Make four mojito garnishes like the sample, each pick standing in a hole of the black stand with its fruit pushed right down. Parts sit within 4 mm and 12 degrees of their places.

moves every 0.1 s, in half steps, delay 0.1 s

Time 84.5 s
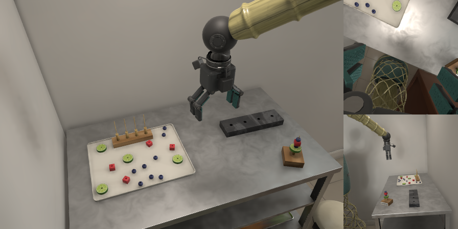C539 R526634413500600500590500543112e628522378

hold
B505500504
B516500515
B530501528
R492506505 B542502540
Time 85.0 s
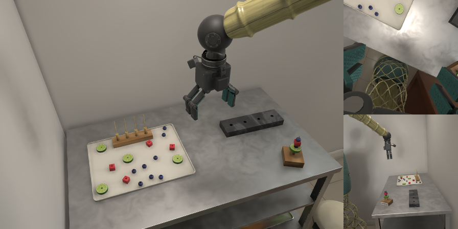C539 R517633415500600500588500547112e620522385

B549502545
B551502546
B548502544
B538501536
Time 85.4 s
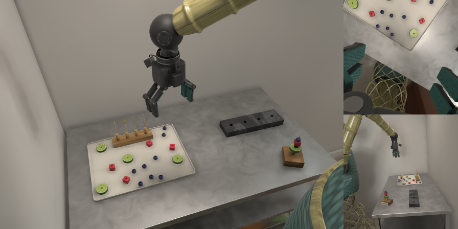C539 R487634421500600500581500559112e594522406

B526501524
B512500511
R508494495
hold
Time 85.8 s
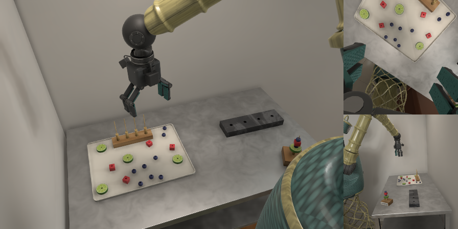C539 R478634422501600500578500562112e585522411

hold
hold
hold
hold
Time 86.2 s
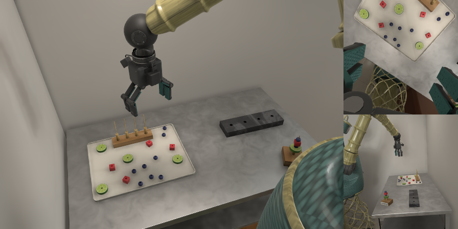C539 R478634422500600500578500562112e585522411

hold
hold
hold
hold
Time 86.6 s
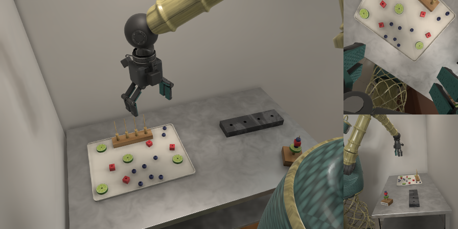C539 R478634422500600500578500562112e585522411

R499500502500498500500
R496504507500492500500
R490508512500488500500e496516526
R485510519500484500500e495524537
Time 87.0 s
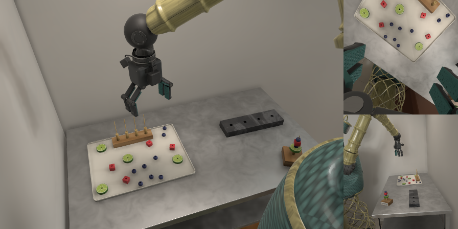C539 R477635424500600500575500566112e584523414

R484514525497480501500e494528543
R484516530497474501500e494534551
R482520536500472500500e494540555
R480524542500470500500e493548560
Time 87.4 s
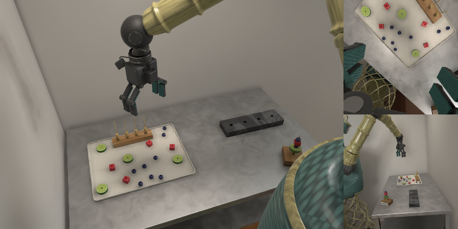C539 R473638430500600499561501579112e583531425

R480528547499470502500e495552563
R481532552501468503500e496556566
R483534558501468503500e498562567
R484538559501468503500e498566563
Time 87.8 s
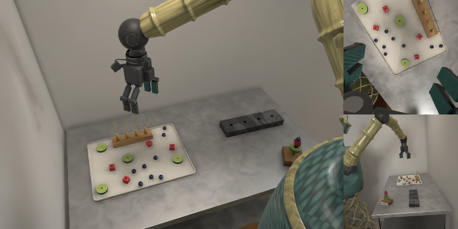C539 R469645442500600498540502592112e582544439

R488540564502470501500e500566559
R492540566502472501500e501568558
R495542563502474501500e504566554
R499542561502476501500e505564548
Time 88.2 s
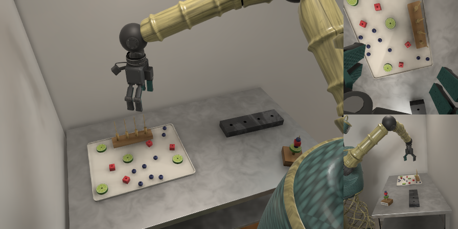C539 R467654456500600499519501598112e582559452

R499540558502478501500e507558542
R504538554502480501500e505554536
R504534545503484499500e507548530
R507530538503488499500e507540523
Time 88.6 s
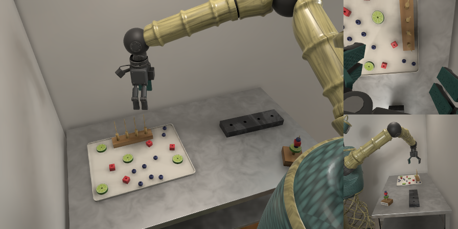C539 R467663468500600499503501600112e583571461

R504522531500492500500e505530518
R503516521500494500500e502520511
R501510510e501510506
R501504503503498499500e501504503
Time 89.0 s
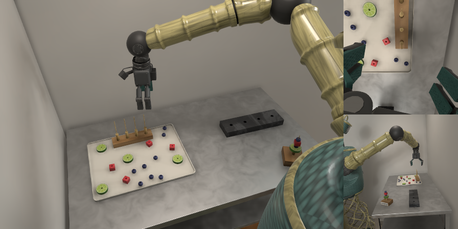C539 R468667473500600499498501600112e584576463

Re502500501
R501498498500500500500
hold
R498502499500500500460
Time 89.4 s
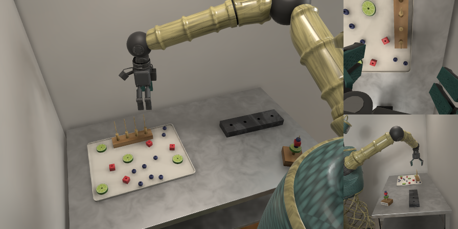C539 R468666473500600500498500600112e584576464

R490518496500500500460
R483538494500500500460
R480560494500500500460
R484576495500500500460e474534507
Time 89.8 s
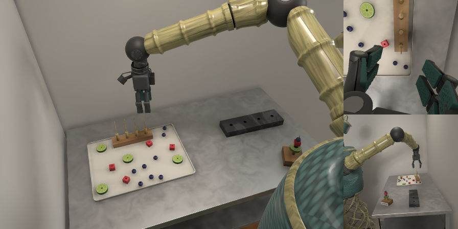C539 R465674472500600500498500600057e580579464

R492584497500500500469e481542512
R498588499e483542513
R500586500e484540511
R501578498e487536509
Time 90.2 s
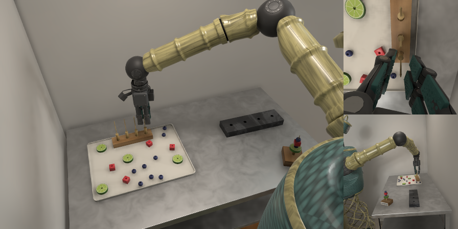C539 R464693472500600500498500600026e575589466

R501560498e491528506
R500540500e492520505
R500520500
hold
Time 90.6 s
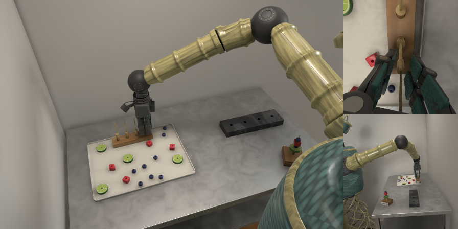C539 R464703472500600500498500600026e573594467

hold
R501498498500500500474
hold
hold
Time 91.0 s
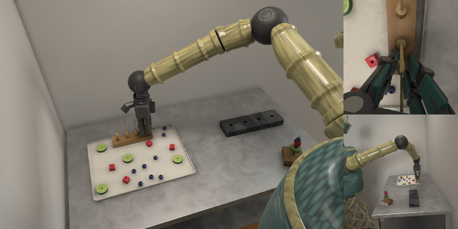C539 R465703472500600500498500600004e573593467

hold
R498494499
R498468499
R502446501
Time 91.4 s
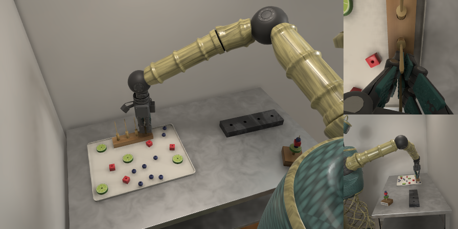C539 R464701472500600500498500600003e574592467

R516450501500504500500
R534470503500510500500e542480505
R563488509500516500500e561486512
R587496515500522500500
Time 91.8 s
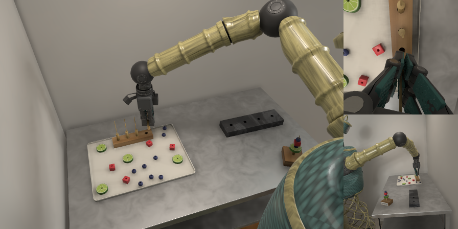C539 R472693473500600500505500600003e583586468

R597498514500526500500
R600498514498528499500e589482509
R600500514498528499500e592488508
R602502515498528499500e591488503
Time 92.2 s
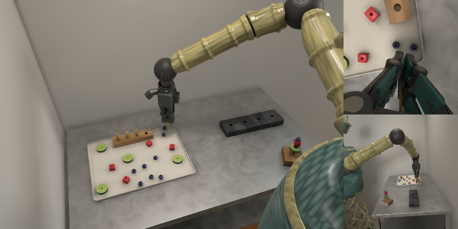C539 R494693477499600500525500597003e603582470

R602502515498528499500e588488499
R600500514499526497500e589492497
R600500514501526498500e591494494
R600502514501528498500e594496491
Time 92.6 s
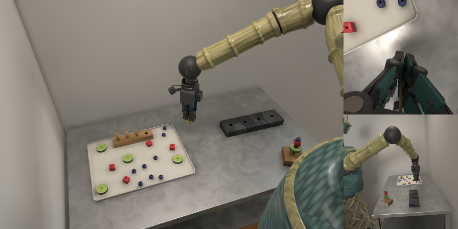C539 R517693480499600500545500589003e624580469

R602500515498528499500e595500489
R602500515498526499500e597504486
R599500515501526498500e596508483
R600500514501528498500e597514478
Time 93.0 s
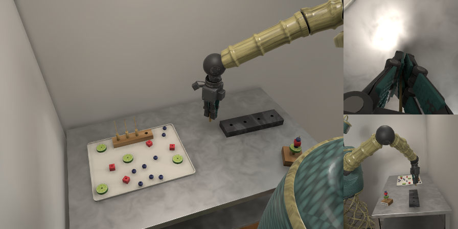C539 R540694483499600500563501578003e646581466

R600500514499528497500e599518475
R602500515499526497500e598524472
R601500516499526497500e600528469
R601500516498528499500e598532465
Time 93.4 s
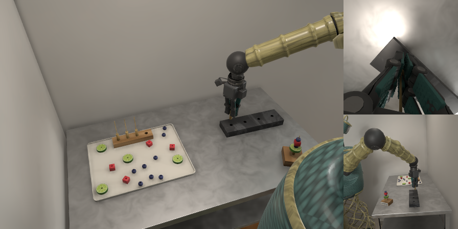C539 R562694487499600500577501563003e669587459

R602500515501528498500e604542459
R602500515501528498500e603558456
R603500518499528497500e603572454
R598500517499526497500e597586452
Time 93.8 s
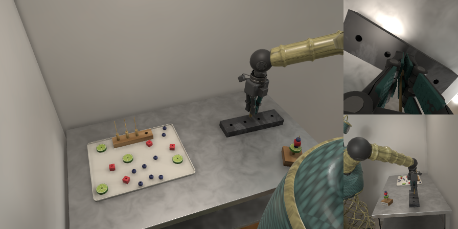C539 R585694490499600500589501545003e693600449

R586502514499522497500
R572502510499520497500
R558502509502516497500
R545506507502512497500
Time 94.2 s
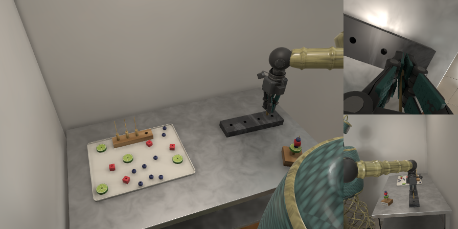C539 R601695493499600500595501531003e709625440

R530508505499508497500
R515504502
Re503502499
hold
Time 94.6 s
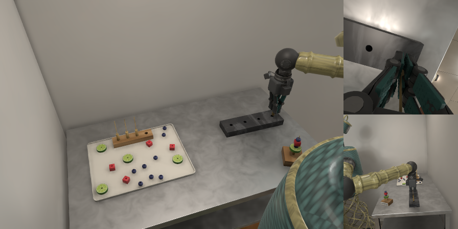C539 R605696494500600499596501528003e712636437

hold
hold
hold
hold
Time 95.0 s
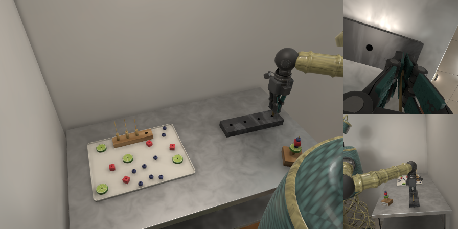C539 R605696493500600500596500528003e711635438

R499502502
R498506506
R498510503
R496510500
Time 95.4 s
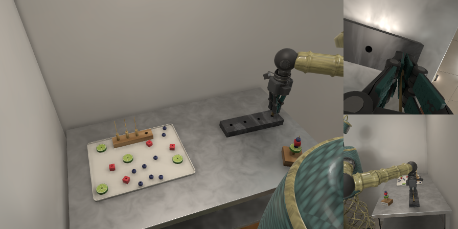C539 R605697494500600499596500528003e711633438

R497508498
R498506499
R500510500
R500512500
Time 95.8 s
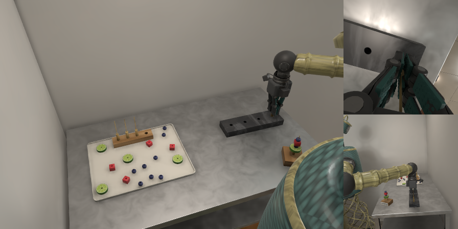C539 R604699494500600500596500528003e711633438

R498510499
R499510497
R499510497
R499510497
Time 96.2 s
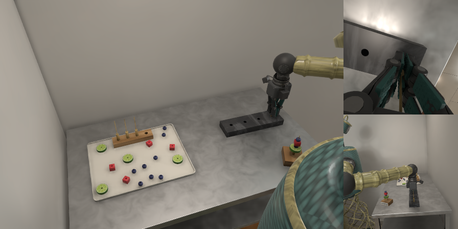C539 R605702494500600500596500528003e711633438

R498508499
hold
hold
hold
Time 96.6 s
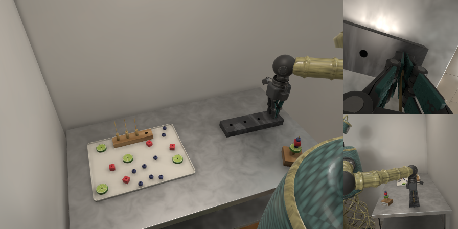C539 R605703494500600500596500528003e711632439

hold
Re502508497
R497500498
hold
hold
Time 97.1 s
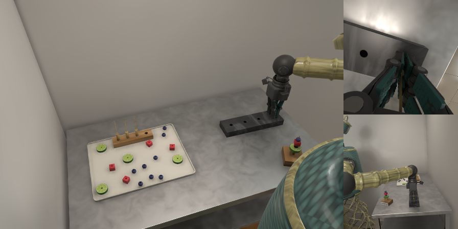C539 R604703494500600500596500528003e710631439

R498500499500500500520
hold
hold
hold
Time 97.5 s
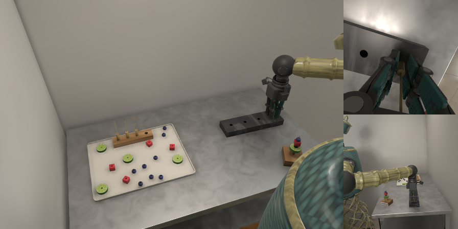C539 R604703494500600500596500528026e710631439

R498490499
R498468499
R501442498
R501418498
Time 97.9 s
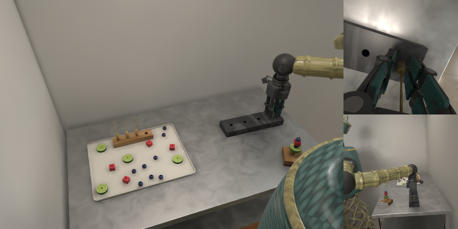C539 R604698494500600500596500528026e711634438

R498402499
R497398498
R486410496501498498500e490460512
R458442492500490500500e472442525
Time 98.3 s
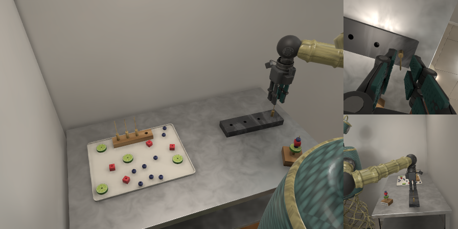C539 R604678494500600500596500528026e710630439

R426464486500482500500e456408536
R393476482500474500500e426376553
R385496479500472500500e415386553
R391502478500474500500e415406545
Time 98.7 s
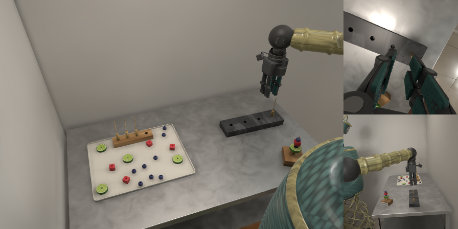C539 R588673491500600500591500541026e697607448

R394500480502474501500e412420542
R396502481501474503500e409432539
R396504484499474502500e408442537
R400504486499474502500e402450535
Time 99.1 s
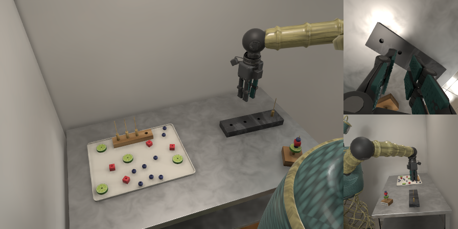C539 R564673487501600500581499559026e675590457

R398504485501474503500e403460531
R396502481501474503500e402464528
R396500481502474501500e396460522
R395502483502474501500e392460517
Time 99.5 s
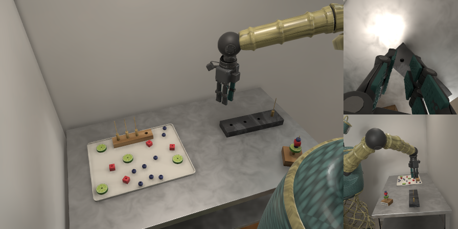C539 R542674483501600500568500574026e652581464

R396504484499474502500e395474516
R396502484499474502500e400486515
R396502484501474503500e400492512
R398502485502474501500e404498510
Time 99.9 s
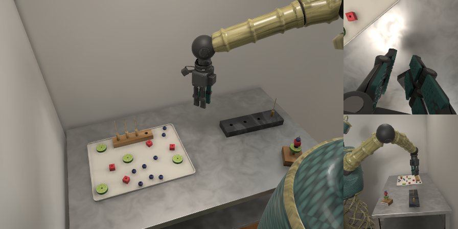C539 R518675479501600499552500586026e628577467

R398502485502474501500e403502507
R396502484502474501500e404504503
R396502484501474503500e403508500
R398502485501474503500e404512498
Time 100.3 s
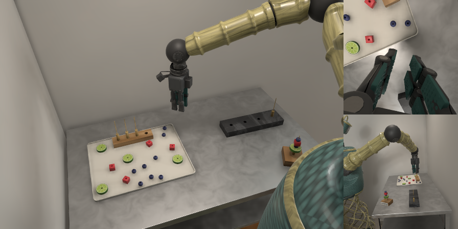C539 R495676475501600500533500594026e606578468

R397502487502474501500e404512494
R395502486502474501500e404516491
R400502486502474501500e408520489
R404502487502476501500e414520486
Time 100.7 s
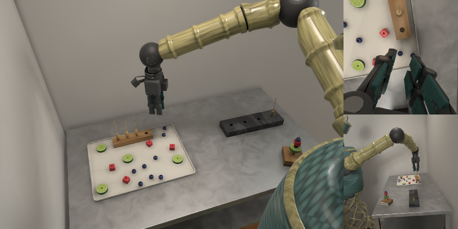C539 R472676472501600500514500599026e584582466

R418502488502480501500e424520485
R439502492502484501500
R460500496502490501500
R482500498
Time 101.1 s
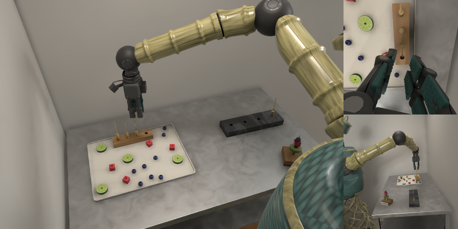C539 R456677469501600500499500600026e571585463

R496498500499498502500
hold
hold
hold
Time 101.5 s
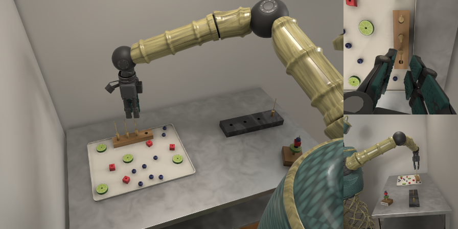C539 R455677469500600499498501600026e570586463

hold
R502500501
hold
hold
hold
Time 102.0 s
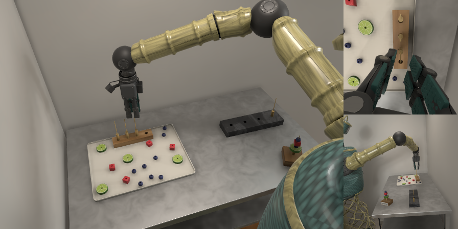C539 R455677469500600500498500600026e571586463

R501520498
R503546499
R502570501e491534511
R500582500e488542511
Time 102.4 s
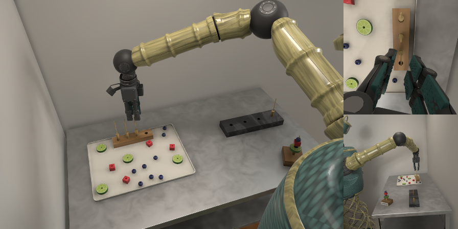C539 R455684469500600500498500600026e569590464

R500580500e487540509
R500566500502500501500e489532507
R500548500e492522505
R501532498e493516503
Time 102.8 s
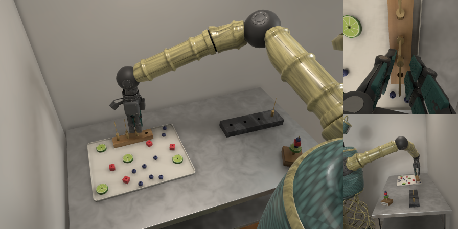C539 R455700469500600500498500600026e567597466

R501514498
R500504500
hold
R500500500500500500474
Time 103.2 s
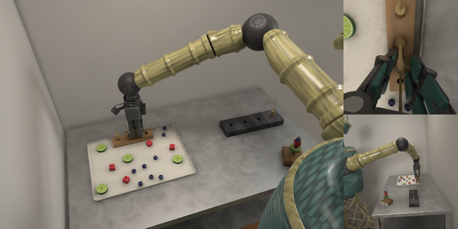C539 R455703469500600500498500600026e567598466

hold
hold
hold
R499494497
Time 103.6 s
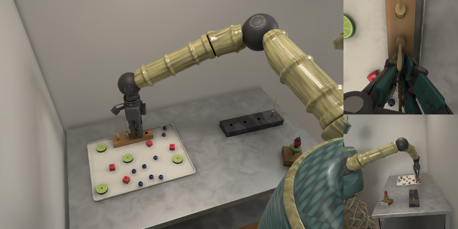C539 R455703469500600500498500600004e567598466

R499468497
R503444499
R518450502500506500500e523474501
R536472504500510500500e540482508
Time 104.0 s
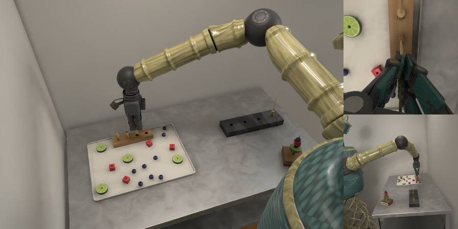C539 R457694469500600500500500600003e570593466

R564488512500518500500e558478513
R589496513498526499500e578474516
R603498513498528499500e589476516
R605498514498528499500e593478514
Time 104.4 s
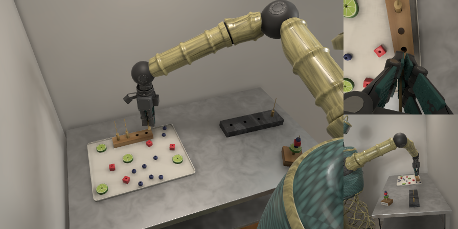C539 R475693472500600500517500599003e586588469

R604500516498530499500e593480509
R605502517499530497500e593484507
R605500514501530498500e594488505
R605498514500530500500
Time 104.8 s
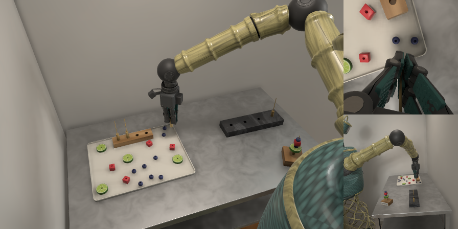C539 R498693476500600501539500592003e607584471

R606500515498530499500
R605500514498530499500e599494494
R605500514499530497500e600500492
R604500516499530497500e599504489
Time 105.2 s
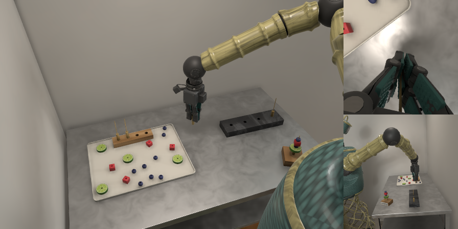C539 R521693479499600500559500581003e630582469

R604500516501528498500e600506485
R604500516501528498500e602510481
R605500514498530499500e602514477
R605500514498530499500e603520473
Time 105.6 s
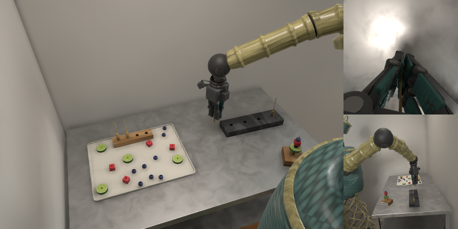C539 R544693482499600500575501566003e653585465

R604500516501530498500e605528469
R604500516501530498500e604536466
R604500516499530497500e603544464
R604500516499528497500
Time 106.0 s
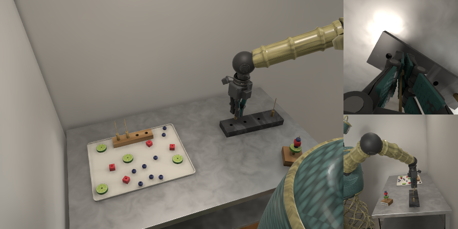C539 R567694486499600500588501547003e677593457

R597500514499526497500
R587502512501524498500
R565506510501520498500
R541506507499512497500e538544481
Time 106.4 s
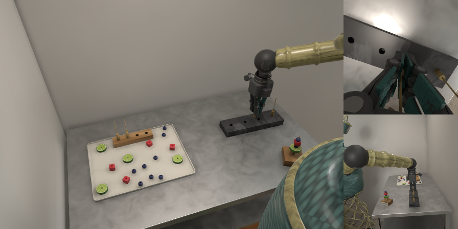C539 R586694488499600500595501530003e696607448

R518504505499506497500e517520492
Re504502498
R500498500
hold
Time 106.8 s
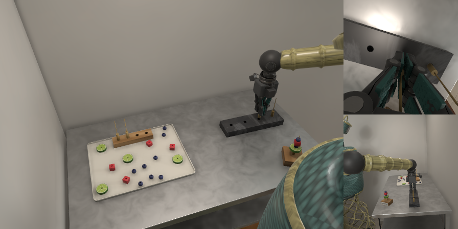C539 R589695489500600500596500528003e698610447

hold
R499502502
R499506502
R498508499
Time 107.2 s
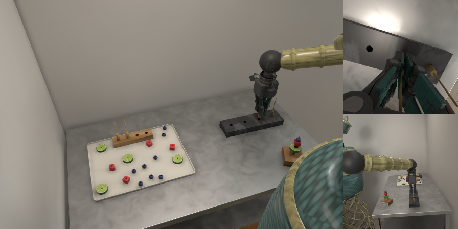C539 R589696489500600500596500528003e698610447

R498510499
R500510500
R501510498
R499510497
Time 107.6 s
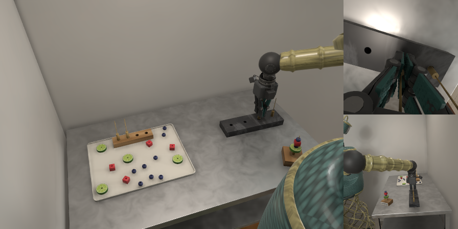C539 R589698489500600500596500528003e698610448

R499512497
R500512500
R500510500
R498510499
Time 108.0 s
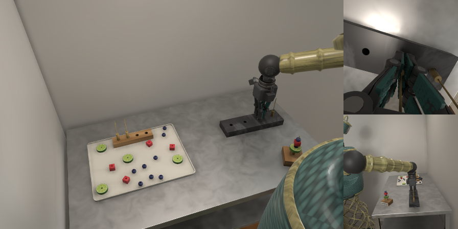C539 R589701489500600500596501528003e697610448

R498510499
R500510500
R501506498
hold
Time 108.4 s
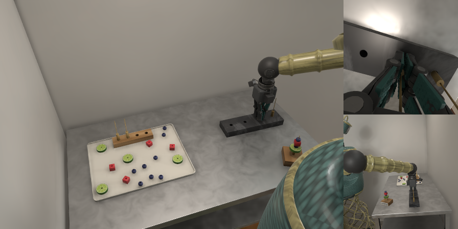C539 R589703490500600500596500528003e697610449

hold
R499500497501500498520
hold
R500500500500500500500
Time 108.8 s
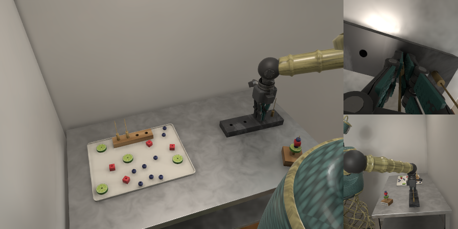C539 R589703489500600500596500528025e697609449

hold
R498498499
R498480499
R498454499e513504491
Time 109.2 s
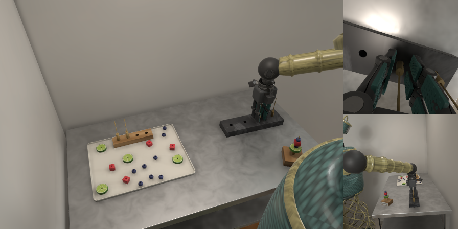C539 R589701490500600500596500528026e697609448

R499426497e515502488
R499404497e513494487
R497396498e510484488
R492402497500498500500e500476493
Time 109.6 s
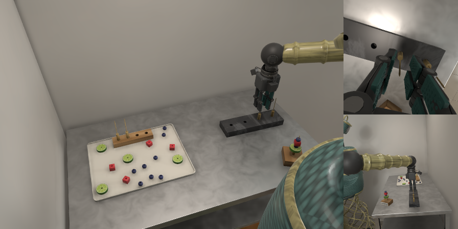C539 R589682489500600500596500528026e700609446

R467428496500492500500e474448507
R437462491499484497500e442420525
R410488485499478497500
R396500481500474500500
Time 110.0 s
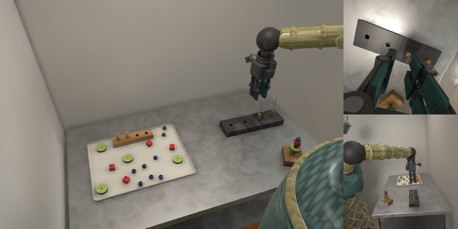C539 R577673488500600500593500538026e689594450

R390500480500472500500e396432541
R391500481500472500500
R392504484499470502500
R390504483501470503500e395466531
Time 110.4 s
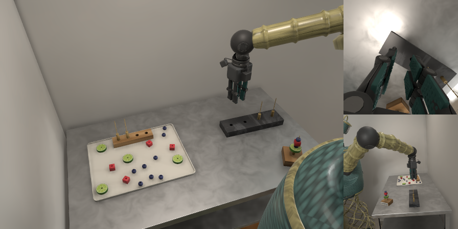C539 R553673484501600500582499557026e665580458

R391504481501472503500e399476529
R391504481501472503500e397480525
R392502484501472503500e396484522
R393504482499472502500e397490517
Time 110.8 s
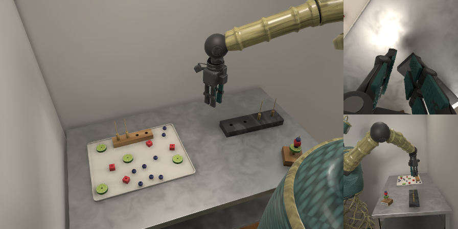C539 R529674480501600500568499573026e641575464

R393504482499472502500e396494515
R390502483502472501500e397500513
R390502483502470501500
R393504482501470503500
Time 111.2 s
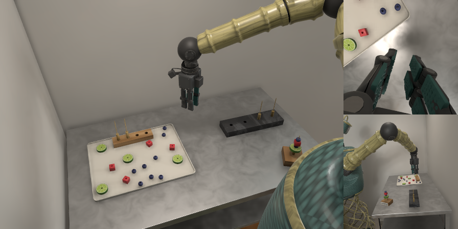C539 R506675476501600500550499586026e617574466

R392504484501472503500e402510502
R392502484502472501500e402518502
R392504484500472500500e402520497
R392504484499472502500e403520493
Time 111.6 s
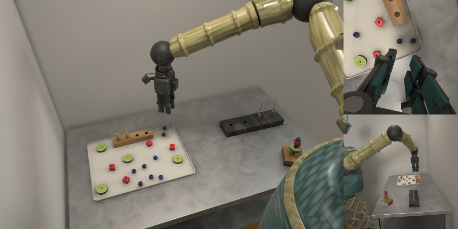C539 R482675472501600500531500595026e595577466

R392504484501472503500e405522490
R393502482502472501500e404526487
R396504484502472501500e406528483
R404504487502474501500e416526480
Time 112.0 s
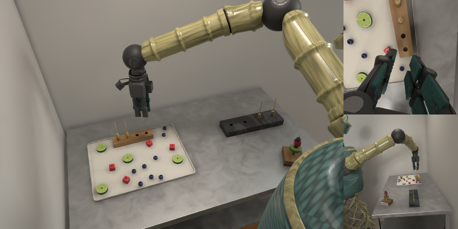C539 R459676468501600500510500600026e573583463

R425502488501480503500e432524483
R446502492501486503500e454518487
R471500498e474510493
R489500498502498501500
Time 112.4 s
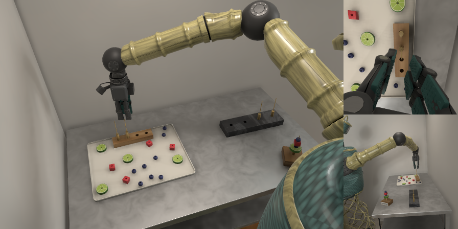C539 R446677466500600500499500600026e562587460

R500500500
hold
hold
hold
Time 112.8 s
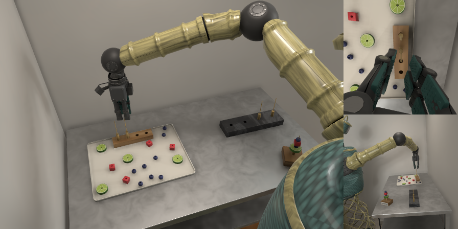C539 R446677466500600500498500600026e562586460

R500522500
R499546502
R499572502e489536510
R499582502e488544511
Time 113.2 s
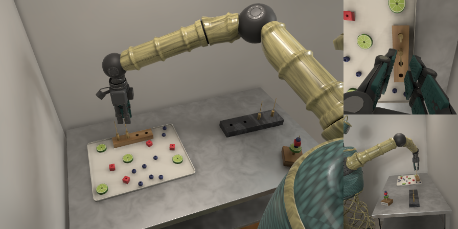C539 R446686466500600500498500600026e560591461

R500578500e486540508
R501566498e491534506
R501548498e492524505
R500532500
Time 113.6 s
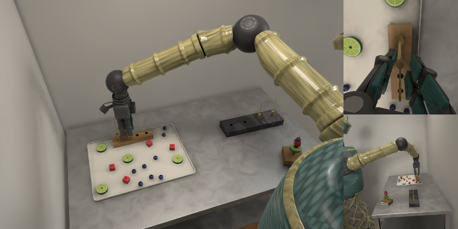C539 R446701467500600500498500600026e558598462

R498516499
hold
hold
R502498501500500500474
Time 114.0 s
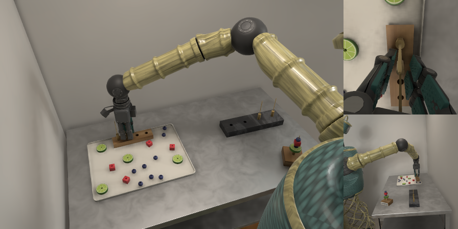C539 R446703466500600500498500600026e557599462

hold
hold
hold
R499494497
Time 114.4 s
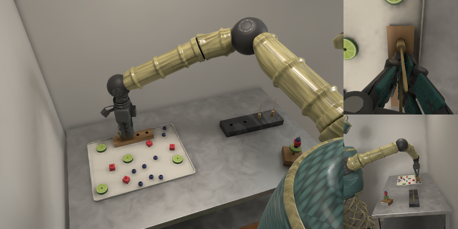C539 R446703467500600500498500600004e557599462

R499468497
R503446499
R518450502500504500500e524474503
R537470505500510500500e539478510
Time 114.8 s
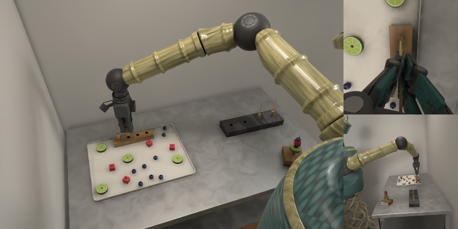C539 R447694467500600501500499600003e560594462

R567488509498520499500e562474518
R593494514498528499500e583470522
R607498514500532500500e595468522
R609500515500532500500e595470518
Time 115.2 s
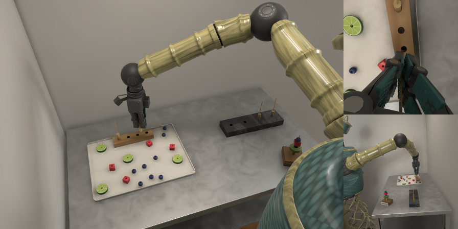C539 R466693469500600501519499598003e577588466

R609502515498532499500e595472515
R609502515498532499500e594478512
R610500517498532499500e599478508
R611500516499532497500e597482504
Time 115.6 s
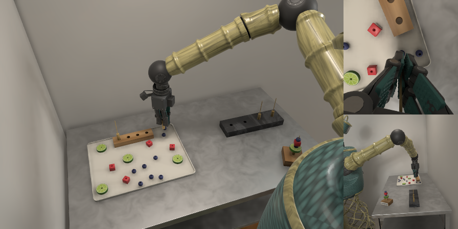C539 R493693473499600500545500589003e599582469

R609500515499534497500e599484501
R609500515498534499500e596486497
R608500516498532499500e599490494
R611500516501532498500e602494491
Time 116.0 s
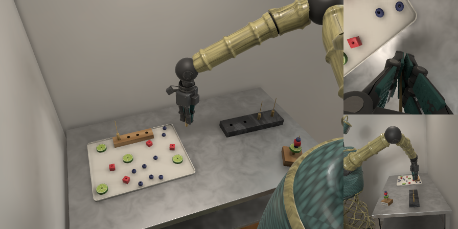C539 R517693477499600500566501575003e621579469

R609500515501532498500e602500489
R608500516499532497500e602502484
R608502516498532499500e604508481
R609500515498532499500e607512477
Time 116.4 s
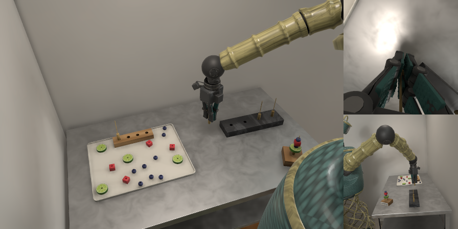C539 R539694480499600500581501559003e645580465

R609500515501532498500e607518473
R608500516501532498500e607526469
R601500516499530497500e600530469
R590502514499528497500e588532470
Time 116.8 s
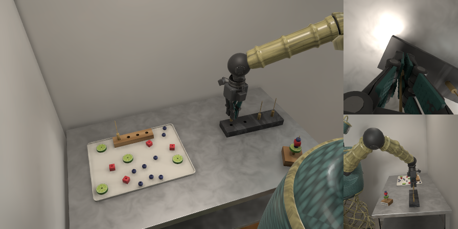C539 R562694483499600500592501538003e670586459

R567506509499520497500e564528477
R543508506501512498500e540522485
R520504506501506498500e516510494
Re501500498
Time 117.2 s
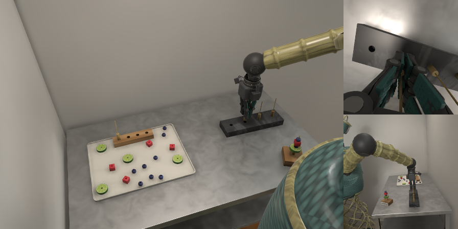C539 R573695485499600500596501528003e680591455

hold
hold
hold
R500504500
R498506499
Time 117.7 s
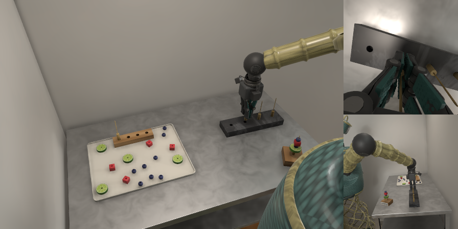C539 R573695485500600500596500528003e680591455

R498508499
R498510499
R500510500
R500510500
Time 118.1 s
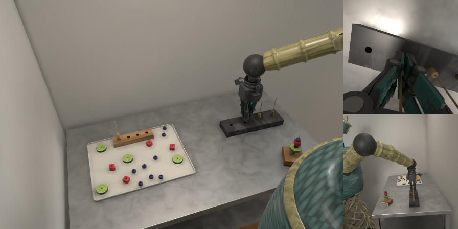C539 R573698485500600500596500528003e679591455

R498510499
R499510497
R501512498
R500510500e498506503
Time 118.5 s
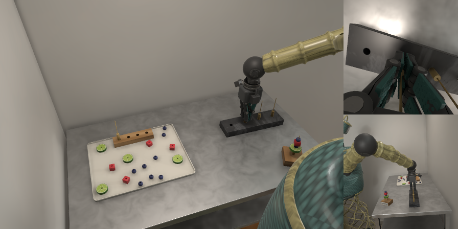C539 R573700485500600500596500528003e678591456

R500510500e498508503
R498510499e495504504
R499510497e495502504
R498508499e498502503
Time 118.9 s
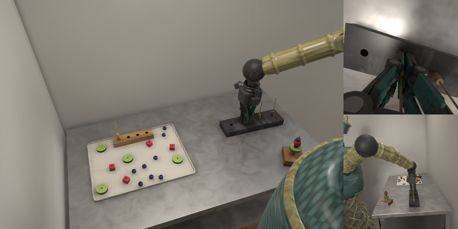C539 R573702485500600500596500528003e678592457

hold
R500500500
hold
R500500500501500498520
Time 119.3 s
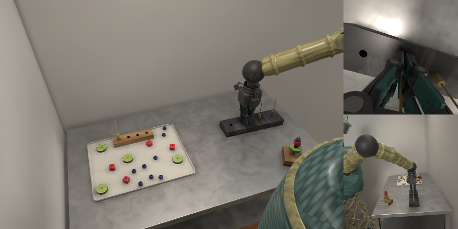C539 R573703485500600500596500528003e678593457

hold
hold
hold
hold
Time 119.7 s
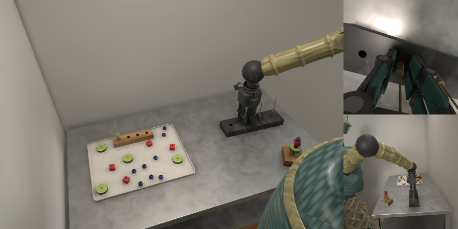C539 R573703485500600500596500528026e677592457

R499482497
R499460497
R499432497e521490482
R498408499e528488478
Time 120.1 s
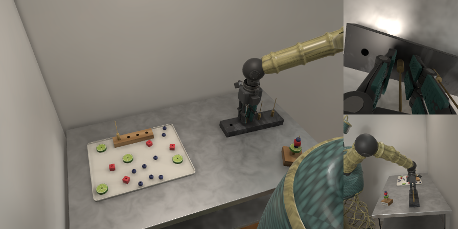C539 R573697485500600500596500528026e680591455

R498398499
R496400500
R474422496
R449454491e454458509
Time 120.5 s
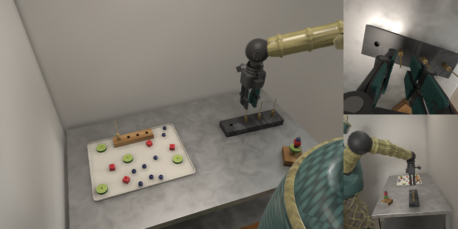C539 R572676485500600501596500528026e682584451

R423482487e427454522
R405498485e404452529
R397502482e395454528
R396502481e394462525
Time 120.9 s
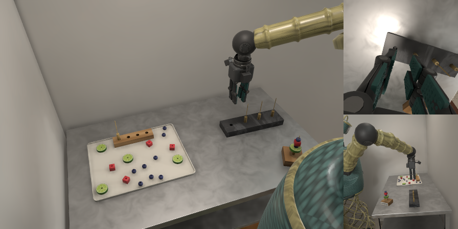C539 R555673482501600500596499528026e662574456

R395502483e396470522
R396504484e396476519
R395504483e398480516
R395504483e397484513
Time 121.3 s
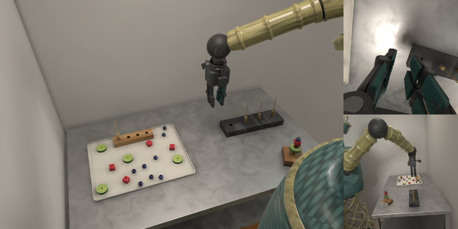C539 R532674478501600500596499528026e638568461

R396504481e399490510
R396502484e400494505
R396502484e402496502
R396504484e403500500
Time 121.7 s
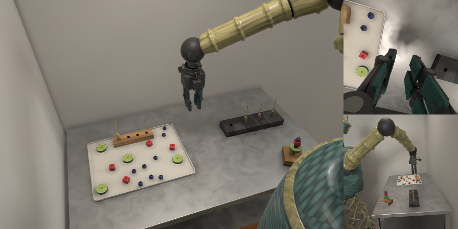C539 R509674475501600500596499528026e614566462

R396504484e404506498
R396502484e406510495
R396504484e405512492
R396504484e407514491
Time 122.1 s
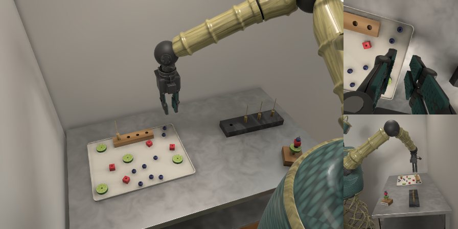C539 R486675471501600500596499528026e592568461

R396504484e407516486
R396504484e409520483
R398504485e410524481
R396502484e411526477
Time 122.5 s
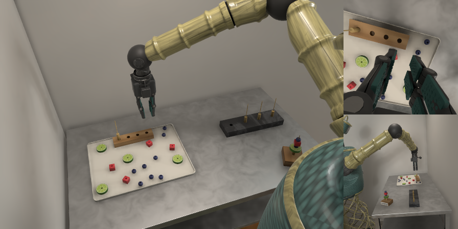C539 R463676467501600500596499528026e571573457

R401502485e414528474
R408504484e419530475
R426504489
R448504493
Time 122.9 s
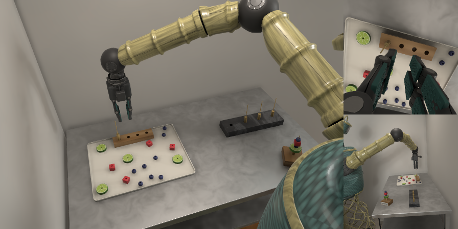C539 R442677464501600500596499528026e553579452

R469500497
hold
hold
hold
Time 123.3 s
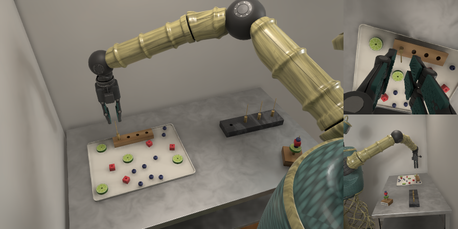C539 R436677463501600500596499528026e550580450

R500500500
hold
hold
R500500500
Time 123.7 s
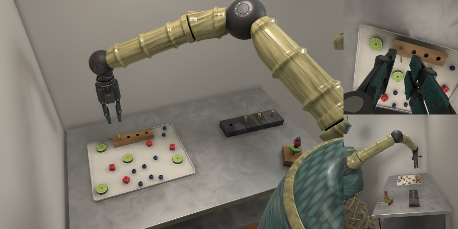C539 R436677463500600500596500528026e550580450

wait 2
R500522500
R502546501e495524508
R501570503e493536512
R499580502e486540510
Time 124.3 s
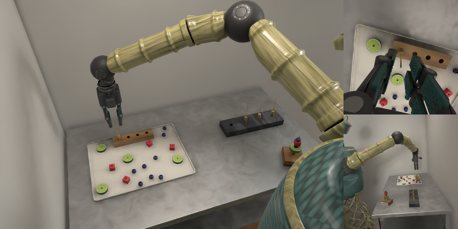C539 R436686464500600500596500528026e548585451

R498580499e486540508
R501566498e489534507
R501548498
R500532500
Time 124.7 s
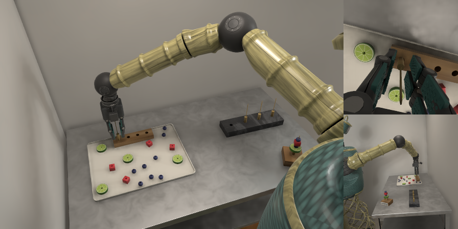C539 R436701464501600500596499528026e545593453

R498516499
hold
hold
R503498499500500500474
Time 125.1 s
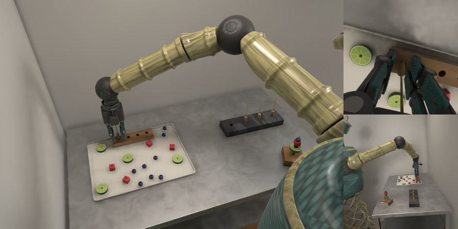C539 R436703463500600500596500528026e545594453

hold
R500500500
hold
R500494500
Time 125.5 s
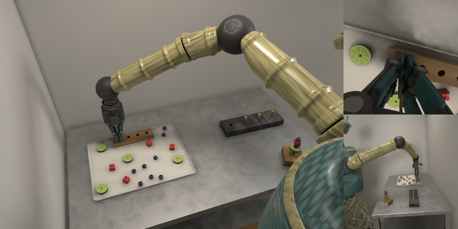C539 R436703463500600500596500528004e545594453

R500470500
R503446499
R516448501e526470504
R534470503
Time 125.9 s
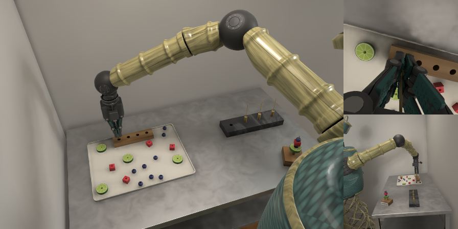C539 R438695464500600501596500528003e548588453

R563488509
R589496513e577468528
R602498515e588472532
R605500514e589472528
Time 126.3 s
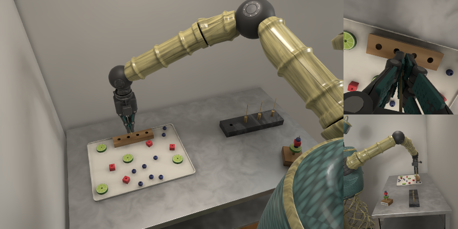C539 R455693466500600501596500528002e563582458

R603500513e588470522
R603502513e589474521
R603498513e588478518
R605500514e592482516
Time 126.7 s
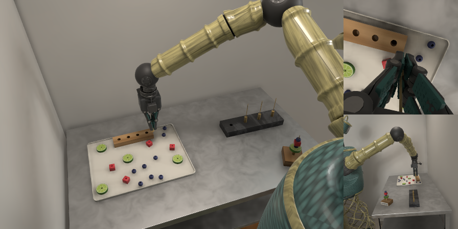C539 R478693469500600501596500528002e583576463

R605502514e594484512
R604500516e593486509
R602500515e593488507
R603500513e595492503
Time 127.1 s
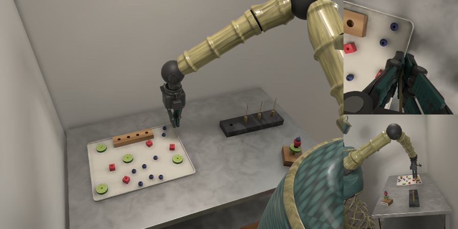C539 R501694473500600500596500528002e604573465

R605500514e597494500
R605500514e598498498
R602500515e599502497
R602502515e600506492
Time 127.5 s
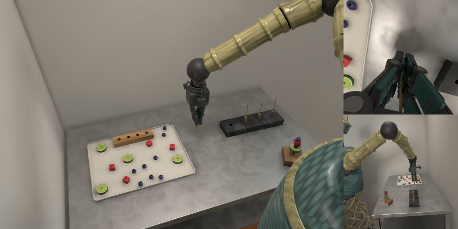C539 R524694476500600500596500528002e627572465

R602502515e602508489
R602500515e604512485
R597500514e599514482
R584504513e586518484
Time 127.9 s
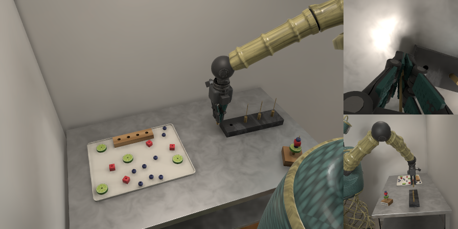C539 R547694479499600500596501528002e650575462

R563506509e562516487
R541506507e539510491
R519504503e517504496
Re504500498
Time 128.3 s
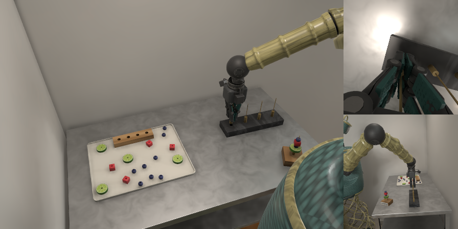C539 R557695481500600500596500528002e660578460

hold
hold
hold
hold
R498502499
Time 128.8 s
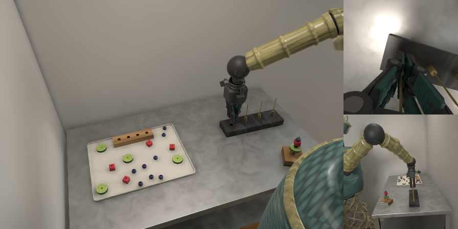C539 R557695481500600500596500528002e659578459

R498504499
R500508500
R500510500
R500510500
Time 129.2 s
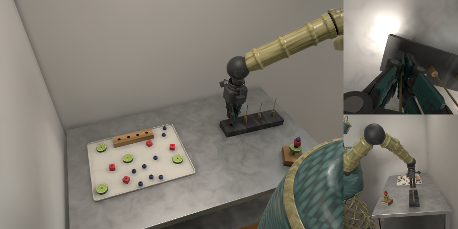C539 R557697481500600500596499528002e659579460

R498510499
R498510499
R499512497
R501512498
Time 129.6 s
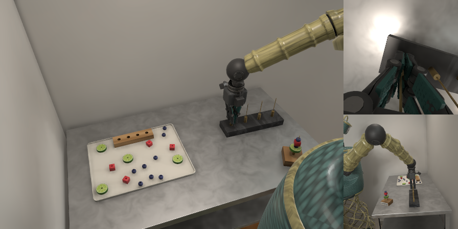C539 R557699481501600500596499528002e657579461

R500510500
R500510500
R500510500
R500510500
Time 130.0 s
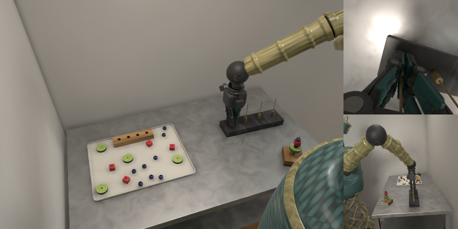C539 R557702481500600500596500528002e657580461

R500510500
hold
R498502499
hold
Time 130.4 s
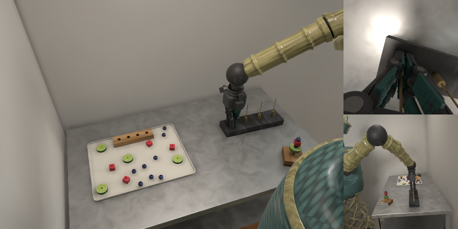C539 R557703481500600500596500528002e656580462

hold
R501502498499500502520
hold
hold
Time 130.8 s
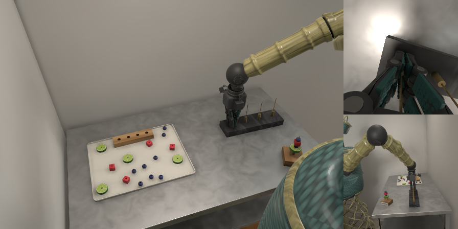C539 R557703481500600500596500528012e657580462

hold
R498486499
R498460499e515490491
R498432499e525482483
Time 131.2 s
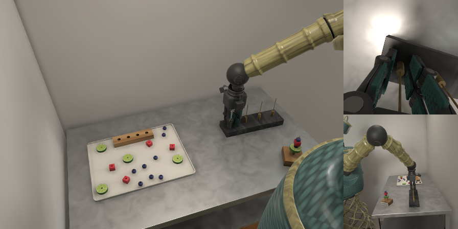C539 R557701481500600500596500528026e658579461

R499408497e529474473
R498400496501498498500e527470472
R493406493501496498500e518472476
R481434485500488500527
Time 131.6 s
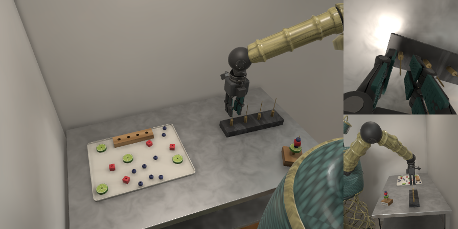C539 R557682480500600500596500529026e664573455

R464472475498476499500
R454498468499468497500
R447506464500464500500e452492517
R448510462500464500500e453498518
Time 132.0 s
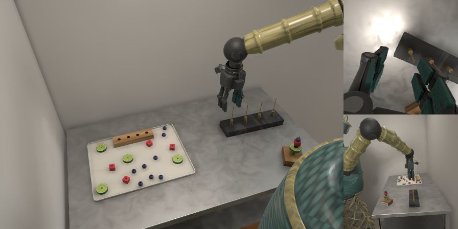C539 R548676475501600500588499547053e656570456

R450516463500464500500e449498517
R450522463500464500500e446500518
R447526464499464502500e444502517
R448528462499464502500e442504518
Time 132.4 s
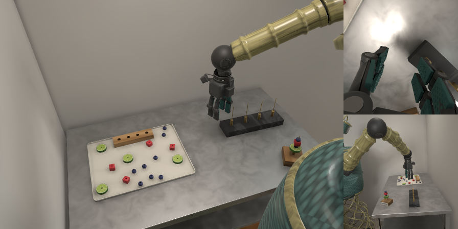C539 R537680467501600500572499569053e643569460

R448530462500464500500e439506518
R448530462500464500500e440506516
R446530461499464502500e437510514
R448528462499464502500e439510514
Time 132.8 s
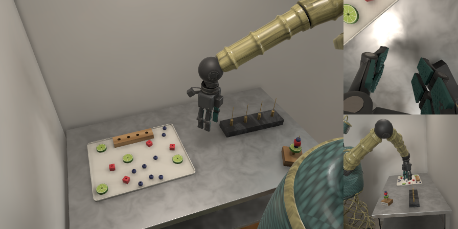C539 R526687458501600500550499587053e629571464

R448528462501464503500e439510511
R450528463502464501500e437514510
R448528462500464500500e437516510
R448528462499464502500e436514507
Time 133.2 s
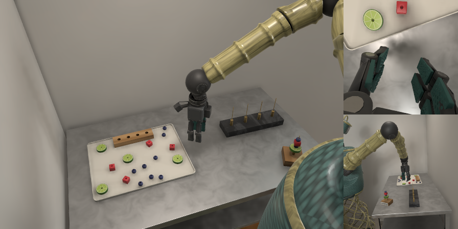C539 R514693450501600501524499597053e614573466

R448530462499464502500e435518506
R451528465500466500500e437520505
R453526466500466500500e440522505
R459520472500472500500
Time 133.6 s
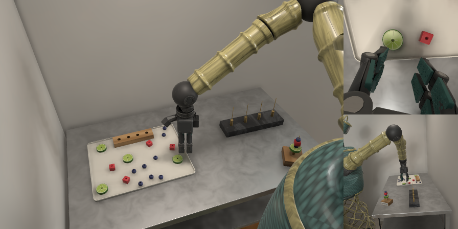C539 R503700442501600500497500600053e600577467

R472516477499480502500
R482510487501488503500
hold
hold
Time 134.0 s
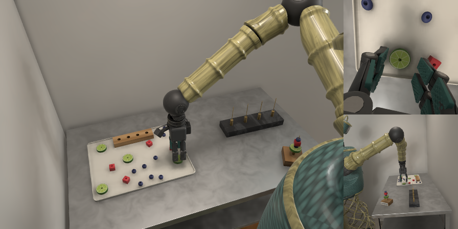C539 R498703438500600500484500599053e594579467

hold
hold
R501520498500504500500
R502538497500508500500
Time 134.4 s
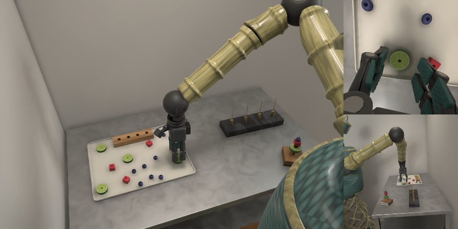C539 R498703438500600500484500599053e593579467

R501536498e487520506
R500522500500502500482
R501510498
R499502497500498500500
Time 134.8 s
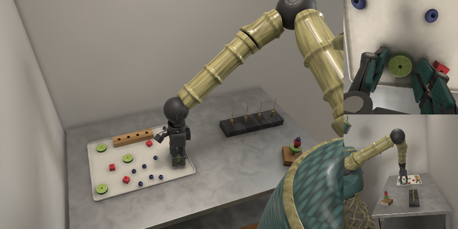C539 R498710438500600500488500599047e591582468

R498500499
R500500500500498500500
R500500500500498500500
R500500500500498500500
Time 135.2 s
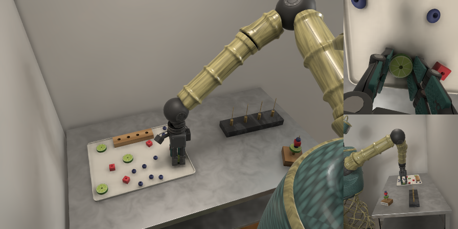C539 R498710438500600500486500599036e591582468

R500500500500498500500
R500496500
R507482504500502500500
R518468509500506500500
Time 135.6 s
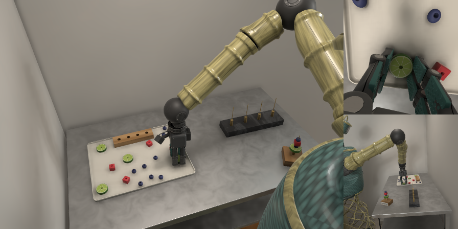C539 R498710438500600500485500599036e593581468

R542458520500516500500e561480501
R563456531500524500500e587478501
R579456540500530500500e601478498
R582458542498532499500e604480492
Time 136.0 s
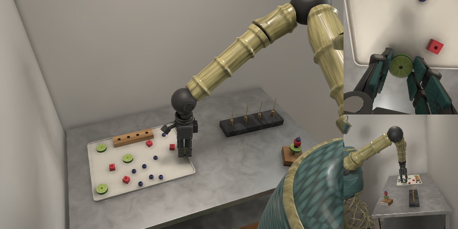C539 R509701443499600500499500600036e610576467

R580456541498532499500e606484489
R580458541501532498500e606488486
R581458544501532498500e605490484
R584458544501532498500e605494479
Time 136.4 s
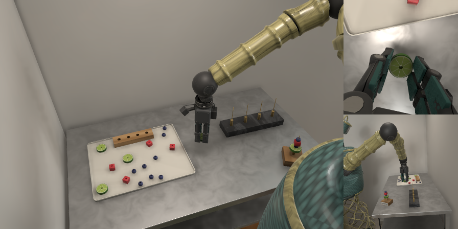C539 R527691453499600500523500597036e634574465

R584458544499532497500e606500475
R582458542499532497500e605506472
R582458542501532498500e602510470
R582460542501532498500e597516469
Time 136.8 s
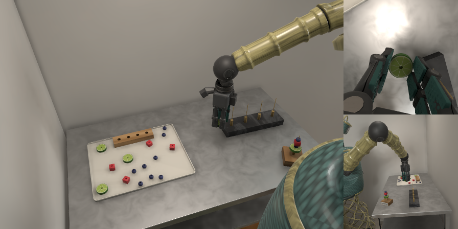C539 R545682463499600500546500589036e658576458

R582470542501532498500e593524469
R581482544499532497500e586532472
R583492545499534497500e584542472
R587498546501536498500e586550469
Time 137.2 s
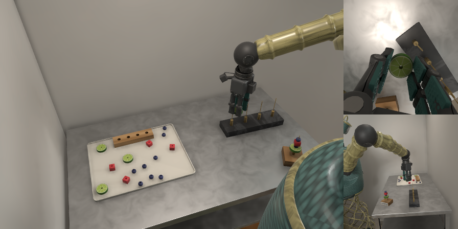C539 R566676474499600500569501572036e679584452

R589500547501534498500e584558468
R590500548501534498500e580568468
R589500547499536497500e577578468
R589500547499536497500e569590470
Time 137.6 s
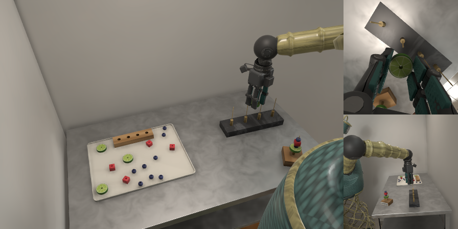C539 R583676483499600500584501554036e698600444

R584500546501534498500e561598470
R578500542501530498500e549608474
R558500532500522496500e533608485
R541500521500516496500e518584490
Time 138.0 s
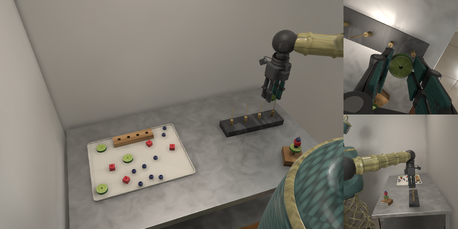C539 R601676492498600500594502533036e710625439

R521502511
R505498503501504498500
hold
hold
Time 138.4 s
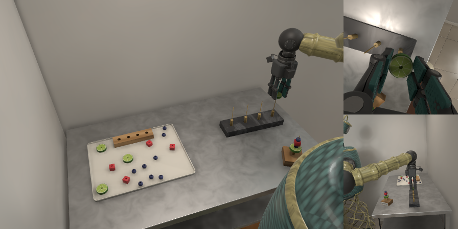C539 R605677494499600499596501528036e711629438

hold
hold
R498496499
hold
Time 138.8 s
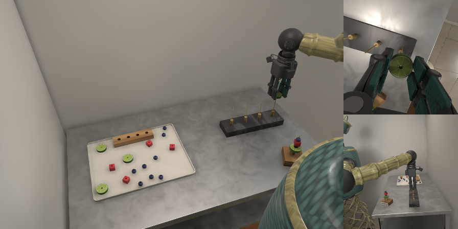C539 R604676494500600500596500528036e711629438

hold
hold
hold
hold
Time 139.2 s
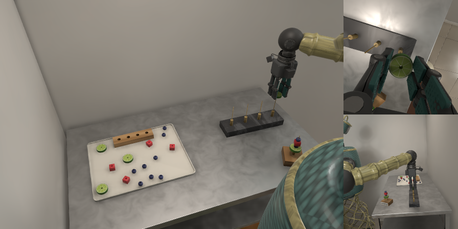C539 R605676494500600500596500528036e711630438

R497502493
R497510493
R499518497
R501526498
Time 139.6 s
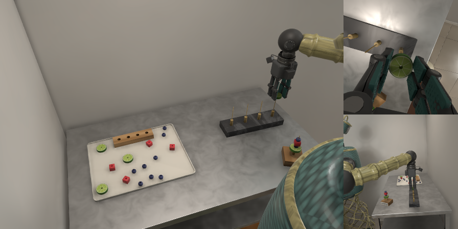C539 R604678493500600500596500528036e711631438

R500542500
R500554500
R498560499
R498560496
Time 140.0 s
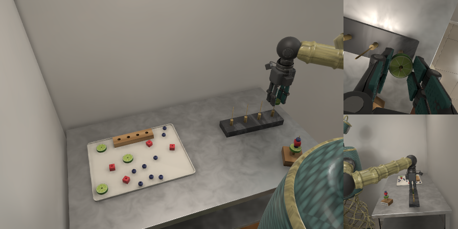C539 R605688494500600499596500528036e711634438

R499542497
R498524499502500501511
hold
R498500499
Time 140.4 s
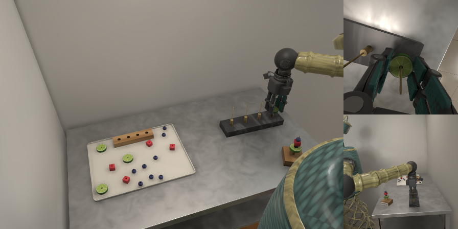C539 R605697494500600500596500528047e711636438

hold
hold
hold
R499474497
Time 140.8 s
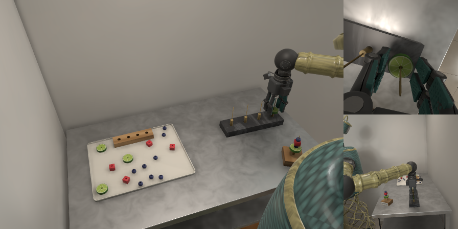C539 R605696494500600500596500528047e711636438

R499444497
R501416498
R497402498499500497480
R479418496
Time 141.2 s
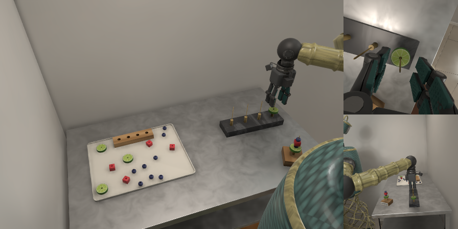C539 R605680493500600500596500528047e711633438

R456444491e474434526
R425474483500500500500e455434538
R393490475e432410552
R362496472e402378566
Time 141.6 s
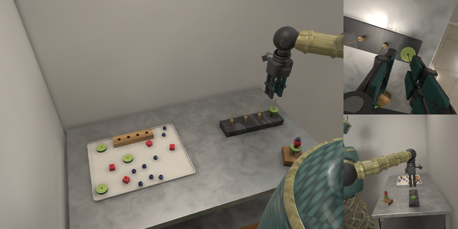C539 R595673492500600500596499527027e705617443

R349504469e386376568
R366508469e392404555
R383504471e402428542
R391502474e404442536
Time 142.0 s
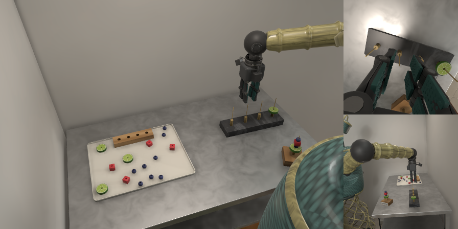C539 R566675485501600500596499528027e679594456

R394504480e401450532
R399510484e398458530
R402514483e396460526
R401520480e390458520
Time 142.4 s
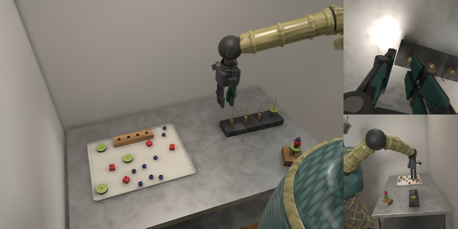C539 R543677481501600500596499528027e656583463

R401530477e391470519
R401538480e393488520
R404544484e393500520
R404544484e392506517
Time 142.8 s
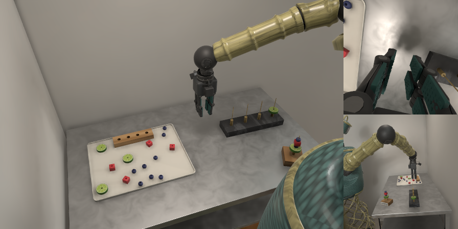C539 R521686476501600500596499528027e630579468

R403542481e393510513
R401542480502502501500e393514508
R405544482e395518505
R410542485e402520502
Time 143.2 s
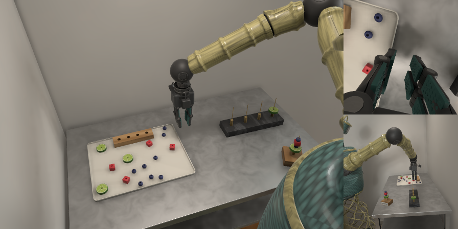C539 R499696471501600500596499527027e606582470

R418536488e416520499
R437528491e436518497
R458518495e459512498
R481508500
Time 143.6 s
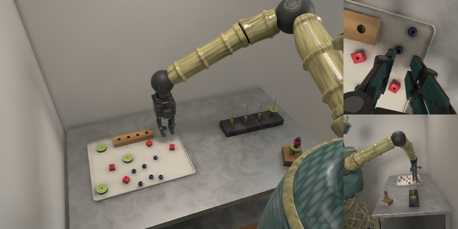C539 R485703469501600500596499527027e590587470

R494500501
hold
hold
hold
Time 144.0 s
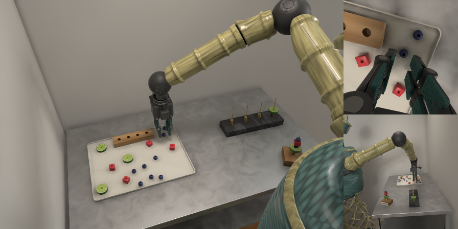C539 R484703469500600500596500527027e590587469

hold
R502500501
R503500502
hold
hold
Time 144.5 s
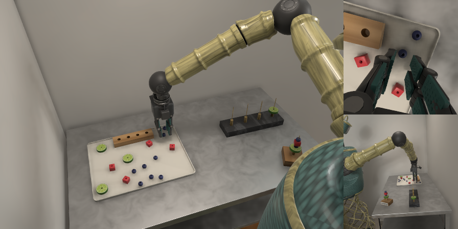C539 R484703469500600500596500527027e590587470

hold
R501520498500504500500
R501538498500506500500
R501538498500504500500
R500524500500502500487
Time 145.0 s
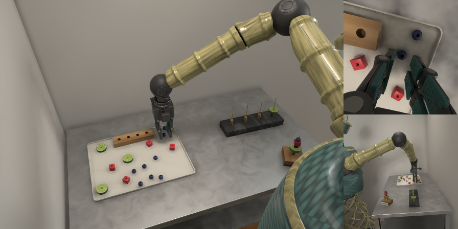C539 R485708469500600500597500524027e588589470

R501510498500500500500e500512504
R498502499500498500500
hold
R500500500500498500500
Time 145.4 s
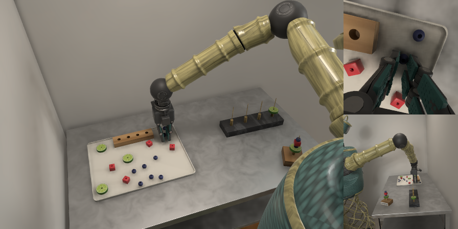C539 R485710469500600500597500525015e588590470

hold
R501500498500498500500
R498500499500496500500
R500498500
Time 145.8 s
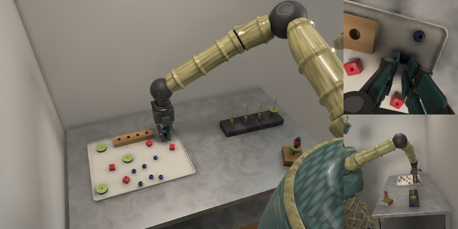C539 R485710469500600500596500526015e588590470

R509484501
R522466502
R550456508e557474500
R574456511e583476503
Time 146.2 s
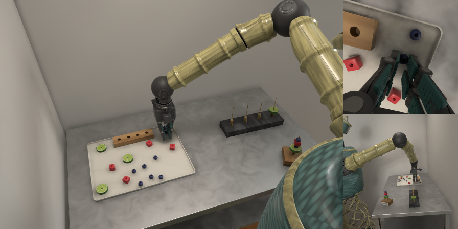C539 R488705470500600500596500527015e595586470

R587456515e594476500
R592458516e603478499
R590456514e603482494
R592456516e604484490
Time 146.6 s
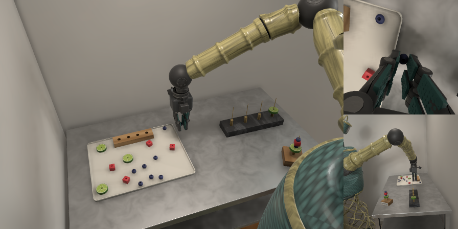C539 R507696473500600500596500527015e617582470

R595458515e606488486
R594456517e607494485
R594456517e607498480
R592458516e605504476
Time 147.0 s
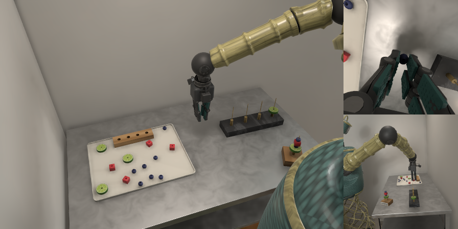C539 R531685477499600500596501527015e642580466

R590460515e604510474
R590462515e603516473
R594472517
R595484518
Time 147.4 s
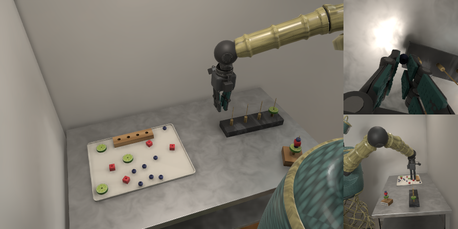C539 R548678480499600500596501527015e665584460

R598494517e600548469
R599498515e602562465
R603500518e600570462
R603500518
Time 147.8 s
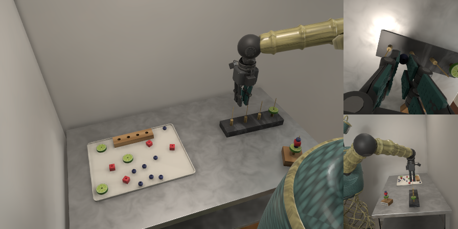C539 R570676484499600500596501527015e688597452

R603500518
R603500518
R595500518e572626458
R587502515
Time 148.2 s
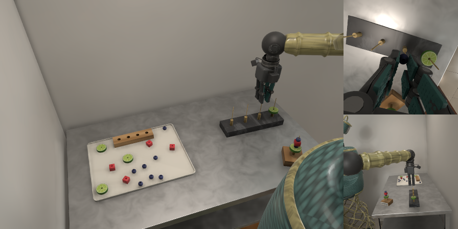C539 R592676488499600500596501527015e706622442

R570502513
R547498508
R522498502
hold
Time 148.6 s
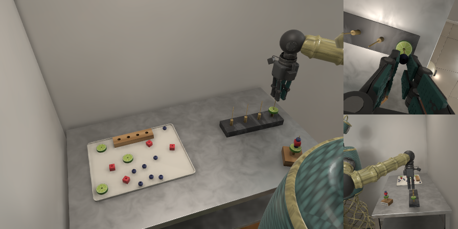C539 R606677491499600500596501527015e712636437

R497498498
hold
hold
hold
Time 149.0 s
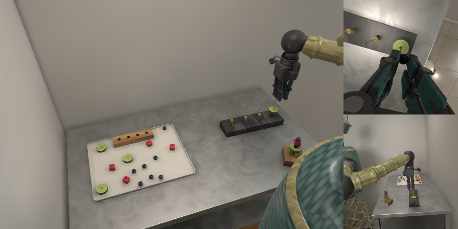C539 R606676490500600500596500527015e712635437

R498500499
hold
hold
hold
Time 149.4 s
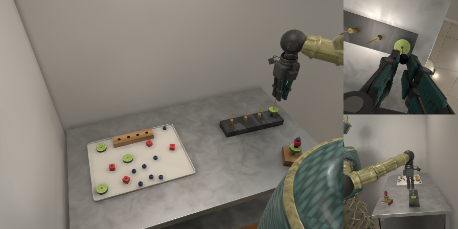C539 R606676490500600500596500527015e712635437

hold
hold
R493502496
R493508496
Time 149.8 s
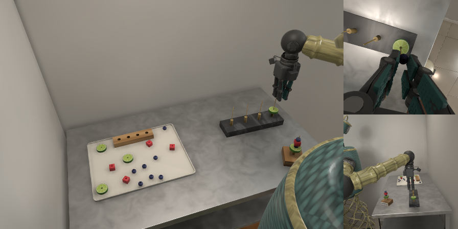C539 R606677490500600500596500527015e712635437

R497516498
R499526497
R501538498
R500546500
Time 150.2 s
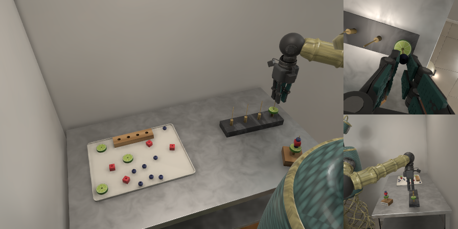C539 R605681490500600500596500527015e712636436

R498550499
R498548496
R498536496
R500522500502500501511
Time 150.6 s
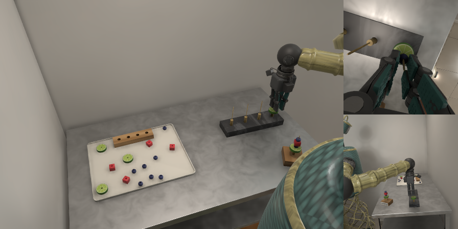C539 R605692490501600500596500527015e713637436

R500510500
hold
hold
hold
hold
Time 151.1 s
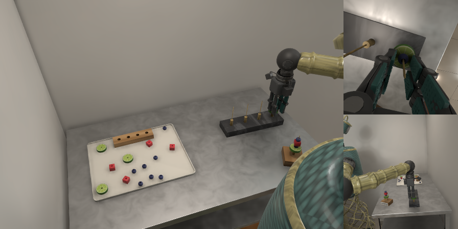C539 R605694490500600500596500527026e713638436

R498474499
R498446499
R498420499
R495408497500500500504
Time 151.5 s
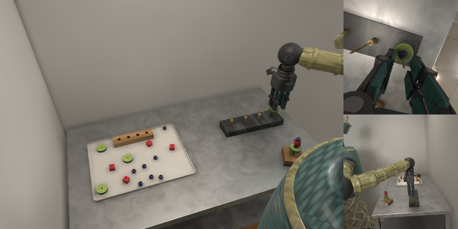C539 R605684490500600501596500527026e713637436

R475426491498502499500
R451456483498504499500
R425482476500506500500
R408498470500506500500
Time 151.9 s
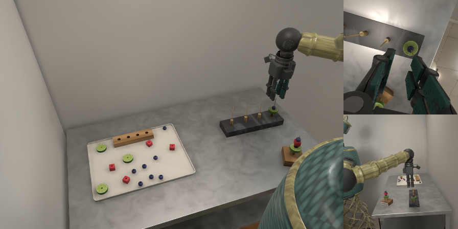C539 R593673486500600500597500524030e707623442

R398504466500506500500e430400548
R397506465500508500500
R398508466499508502500
R400506467501508503500
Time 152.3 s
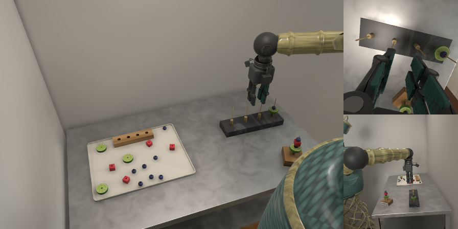C539 R573675480501600500598499519030e689601452

R400506467501508503500e407434538
R398508466499506502500e400446538
R400510467499506502500e399450533
R403512470501508503500e399456528
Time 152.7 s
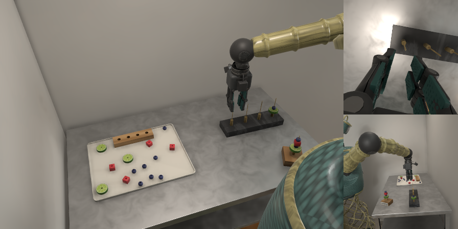C539 R552677473501600500599499514030e667587460

R406522469501508503500e399468528
R408534470499506502500e399478526
R409542471499506502500e395486524
R408544473501508503500e393492523
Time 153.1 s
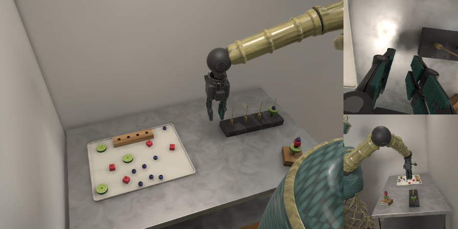C539 R532683466501600500600499509030e643581466

R408544470501508503500e391496519
R408544470501506503500e392500514
R408546470501506503500e391508511
R408544473501506503500e393512508
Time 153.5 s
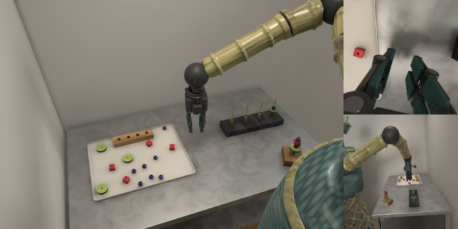C539 R511693460501600500600499503030e618580469

R414542474499506502500e400518505
R423538475499506502500e412518501
R439530480502504501500e432514499
R456520487502504501500
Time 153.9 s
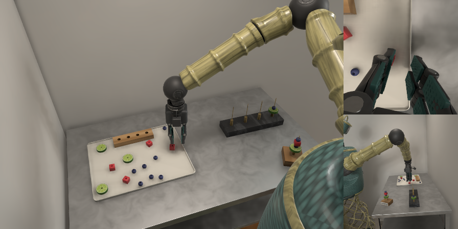C539 R495701454501600500600499499030e598584470

R478510493
hold
hold
hold
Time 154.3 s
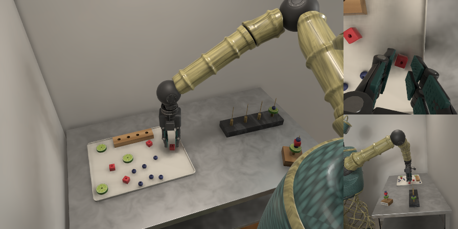C539 R492703453500600500600500498030e595584469

hold
hold
hold
R502500501
hold
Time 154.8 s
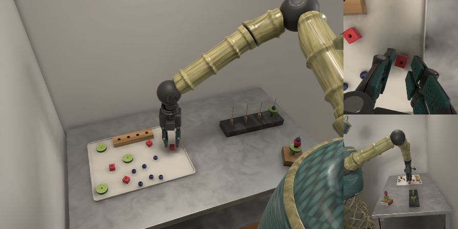C539 R492703453500600500600500498030e595584469

hold
hold
R499520497500510500500
R500538496500516500500
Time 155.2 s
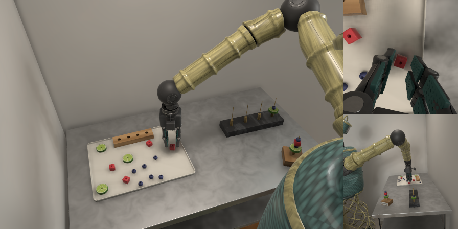C539 R493704453500600500600500495030e594585469

R499536497500512500500e490518505
R501524498500504500489
R501512498
hold
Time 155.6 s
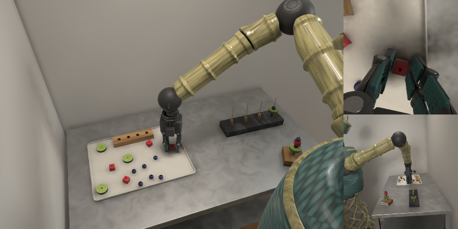C539 R493710453500600500599500490020e593587470

R498498499500498500500
R500498500500496500500
R500500500
hold
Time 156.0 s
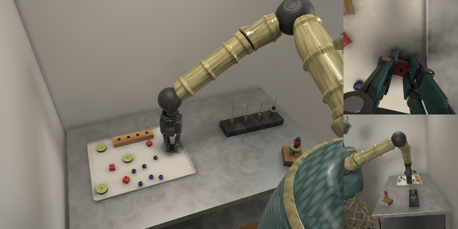C539 R493710453500600500600500492020e593587470

R498500499500498500500
R500496500
R508482503500498500500
R518466505
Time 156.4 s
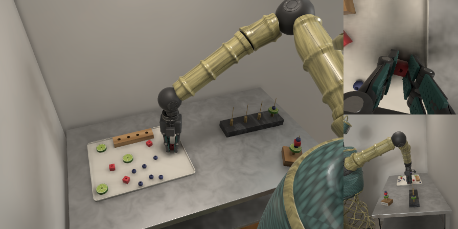C539 R493709454500600500600500493020e594587470

R541454514500496500500e561478501
R564452522500494500500e584480501
R578452526500492500500e597482500
R583452529500492500500e604486497
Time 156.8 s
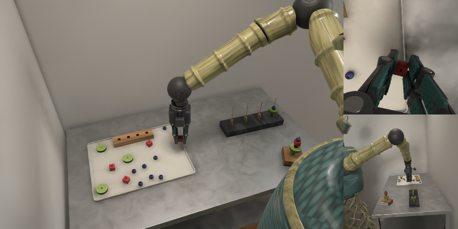C539 R506699458500600500600500497020e611582470

R583454529500494500500e606490494
R583454529498494499500e606494489
R585452530499492497500e606498486
R587452531501492498500e603502483
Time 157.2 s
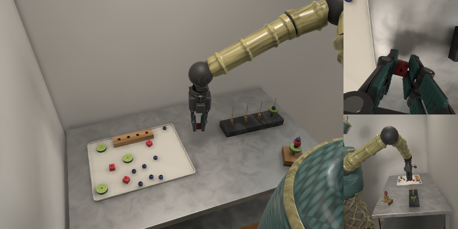C539 R524688465499600500600501503020e635581468

R585454530501492498500e604504478
R585454530499492497500e600512476
R583462529499492497500e596518476
R583472529501494498500e593526476
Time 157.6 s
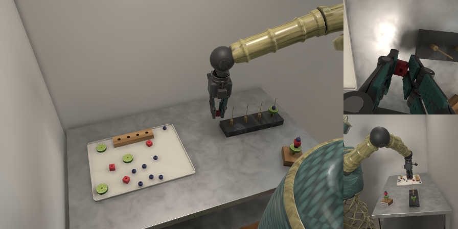C539 R543679471499600500600501509020e658584463

R587484531501494498500e592536475
R593494533499492497500e594544472
R595500534499490497500e592554471
R595500534501492498500e592562466
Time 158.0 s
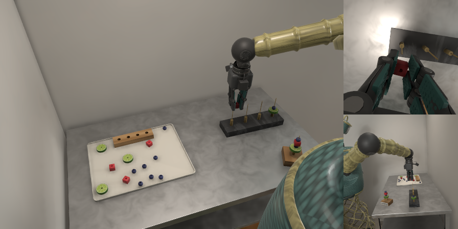C539 R563676479499600500599501515020e679594456

R596502535501492498500e590568462
R596500535499492497500e583578463
R596500535499492497500e581582459
R595500534501492498500
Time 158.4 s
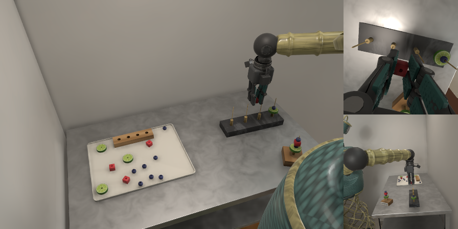C539 R584676486499600500598501521020e699611447

R588500532501492498500
R581500530499492497500
R563500523
R544500516502496497500
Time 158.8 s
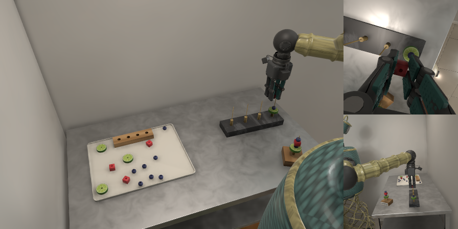C539 R602677493499600499596501526020e710629439

R521500508
R506500502
R498498499
hold
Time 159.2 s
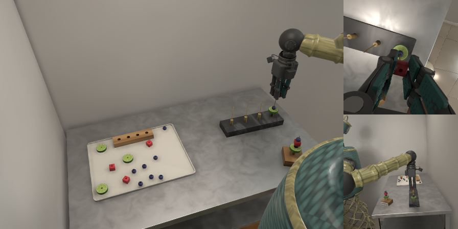C539 R605677494500600500596500528020e711632438

hold
hold
hold
hold
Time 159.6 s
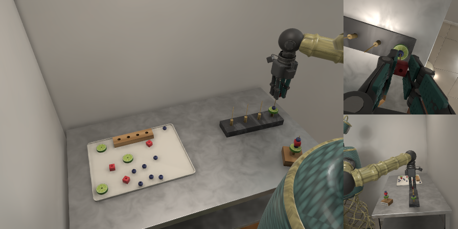C539 R605677494500600500596500527020e711632438

hold
R497502498
R496508500
R497516501
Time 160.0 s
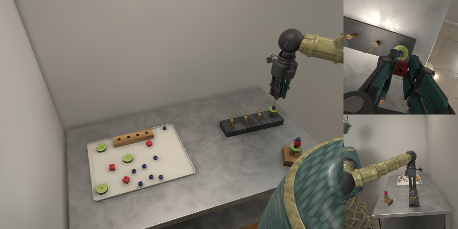C539 R604678494500600500596500527020e711631438

R500522500
R498528499
R498532499
R498534499
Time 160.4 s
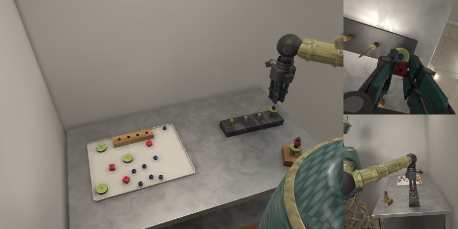C539 R604684494500600500596500527020e711632438

R499534497
R498528499
R498518499500500500511
R498508499
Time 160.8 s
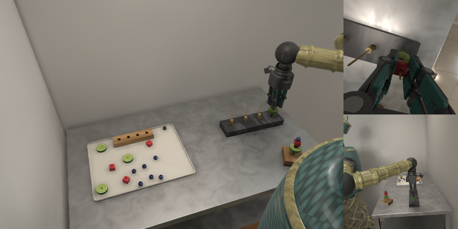C539 R604690494500600500596500527020e711633438

hold
hold
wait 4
R499498497
hold
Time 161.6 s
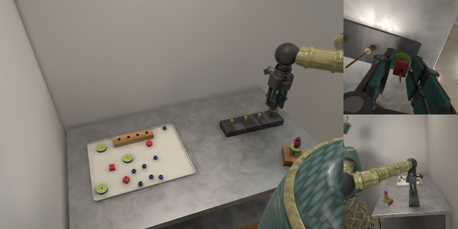C539 R604691494500600500596500527031e711633438

hold
hold
R498474499
R498448499
R497426498
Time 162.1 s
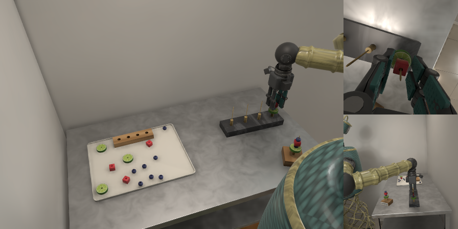C539 R604687494500600500596500527031e711633438

R488420497500500500496
R461444494
R434474492
R412496489
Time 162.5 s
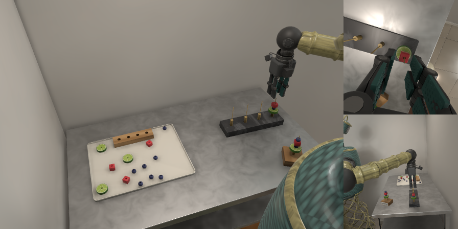C539 R599674493500600500596500528027e706620443

R399504488
R395506486e415410548
R395508486
R398510485
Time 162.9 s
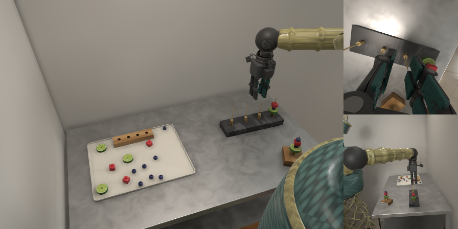C539 R577674491501600500596499527027e687599453

R397508487
R399510488e404452536
R401514487e408466534
R403524488e406476533
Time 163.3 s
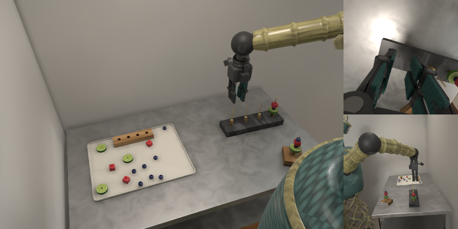C539 R555677488501600500596499527027e665587461

R405532490e403480531
R403536488e400486527
R404536487e400492524
R404536487e401498522
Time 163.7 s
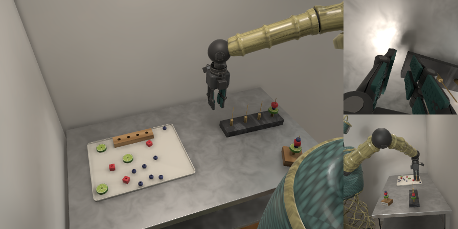C539 R534684485501600500596499527027e642584467

R403536488e400502520
R403538488e398506516
R405538489e400510512
R405536490e402516509
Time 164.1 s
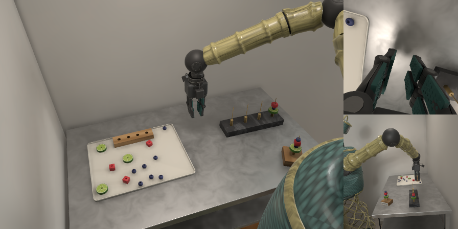C539 R513692483501600500596499527027e619584471

R406536488e404520506
R410536488e408522503
R418532491e419522501
R436524493e437518498
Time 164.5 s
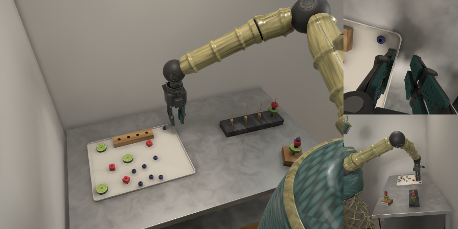C539 R491700480501600500596499527027e598589472

R457516494e459514498
R479508496
R493502500
hold
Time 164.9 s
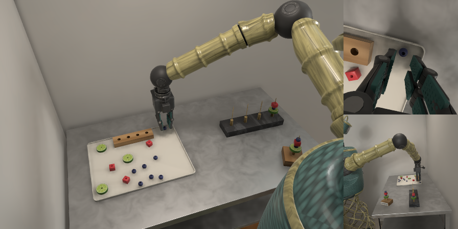C539 R485703479501600500596500527027e592591471

hold
R500520500500504500500
R500538500500508500500
R500538500
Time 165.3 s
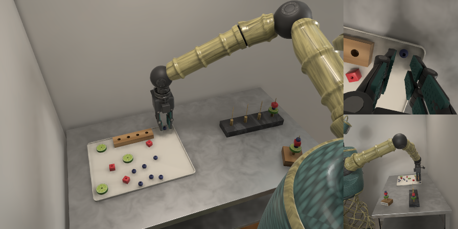C539 R485706479500600500597500525027e591592472

R501524498500502500487
R501510498
R500502500502498501500
hold
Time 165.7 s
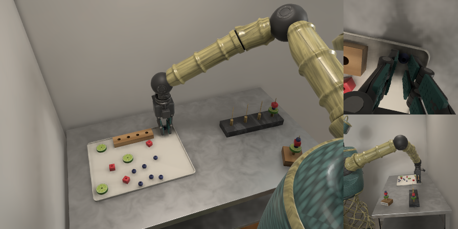C539 R485710479500600500597500524015e590593472

R500500500500498500500
hold
R501500498500496500500
Re505506503
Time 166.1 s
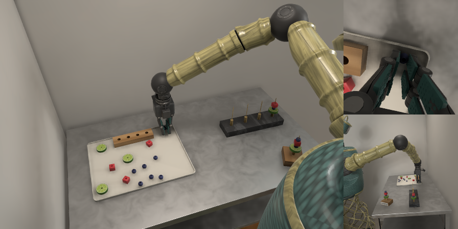C539 R485710480500600500597500526015e590594472

R500496500
R507482500
R519464500
R544454502e552474500
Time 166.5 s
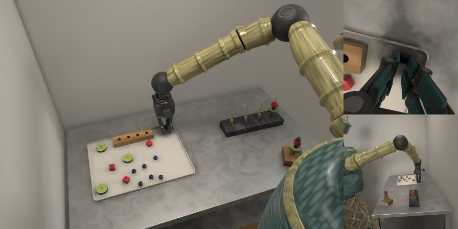C539 R486708480500600500596500527015e593592472

R568452505e577476501
R583454507e593474499
R590454507e598474495
R591454506e601478493
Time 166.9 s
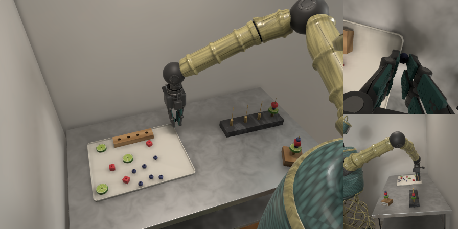C539 R501698481499600500596501527015e613586472

R593454507e601484490
R592454508e601486486
R592454508e602490482
R593454507e601494479
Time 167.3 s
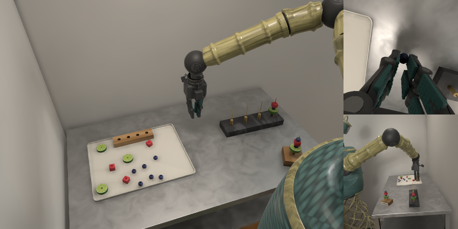C539 R522687483499600500596501527015e636583469

R593456507e602500477
R591462506e599506475
R592470508e597516474
R595480508e598526472
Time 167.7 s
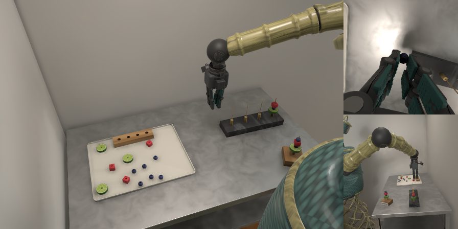C539 R542678484499600500596501527015e659585463

R597492507e596534471
R601498509e599544468
R603500509e601558464
R602500508e597570462
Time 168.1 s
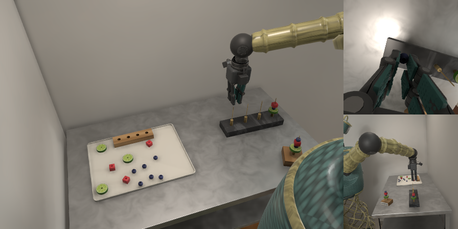C539 R564676486499600500596501527015e681595455

R603500509
R603500509
R602502508
R596502509
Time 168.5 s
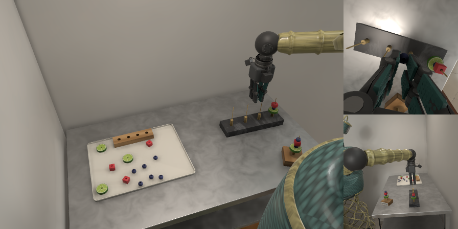C539 R587676488499600500596501527015e702615445

R586502507
R568500505
R546500503
R523500501
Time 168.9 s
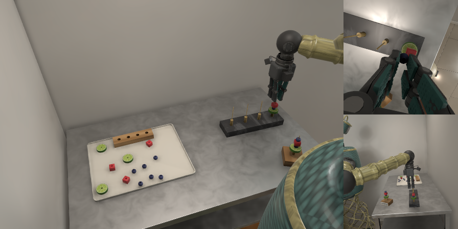C539 R604676490499600500596501527015e712635437

hold
R498498499
hold
hold
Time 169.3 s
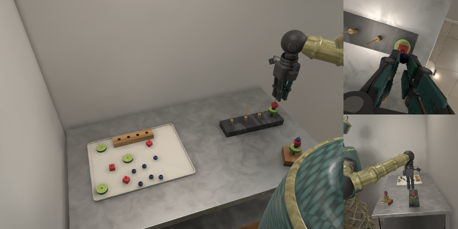C539 R605677490500600500596500527015e712636437

R498502499
R500510500
R500518500
R498524499
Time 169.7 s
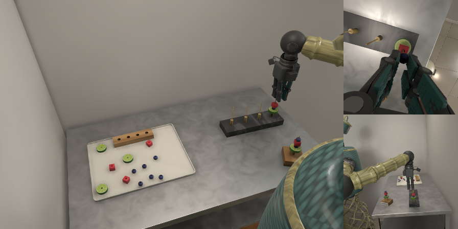C539 R605678490500600500596500527015e712636437

R498528499
R499528497
R498524499
R498518499500498500511
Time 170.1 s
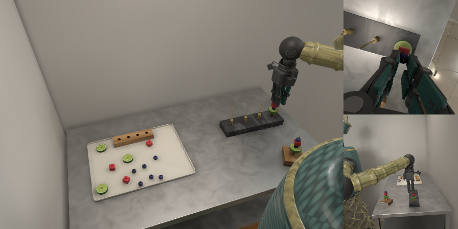C539 R605684490500600500596500527015e713637436

hold
R499502497500500500500
hold
hold
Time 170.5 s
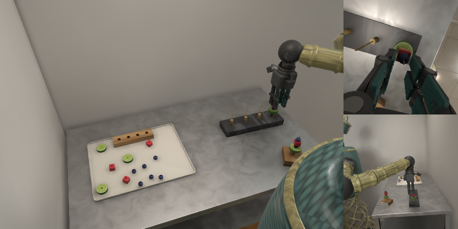C539 R605686490500600500596500527026e713638436

hold
R498474499
R497448498
R486436496
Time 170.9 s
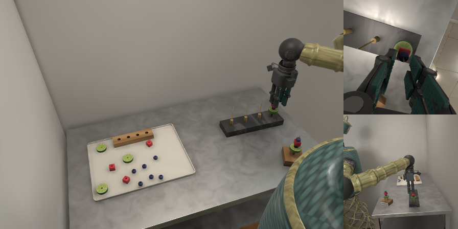C539 R605679490500600500596500527026e712636436

R469442490500502500527
R441466481
R416490473500504500500e451402540
R403502467500504500500e439400544
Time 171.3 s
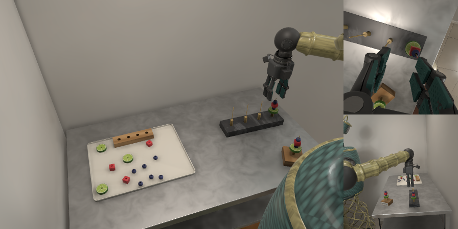C539 R593673486500600500597500525053e705620443

R398504466500504500500e425404547
R398506466
R397508468499504502500
R397506468
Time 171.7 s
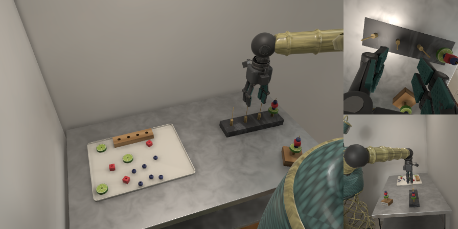C539 R571675479501600500597499523053e687598453

R397506468501504503500e403438538
R398506466501506503500e405450534
R400506467e400452531
R401510470501504503500e397458527
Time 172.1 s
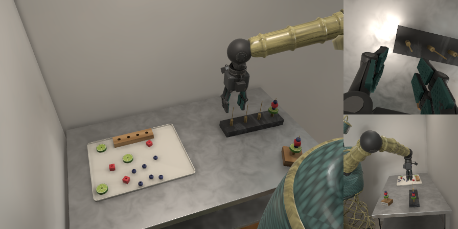C539 R549676472501600500598499519053e664585461

R402514469499504502500e397468525
R402520469499504502500e393476523
R403524470501504503500e393480520
R403526470501504503500e392486517
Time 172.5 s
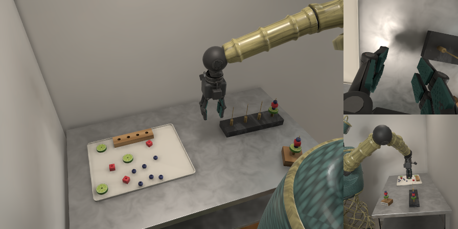C539 R528681465501600500599499516053e639578466

R403526470e390492513
R402526468499504502500e390498509
R401526470e391502504
R401528470501504503500e392506503
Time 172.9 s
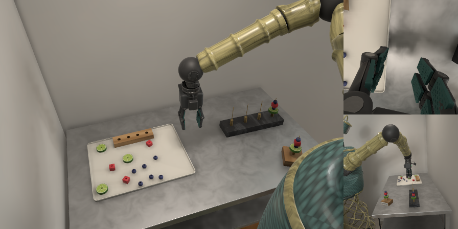C539 R506686458501600499599499514053e615577468

R402528468502504501500e392508498
R403526470502504501500e394512495
R401526470501504503500e397516491
R401526470501504503500e400516486
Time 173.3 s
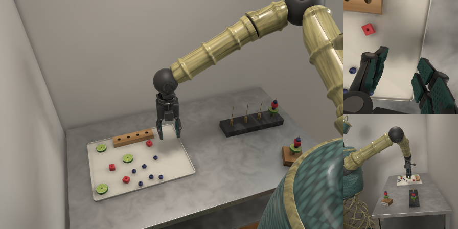C539 R485692452501600500599499511053e591579467

R402528469499504502500e401524485
R402526468499504502500e403528481
R402526471502504501500e405528478
R408526473502504501500e413528476
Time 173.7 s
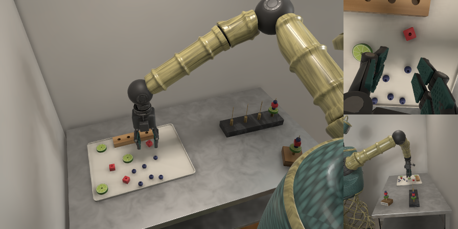C539 R463698445501600500600499508053e569585462

R417522474501504503500e421528476
R436518481e442522480
R455512488e462514485
R477504495e481508493
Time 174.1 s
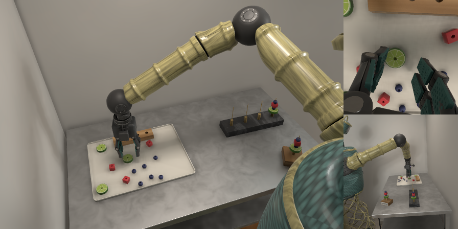C539 R449703440501600500600499506053e555590458

hold
R500500500
hold
hold
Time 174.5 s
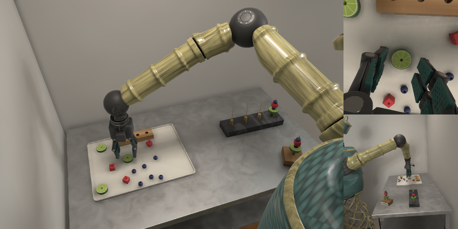C539 R448703440500600500600500506053e554590457

hold
R502500501
hold
hold
R500500500
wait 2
R500520500500504500500
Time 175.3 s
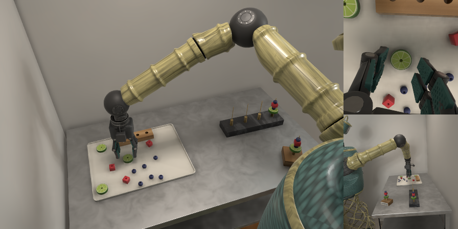C539 R448703440500600500600500506053e554590457

R500538500500506500500
R500538500
R500524500500500500482e495518504
R500510500
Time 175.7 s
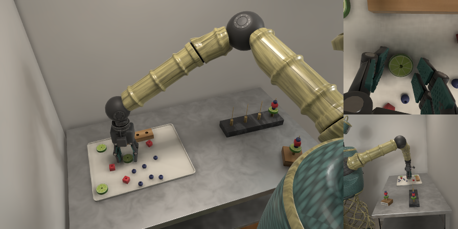C539 R448710440500600500600500503048e552594458

hold
R500500500500498500500
hold
R501500498500498500500
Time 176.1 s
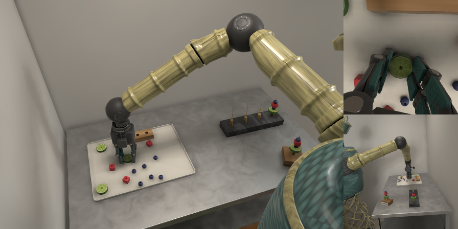C539 R448710440500600500600500504036e553594458

R501500498500498500500
R500500500500498500500
R500498500500498500500
R510486504500498500500
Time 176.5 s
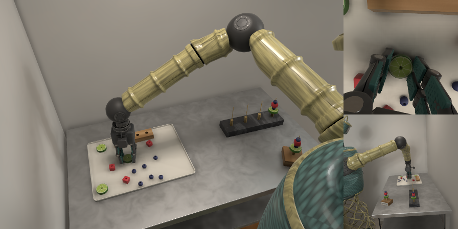C539 R448710440500600500600500506036e553594458

R523472508500498500500
R550464515500498500500e553470517
R574464525500496500500e574470525
R588470530500496500500e587470527
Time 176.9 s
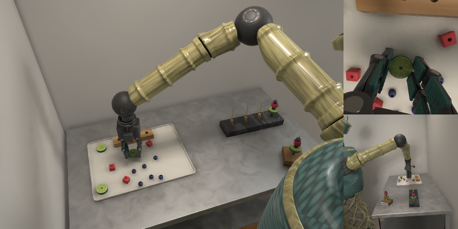C539 R459704444500600500600500508036e564588461

R593472533500496500500e593472526
R595470534e597474523
R594470531499496497500e597476519
R594472531499496497500e596480516
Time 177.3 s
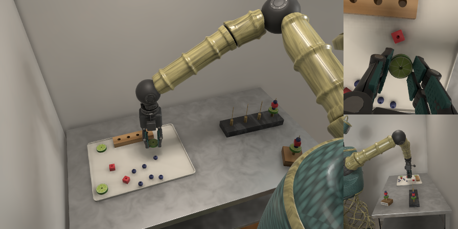C539 R479697451499600500599501511036e585582466

R595472534498496499500e601480512
R595472534500496500500e603484509
R596472532501496498500e603490506
R596470532499496497500e603494501
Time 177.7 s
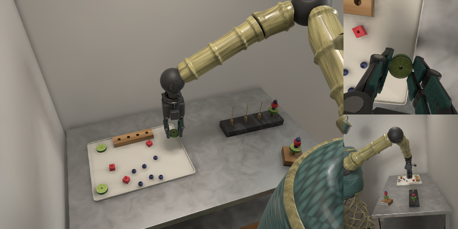C539 R500691458499600500599501514036e608579469

R593472533499496497500e603496499
R595472534501496498500e605502495
R595470534501496498500e607504492
R595472534499496497500e607508487
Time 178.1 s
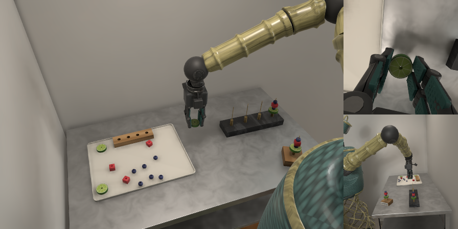C539 R521685466499600500599501517036e632579468

R593472533499496497500e605512484
R593472533499496497500e605516479
R593472533501496498500e605522476
R593478533501496498500e603528475
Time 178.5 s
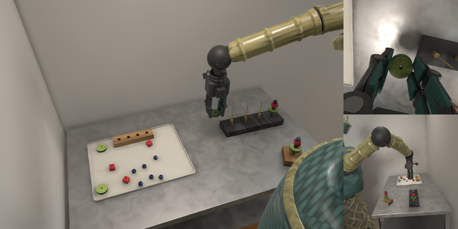C539 R542679473499600500598501520036e656584463

R593486533499496497500e597534474
R595492534499496497500e595546473
R596496535501496498500
R598498536501496498500
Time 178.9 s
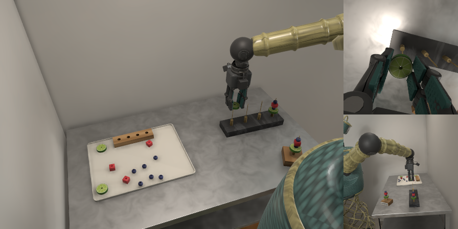C539 R562677480499600500597501523036e679594457

R597500533501496498500
R591500532499496497500
R582500531499496497500
R565500525
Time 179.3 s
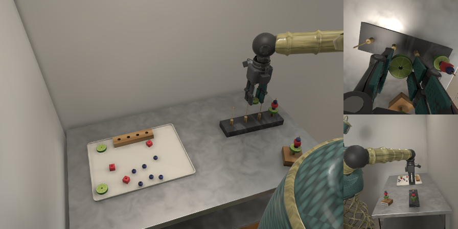C539 R583677487499600499596501527036e696608449

R544500516
R522500509
hold
R498498499501498498500
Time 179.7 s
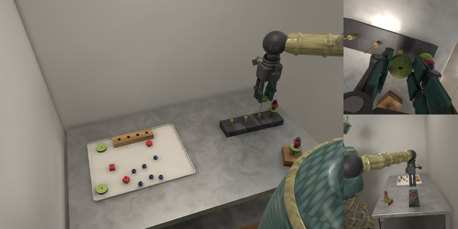C539 R589677490500600499596501527036e701613446

hold
hold
R498502499
R497508498
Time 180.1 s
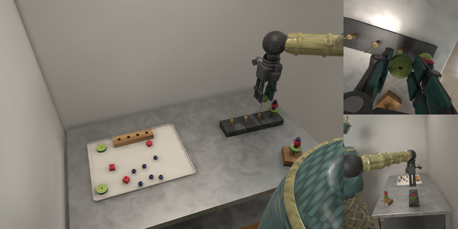C539 R589677490500600500596500528036e701613446

R498516499
R500524500e498512503
R500540500
R499556497
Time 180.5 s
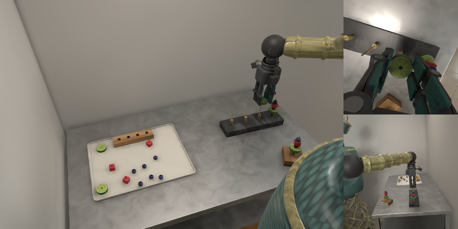C539 R589683490500600500596500528036e700615447

R498562499
R498558499
R498542499
R501524498500500500511
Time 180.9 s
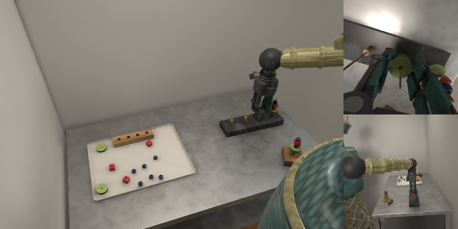C539 R588696490500600500596500528036e699616448

hold
R499500497
R498500499
hold
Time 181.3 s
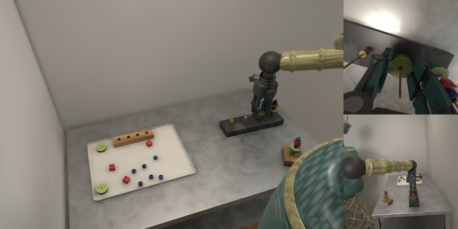C539 R589697489500600500596500528047e699616448

hold
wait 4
R497498498
hold
hold
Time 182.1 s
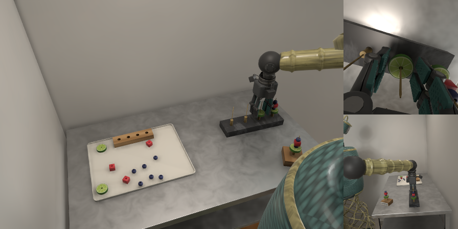C539 R588697489500600500596500528047e699615448

hold
R501474498
R501444498
R498416499
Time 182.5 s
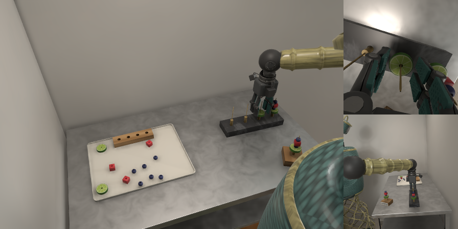C539 R588691489500600500596500528047e700615447

R495404497500500500480
R480420490e491476504
R460444484
R433476474
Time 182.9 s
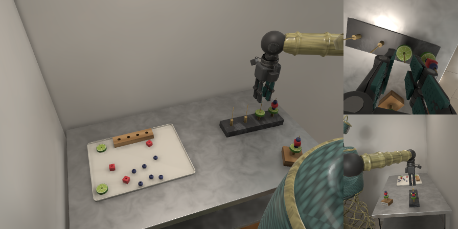C539 R584674488500600500596500528027e698609448

R411498465
R399508457
R397508456e407434538
R398508459e404446536
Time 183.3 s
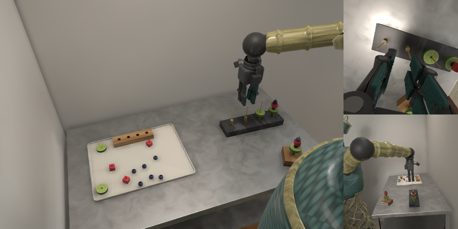C539 R564674479501600500596499527027e679592456

R398512459e400450534
R400514460e398454530
R402514460e399464526
R404522461e397472525
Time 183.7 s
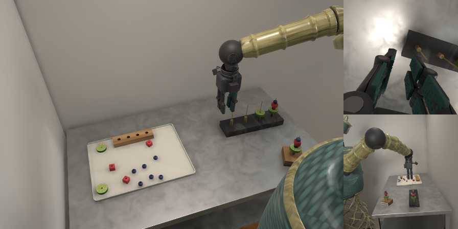C539 R542677471501600500596499527027e656582463

R404532461e392480524
R406536462e392488521
R404538461e388494517
R403538462e390498513
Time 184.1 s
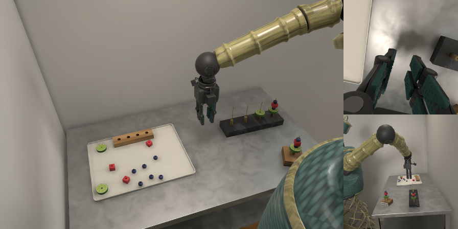C539 R521685462501600500596499528027e631578467

R404536461e389502510
R403536462e390504506
R403538462e390512502
R404536461e392516498
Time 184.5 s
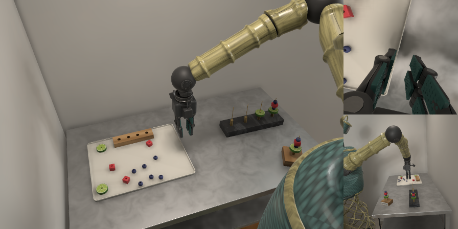C539 R500693454501600499596499528027e606579468

R406536462e394518495
R411534465e401520492
R419532468e412522489
R436524474e433520491
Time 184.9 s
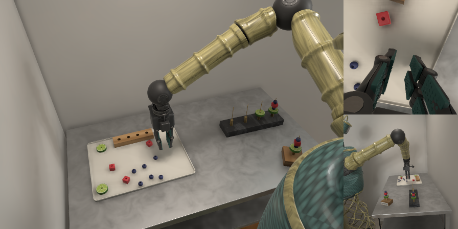C539 R479701445501600499596499528027e583583466

R456516484e455514493
R478508493e479508496
Re496504500
R500500500
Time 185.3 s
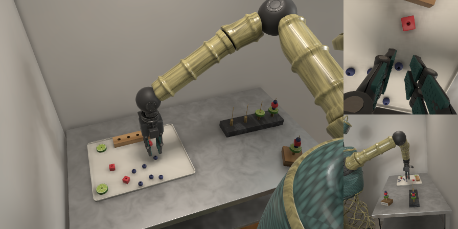C539 R475703443500600500596500528027e577585465

hold
R500504500
R500520500500504500500
R500536500500508500500e486518503
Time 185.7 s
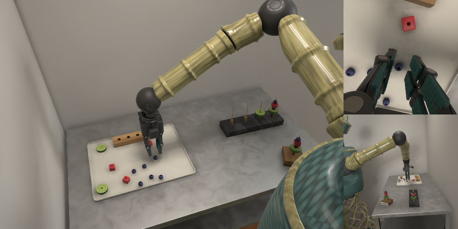C539 R475705443500600499596500526027e577586465

R498536499e488520504
R500524500502500501487e492512502
R501510498e497504501
R501502498
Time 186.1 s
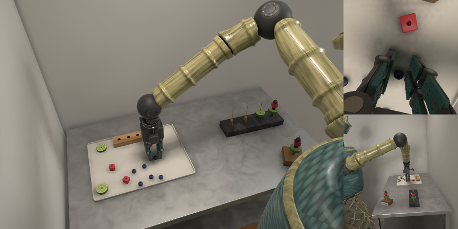C539 R475710443500600500597500525015e575589466

R500500500500498500500
hold
R500500500500498500500
hold
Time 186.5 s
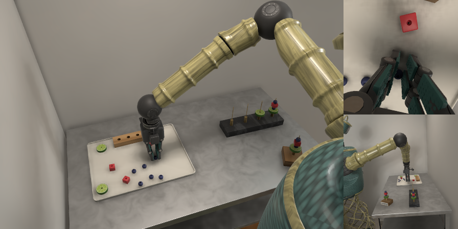C539 R475710443500600500597500526015e575589466

R500500500500498500500
R500498500
R508484503500498500500
R521470508
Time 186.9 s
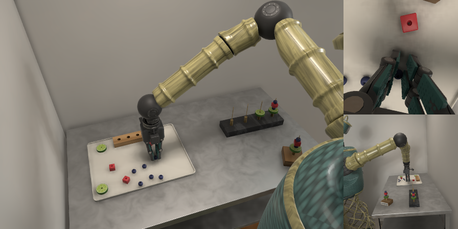C539 R476709444500600500596500527015e576588466

R548462518e557478508
R572462529e580480513
R582464535e591482513
R585464537e598480510
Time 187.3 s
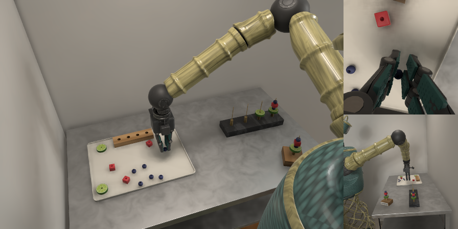C539 R489701450499600500596501527015e593583468

R588464537e600484506
R588464537e602488503
R589464540e603490499
R589464540e605494495
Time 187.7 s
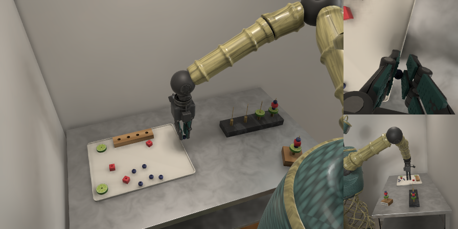C539 R509693458499600500596501527015e616580469

R588464537e605496491
R588464537e600502488
R587464538e604506485
R587464538e602510481
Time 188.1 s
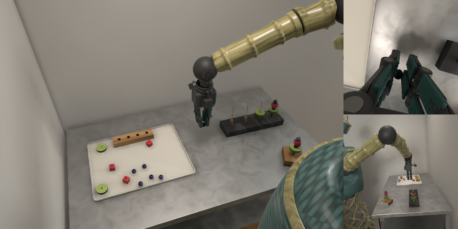C539 R528685467499600500596501527015e640580467

R587464538e601514479
R587466538e598520477
R587472538e594526474
R587480538e590532474
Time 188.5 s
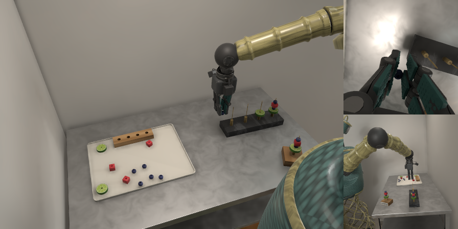C539 R548678475499600500596501527015e663585461

R590488538e588540473
R593494540e589550471
R595498541e586554469
R592500542e580558468
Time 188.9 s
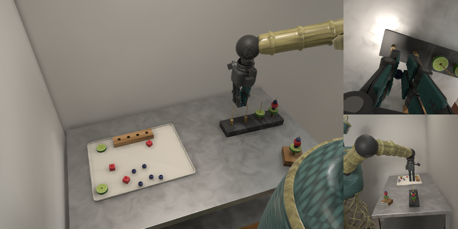C539 R568676484499600500596501527015e683596455

R587500538e570560468
R580500534e561560470
R561500527e545546477
R542500520e528534485
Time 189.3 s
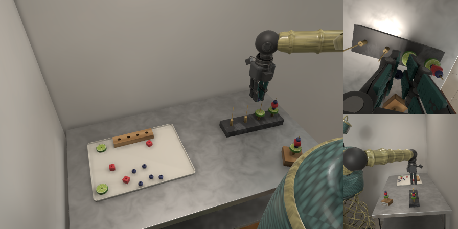C539 R585676491499600500596501527015e697609448

R521498511
hold
hold
hold
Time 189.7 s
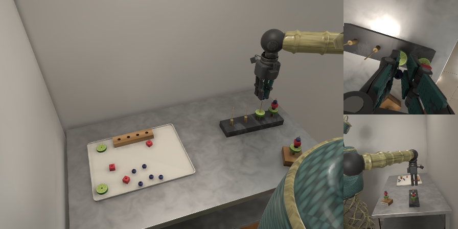C539 R587676493499600500596501527015e699611447

hold
R500506500
R497512501
R497518501
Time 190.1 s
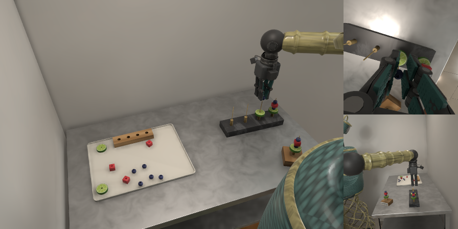C539 R588678493500600500596500527015e699611447

R498524499
R501536498
R501546498
R498550499
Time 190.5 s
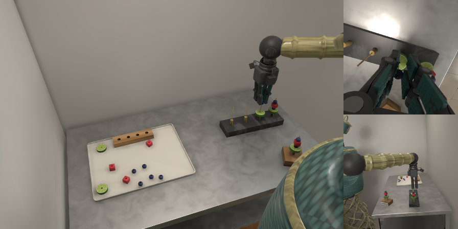C539 R588686493500600500596500527015e698612448

R498548499
R498536499
R498522499500500500511
hold
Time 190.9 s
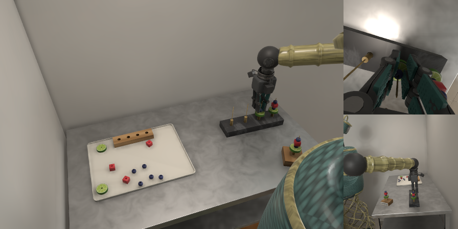C539 R587694493500600500596500527016e697613449

hold
hold
hold
hold
R498474499
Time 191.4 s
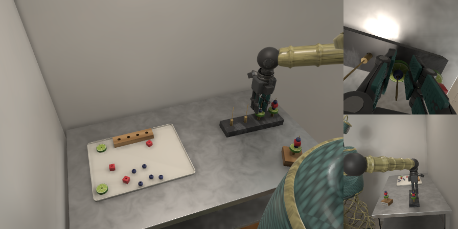C539 R587694493500600500596500527026e697613449

R499446497
R499420497e507498493
R495410497501500498504
R475430491500496500500
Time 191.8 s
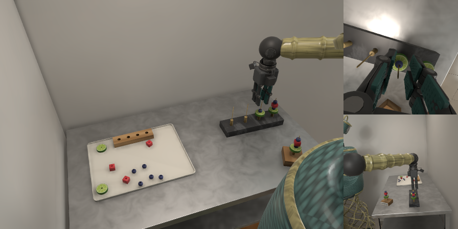C539 R587679493500600500596500527026e698611448

R448458486500494500500
R420486477498492499500
R403502470498488499500
R397508468500488500500e409436539
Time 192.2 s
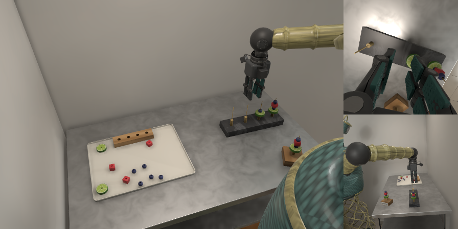C539 R571674488500600500594500534030e685596454

R397508468502488501500e405448537
R399510469500488500500e402454535
R397510468499488502500e400458531
R399514469501488503500e399468529
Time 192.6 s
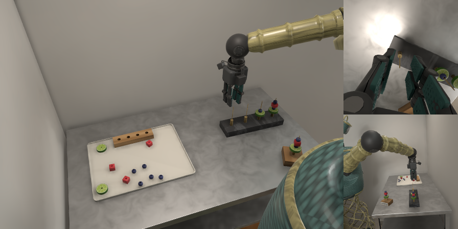C539 R549676482501600500591499542030e663585461

R402518471501488503500e401476525
R404526472499488502500e400484524
R402532471499488502500e395490524
R402536471501488503500e397496520
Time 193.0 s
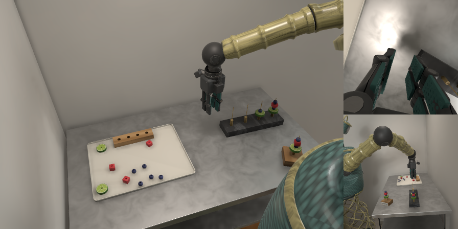C539 R528682475501600500587499550030e640581467

R401534470501488503500e394502518
R402534471502488501500e394506514
R402534471502488501500e395510509
R402536471499488502500e397514506
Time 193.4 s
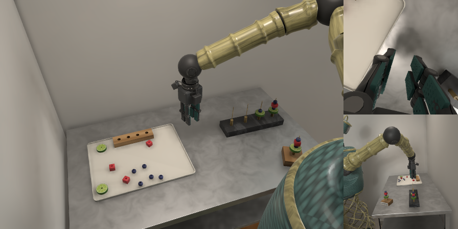C539 R506689469501600500582499558030e616581470

R401534473499488502500e396518503
R402534471501488503500e398522500
R402534471501488503500e401524496
R410534474502490501500e407526493
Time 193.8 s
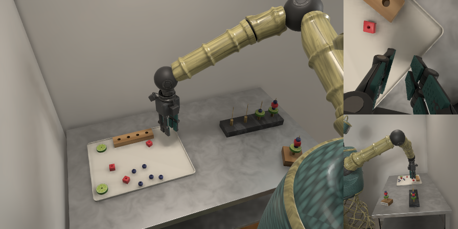C539 R485697462501600500576500565030e592586470

R418530476502490501500e418526491
R437524484501492503500e439522492
R457516489e459516493
R480508494501498503500
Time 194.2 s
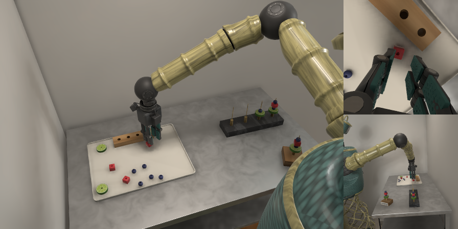C539 R471703458500600500572500569030e578590468

R494502498
R499498502500500500500
hold
hold
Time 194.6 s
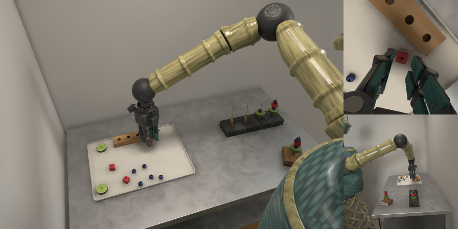C539 R470703458500600500572500569030e577591467

hold
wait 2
R502500501
hold
hold
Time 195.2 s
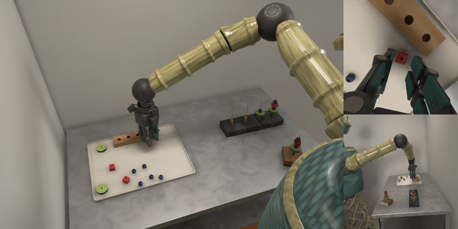C539 R470703458500600500572500569030e577591468

hold
R501520498500502500500
R501538498500506500500
R501536498
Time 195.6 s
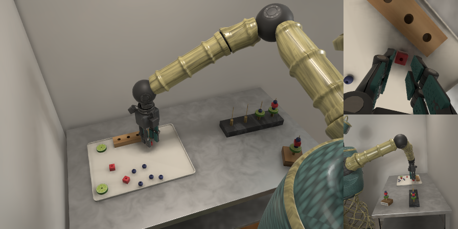C539 R470707458500600500573500568030e576592468

R500524500500502500489e497516505
R501510498500498500500
R501504498
hold
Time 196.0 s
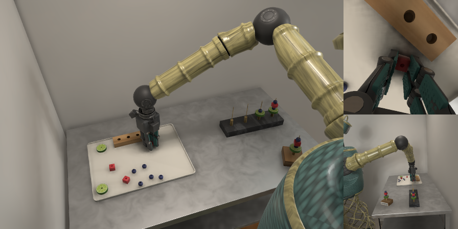C539 R470710458500600500573500568020e575594468

R498500499500498500500
hold
R500500500500498500500
hold
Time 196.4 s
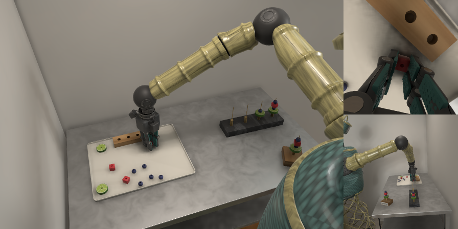C539 R470710458500600500572500569020e575594468

R500496500500498500500
R503478499
R509458501
R532450506500504500500e541472502
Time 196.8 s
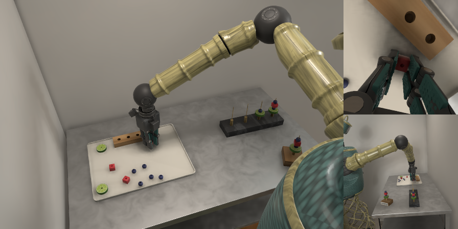C539 R471706458500600500572500570020e577591468

R555454514500506500500e564472507
R577460520500508500500e582472509
R590464522500512500500e595470508
R596466520500512500500e600476506
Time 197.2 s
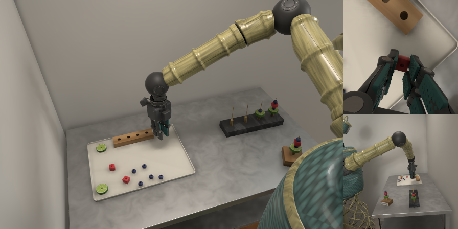C539 R489696463499600500577500564020e595585470

R598466522500512500500e602480503
R598468524499512497500e604484500
R598468524499512497500e605486495
R597468523498512499500e604490493
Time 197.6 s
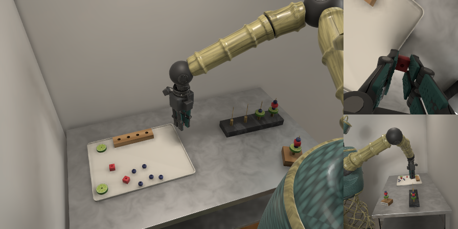C539 R508689467499600500582500558020e618581470

R597466523498512499500e606494489
R597466523499510497500e607498485
R598468524501512498500e607504480
R597468523501512498500e607508477
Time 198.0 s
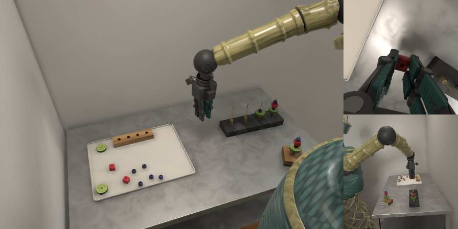C539 R530682473499600500587501550020e643581466

R597468523499512497500e603514475
R595474525499512497500e603522473
R595484525499510497500e598530472
R598492524499512497500e599540470
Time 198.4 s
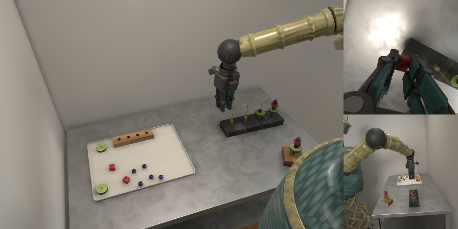C539 R551677478499600500591501543020e666586460

R600498525501512498500e599550468
R603502525501512498500e599560463
R601500524499512497500e596568461
R595500525499512497500
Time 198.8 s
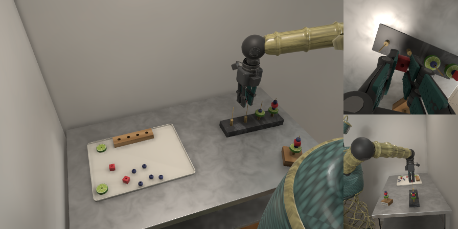C539 R573676483499600500594501534020e689600452

R585500523501510498500
R566500516501508498500
R546500510499506497500
R523498505499504497500
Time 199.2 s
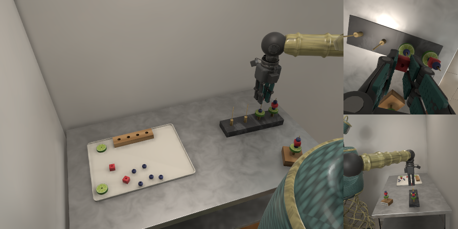C539 R589676487499600500596501528020e702614445

R506498502
hold
hold
R500500500
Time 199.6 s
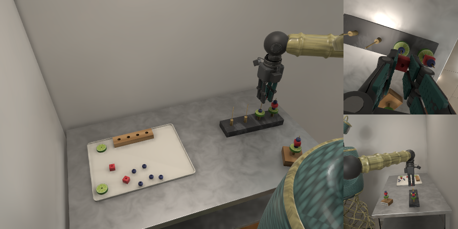C539 R589676487500600500596500527020e702615445

hold
R498504499
R496508500
R496516500
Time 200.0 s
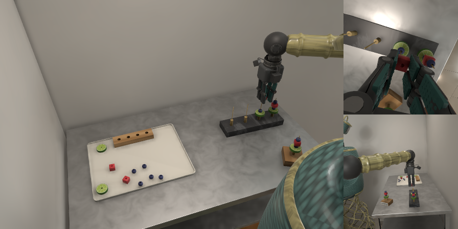C539 R589677488500600500596500527020e702614445

R498524499
R501530498
R501532498
R498534499
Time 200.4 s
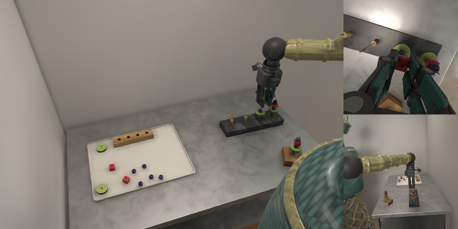C539 R589684488500600500596500527020e702615446

R498534499
R498526499
R499518497500500500511
R499508497
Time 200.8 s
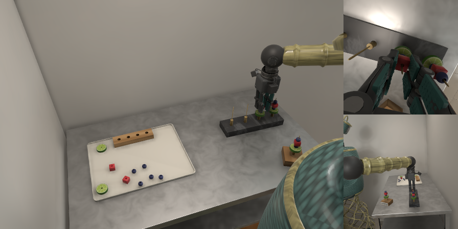C539 R589690488500600500596500527021e701615446

R498502499
hold
hold
hold
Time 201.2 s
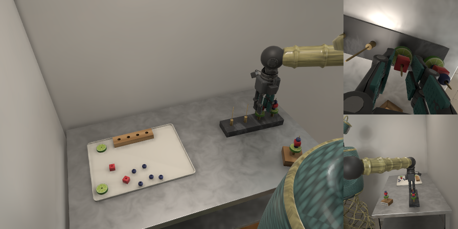C539 R589690488500600500596500527031e701615446

hold
hold
R497498498
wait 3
R501474498
R499448497
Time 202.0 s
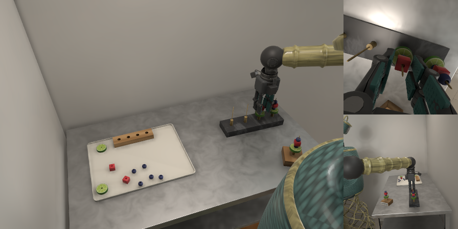C539 R589690488500600500596500527031e701615446

R496426495
R488422493500498500496e494484501
R463448479500496500500e478464512
R439486466500494500500
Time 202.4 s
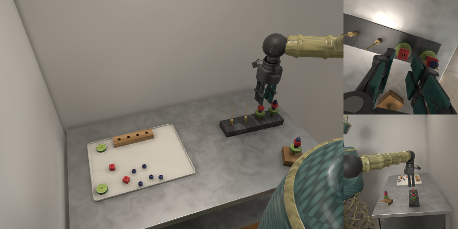C539 R587675486500600500596500528027e699611447

R419508456501492498500
R410516448500492500500
R409518445500492500500e420440537
R412522449499490502500
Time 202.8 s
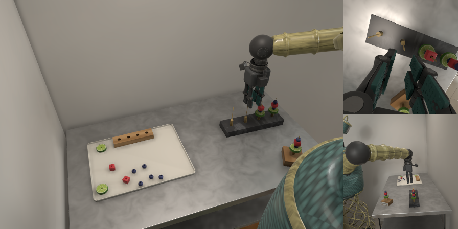C539 R570676476501600500594499533027e683595454

R411524451499490502500
R409524449499490502500
R408524447499490502500e400464531
R411522446501492503500e399472529
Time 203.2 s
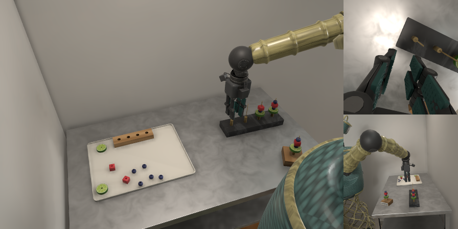C539 R548682464501600500591499541027e661584461

R413524447499492502500e394474525
R410524448499490502500e389478522
R409524449499490502500e388486519
R408524447499492502500e386488515
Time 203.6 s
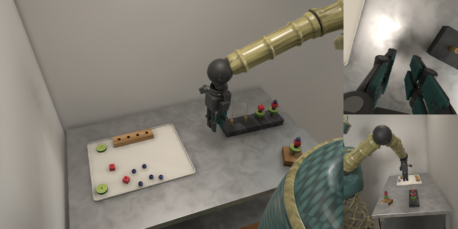C539 R531687454501600500589499547027e636578466

R410524448501492503500e388492509
R409524449501490503500e390498506
R410524448499490502500e387502502
R412526449499492502500e391506500
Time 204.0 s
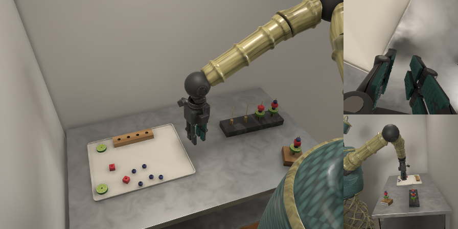C539 R511692443501600500585499552027e611577468

R410524448499490502500e392510495
R407524448501490503500e390512490
R409524449502492501500e394518488
R412524449500492500500
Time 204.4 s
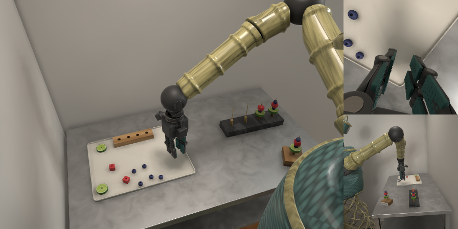C539 R492697432500600500581499558027e587579466

R417524452499492502500
R424520456499492502500e417518481
R441514465501494503500e440520486
R460512477501496503500
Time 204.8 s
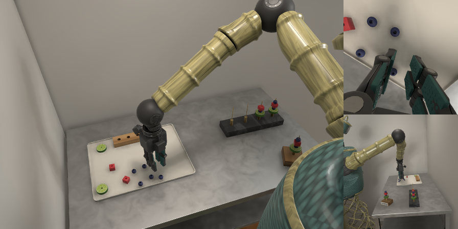C539 R474702421501600500578499563027e569583461

R479504489
R493500496
hold
hold
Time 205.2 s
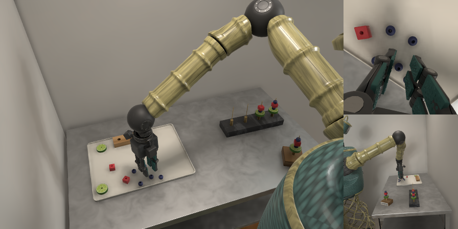C539 R470703419500600500577500564027e566583460

hold
R500500500
hold
R502500501
hold
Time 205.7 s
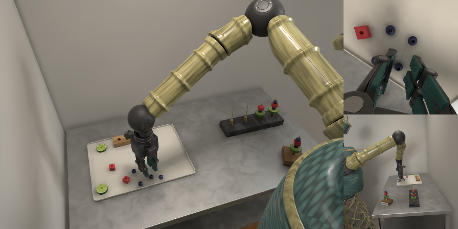C539 R471703419500600500577500564027e566583460

hold
R500500500
hold
R500512500
R499530497500504500500
R499538497500506500500
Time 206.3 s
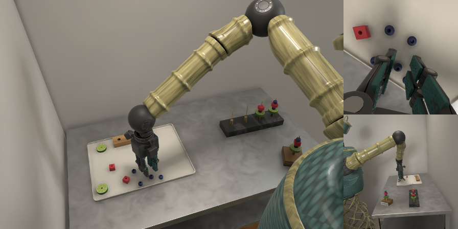C539 R471705420500600500577500563027e565585460

R499530497e489518502
R501516498500500500487
hold
R500502500500498500500
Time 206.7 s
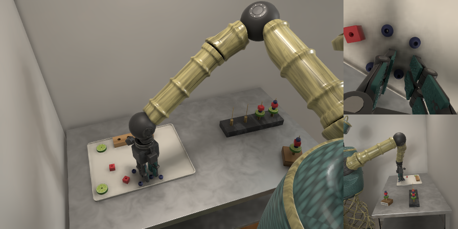C539 R471710419500600500579500562017e563587461

hold
R500500500500498500500
R500500500500498500500
R500500500500498500500
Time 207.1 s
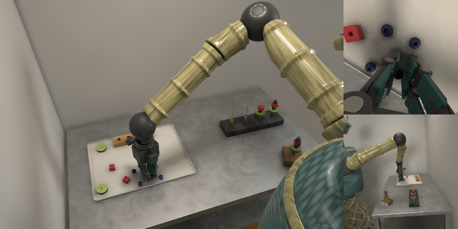C539 R471710419500600500578500563015e564587461

R498500499500498500500
R502490501
R508472503
R523458512500502500500e536478506
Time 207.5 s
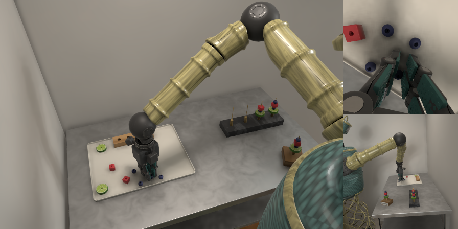C539 R471709420500600500577500564015e565585461

R546458529500504500500e561476515
R568464543500506500500e583474519
R581468551500508500500e596478520
R586470552498510499500e603482520
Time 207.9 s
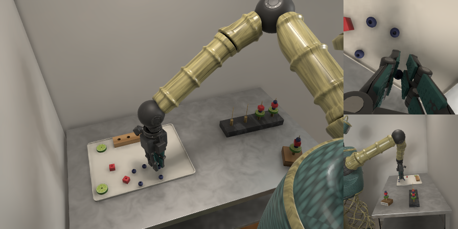C539 R482700427499600500579500561015e583580465

R586468552498510499500e604484516
R587470553501508498500e607486511
R586470555501508498500e607490506
R586470555501510498500e611492504
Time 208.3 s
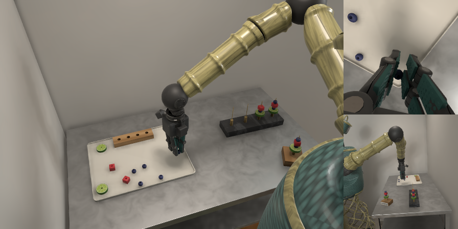C539 R504693440499600500584501555015e607577468

R586470555501510498500e610498501
R586470555499508497500e609502496
R584470553499508497500e610504491
R584470553501510498500e609510489
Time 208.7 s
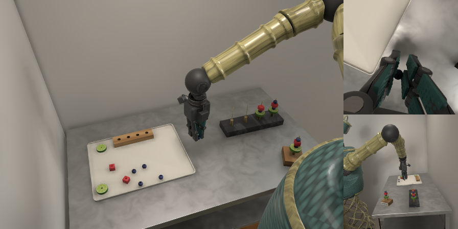C539 R521687451499600500587501550015e632578467

R586470555501510498500e609512484
R586470555501508498500e607516480
R586470555501508498500e605522476
R585474553499510497500e600528476
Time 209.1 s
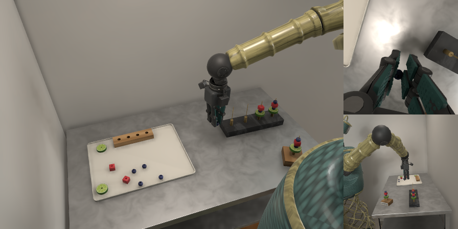C539 R540680463499600500590501544015e656582463

R585480553499510497500e593536476
R586488555501508498500
R588494556501508498500
R590498557501510498500
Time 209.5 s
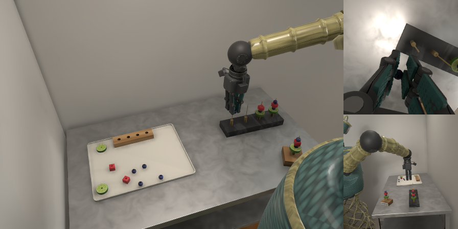C539 R559677475499600500593501537015e677591456

R589498558501510498500e580560470
R585498556501510498500e570562471
R581500551501508498500e560560472
R569500544502506497500e548550476
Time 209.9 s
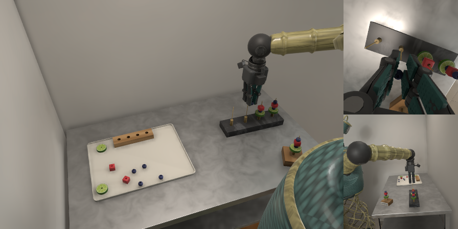C539 R578677487499600500595501530015e694605450

R551500532502506497500e532534483
R529500521e518520490
R511498509499502497500
hold
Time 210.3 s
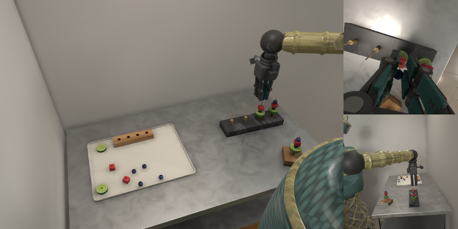C539 R588677493500600500596500527015e699611447

R498498499
hold
hold
hold
R498498499
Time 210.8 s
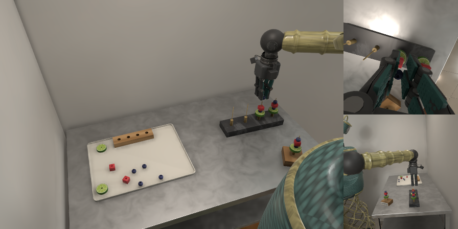C539 R588677493500600500596500527015e699610447

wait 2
R499498497
hold
R498498499
R498500499
R497504498
R497510498
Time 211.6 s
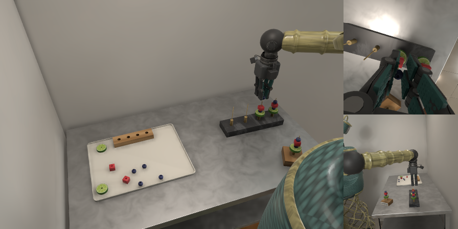C539 R588677493500600500596500527015e699610447

R498516499
R498522499
R498528499
R498528499
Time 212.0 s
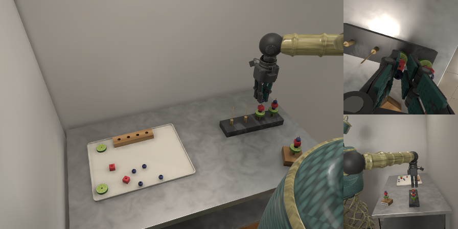C539 R587682493500600500596500527015e698610448

R498524499
R500518500502500501511
R500510500
hold
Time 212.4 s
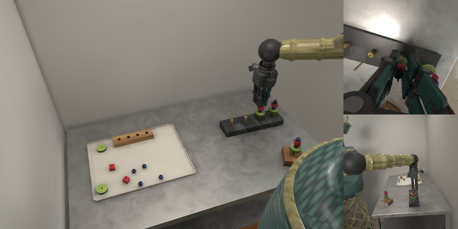C539 R587686493500600500596500527026e698611448

hold
hold
R499498497
hold
hold
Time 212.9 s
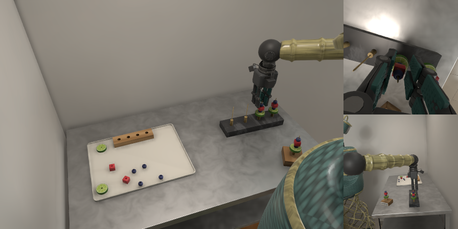C539 R587686493500600500596500527026e698612448

hold
R498472499
R496448500500500500527
R484438495
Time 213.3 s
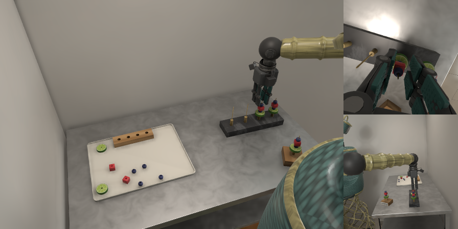C539 R587680493500600500596500527026e698610448

R466444490e474462512
R434468484e445444527
R407494479
R395506476
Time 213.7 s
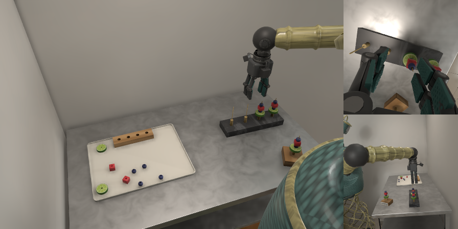C539 R574673490500600500596500527053e687598453

R393508475
R393510475e398448537
R392510476e395458535
R395512476e394464530
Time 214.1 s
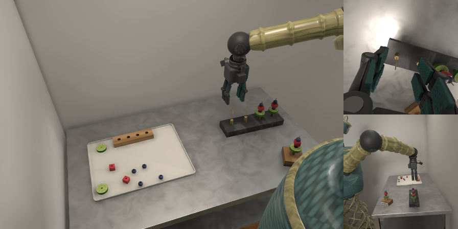C539 R550676485501600500596499527053e664585461

R395512476e394470525
R395514476e392478524
R395518476e392484521
R395522476499498502500e392488517
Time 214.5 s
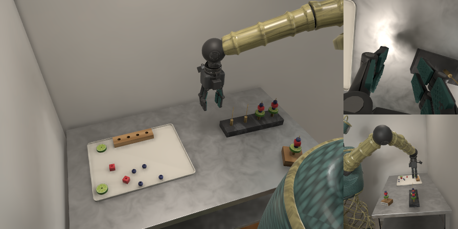C539 R527679479501600500596499527053e639579466

R396524477e393494513
R393522478e392500510
R395522476e394504506
R396522477e395506502
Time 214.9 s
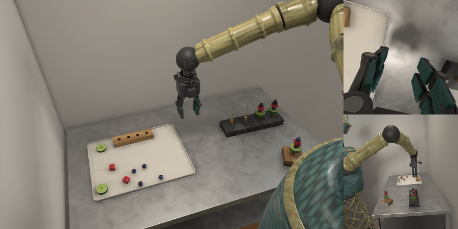C539 R504684474501600499596499528053e614578468

R395522479e394510499
R393522478e394514495
R393522478e396520493
R393522478e396524489
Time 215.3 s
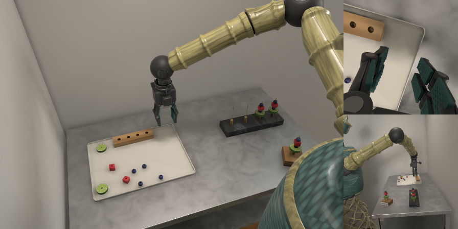C539 R481689469501600499596499528053e591581467

R393522478e399524484
R396522477e401528480
R395522479e402532478
R395522479e403536474
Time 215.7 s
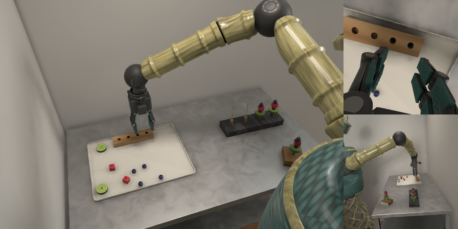C539 R458694464501600499596499528053e568588463

R395522479e405538471
R395524479503498502500e405542466
R395522479e407542460
R401522480e412546459
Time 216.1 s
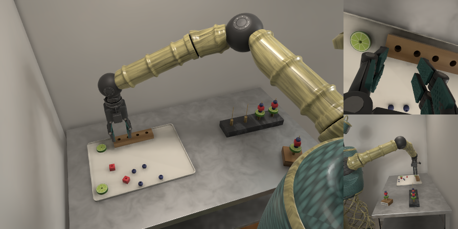C539 R435699458501600500596499529053e547597455

R412518482e423544461
R433516486
R455512493
R477506499
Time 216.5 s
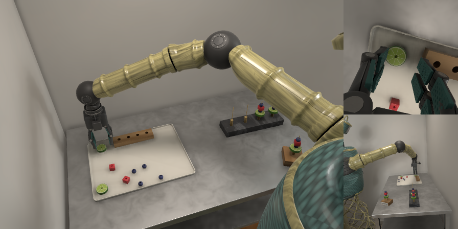C539 R419703455501600500596499529053e533605448

hold
hold
hold
hold
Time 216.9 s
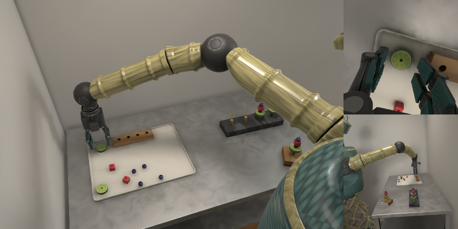C539 R419703455500600500596500529053e532605447

hold
hold
R502500501
hold
hold
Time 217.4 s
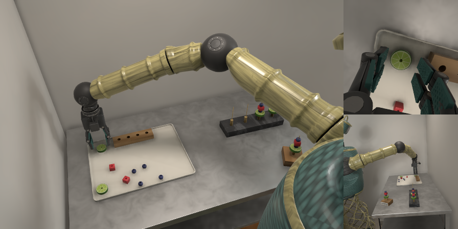C539 R419703455500600500596500529053e532605447

hold
R500520500498504499500
R500538500498506499500
R500538500500504500500
R499522502502502501482
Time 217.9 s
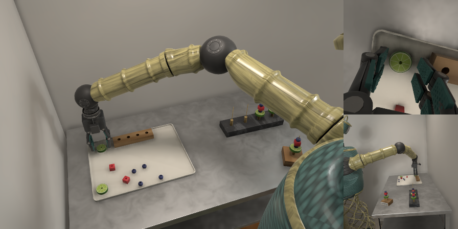C539 R419709455500600500596500526053e531608447

R500508500
R500502500500498500500
R500502500500496500500
hold
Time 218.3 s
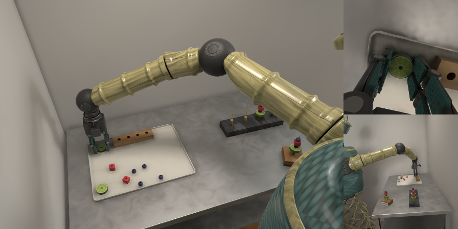C539 R419710455500600500596500527036e531609447

R500500500500498500500
hold
R500500500500498500500
R501498498500498500500
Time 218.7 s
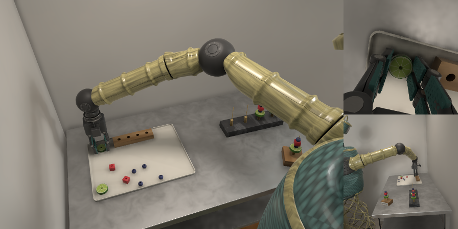C539 R419710455500600500596500528036e531609447

R503480499e508494505
R509460501
R532454506
R557460510
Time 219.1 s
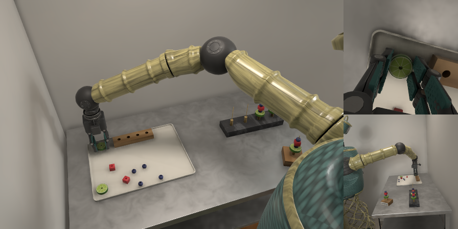C539 R420705456500600500596500529036e535604449

R580470515e574454540
R595476518e587458546
R600478518e590456541
R600478518e591458536
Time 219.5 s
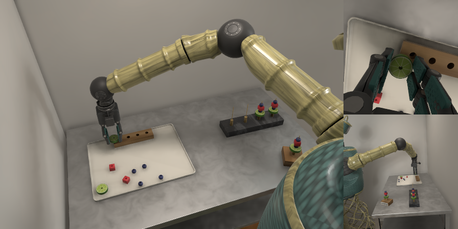C539 R439699459500600501596500529036e553593458

R598478517e591462532
R601480519e592466527
R601480519e593470526
R600478518e593472521
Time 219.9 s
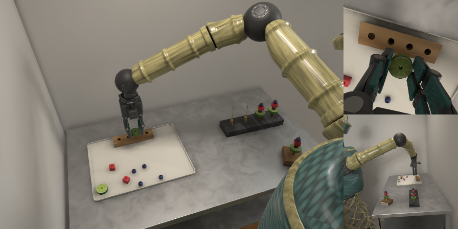C539 R461694463499600501596500529036e573586464

R600478518e595472518
R600480518e595478515
R599480520e597480512
R601480519498502499500e599484508
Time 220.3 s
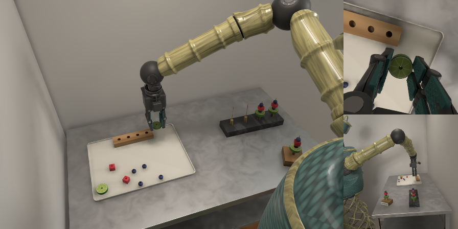C539 R482689468499600500596501529036e595580468

R601478519e601486505
R600478518e600490502
R600480518e601494498
R600480518e603496494
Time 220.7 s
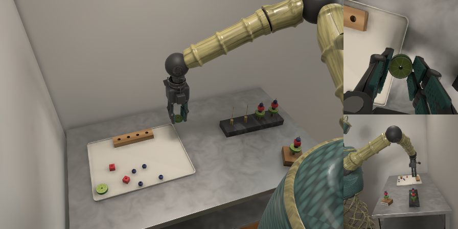C539 R505685472499600500596501528036e618578468

R601480519e604502493
R599478520e605506488
R600480521e605510484
R600480518e604514481
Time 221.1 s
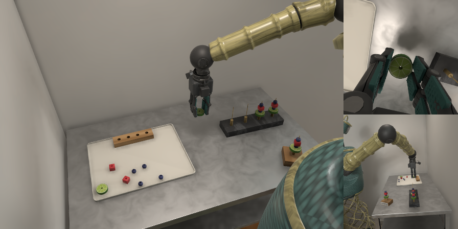C539 R527680476499600500596501528036e642579465

R600482518e604520478
R597486519e600524476
R599492520499502497500e601534474
R599496520e600544473
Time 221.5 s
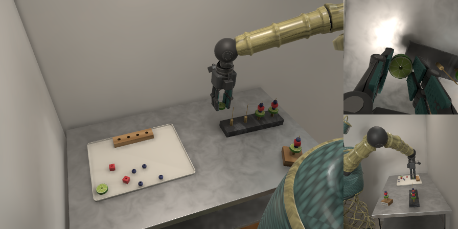C539 R548677480499600500596501528036e666585460

R595500518e594548472
R586500517e585548471
R568500512
R547500508
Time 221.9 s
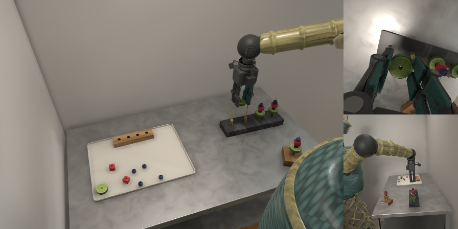C539 R568677484499600500596501527036e684596454

R523500505
R506500502501500498500
hold
hold
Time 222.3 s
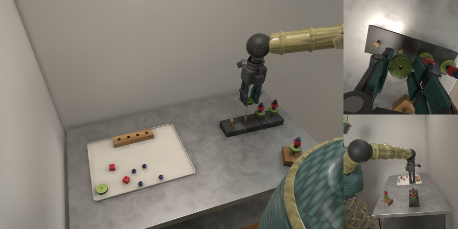C539 R573677485500600500596500527036e687598453

R498502499
R497508501
R499516502
R500524500
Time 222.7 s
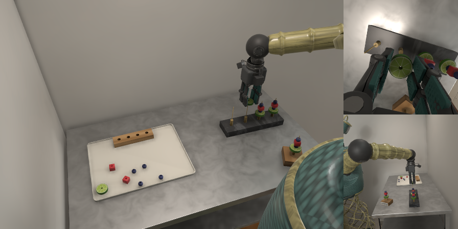C539 R573678485500600500596500527036e687598453

R499540497
R498556499
R498562499e491516511
R500558500e491518511
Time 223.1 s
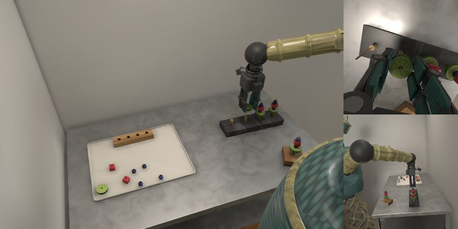C539 R573688485500600500596500527036e685600455

R501542498e496512507
R501524498500500500511e498504503
R498508499e499502502
hold
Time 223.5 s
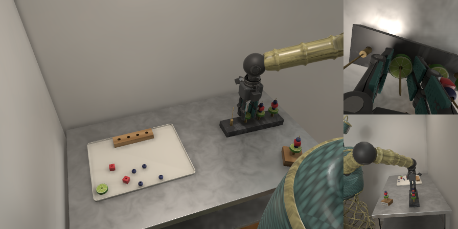C539 R573697485500600500596500527044e683601456

hold
hold
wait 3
R499500497
R498500496
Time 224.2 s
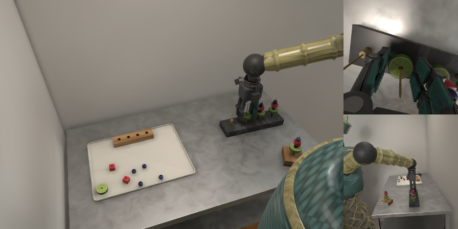C539 R573697485500600500596500527047e683601456

hold
R498498499
hold
R500494500
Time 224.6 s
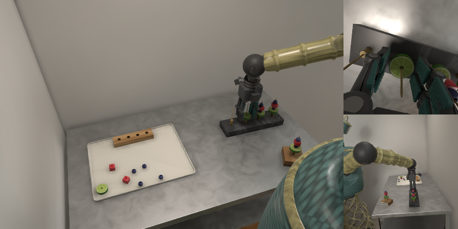C539 R572697485500600500596500527047e683601456

R500474500
R499448497
R499418497
R496404495500500500480e514482485
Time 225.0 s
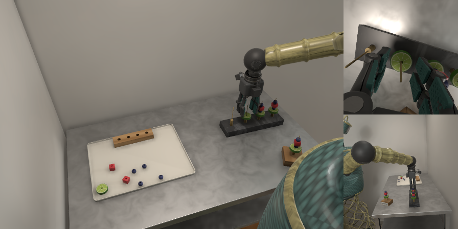C539 R573686485500600500596500527047e686599454

R482420487e497474493
R464448475e473464505
R439482459e446456518
R419508444e424452527
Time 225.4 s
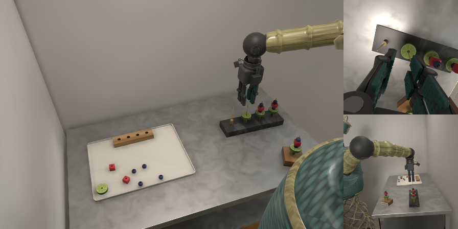C539 R565674480500600500596500527027e680592455

R412522437e412452530
R414526438e406458528
R415528439e403462526
R414528438e399468526
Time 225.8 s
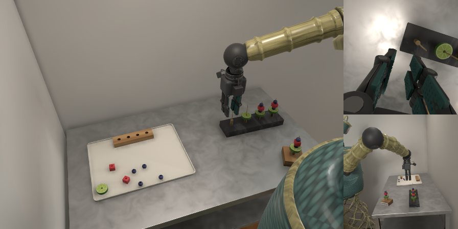C539 R546679466501600500596499527027e659581461

R412530437e395474524
R412530437e393478520
R415530437e389482515
R414530438e388486512
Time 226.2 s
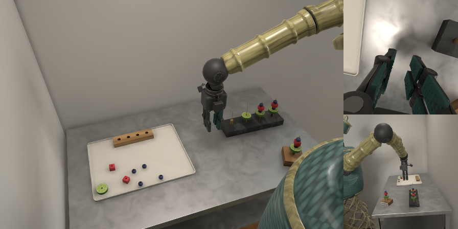C539 R527686453501600500596499527027e635576465

R414530438e386492508
R414530438e388496505
R414530438e384500500
R413530440e384504496
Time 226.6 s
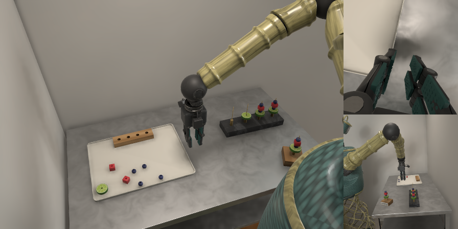C539 R509693439501600500596499527027e609574466

R414530438e389508492
R412530437e388512486
R419528444e396516484
R427526447e407514482
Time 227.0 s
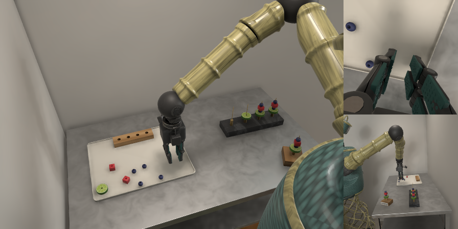C539 R490699426501600500596499527027e584576463

R443520459e430512484
R459514472e453512489
R481506485e477508495
R495502497e496502500
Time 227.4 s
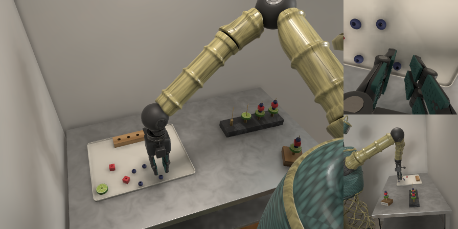C539 R481703419501600500596500527027e573578461

Re502500501
hold
hold
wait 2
R502500501
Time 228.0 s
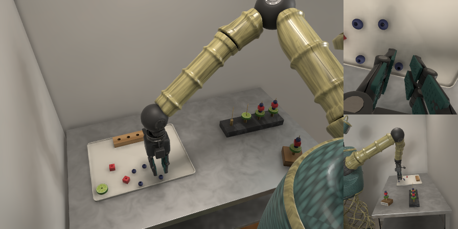C539 R481703419500600500596500527027e573578461

hold
hold
hold
R498520499500504500500
R498538499500506500500e483516501
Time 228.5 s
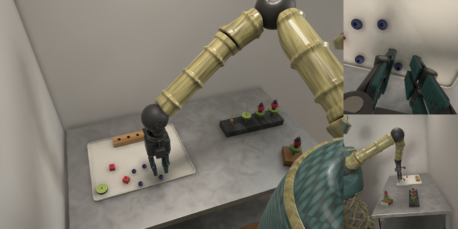C539 R481703420500600500596500527027e572579461

R499536497500504500500e485520502
R501524498500502500487e489514502
R501512498e494506501
R500504500502498501500e497504501
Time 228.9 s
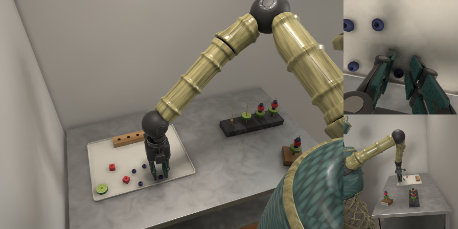C539 R481710419500600500597500524022e570582461

hold
R500500500500498500500
hold
R500500500500498500500
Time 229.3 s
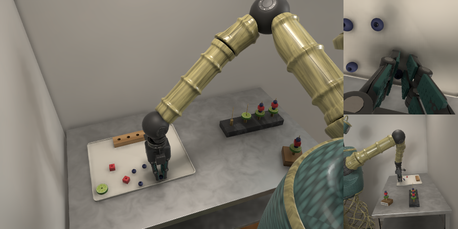C539 R481710420500600500597500526015e570582461

hold
R500498500500498500500
R507484504
R517468511
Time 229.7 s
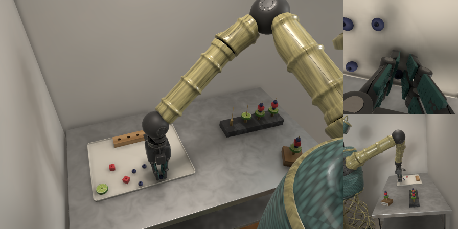C539 R481710420500600500596500527015e571581461

R539460527e557480510
R559460545e584482517
R573464556e598482517
R577466558e604486516
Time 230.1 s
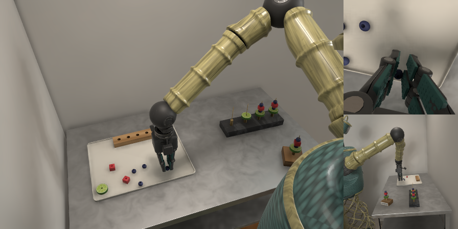C539 R491701427499600500596501527015e588576464

R577464558e607490514
R579464559e608492509
R580466560e608494505
R580466560e609498500
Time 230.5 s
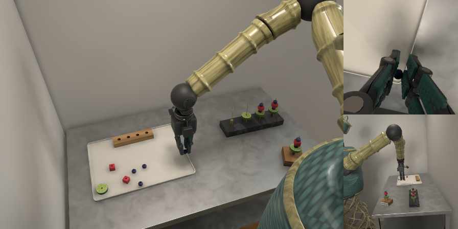C539 R508694440499600500596501527015e613575467

R579466559e606504496
R579464559e607506492
R579464559e605510488
R577464561e602514484
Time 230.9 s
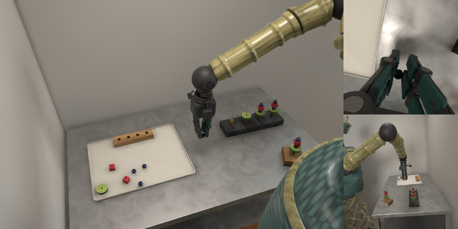C539 R526686454499600500596501527015e638576465

R577466561e599518482
R577466558e593520481
R577472558e588524480
R579478559e584530480
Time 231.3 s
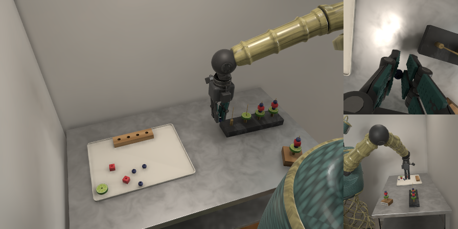C539 R543679467499600500596501527015e660581461

R579486562e582538479
R579494562e575542479
R576500560e568542479
R570500554e559540481
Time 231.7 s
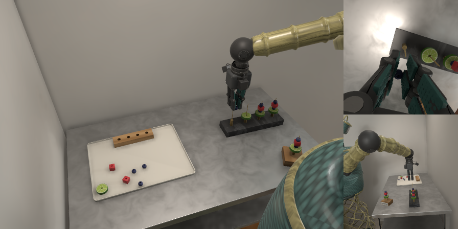C539 R561676480499600499596501527015e678591456

R554498541e543532485
R536498530e528520489
R518500516e512510496
hold
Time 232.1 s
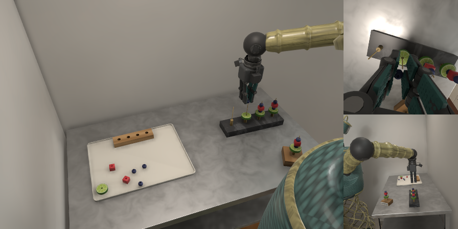C539 R572676488499600500596501527015e685597453

hold
R498498499501500498500
hold
R498504499
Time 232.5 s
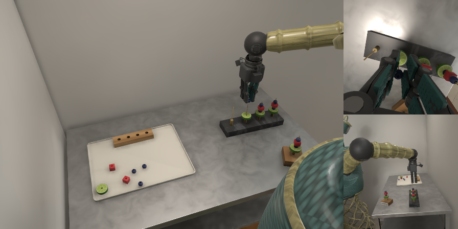C539 R572676489500600500596500527015e685596454

R498510499
R498518499
R498524499
R498536499
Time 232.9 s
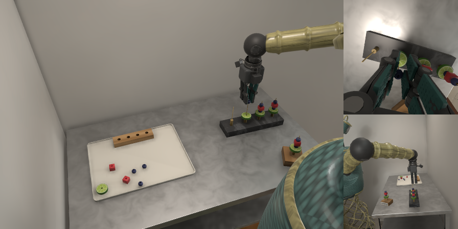C539 R572679489500600500596500527015e684596454

R498546499
R498550499e495516508
R501548498
R500536500
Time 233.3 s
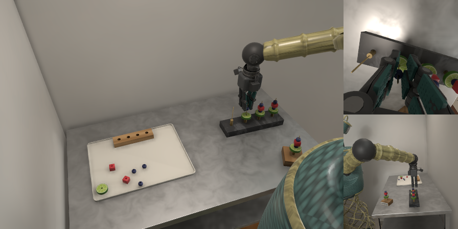C539 R572691489500600500596500527015e682599456

R498522499500500500511
hold
hold
R501500498
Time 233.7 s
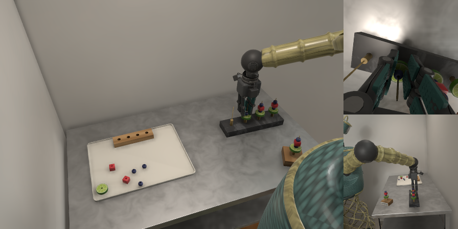C539 R571694489500600500596500527026e681599457

hold
hold
hold
hold
hold
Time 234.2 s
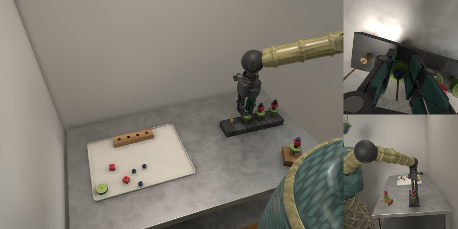C539 R572694489500600500596500527026e682599457

R498498499
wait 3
R499474497
R499446497
R498420499e516488486
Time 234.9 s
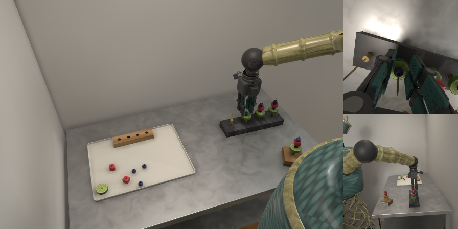C539 R572689489500600500596500527026e683598456

R495410497500500500504e510484488
R478430486500502500500e490472496
R458458473500506500500e467462507
R435486461500510500500e444456517
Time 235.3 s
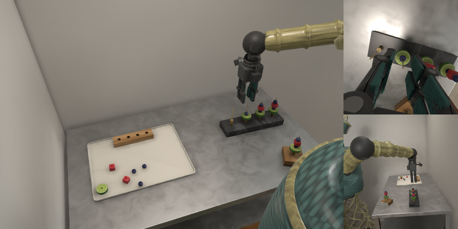C539 R567674486500600500597500525030e681592455

R419506449500514500500e421450523
R412514444500516500500e413452525
R410514443500514500500e408456525
R414516445500514500500e405462523
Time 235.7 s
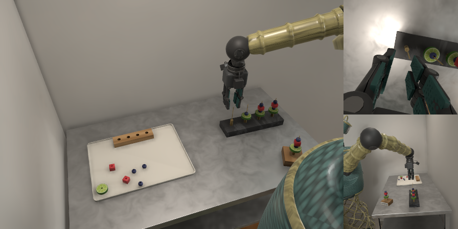C539 R549676474500600500599499514030e663582460

R414518445499514502500e403466519
R414520445499514502500e402470516
R412522444499514502500e398474516
R413524447499514502500e397480513
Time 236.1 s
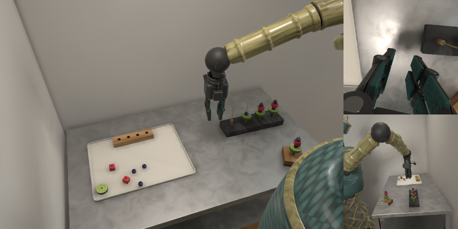C539 R530680462501600500600499504030e640574464

R413526447499516502500e395484509
R414524445501516503500e396486503
R412524444501514503500e394488499
R412524444499514502500e393494496
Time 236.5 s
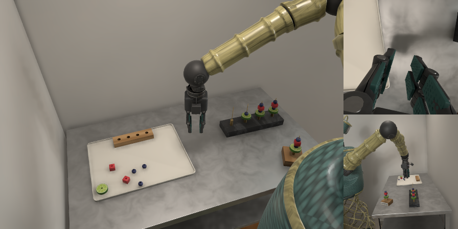C539 R511686451500600500600500492030e616571464

R413524447499514502500e393496494
R413524447499514502500e393500489
R413522447500514500500e394502485
R414524445502514501500e397506482
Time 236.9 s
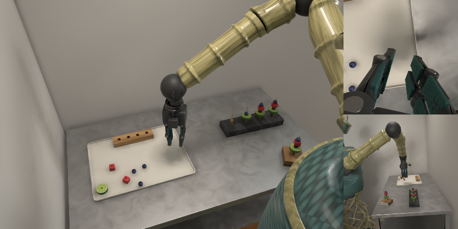C539 R490692438501600500598499480030e592570462

R412522444501514503500e400508479
R414524445499514502500e402514476
R414524448499514502500e405514471
R415524447501514503500e407514467
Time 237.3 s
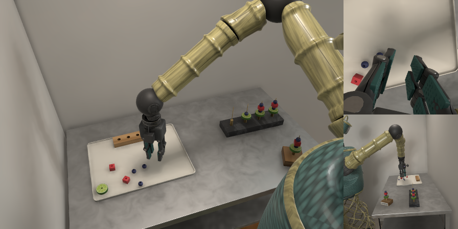C539 R473696427501600500596499471030e569573456

R415522447501514503500e408516466
R421522450500514500500e415520465
R426520456500512500500e424520466
R443516466501510503500e443518474
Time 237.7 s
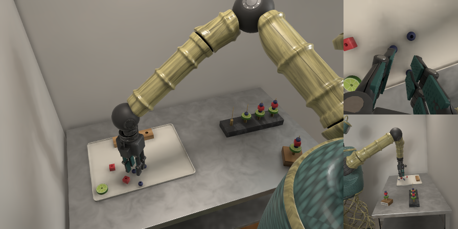C539 R455701416501600500592499461030e550577448

R463510476501506503500
R481504488
R495502497499502502500
hold
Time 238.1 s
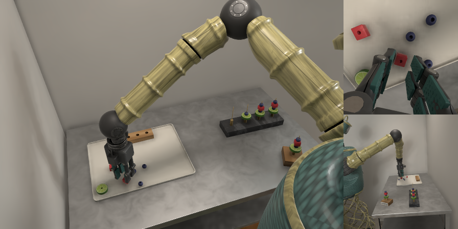C539 R450703413500600500591500458030e545578446

R502500501500500500500
R500502500
R500518500500504500500
R500536500500508500500
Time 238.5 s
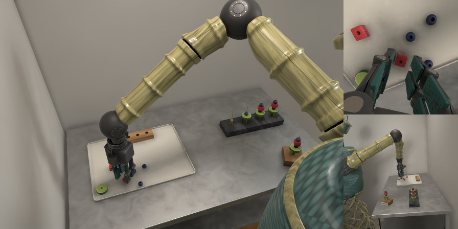C539 R450705413500600500590500457030e544579446

R500536500e489520502
R500524500500502500489
R502510501
R500502500502498501500
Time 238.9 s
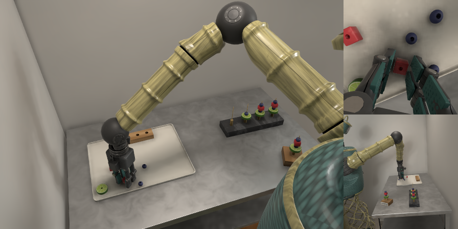C539 R450710413500600500589500455021e543582446

hold
R500500500500498500500
hold
R500500500500498500500
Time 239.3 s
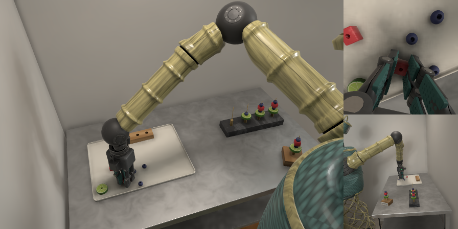C539 R450710413500600500590500456020e543582446

hold
R501496498500498500500
R506482502500496500500
R515466510
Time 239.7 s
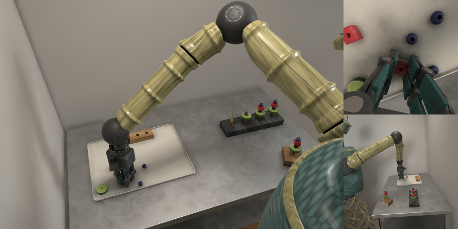C539 R451709413500600500591500458020e544581446

R540462523500494500500e550476522
R565466536500488500500e572480536
R581470549500486500500e587476538
R587472553498486499500e592476537
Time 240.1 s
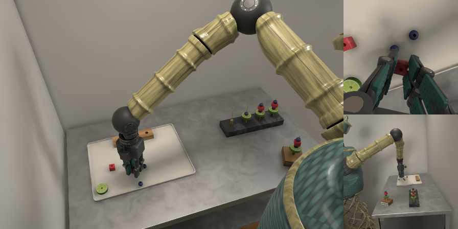C539 R463701421499600500594501465020e558575452

R591474551498486499500e598480536
R593474552501484498500e602484534
R592476553501484498500e602488529
R591474555501486498500e604488526
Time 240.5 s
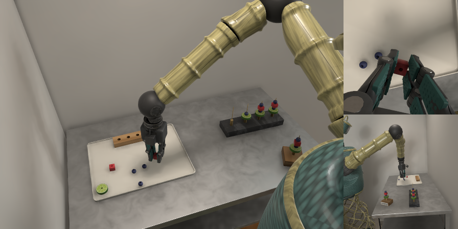C539 R483695432499600500597501476020e581571460

R590476552499486497500e607492522
R591474551499484497500e607496518
R592476553501484498500e612500514
R589474554500484500500e612502510
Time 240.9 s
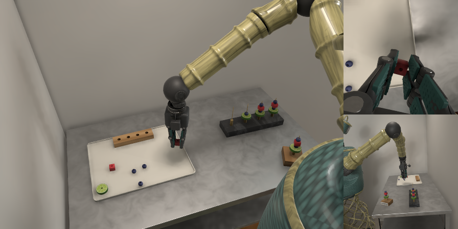C539 R503690444499600500599501487020e605570464

R590474552499486497500e613506505
R590474552501486498500e612508500
R590476552501484498500e613516498
R592474553501484498500e613518493
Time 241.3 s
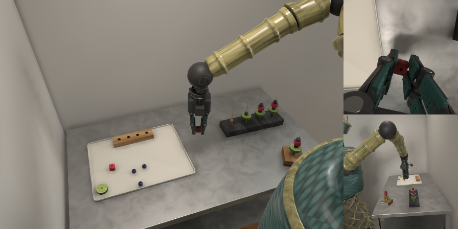C539 R523684456499600500600501499020e632573464

R590474552499486497500e612520488
R589474554499486497500e609526484
R589476554501484498500e607530480
R589476554501484498500e602534477
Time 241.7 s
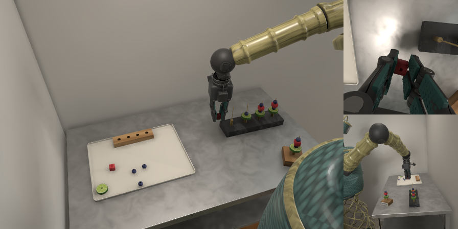C539 R543679468499600500599501511020e657579461

R590484552501486498500e593540476
R587490553501486498500e590546477
R584494551501486498500e583550477
R577498546501488498500e572548477
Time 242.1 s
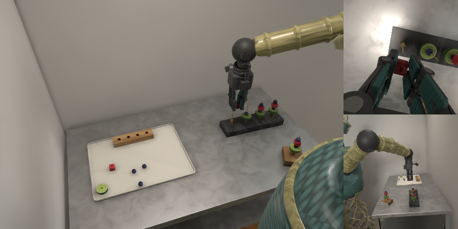C539 R565676480499600500597501523020e678590456

R560500536501490498500e552540481
R541500526e535526486
R520500513502496497500e513512494
R504498505
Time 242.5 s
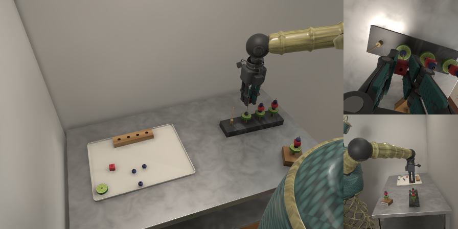C539 R573677485499600500596501527020e687597452

hold
hold
hold
R501504498
R501510498
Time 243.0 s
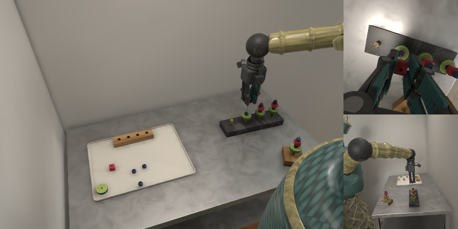C539 R573676485500600501596500528020e687596452

R500516500
R500522500
R498530499
R498534499
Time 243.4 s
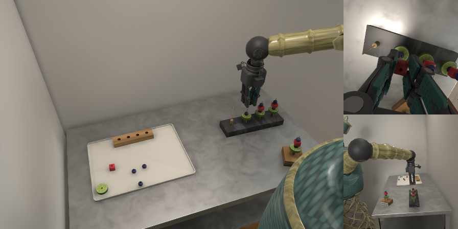C539 R573681485500600500596500527020e686597453

R498534499
R499532497
R501526498
R500520500500500500511
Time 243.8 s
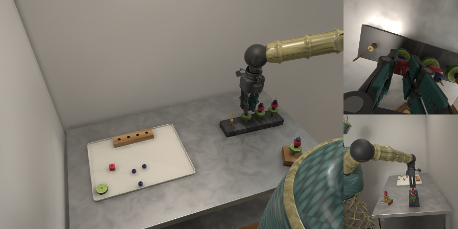C539 R573689485500600500596500528020e685598454

hold
hold
hold
hold
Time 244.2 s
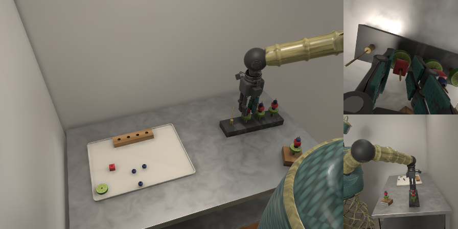C539 R573690485500600500596500527031e684598455

hold
R498474499e507502497
R498446499e510496492
R493424496e506484490
R485420490500500500496
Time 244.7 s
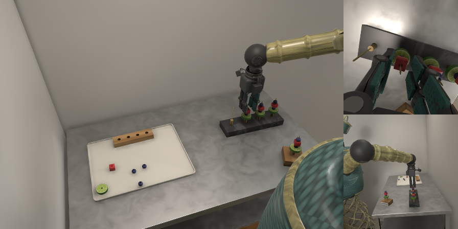C539 R573683485500600500596500527031e686597453

R457450478
R427486466
R406508457e411446531
R400514453e400452534
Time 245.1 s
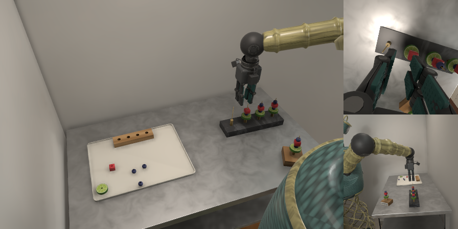C539 R561674480500600501596500527027e673586457

R403518451e396456529
R405520452e396464526
R404526453e392472524
R402530452e389478522
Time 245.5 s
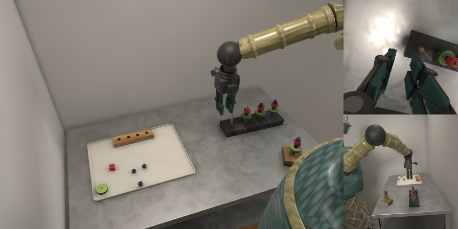C539 R540678469501600501596499527027e649577463

R402532452e388484519
R404530453e386488515
R402530452e387494511
R404532453e387500507
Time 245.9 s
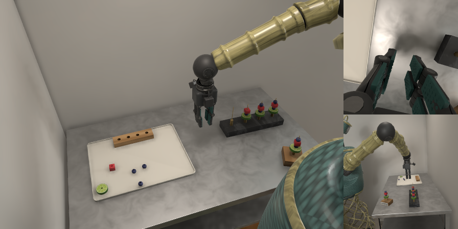C539 R519685459501600500596499527027e623574466

R404532453e389504503
R404532453e388508500
R402532452e389512496
R401532454e390514490
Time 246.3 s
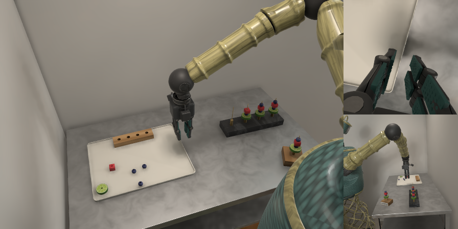C539 R495693448501600500596499527027e598575466

R404532453e393518486
R406530455e398522485
R409528457e405522482
R419526460e416522480
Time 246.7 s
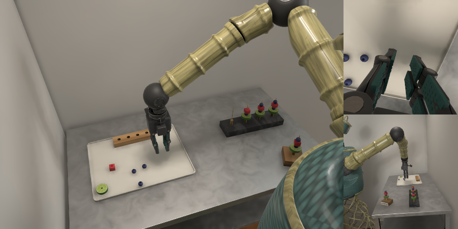C539 R475699438501600500596499528027e575579462

R438522470e437520484
R456514479e457514489
R479506489
R493502496
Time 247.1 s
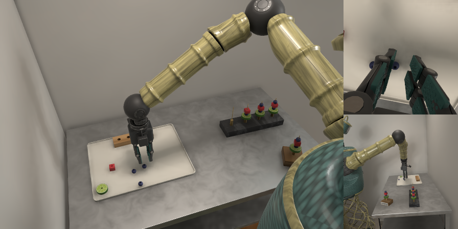C539 R465703433501600500596499527027e564582459

hold
hold
hold
hold
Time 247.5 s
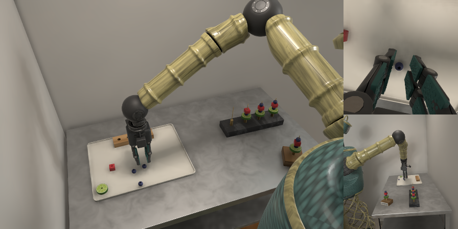C539 R464703433500600500596500528027e564582459

R502500501
hold
hold
hold
R500520500500504500500
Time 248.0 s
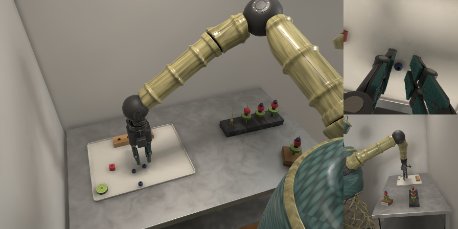C539 R465703433500600500596500528027e564582459

R500538500500508500500
R500538500
R500524500500502500487e495516504
R501510498500500500500
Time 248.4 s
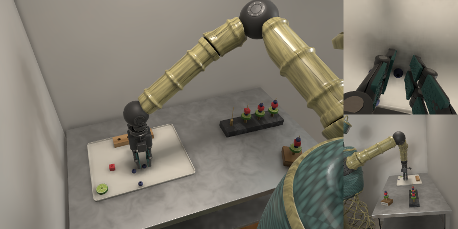C539 R465710433500600500597500524021e562586460

R500502500500498500500
hold
R500500500500498500500
R500500500500496500500
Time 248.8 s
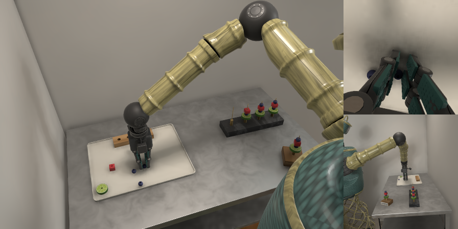C539 R465710433500600500597500525015e562586460

hold
R500500500500498500500
R501498498
R510484504
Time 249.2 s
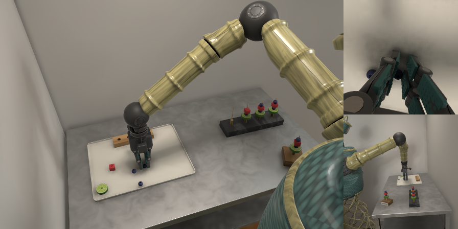C539 R465710433500600500596500527015e562586460

R523470512
R549462527e560474514
R575464538e585476523
R589466547e597478523
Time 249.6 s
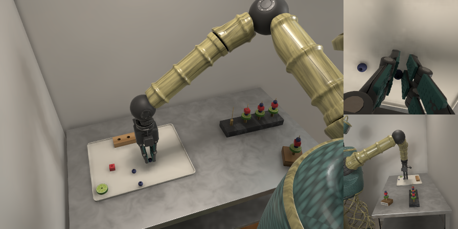C539 R475703439500600500596500527015e575581463

R592468546e601478519
R592468546e605480517
R592468546e606484512
R593468547e608488509
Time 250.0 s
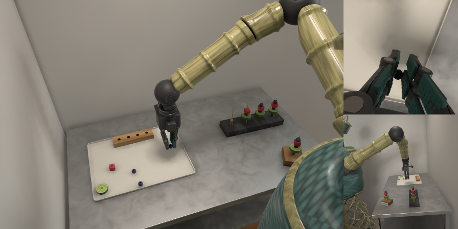C539 R495696449499600500596501527015e598577467

R593468547e608492505
R593468547e612492500
R592468546e609498496
R592468549e611502492
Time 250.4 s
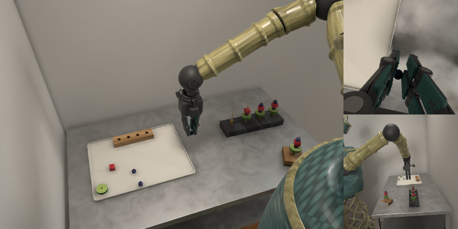C539 R516689459499600500596501527015e623576467

R592468549e609506489
R593468547e608512486
R592466546e606516482
R590468548e604520478
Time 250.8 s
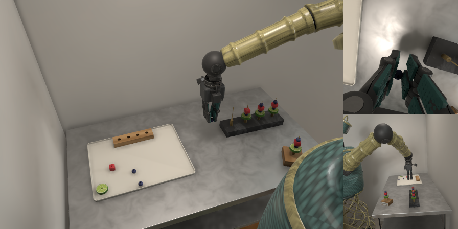C539 R539681471499600500596501527015e649578464

R590470548e600526476
R592478549e597532474
R590484548e590536474
R585492545e582542476
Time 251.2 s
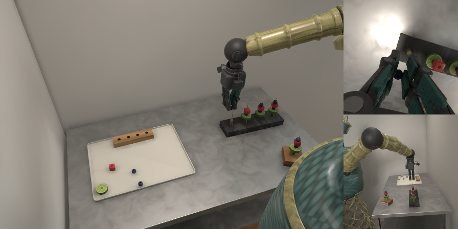C539 R557677481499600500596501527015e671586458

R578498542e571544478
R562500532
R544498523
R522498514
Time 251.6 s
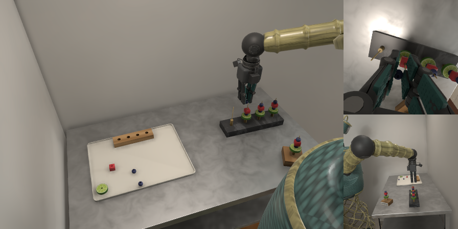C539 R571677488499600500596501527015e684594453

hold
R498500499
hold
hold
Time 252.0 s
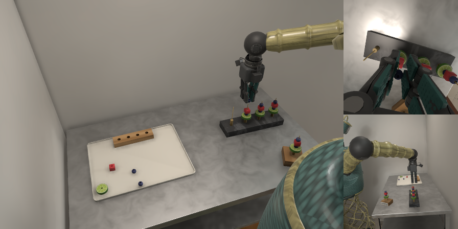C539 R572677489500600500596500527015e685595453

hold
hold
R498498499
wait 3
R498504499
R498510499
R498518499
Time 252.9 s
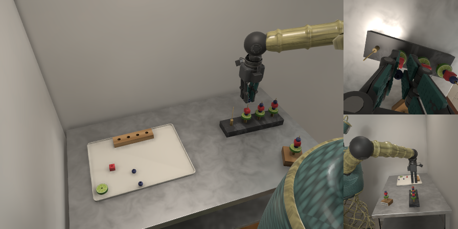C539 R572677489500600500596500527015e684594454

R498524499
R498528499
R498528499
R499524497
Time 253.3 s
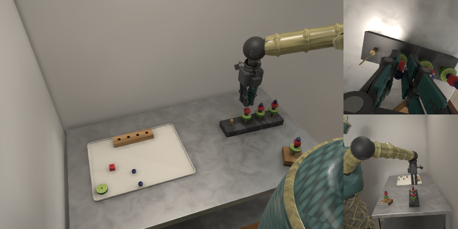C539 R572683489500600500596500527015e683595455

R498518499500500500511
R500508500
hold
hold
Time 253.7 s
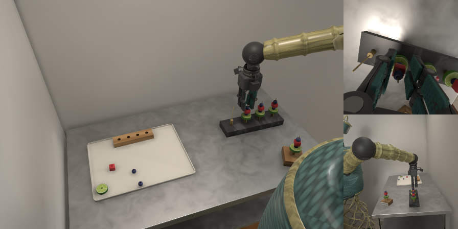C539 R572686489500600500596500527026e682596455

hold
hold
R498474499e507502497
R497450498500498500500
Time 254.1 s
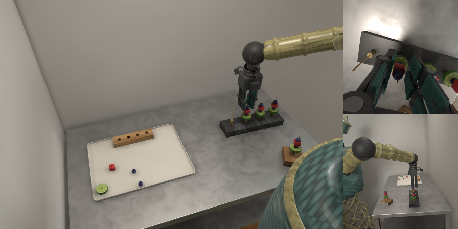C539 R572684489500600500596500527026e683596455

R486438491500496500500
R473444483500492500523
R447468469500484500500
R425496455500476500500e434460522
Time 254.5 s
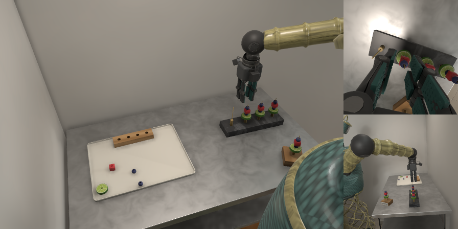C539 R565673485500600500594500534045e679589455

R412512449500472500500e418464529
R411514446500470500500e414466528
R409514445500470500500e410466526
R409516445499472502500e407472524
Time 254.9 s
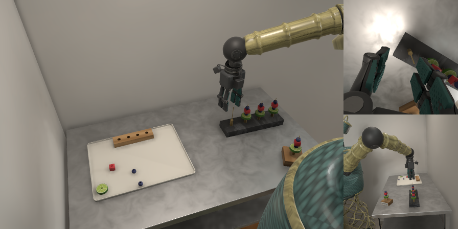C539 R546676474501600500585499553049e660581461

R409518445499472502500e405478523
R411520446499470502500e402482521
R410520448499470502500e401486518
R410520448501472503500e400492515
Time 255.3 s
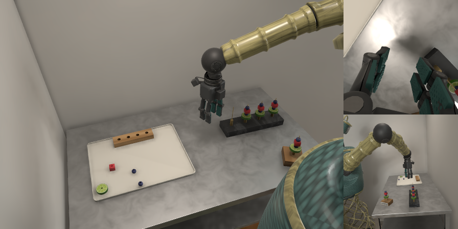C539 R527680462501600500571500571049e637576465

R411520446502472501500e400496512
R411520446500470500500e398500509
R410520448499470502500e398502504
R410520448499472502500e404504503
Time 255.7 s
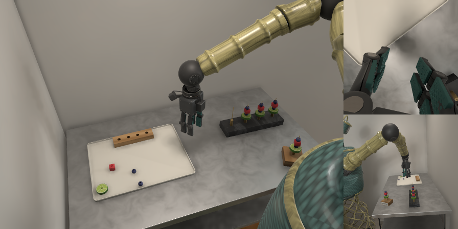C539 R507685450501600500553499585049e614575467

R410520448499472502500e400510501
R410522448501470503500e401514496
R410520448501472503500e404514491
R413520447500472500500e403518488
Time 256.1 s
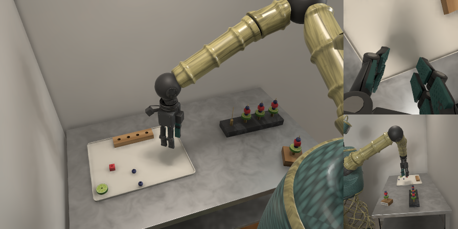C539 R487690439500600500534500594049e591578466

R413520447500472500500e404522487
R410520448499470502500e406524483
R410520448499470502500e409526480
R413520447501472503500e409528476
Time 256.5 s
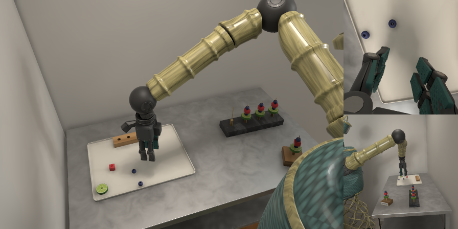C539 R468694427501600500512500599049e570583462

R413520447501472503500e411530472
R410520448499472502500e413532469
R412520449500472500500e415532465
R412520449502472501500e416538464
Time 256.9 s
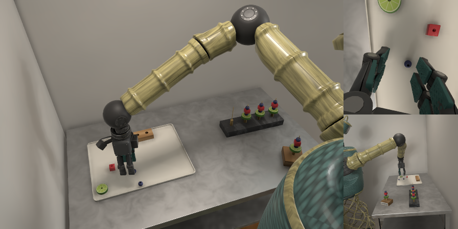C539 R448698415501600499490501599049e550590455

R417520452501474503500e424536464
R425518457501476503500e435530464
R443512466501480503500e450526471
R460508477502486501500e466520479
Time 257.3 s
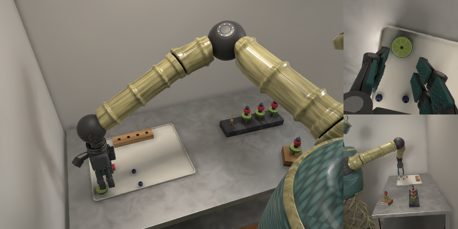C539 R431703405501600500471500596049e535597447

R480504490
hold
R501498503499500502500
hold
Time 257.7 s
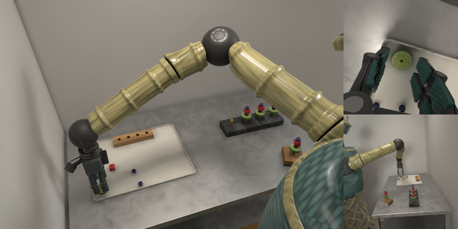C539 R429703404500600500469500595049e533599446

hold
R498520499500504500500
R497538501500508500500
R499538502
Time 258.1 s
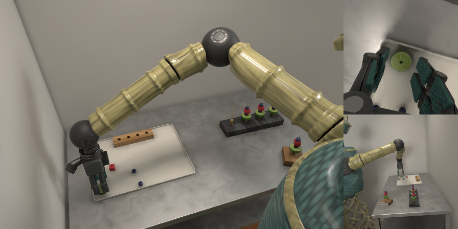C539 R429707404500600500472500596049e532601445

R502524501500502500487
R501510498500500500500
R501502498500498500500
hold
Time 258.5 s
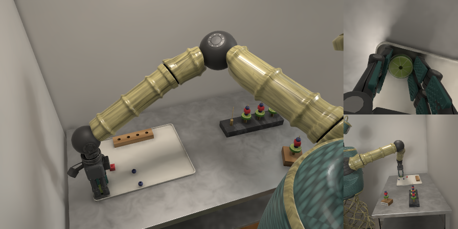C539 R429710404500600500472500596038e531602445

R500500500500498500500
R500500500500496500500
hold
hold
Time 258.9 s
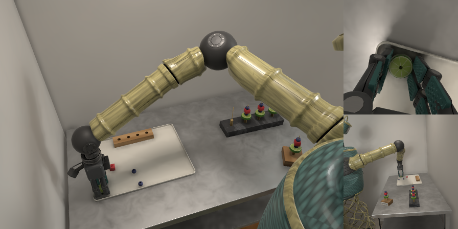C539 R429710404500600500470500595037e531602445

R502498501500498500500
R507484504500500500500e510492506
R518470509502506501500e522482514
R542466524502516501500e542470524
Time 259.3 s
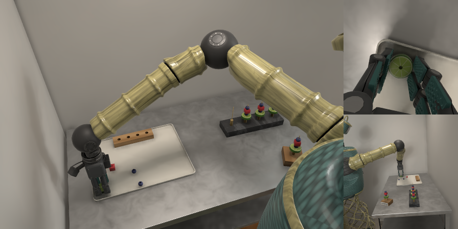C539 R431707405500600500472500596037e534600447

R565472539500524500500e561462534
R581474549498528499500e574460540
R587476550498530499500e580460539
R587478550500532500500e582464535
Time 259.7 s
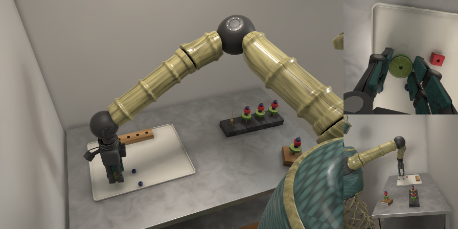C539 R447701415500600500491500600037e549591455

R586478552500532500500e585468535
R586476552499532497500e585466530
R587478553499532497500e585466526
R587478550500532500500e589472523
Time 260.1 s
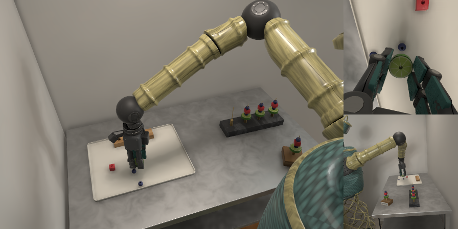C539 R467696427500600500516500599037e568584462

R587478550500530500500e591474520
R587478553499530497500e594474517
R587478553499532497500e593478514
R587476550499532497500e595480511
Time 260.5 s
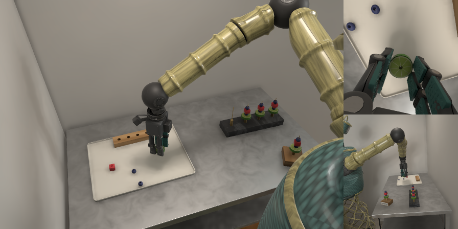C539 R486692438499600500539500592037e590578466

R587478550501530498500e597482507
R586478552500530500500e597486504
R586478552498532499500e599488501
R587478553499532497500e598492498
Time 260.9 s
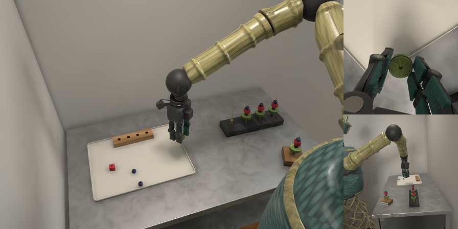C539 R505687450499600500560501580037e612575467

R587478550501532498500e599494494
R584478551501532498500e598498491
R586478552501530498500e597504488
R587476553501530498500e597506485
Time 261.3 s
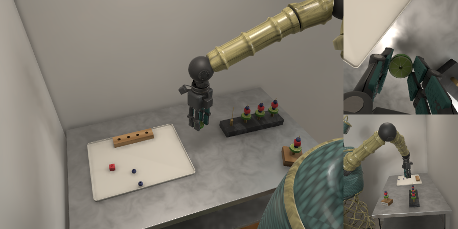C539 R524682461499600500577501563037e635575465

R587478550499532497500e595510484
R584480551499532497500e592514482
R584480551501530498500e592518478
R581486549501528498500e585520478
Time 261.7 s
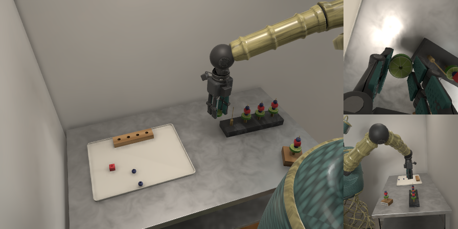C539 R543677472499600500590501543037e656579461

R574492544501526498500e571522481
R556496535501522498500e555520485
R537498524501516498500
R520500513
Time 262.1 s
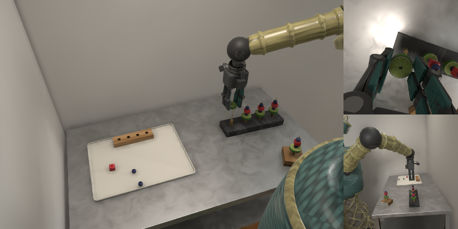C539 R556677480499600500596501528037e670584457

hold
hold
hold
R498504499
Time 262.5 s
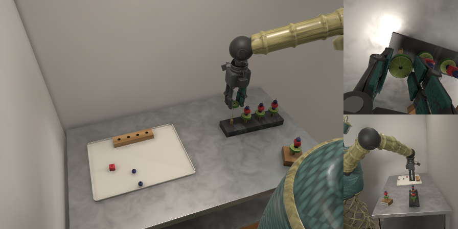C539 R557677480500600500596500527037e670584457

R497508501
R497516501
R498526499
R499542497
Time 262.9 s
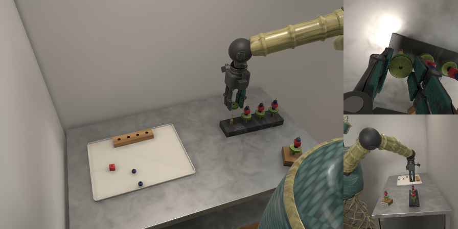C539 R557680481500600500596500527037e669584458

R498554499e489518514
R500560500e488522516
R500560500e489520514
R499542497
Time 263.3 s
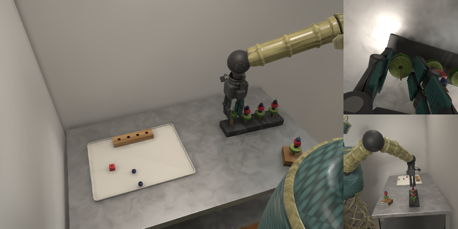C539 R557693481500600500596500527037e666588461

R499522497500500500510
R498508499
hold
R500500500
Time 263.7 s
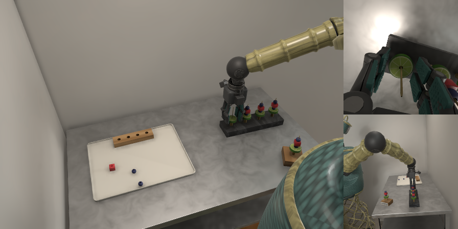C539 R556696481500600500596500527047e665589462

hold
hold
hold
R499472497
R499444497
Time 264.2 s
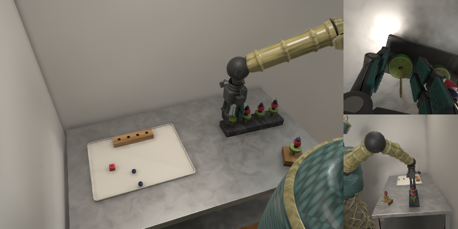C539 R557696481500600500596500527047e665588461

R499416497e522478481
R495404497500500500480e519478481
R479422489e495472490
R459456479e464466501
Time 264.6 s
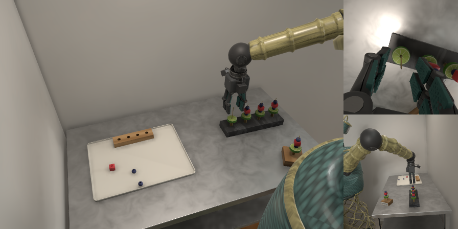C539 R556678480499600500596500527037e668583458

R432492466e430464513
R413516454e403466522
R404526449e392472524
R404528449e392476521
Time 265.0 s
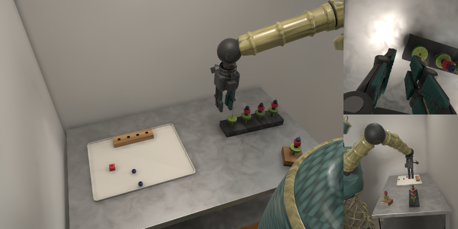C539 R540677472501600500596499527027e649575462

R404528449e389482518
R404528449e390488513
R402528450e388492509
R403528451e390496506
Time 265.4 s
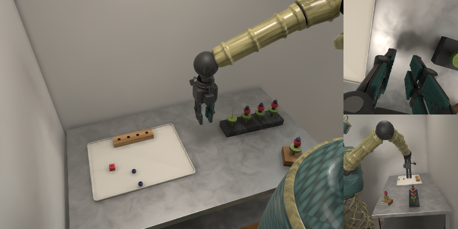C539 R520683461501600500596499527027e624572465

R404528449e389500503
R404528449e390504499
R404528449e390508494
R403528451e392512491
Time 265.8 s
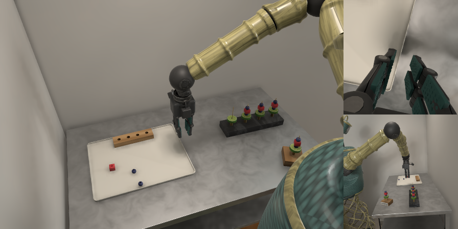C539 R499690450501600500596499527027e599572464

R403528451e393514486
R404528449e395518483
R404528449e397522480
R405528452e402524476
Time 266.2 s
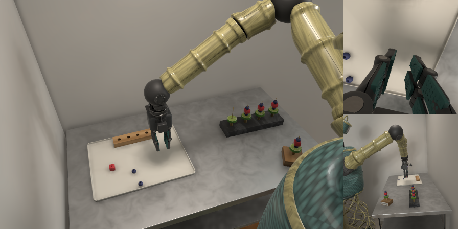C539 R478696439501600500596499527027e575576460

R410526455e409528476
R420524459e419526475
R438518468e437520479
R457512478e459516486
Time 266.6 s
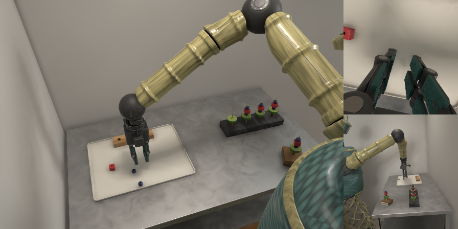C539 R459701429501600500596499527027e557581455

R479506489
hold
hold
R500500500
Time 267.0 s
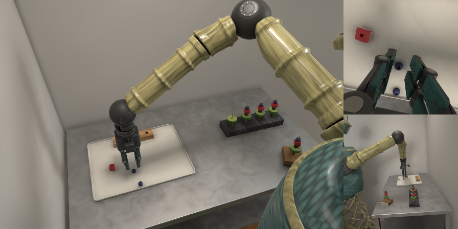C539 R455703427500600500596500527027e555582454

hold
hold
R500500500
hold
hold
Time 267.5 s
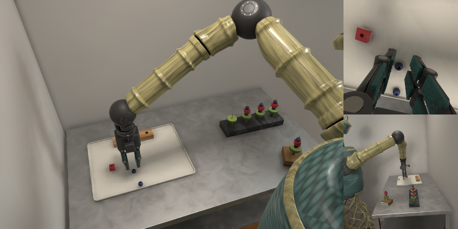C539 R455703427500600500596500527027e555582454

R500520500500504500500
R500540500500508500500
R498538499
R498524499500500500487
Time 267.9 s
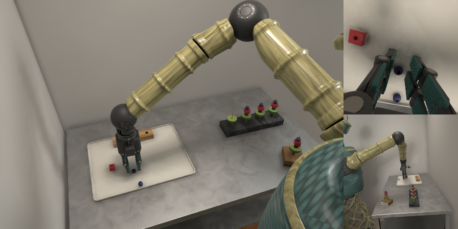C539 R455709427500600500597500524027e552585454

hold
hold
R500500500500498500500
hold
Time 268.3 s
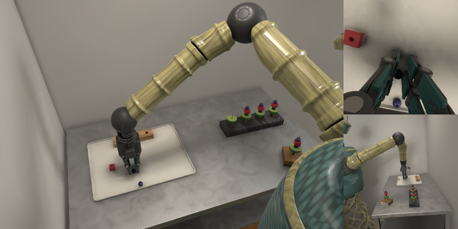C539 R455710427500600500597500525015e552585454

R500500500500498500500
Re504506505
R501500498500498500500
R503498499500498500500
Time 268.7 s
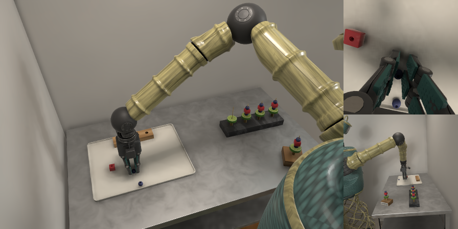C539 R455710427500600500596500526015e552586454

R510484504500498500500
R521470511
R545464526e553474517
R570468539e576474526
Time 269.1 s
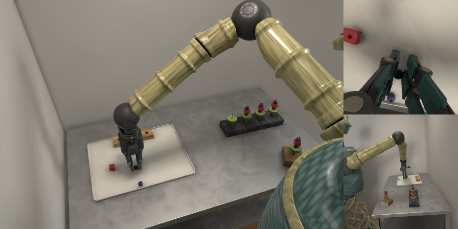C539 R460705430500600500596500527015e559582456

R583470548e588476530
R588470548e594474527
R588470548e595476522
R586470547e596480520
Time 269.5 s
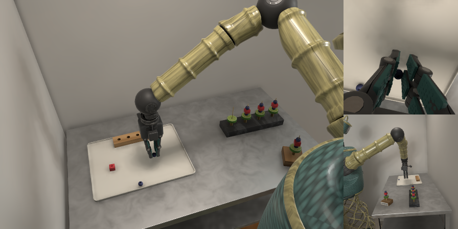C539 R482698442500600500596500527015e579576462

R587470550e598484517
R587472550e599486513
R588470548e601488509
R588470548e604492507
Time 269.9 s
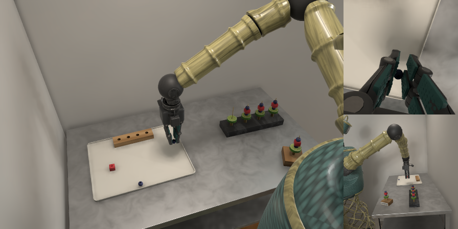C539 R499692452499600500596501527015e602573465

R588470548e602496503
R587472550e603498499
R587470550e602502496
R587470550e604506493
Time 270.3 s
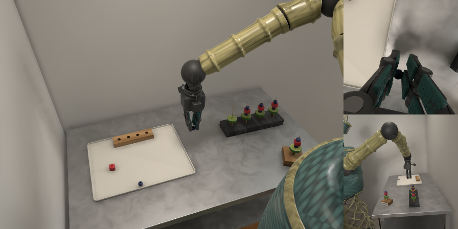C539 R518686463499600500596501527015e626573465

R587470550e602508489
R587472550e601512486
R585472549e598516484
R586474547e594520482
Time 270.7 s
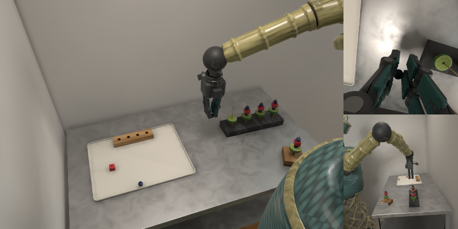C539 R537679474499600500596501527015e649576462

R581480544e587524482
R573488542e573524482
R556494535e554520487
R539498525e536516492
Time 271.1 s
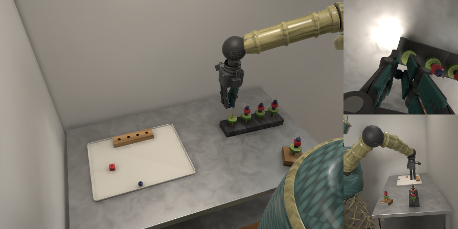C539 R553677482499600500596501527015e666582459

R519498512
hold
hold
hold
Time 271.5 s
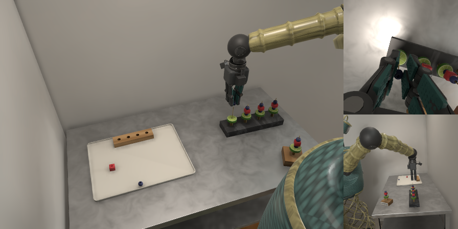C539 R556676484500600500596500527015e668583458

hold
R500506500
R498512499
R498518499
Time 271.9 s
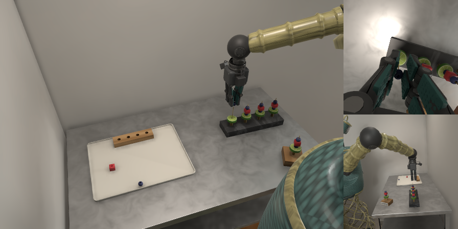C539 R556678484500600500596500527015e668583458

R498524499
R500536500
R501546498
R499552497e493520512
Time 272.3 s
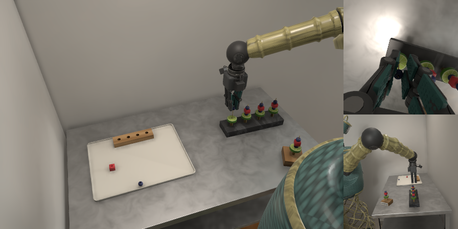C539 R556686484500600500596500527015e666585460

R498548499
R500536500
R498520499500500500511
R499508497
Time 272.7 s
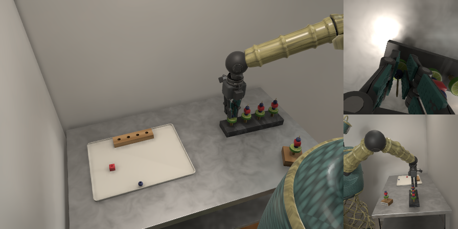C539 R556694484500600500596500527020e664587462

hold
R500500500
hold
hold
hold
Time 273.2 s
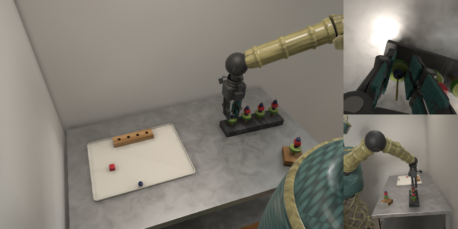C539 R556694484500600500596500527026e663588462

hold
hold
R499498497
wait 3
R498474499
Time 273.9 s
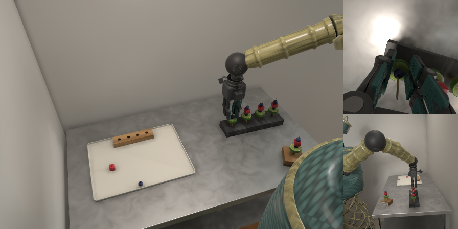C539 R556694484500600500596500527026e664587462

R498446499e517488487
R499420497e522484483
R496410495500500500504e516476482
R476432489e489468491
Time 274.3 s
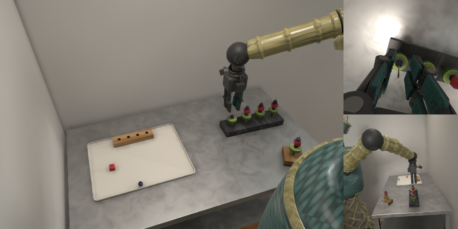C539 R556679484500600500596500527028e667584459

R452464479e460468503
R428494468e429468514
R413514462e409468520
R407522456e400472520
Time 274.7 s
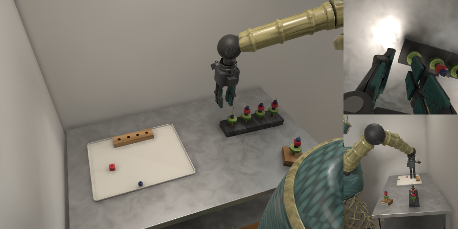C539 R541676477501600500596499527030e653576461

R407524456e398478518
R406524457501502503500e398484516
R406524457e398488511
R407524456e398494509
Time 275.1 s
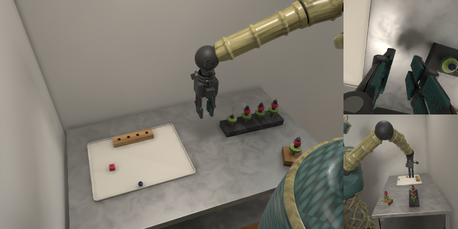C539 R521681468500600500597500526030e630572464

R405522456e397496506
R405522456e395500502
R406524457500502500500e397502499
R406524457e398506497
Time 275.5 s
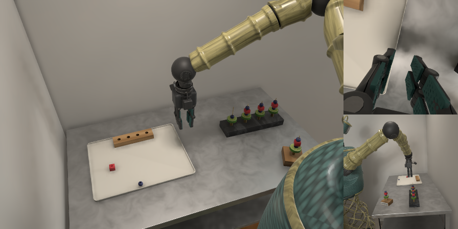C539 R500686458501600500597499526030e606571465

R406522457e400510493
R406524457e403512488
R408524458e401516485
R406522457e405518482
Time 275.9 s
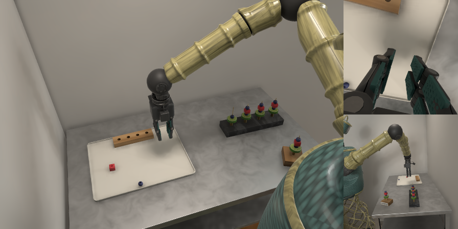C539 R480691449501600500597499525030e584574462

R407522456501502503500e406522481
R407524456e408524477
R408522458e408526473
R408524458e414528472
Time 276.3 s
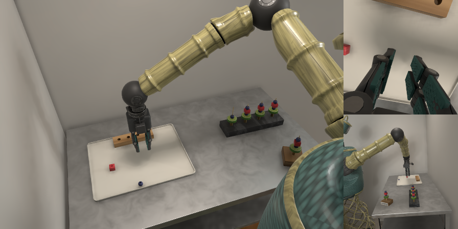C539 R460696439501600500597499525030e563579457

R408522458e413532469
R413522462e419532468
R421520464e428530468
R437516472e445526475
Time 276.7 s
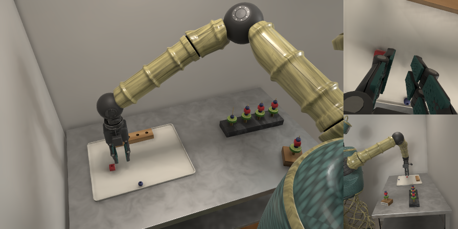C539 R441701431501600500597499525030e545586450

R458510480e464518482
R479504492
R496500500500502500500
hold
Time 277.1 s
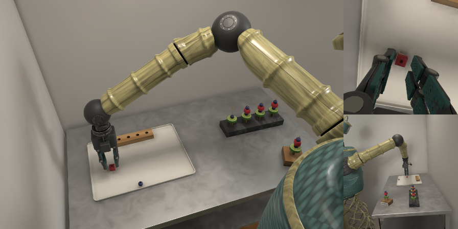C539 R435703428501600500597500524030e540589447

hold
hold
hold
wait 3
R502520501500506500500
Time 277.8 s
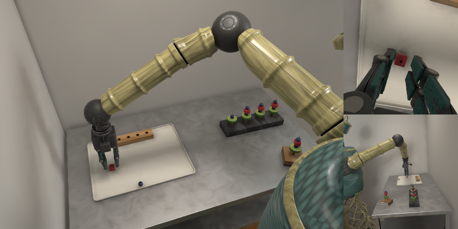C539 R435703428500600500597500524030e540589447

R502538501500510500500
R500538500
R498524499502502501489
R500510500
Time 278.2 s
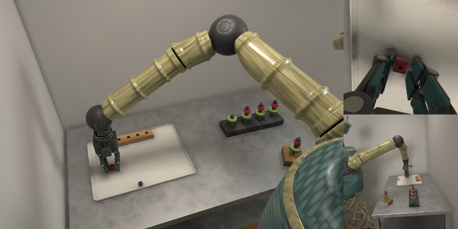C539 R435710428500600500598500519024e537591447

hold
R500500500500498500500e505510508
Re505510508
R500500500500498500500
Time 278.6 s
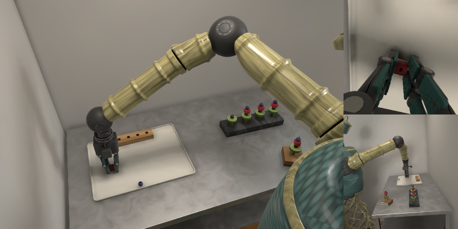C539 R435710428500600500598500520020e538593447

R500500500500496500500
hold
R502498501
R510486504
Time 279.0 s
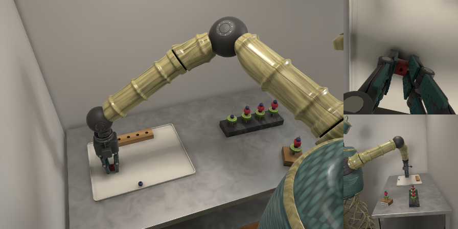C539 R435710428500600500598500522020e538593448

R525472509500498500500
R553464521
R578468533e571464533
R591472539e587464538
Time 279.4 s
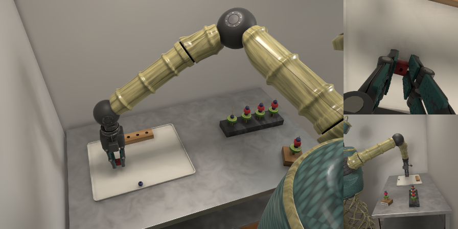C539 R446704433500600501597500522020e549585452

R595474541e591466536
R595472541498498499500e593466533
R598474540e595470529
R599474541e597474526
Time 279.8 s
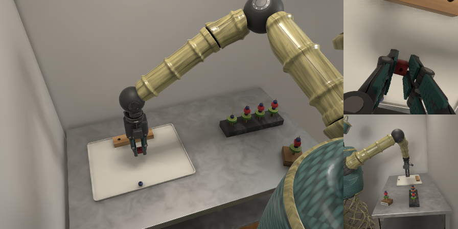C539 R467698442499600500597500523020e569578459

R597474540e599476523
R599474541501498498500e601478519
R598474540e604482516
R598472540e606486512
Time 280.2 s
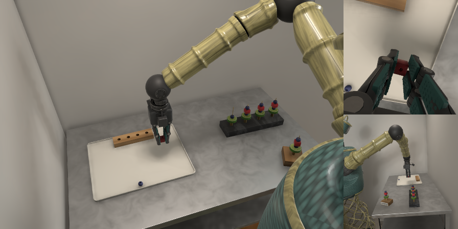C539 R488692451499600501597501524020e592573464

R598474543498498499500e606488508
R596474542e606492505
R596474542e608496502
R596474542e608500497
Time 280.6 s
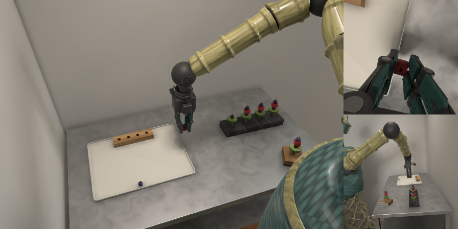C539 R510686460499600500597501525020e617571465

R598474540e609506493
R598474540499498497500e610510491
R599474541e610514487
R598474543e609516481
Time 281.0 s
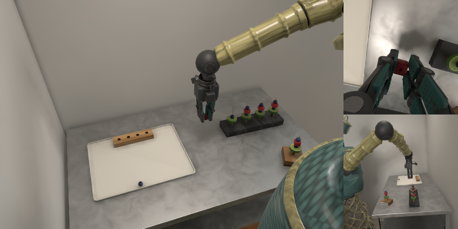C539 R531681470499600500597501526020e642574463

R595476541501498498500e603522480
R589480540e596526480
R580488534e583528481
R563496528e562526485
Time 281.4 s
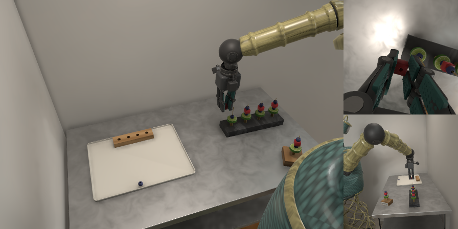C539 R551677478499600500596501527020e664579458

R544498521e542520489
R522500509
hold
hold
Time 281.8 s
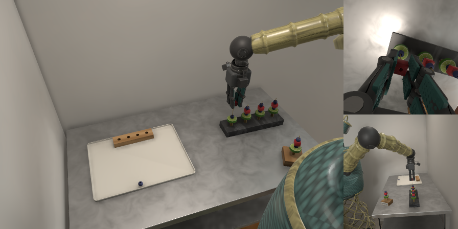C539 R557677481500600500596500527020e670582457

hold
R500498500
R500502500
R498506499
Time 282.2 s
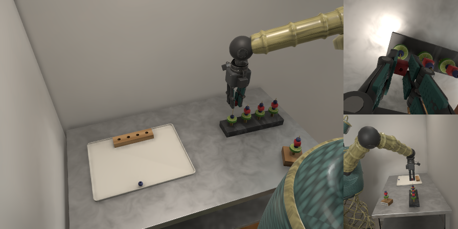C539 R557677481500600500596500527020e670582457

R497512501
R497520501
R498526499
R501530498
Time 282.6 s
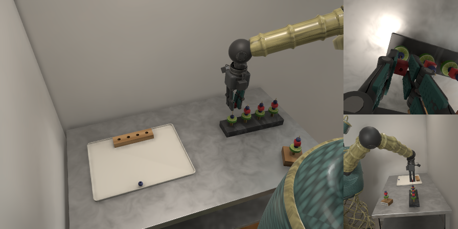C539 R557681481500600500596500527020e668583458

R501534498
R498536499e494514510
R498530499e495514508
R500524500e497510505
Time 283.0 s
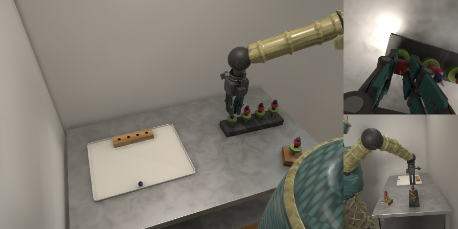C539 R557688481500600500596500527020e666585460

R501514498500500500511
hold
hold
hold
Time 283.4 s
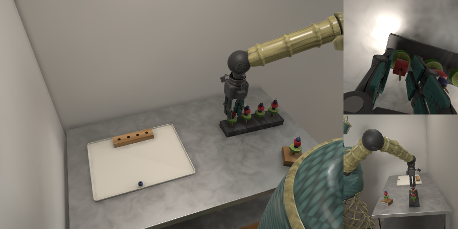C539 R557690481500600500596500527031e666586460

hold
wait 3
R497500498
hold
R498498499
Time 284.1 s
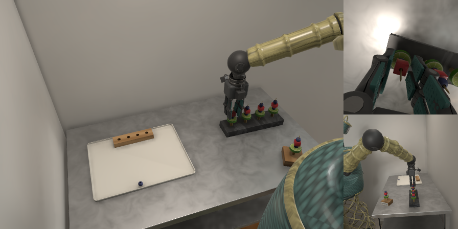C539 R557690481500600500596500527031e666586460

hold
hold
R499474497
R498448499
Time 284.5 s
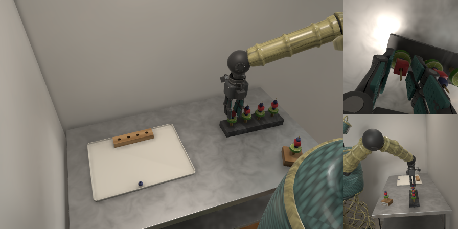C539 R557688481500600500596500527031e666585460

R496426495e514482485
R488422490500500500496e506478487
R464454475e475470498
R439492459e439466511
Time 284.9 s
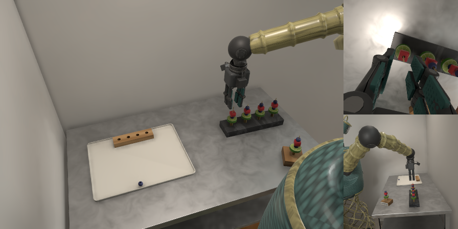C539 R553674478499600500596501527027e666580457

R421518445e416466518
R417524440e407470519
R418526439e403474519
R416526438e398478516
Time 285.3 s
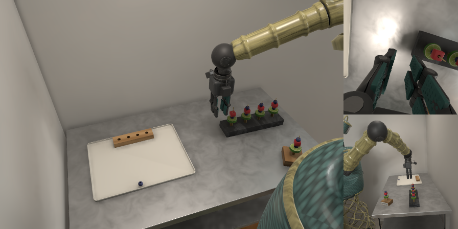C539 R536679466501600500596499527027e646572461

R414528438e397484513
R415528439e396488510
R415528439e394490506
R415526439e392494503
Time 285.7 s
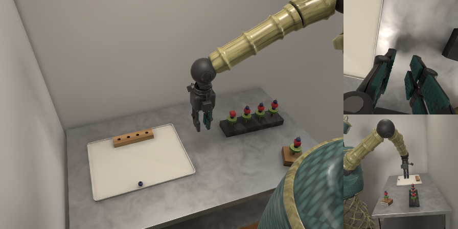C539 R518685452501600500596499527027e622569463

R414528438e391498500
R414528441e392500495
R414528441e394504492
R415526439e394508488
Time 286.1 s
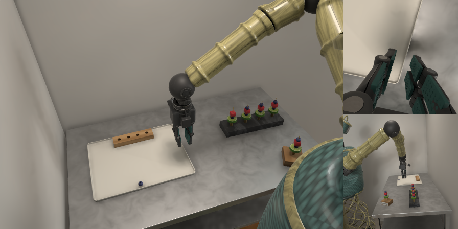C539 R499691439501600500596499527027e598568462

R414526438e396512484
R415528439e397514480
R415528439e399516476
R416526442e403518474
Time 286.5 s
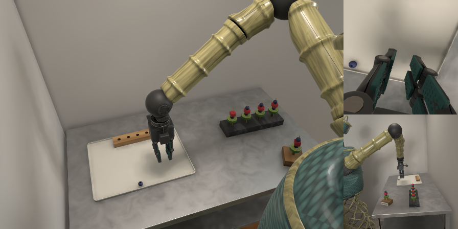C539 R480697426501600500596499527027e575571458

R419524444e410522474
R428522450e422522474
R445518460e440518479
R462512471e459512483
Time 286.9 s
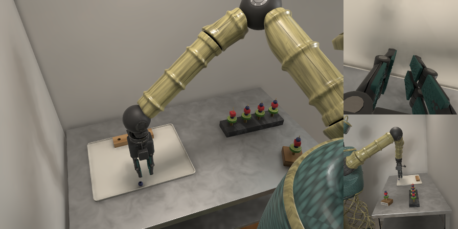C539 R465702415501600500596499527027e557576452

R481506485
hold
hold
hold
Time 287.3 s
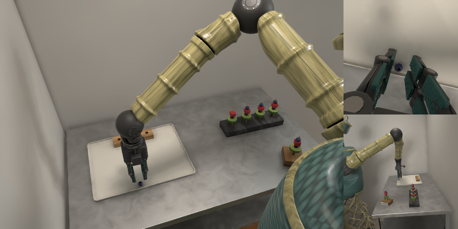C539 R463703413500600500596500527027e554576451

hold
hold
hold
R502500501
hold
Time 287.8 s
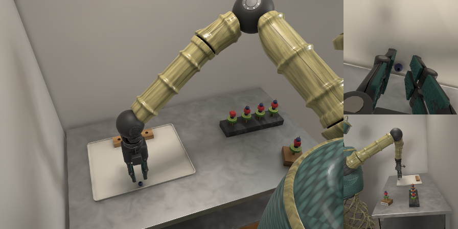C539 R463703413500600500596500527027e555576451

R500500500
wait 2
R500520496500504500500
R502538494500506500500
R500536496e484518499
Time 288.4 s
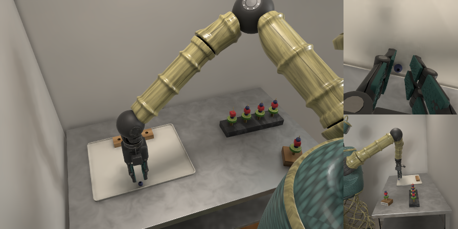C539 R463706413500600500597500525027e552578450

R498524499500502500487e492514502
R500512500500500500500e494508501
Re499504502
R500500500500498500500
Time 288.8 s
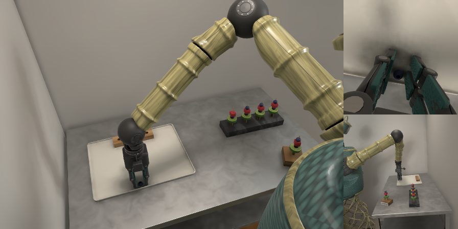C539 R463710413500600500597500524027e551580451

R501500498500498500500
R500498500500498500500
R500498500500498500491
R500500500500498500500
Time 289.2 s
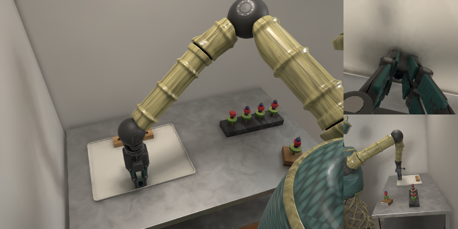C539 R463710413500600500597500526016e551580451

R502498501500498500500
R508484505
R520472513
R543466532e554478520
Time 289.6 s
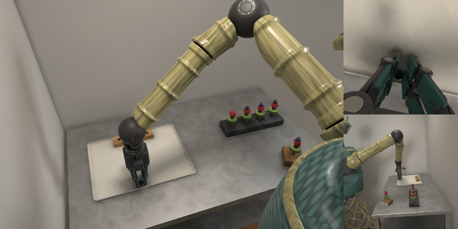C539 R464708413500600500596500527016e555578452

R563468550e578478530
R577472558e590478531
R580472560e595480529
R580470560e599484527
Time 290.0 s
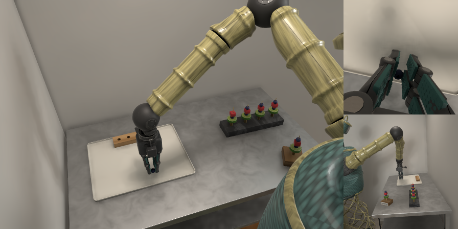C539 R479702425500600500596501527016e574573458

R580472560e599486523
R581474563e601488519
R581472563e601492516
R580472560e601494512
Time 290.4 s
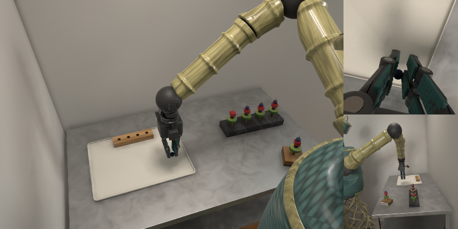C539 R499695440499600499596501527016e597570463

R579472562e602496508
R579474562501500498500e603502506
R581472563e603504501
R582472561e604506497
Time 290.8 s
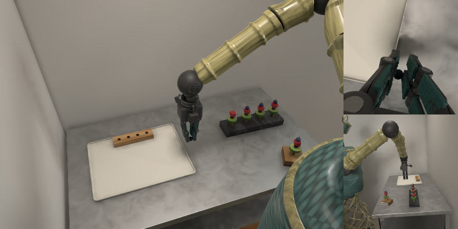C539 R514689452499600500596501527016e621570464

R580472560e601510493
R579472562e598514491
R579472562e597516488
R581472563e595518484
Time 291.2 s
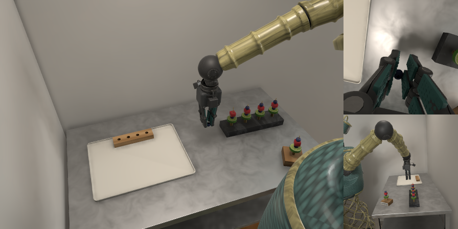C539 R532683466499600500596501527016e644574462

R579472562e589520483
R574474559e580522482
R566480553e567522483
R550488541e550520489
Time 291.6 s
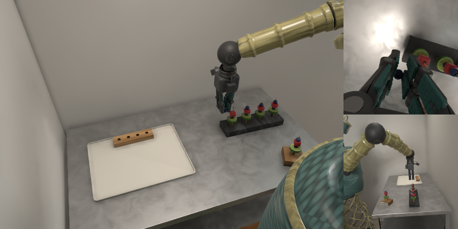C539 R549678479499600499596501527016e663579459

R534492529
R516498515
R504498505
hold
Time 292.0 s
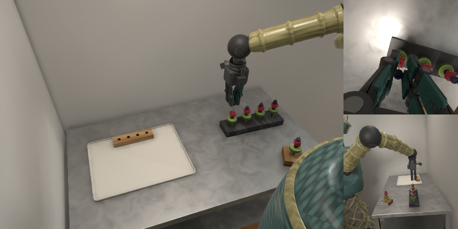C539 R556677484500600500596500527016e668581458

hold
hold
hold
hold
R497498498
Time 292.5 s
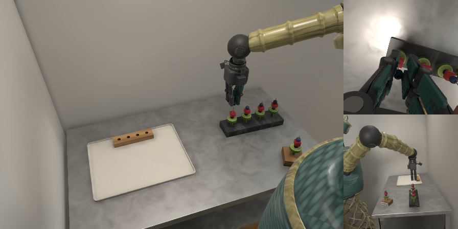C539 R556677484500600500596500527016e667581457

hold
hold
hold
R499504497
R499512497
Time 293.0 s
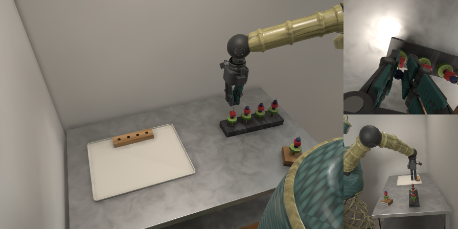C539 R556676484500600500596500527016e667581458

R498520499
R498524499
R500526500
R500528500
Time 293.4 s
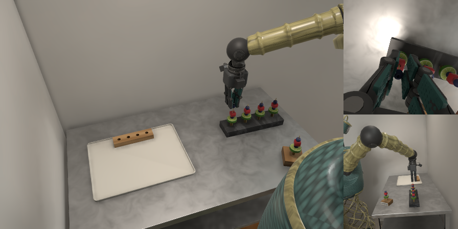C539 R555681484500600500596500527016e666582459

R501524498e498512506
R499518497500500500510e500512504
R498510499
R498502499
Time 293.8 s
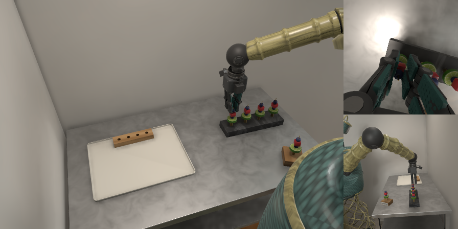C539 R556686484500600500596500527026e665584460

hold
hold
hold
R500478500
R499456497
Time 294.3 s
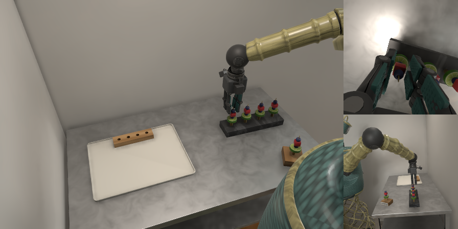C539 R556686484500600500596500527026e665583459

R501444487
R502442475e519488486
R504446456
R509454437
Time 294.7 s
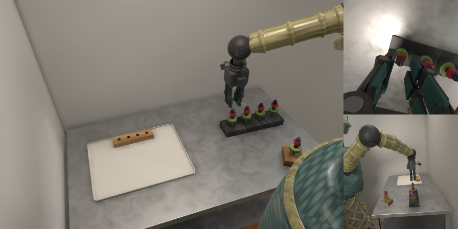C539 R556672479500600500596500527026e670580456

R511456426
R510458424e527492479
R509460425e525494483
R508464434e520490484
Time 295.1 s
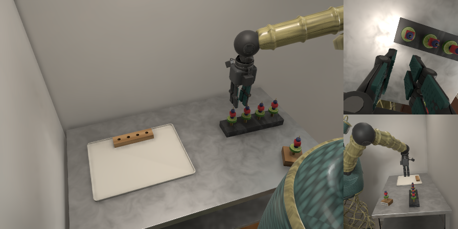C539 R559664464500600501596500527026e676577451

R507472448e513490487
R505482463
R500492481
R499498494
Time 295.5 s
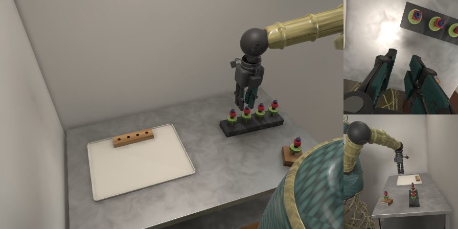C539 R560659454500600500596500527026e678576449

hold
hold
hold
hold
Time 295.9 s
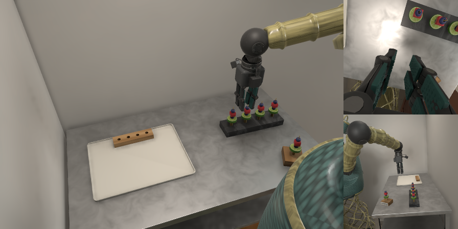C539 R560659454500600500596500527026e678576449

hold
hold
hold
hold
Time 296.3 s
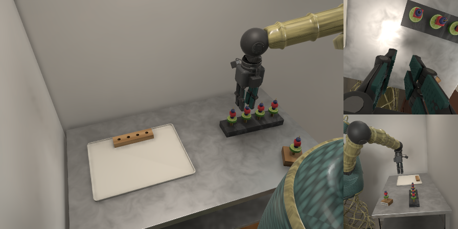C539 R560659454500600500596500527026e678576449

hold
hold
hold
hold
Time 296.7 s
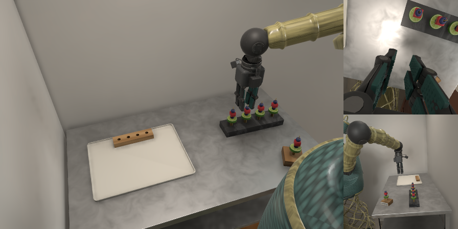C539 R560659454500600500596500527026e678576449

done
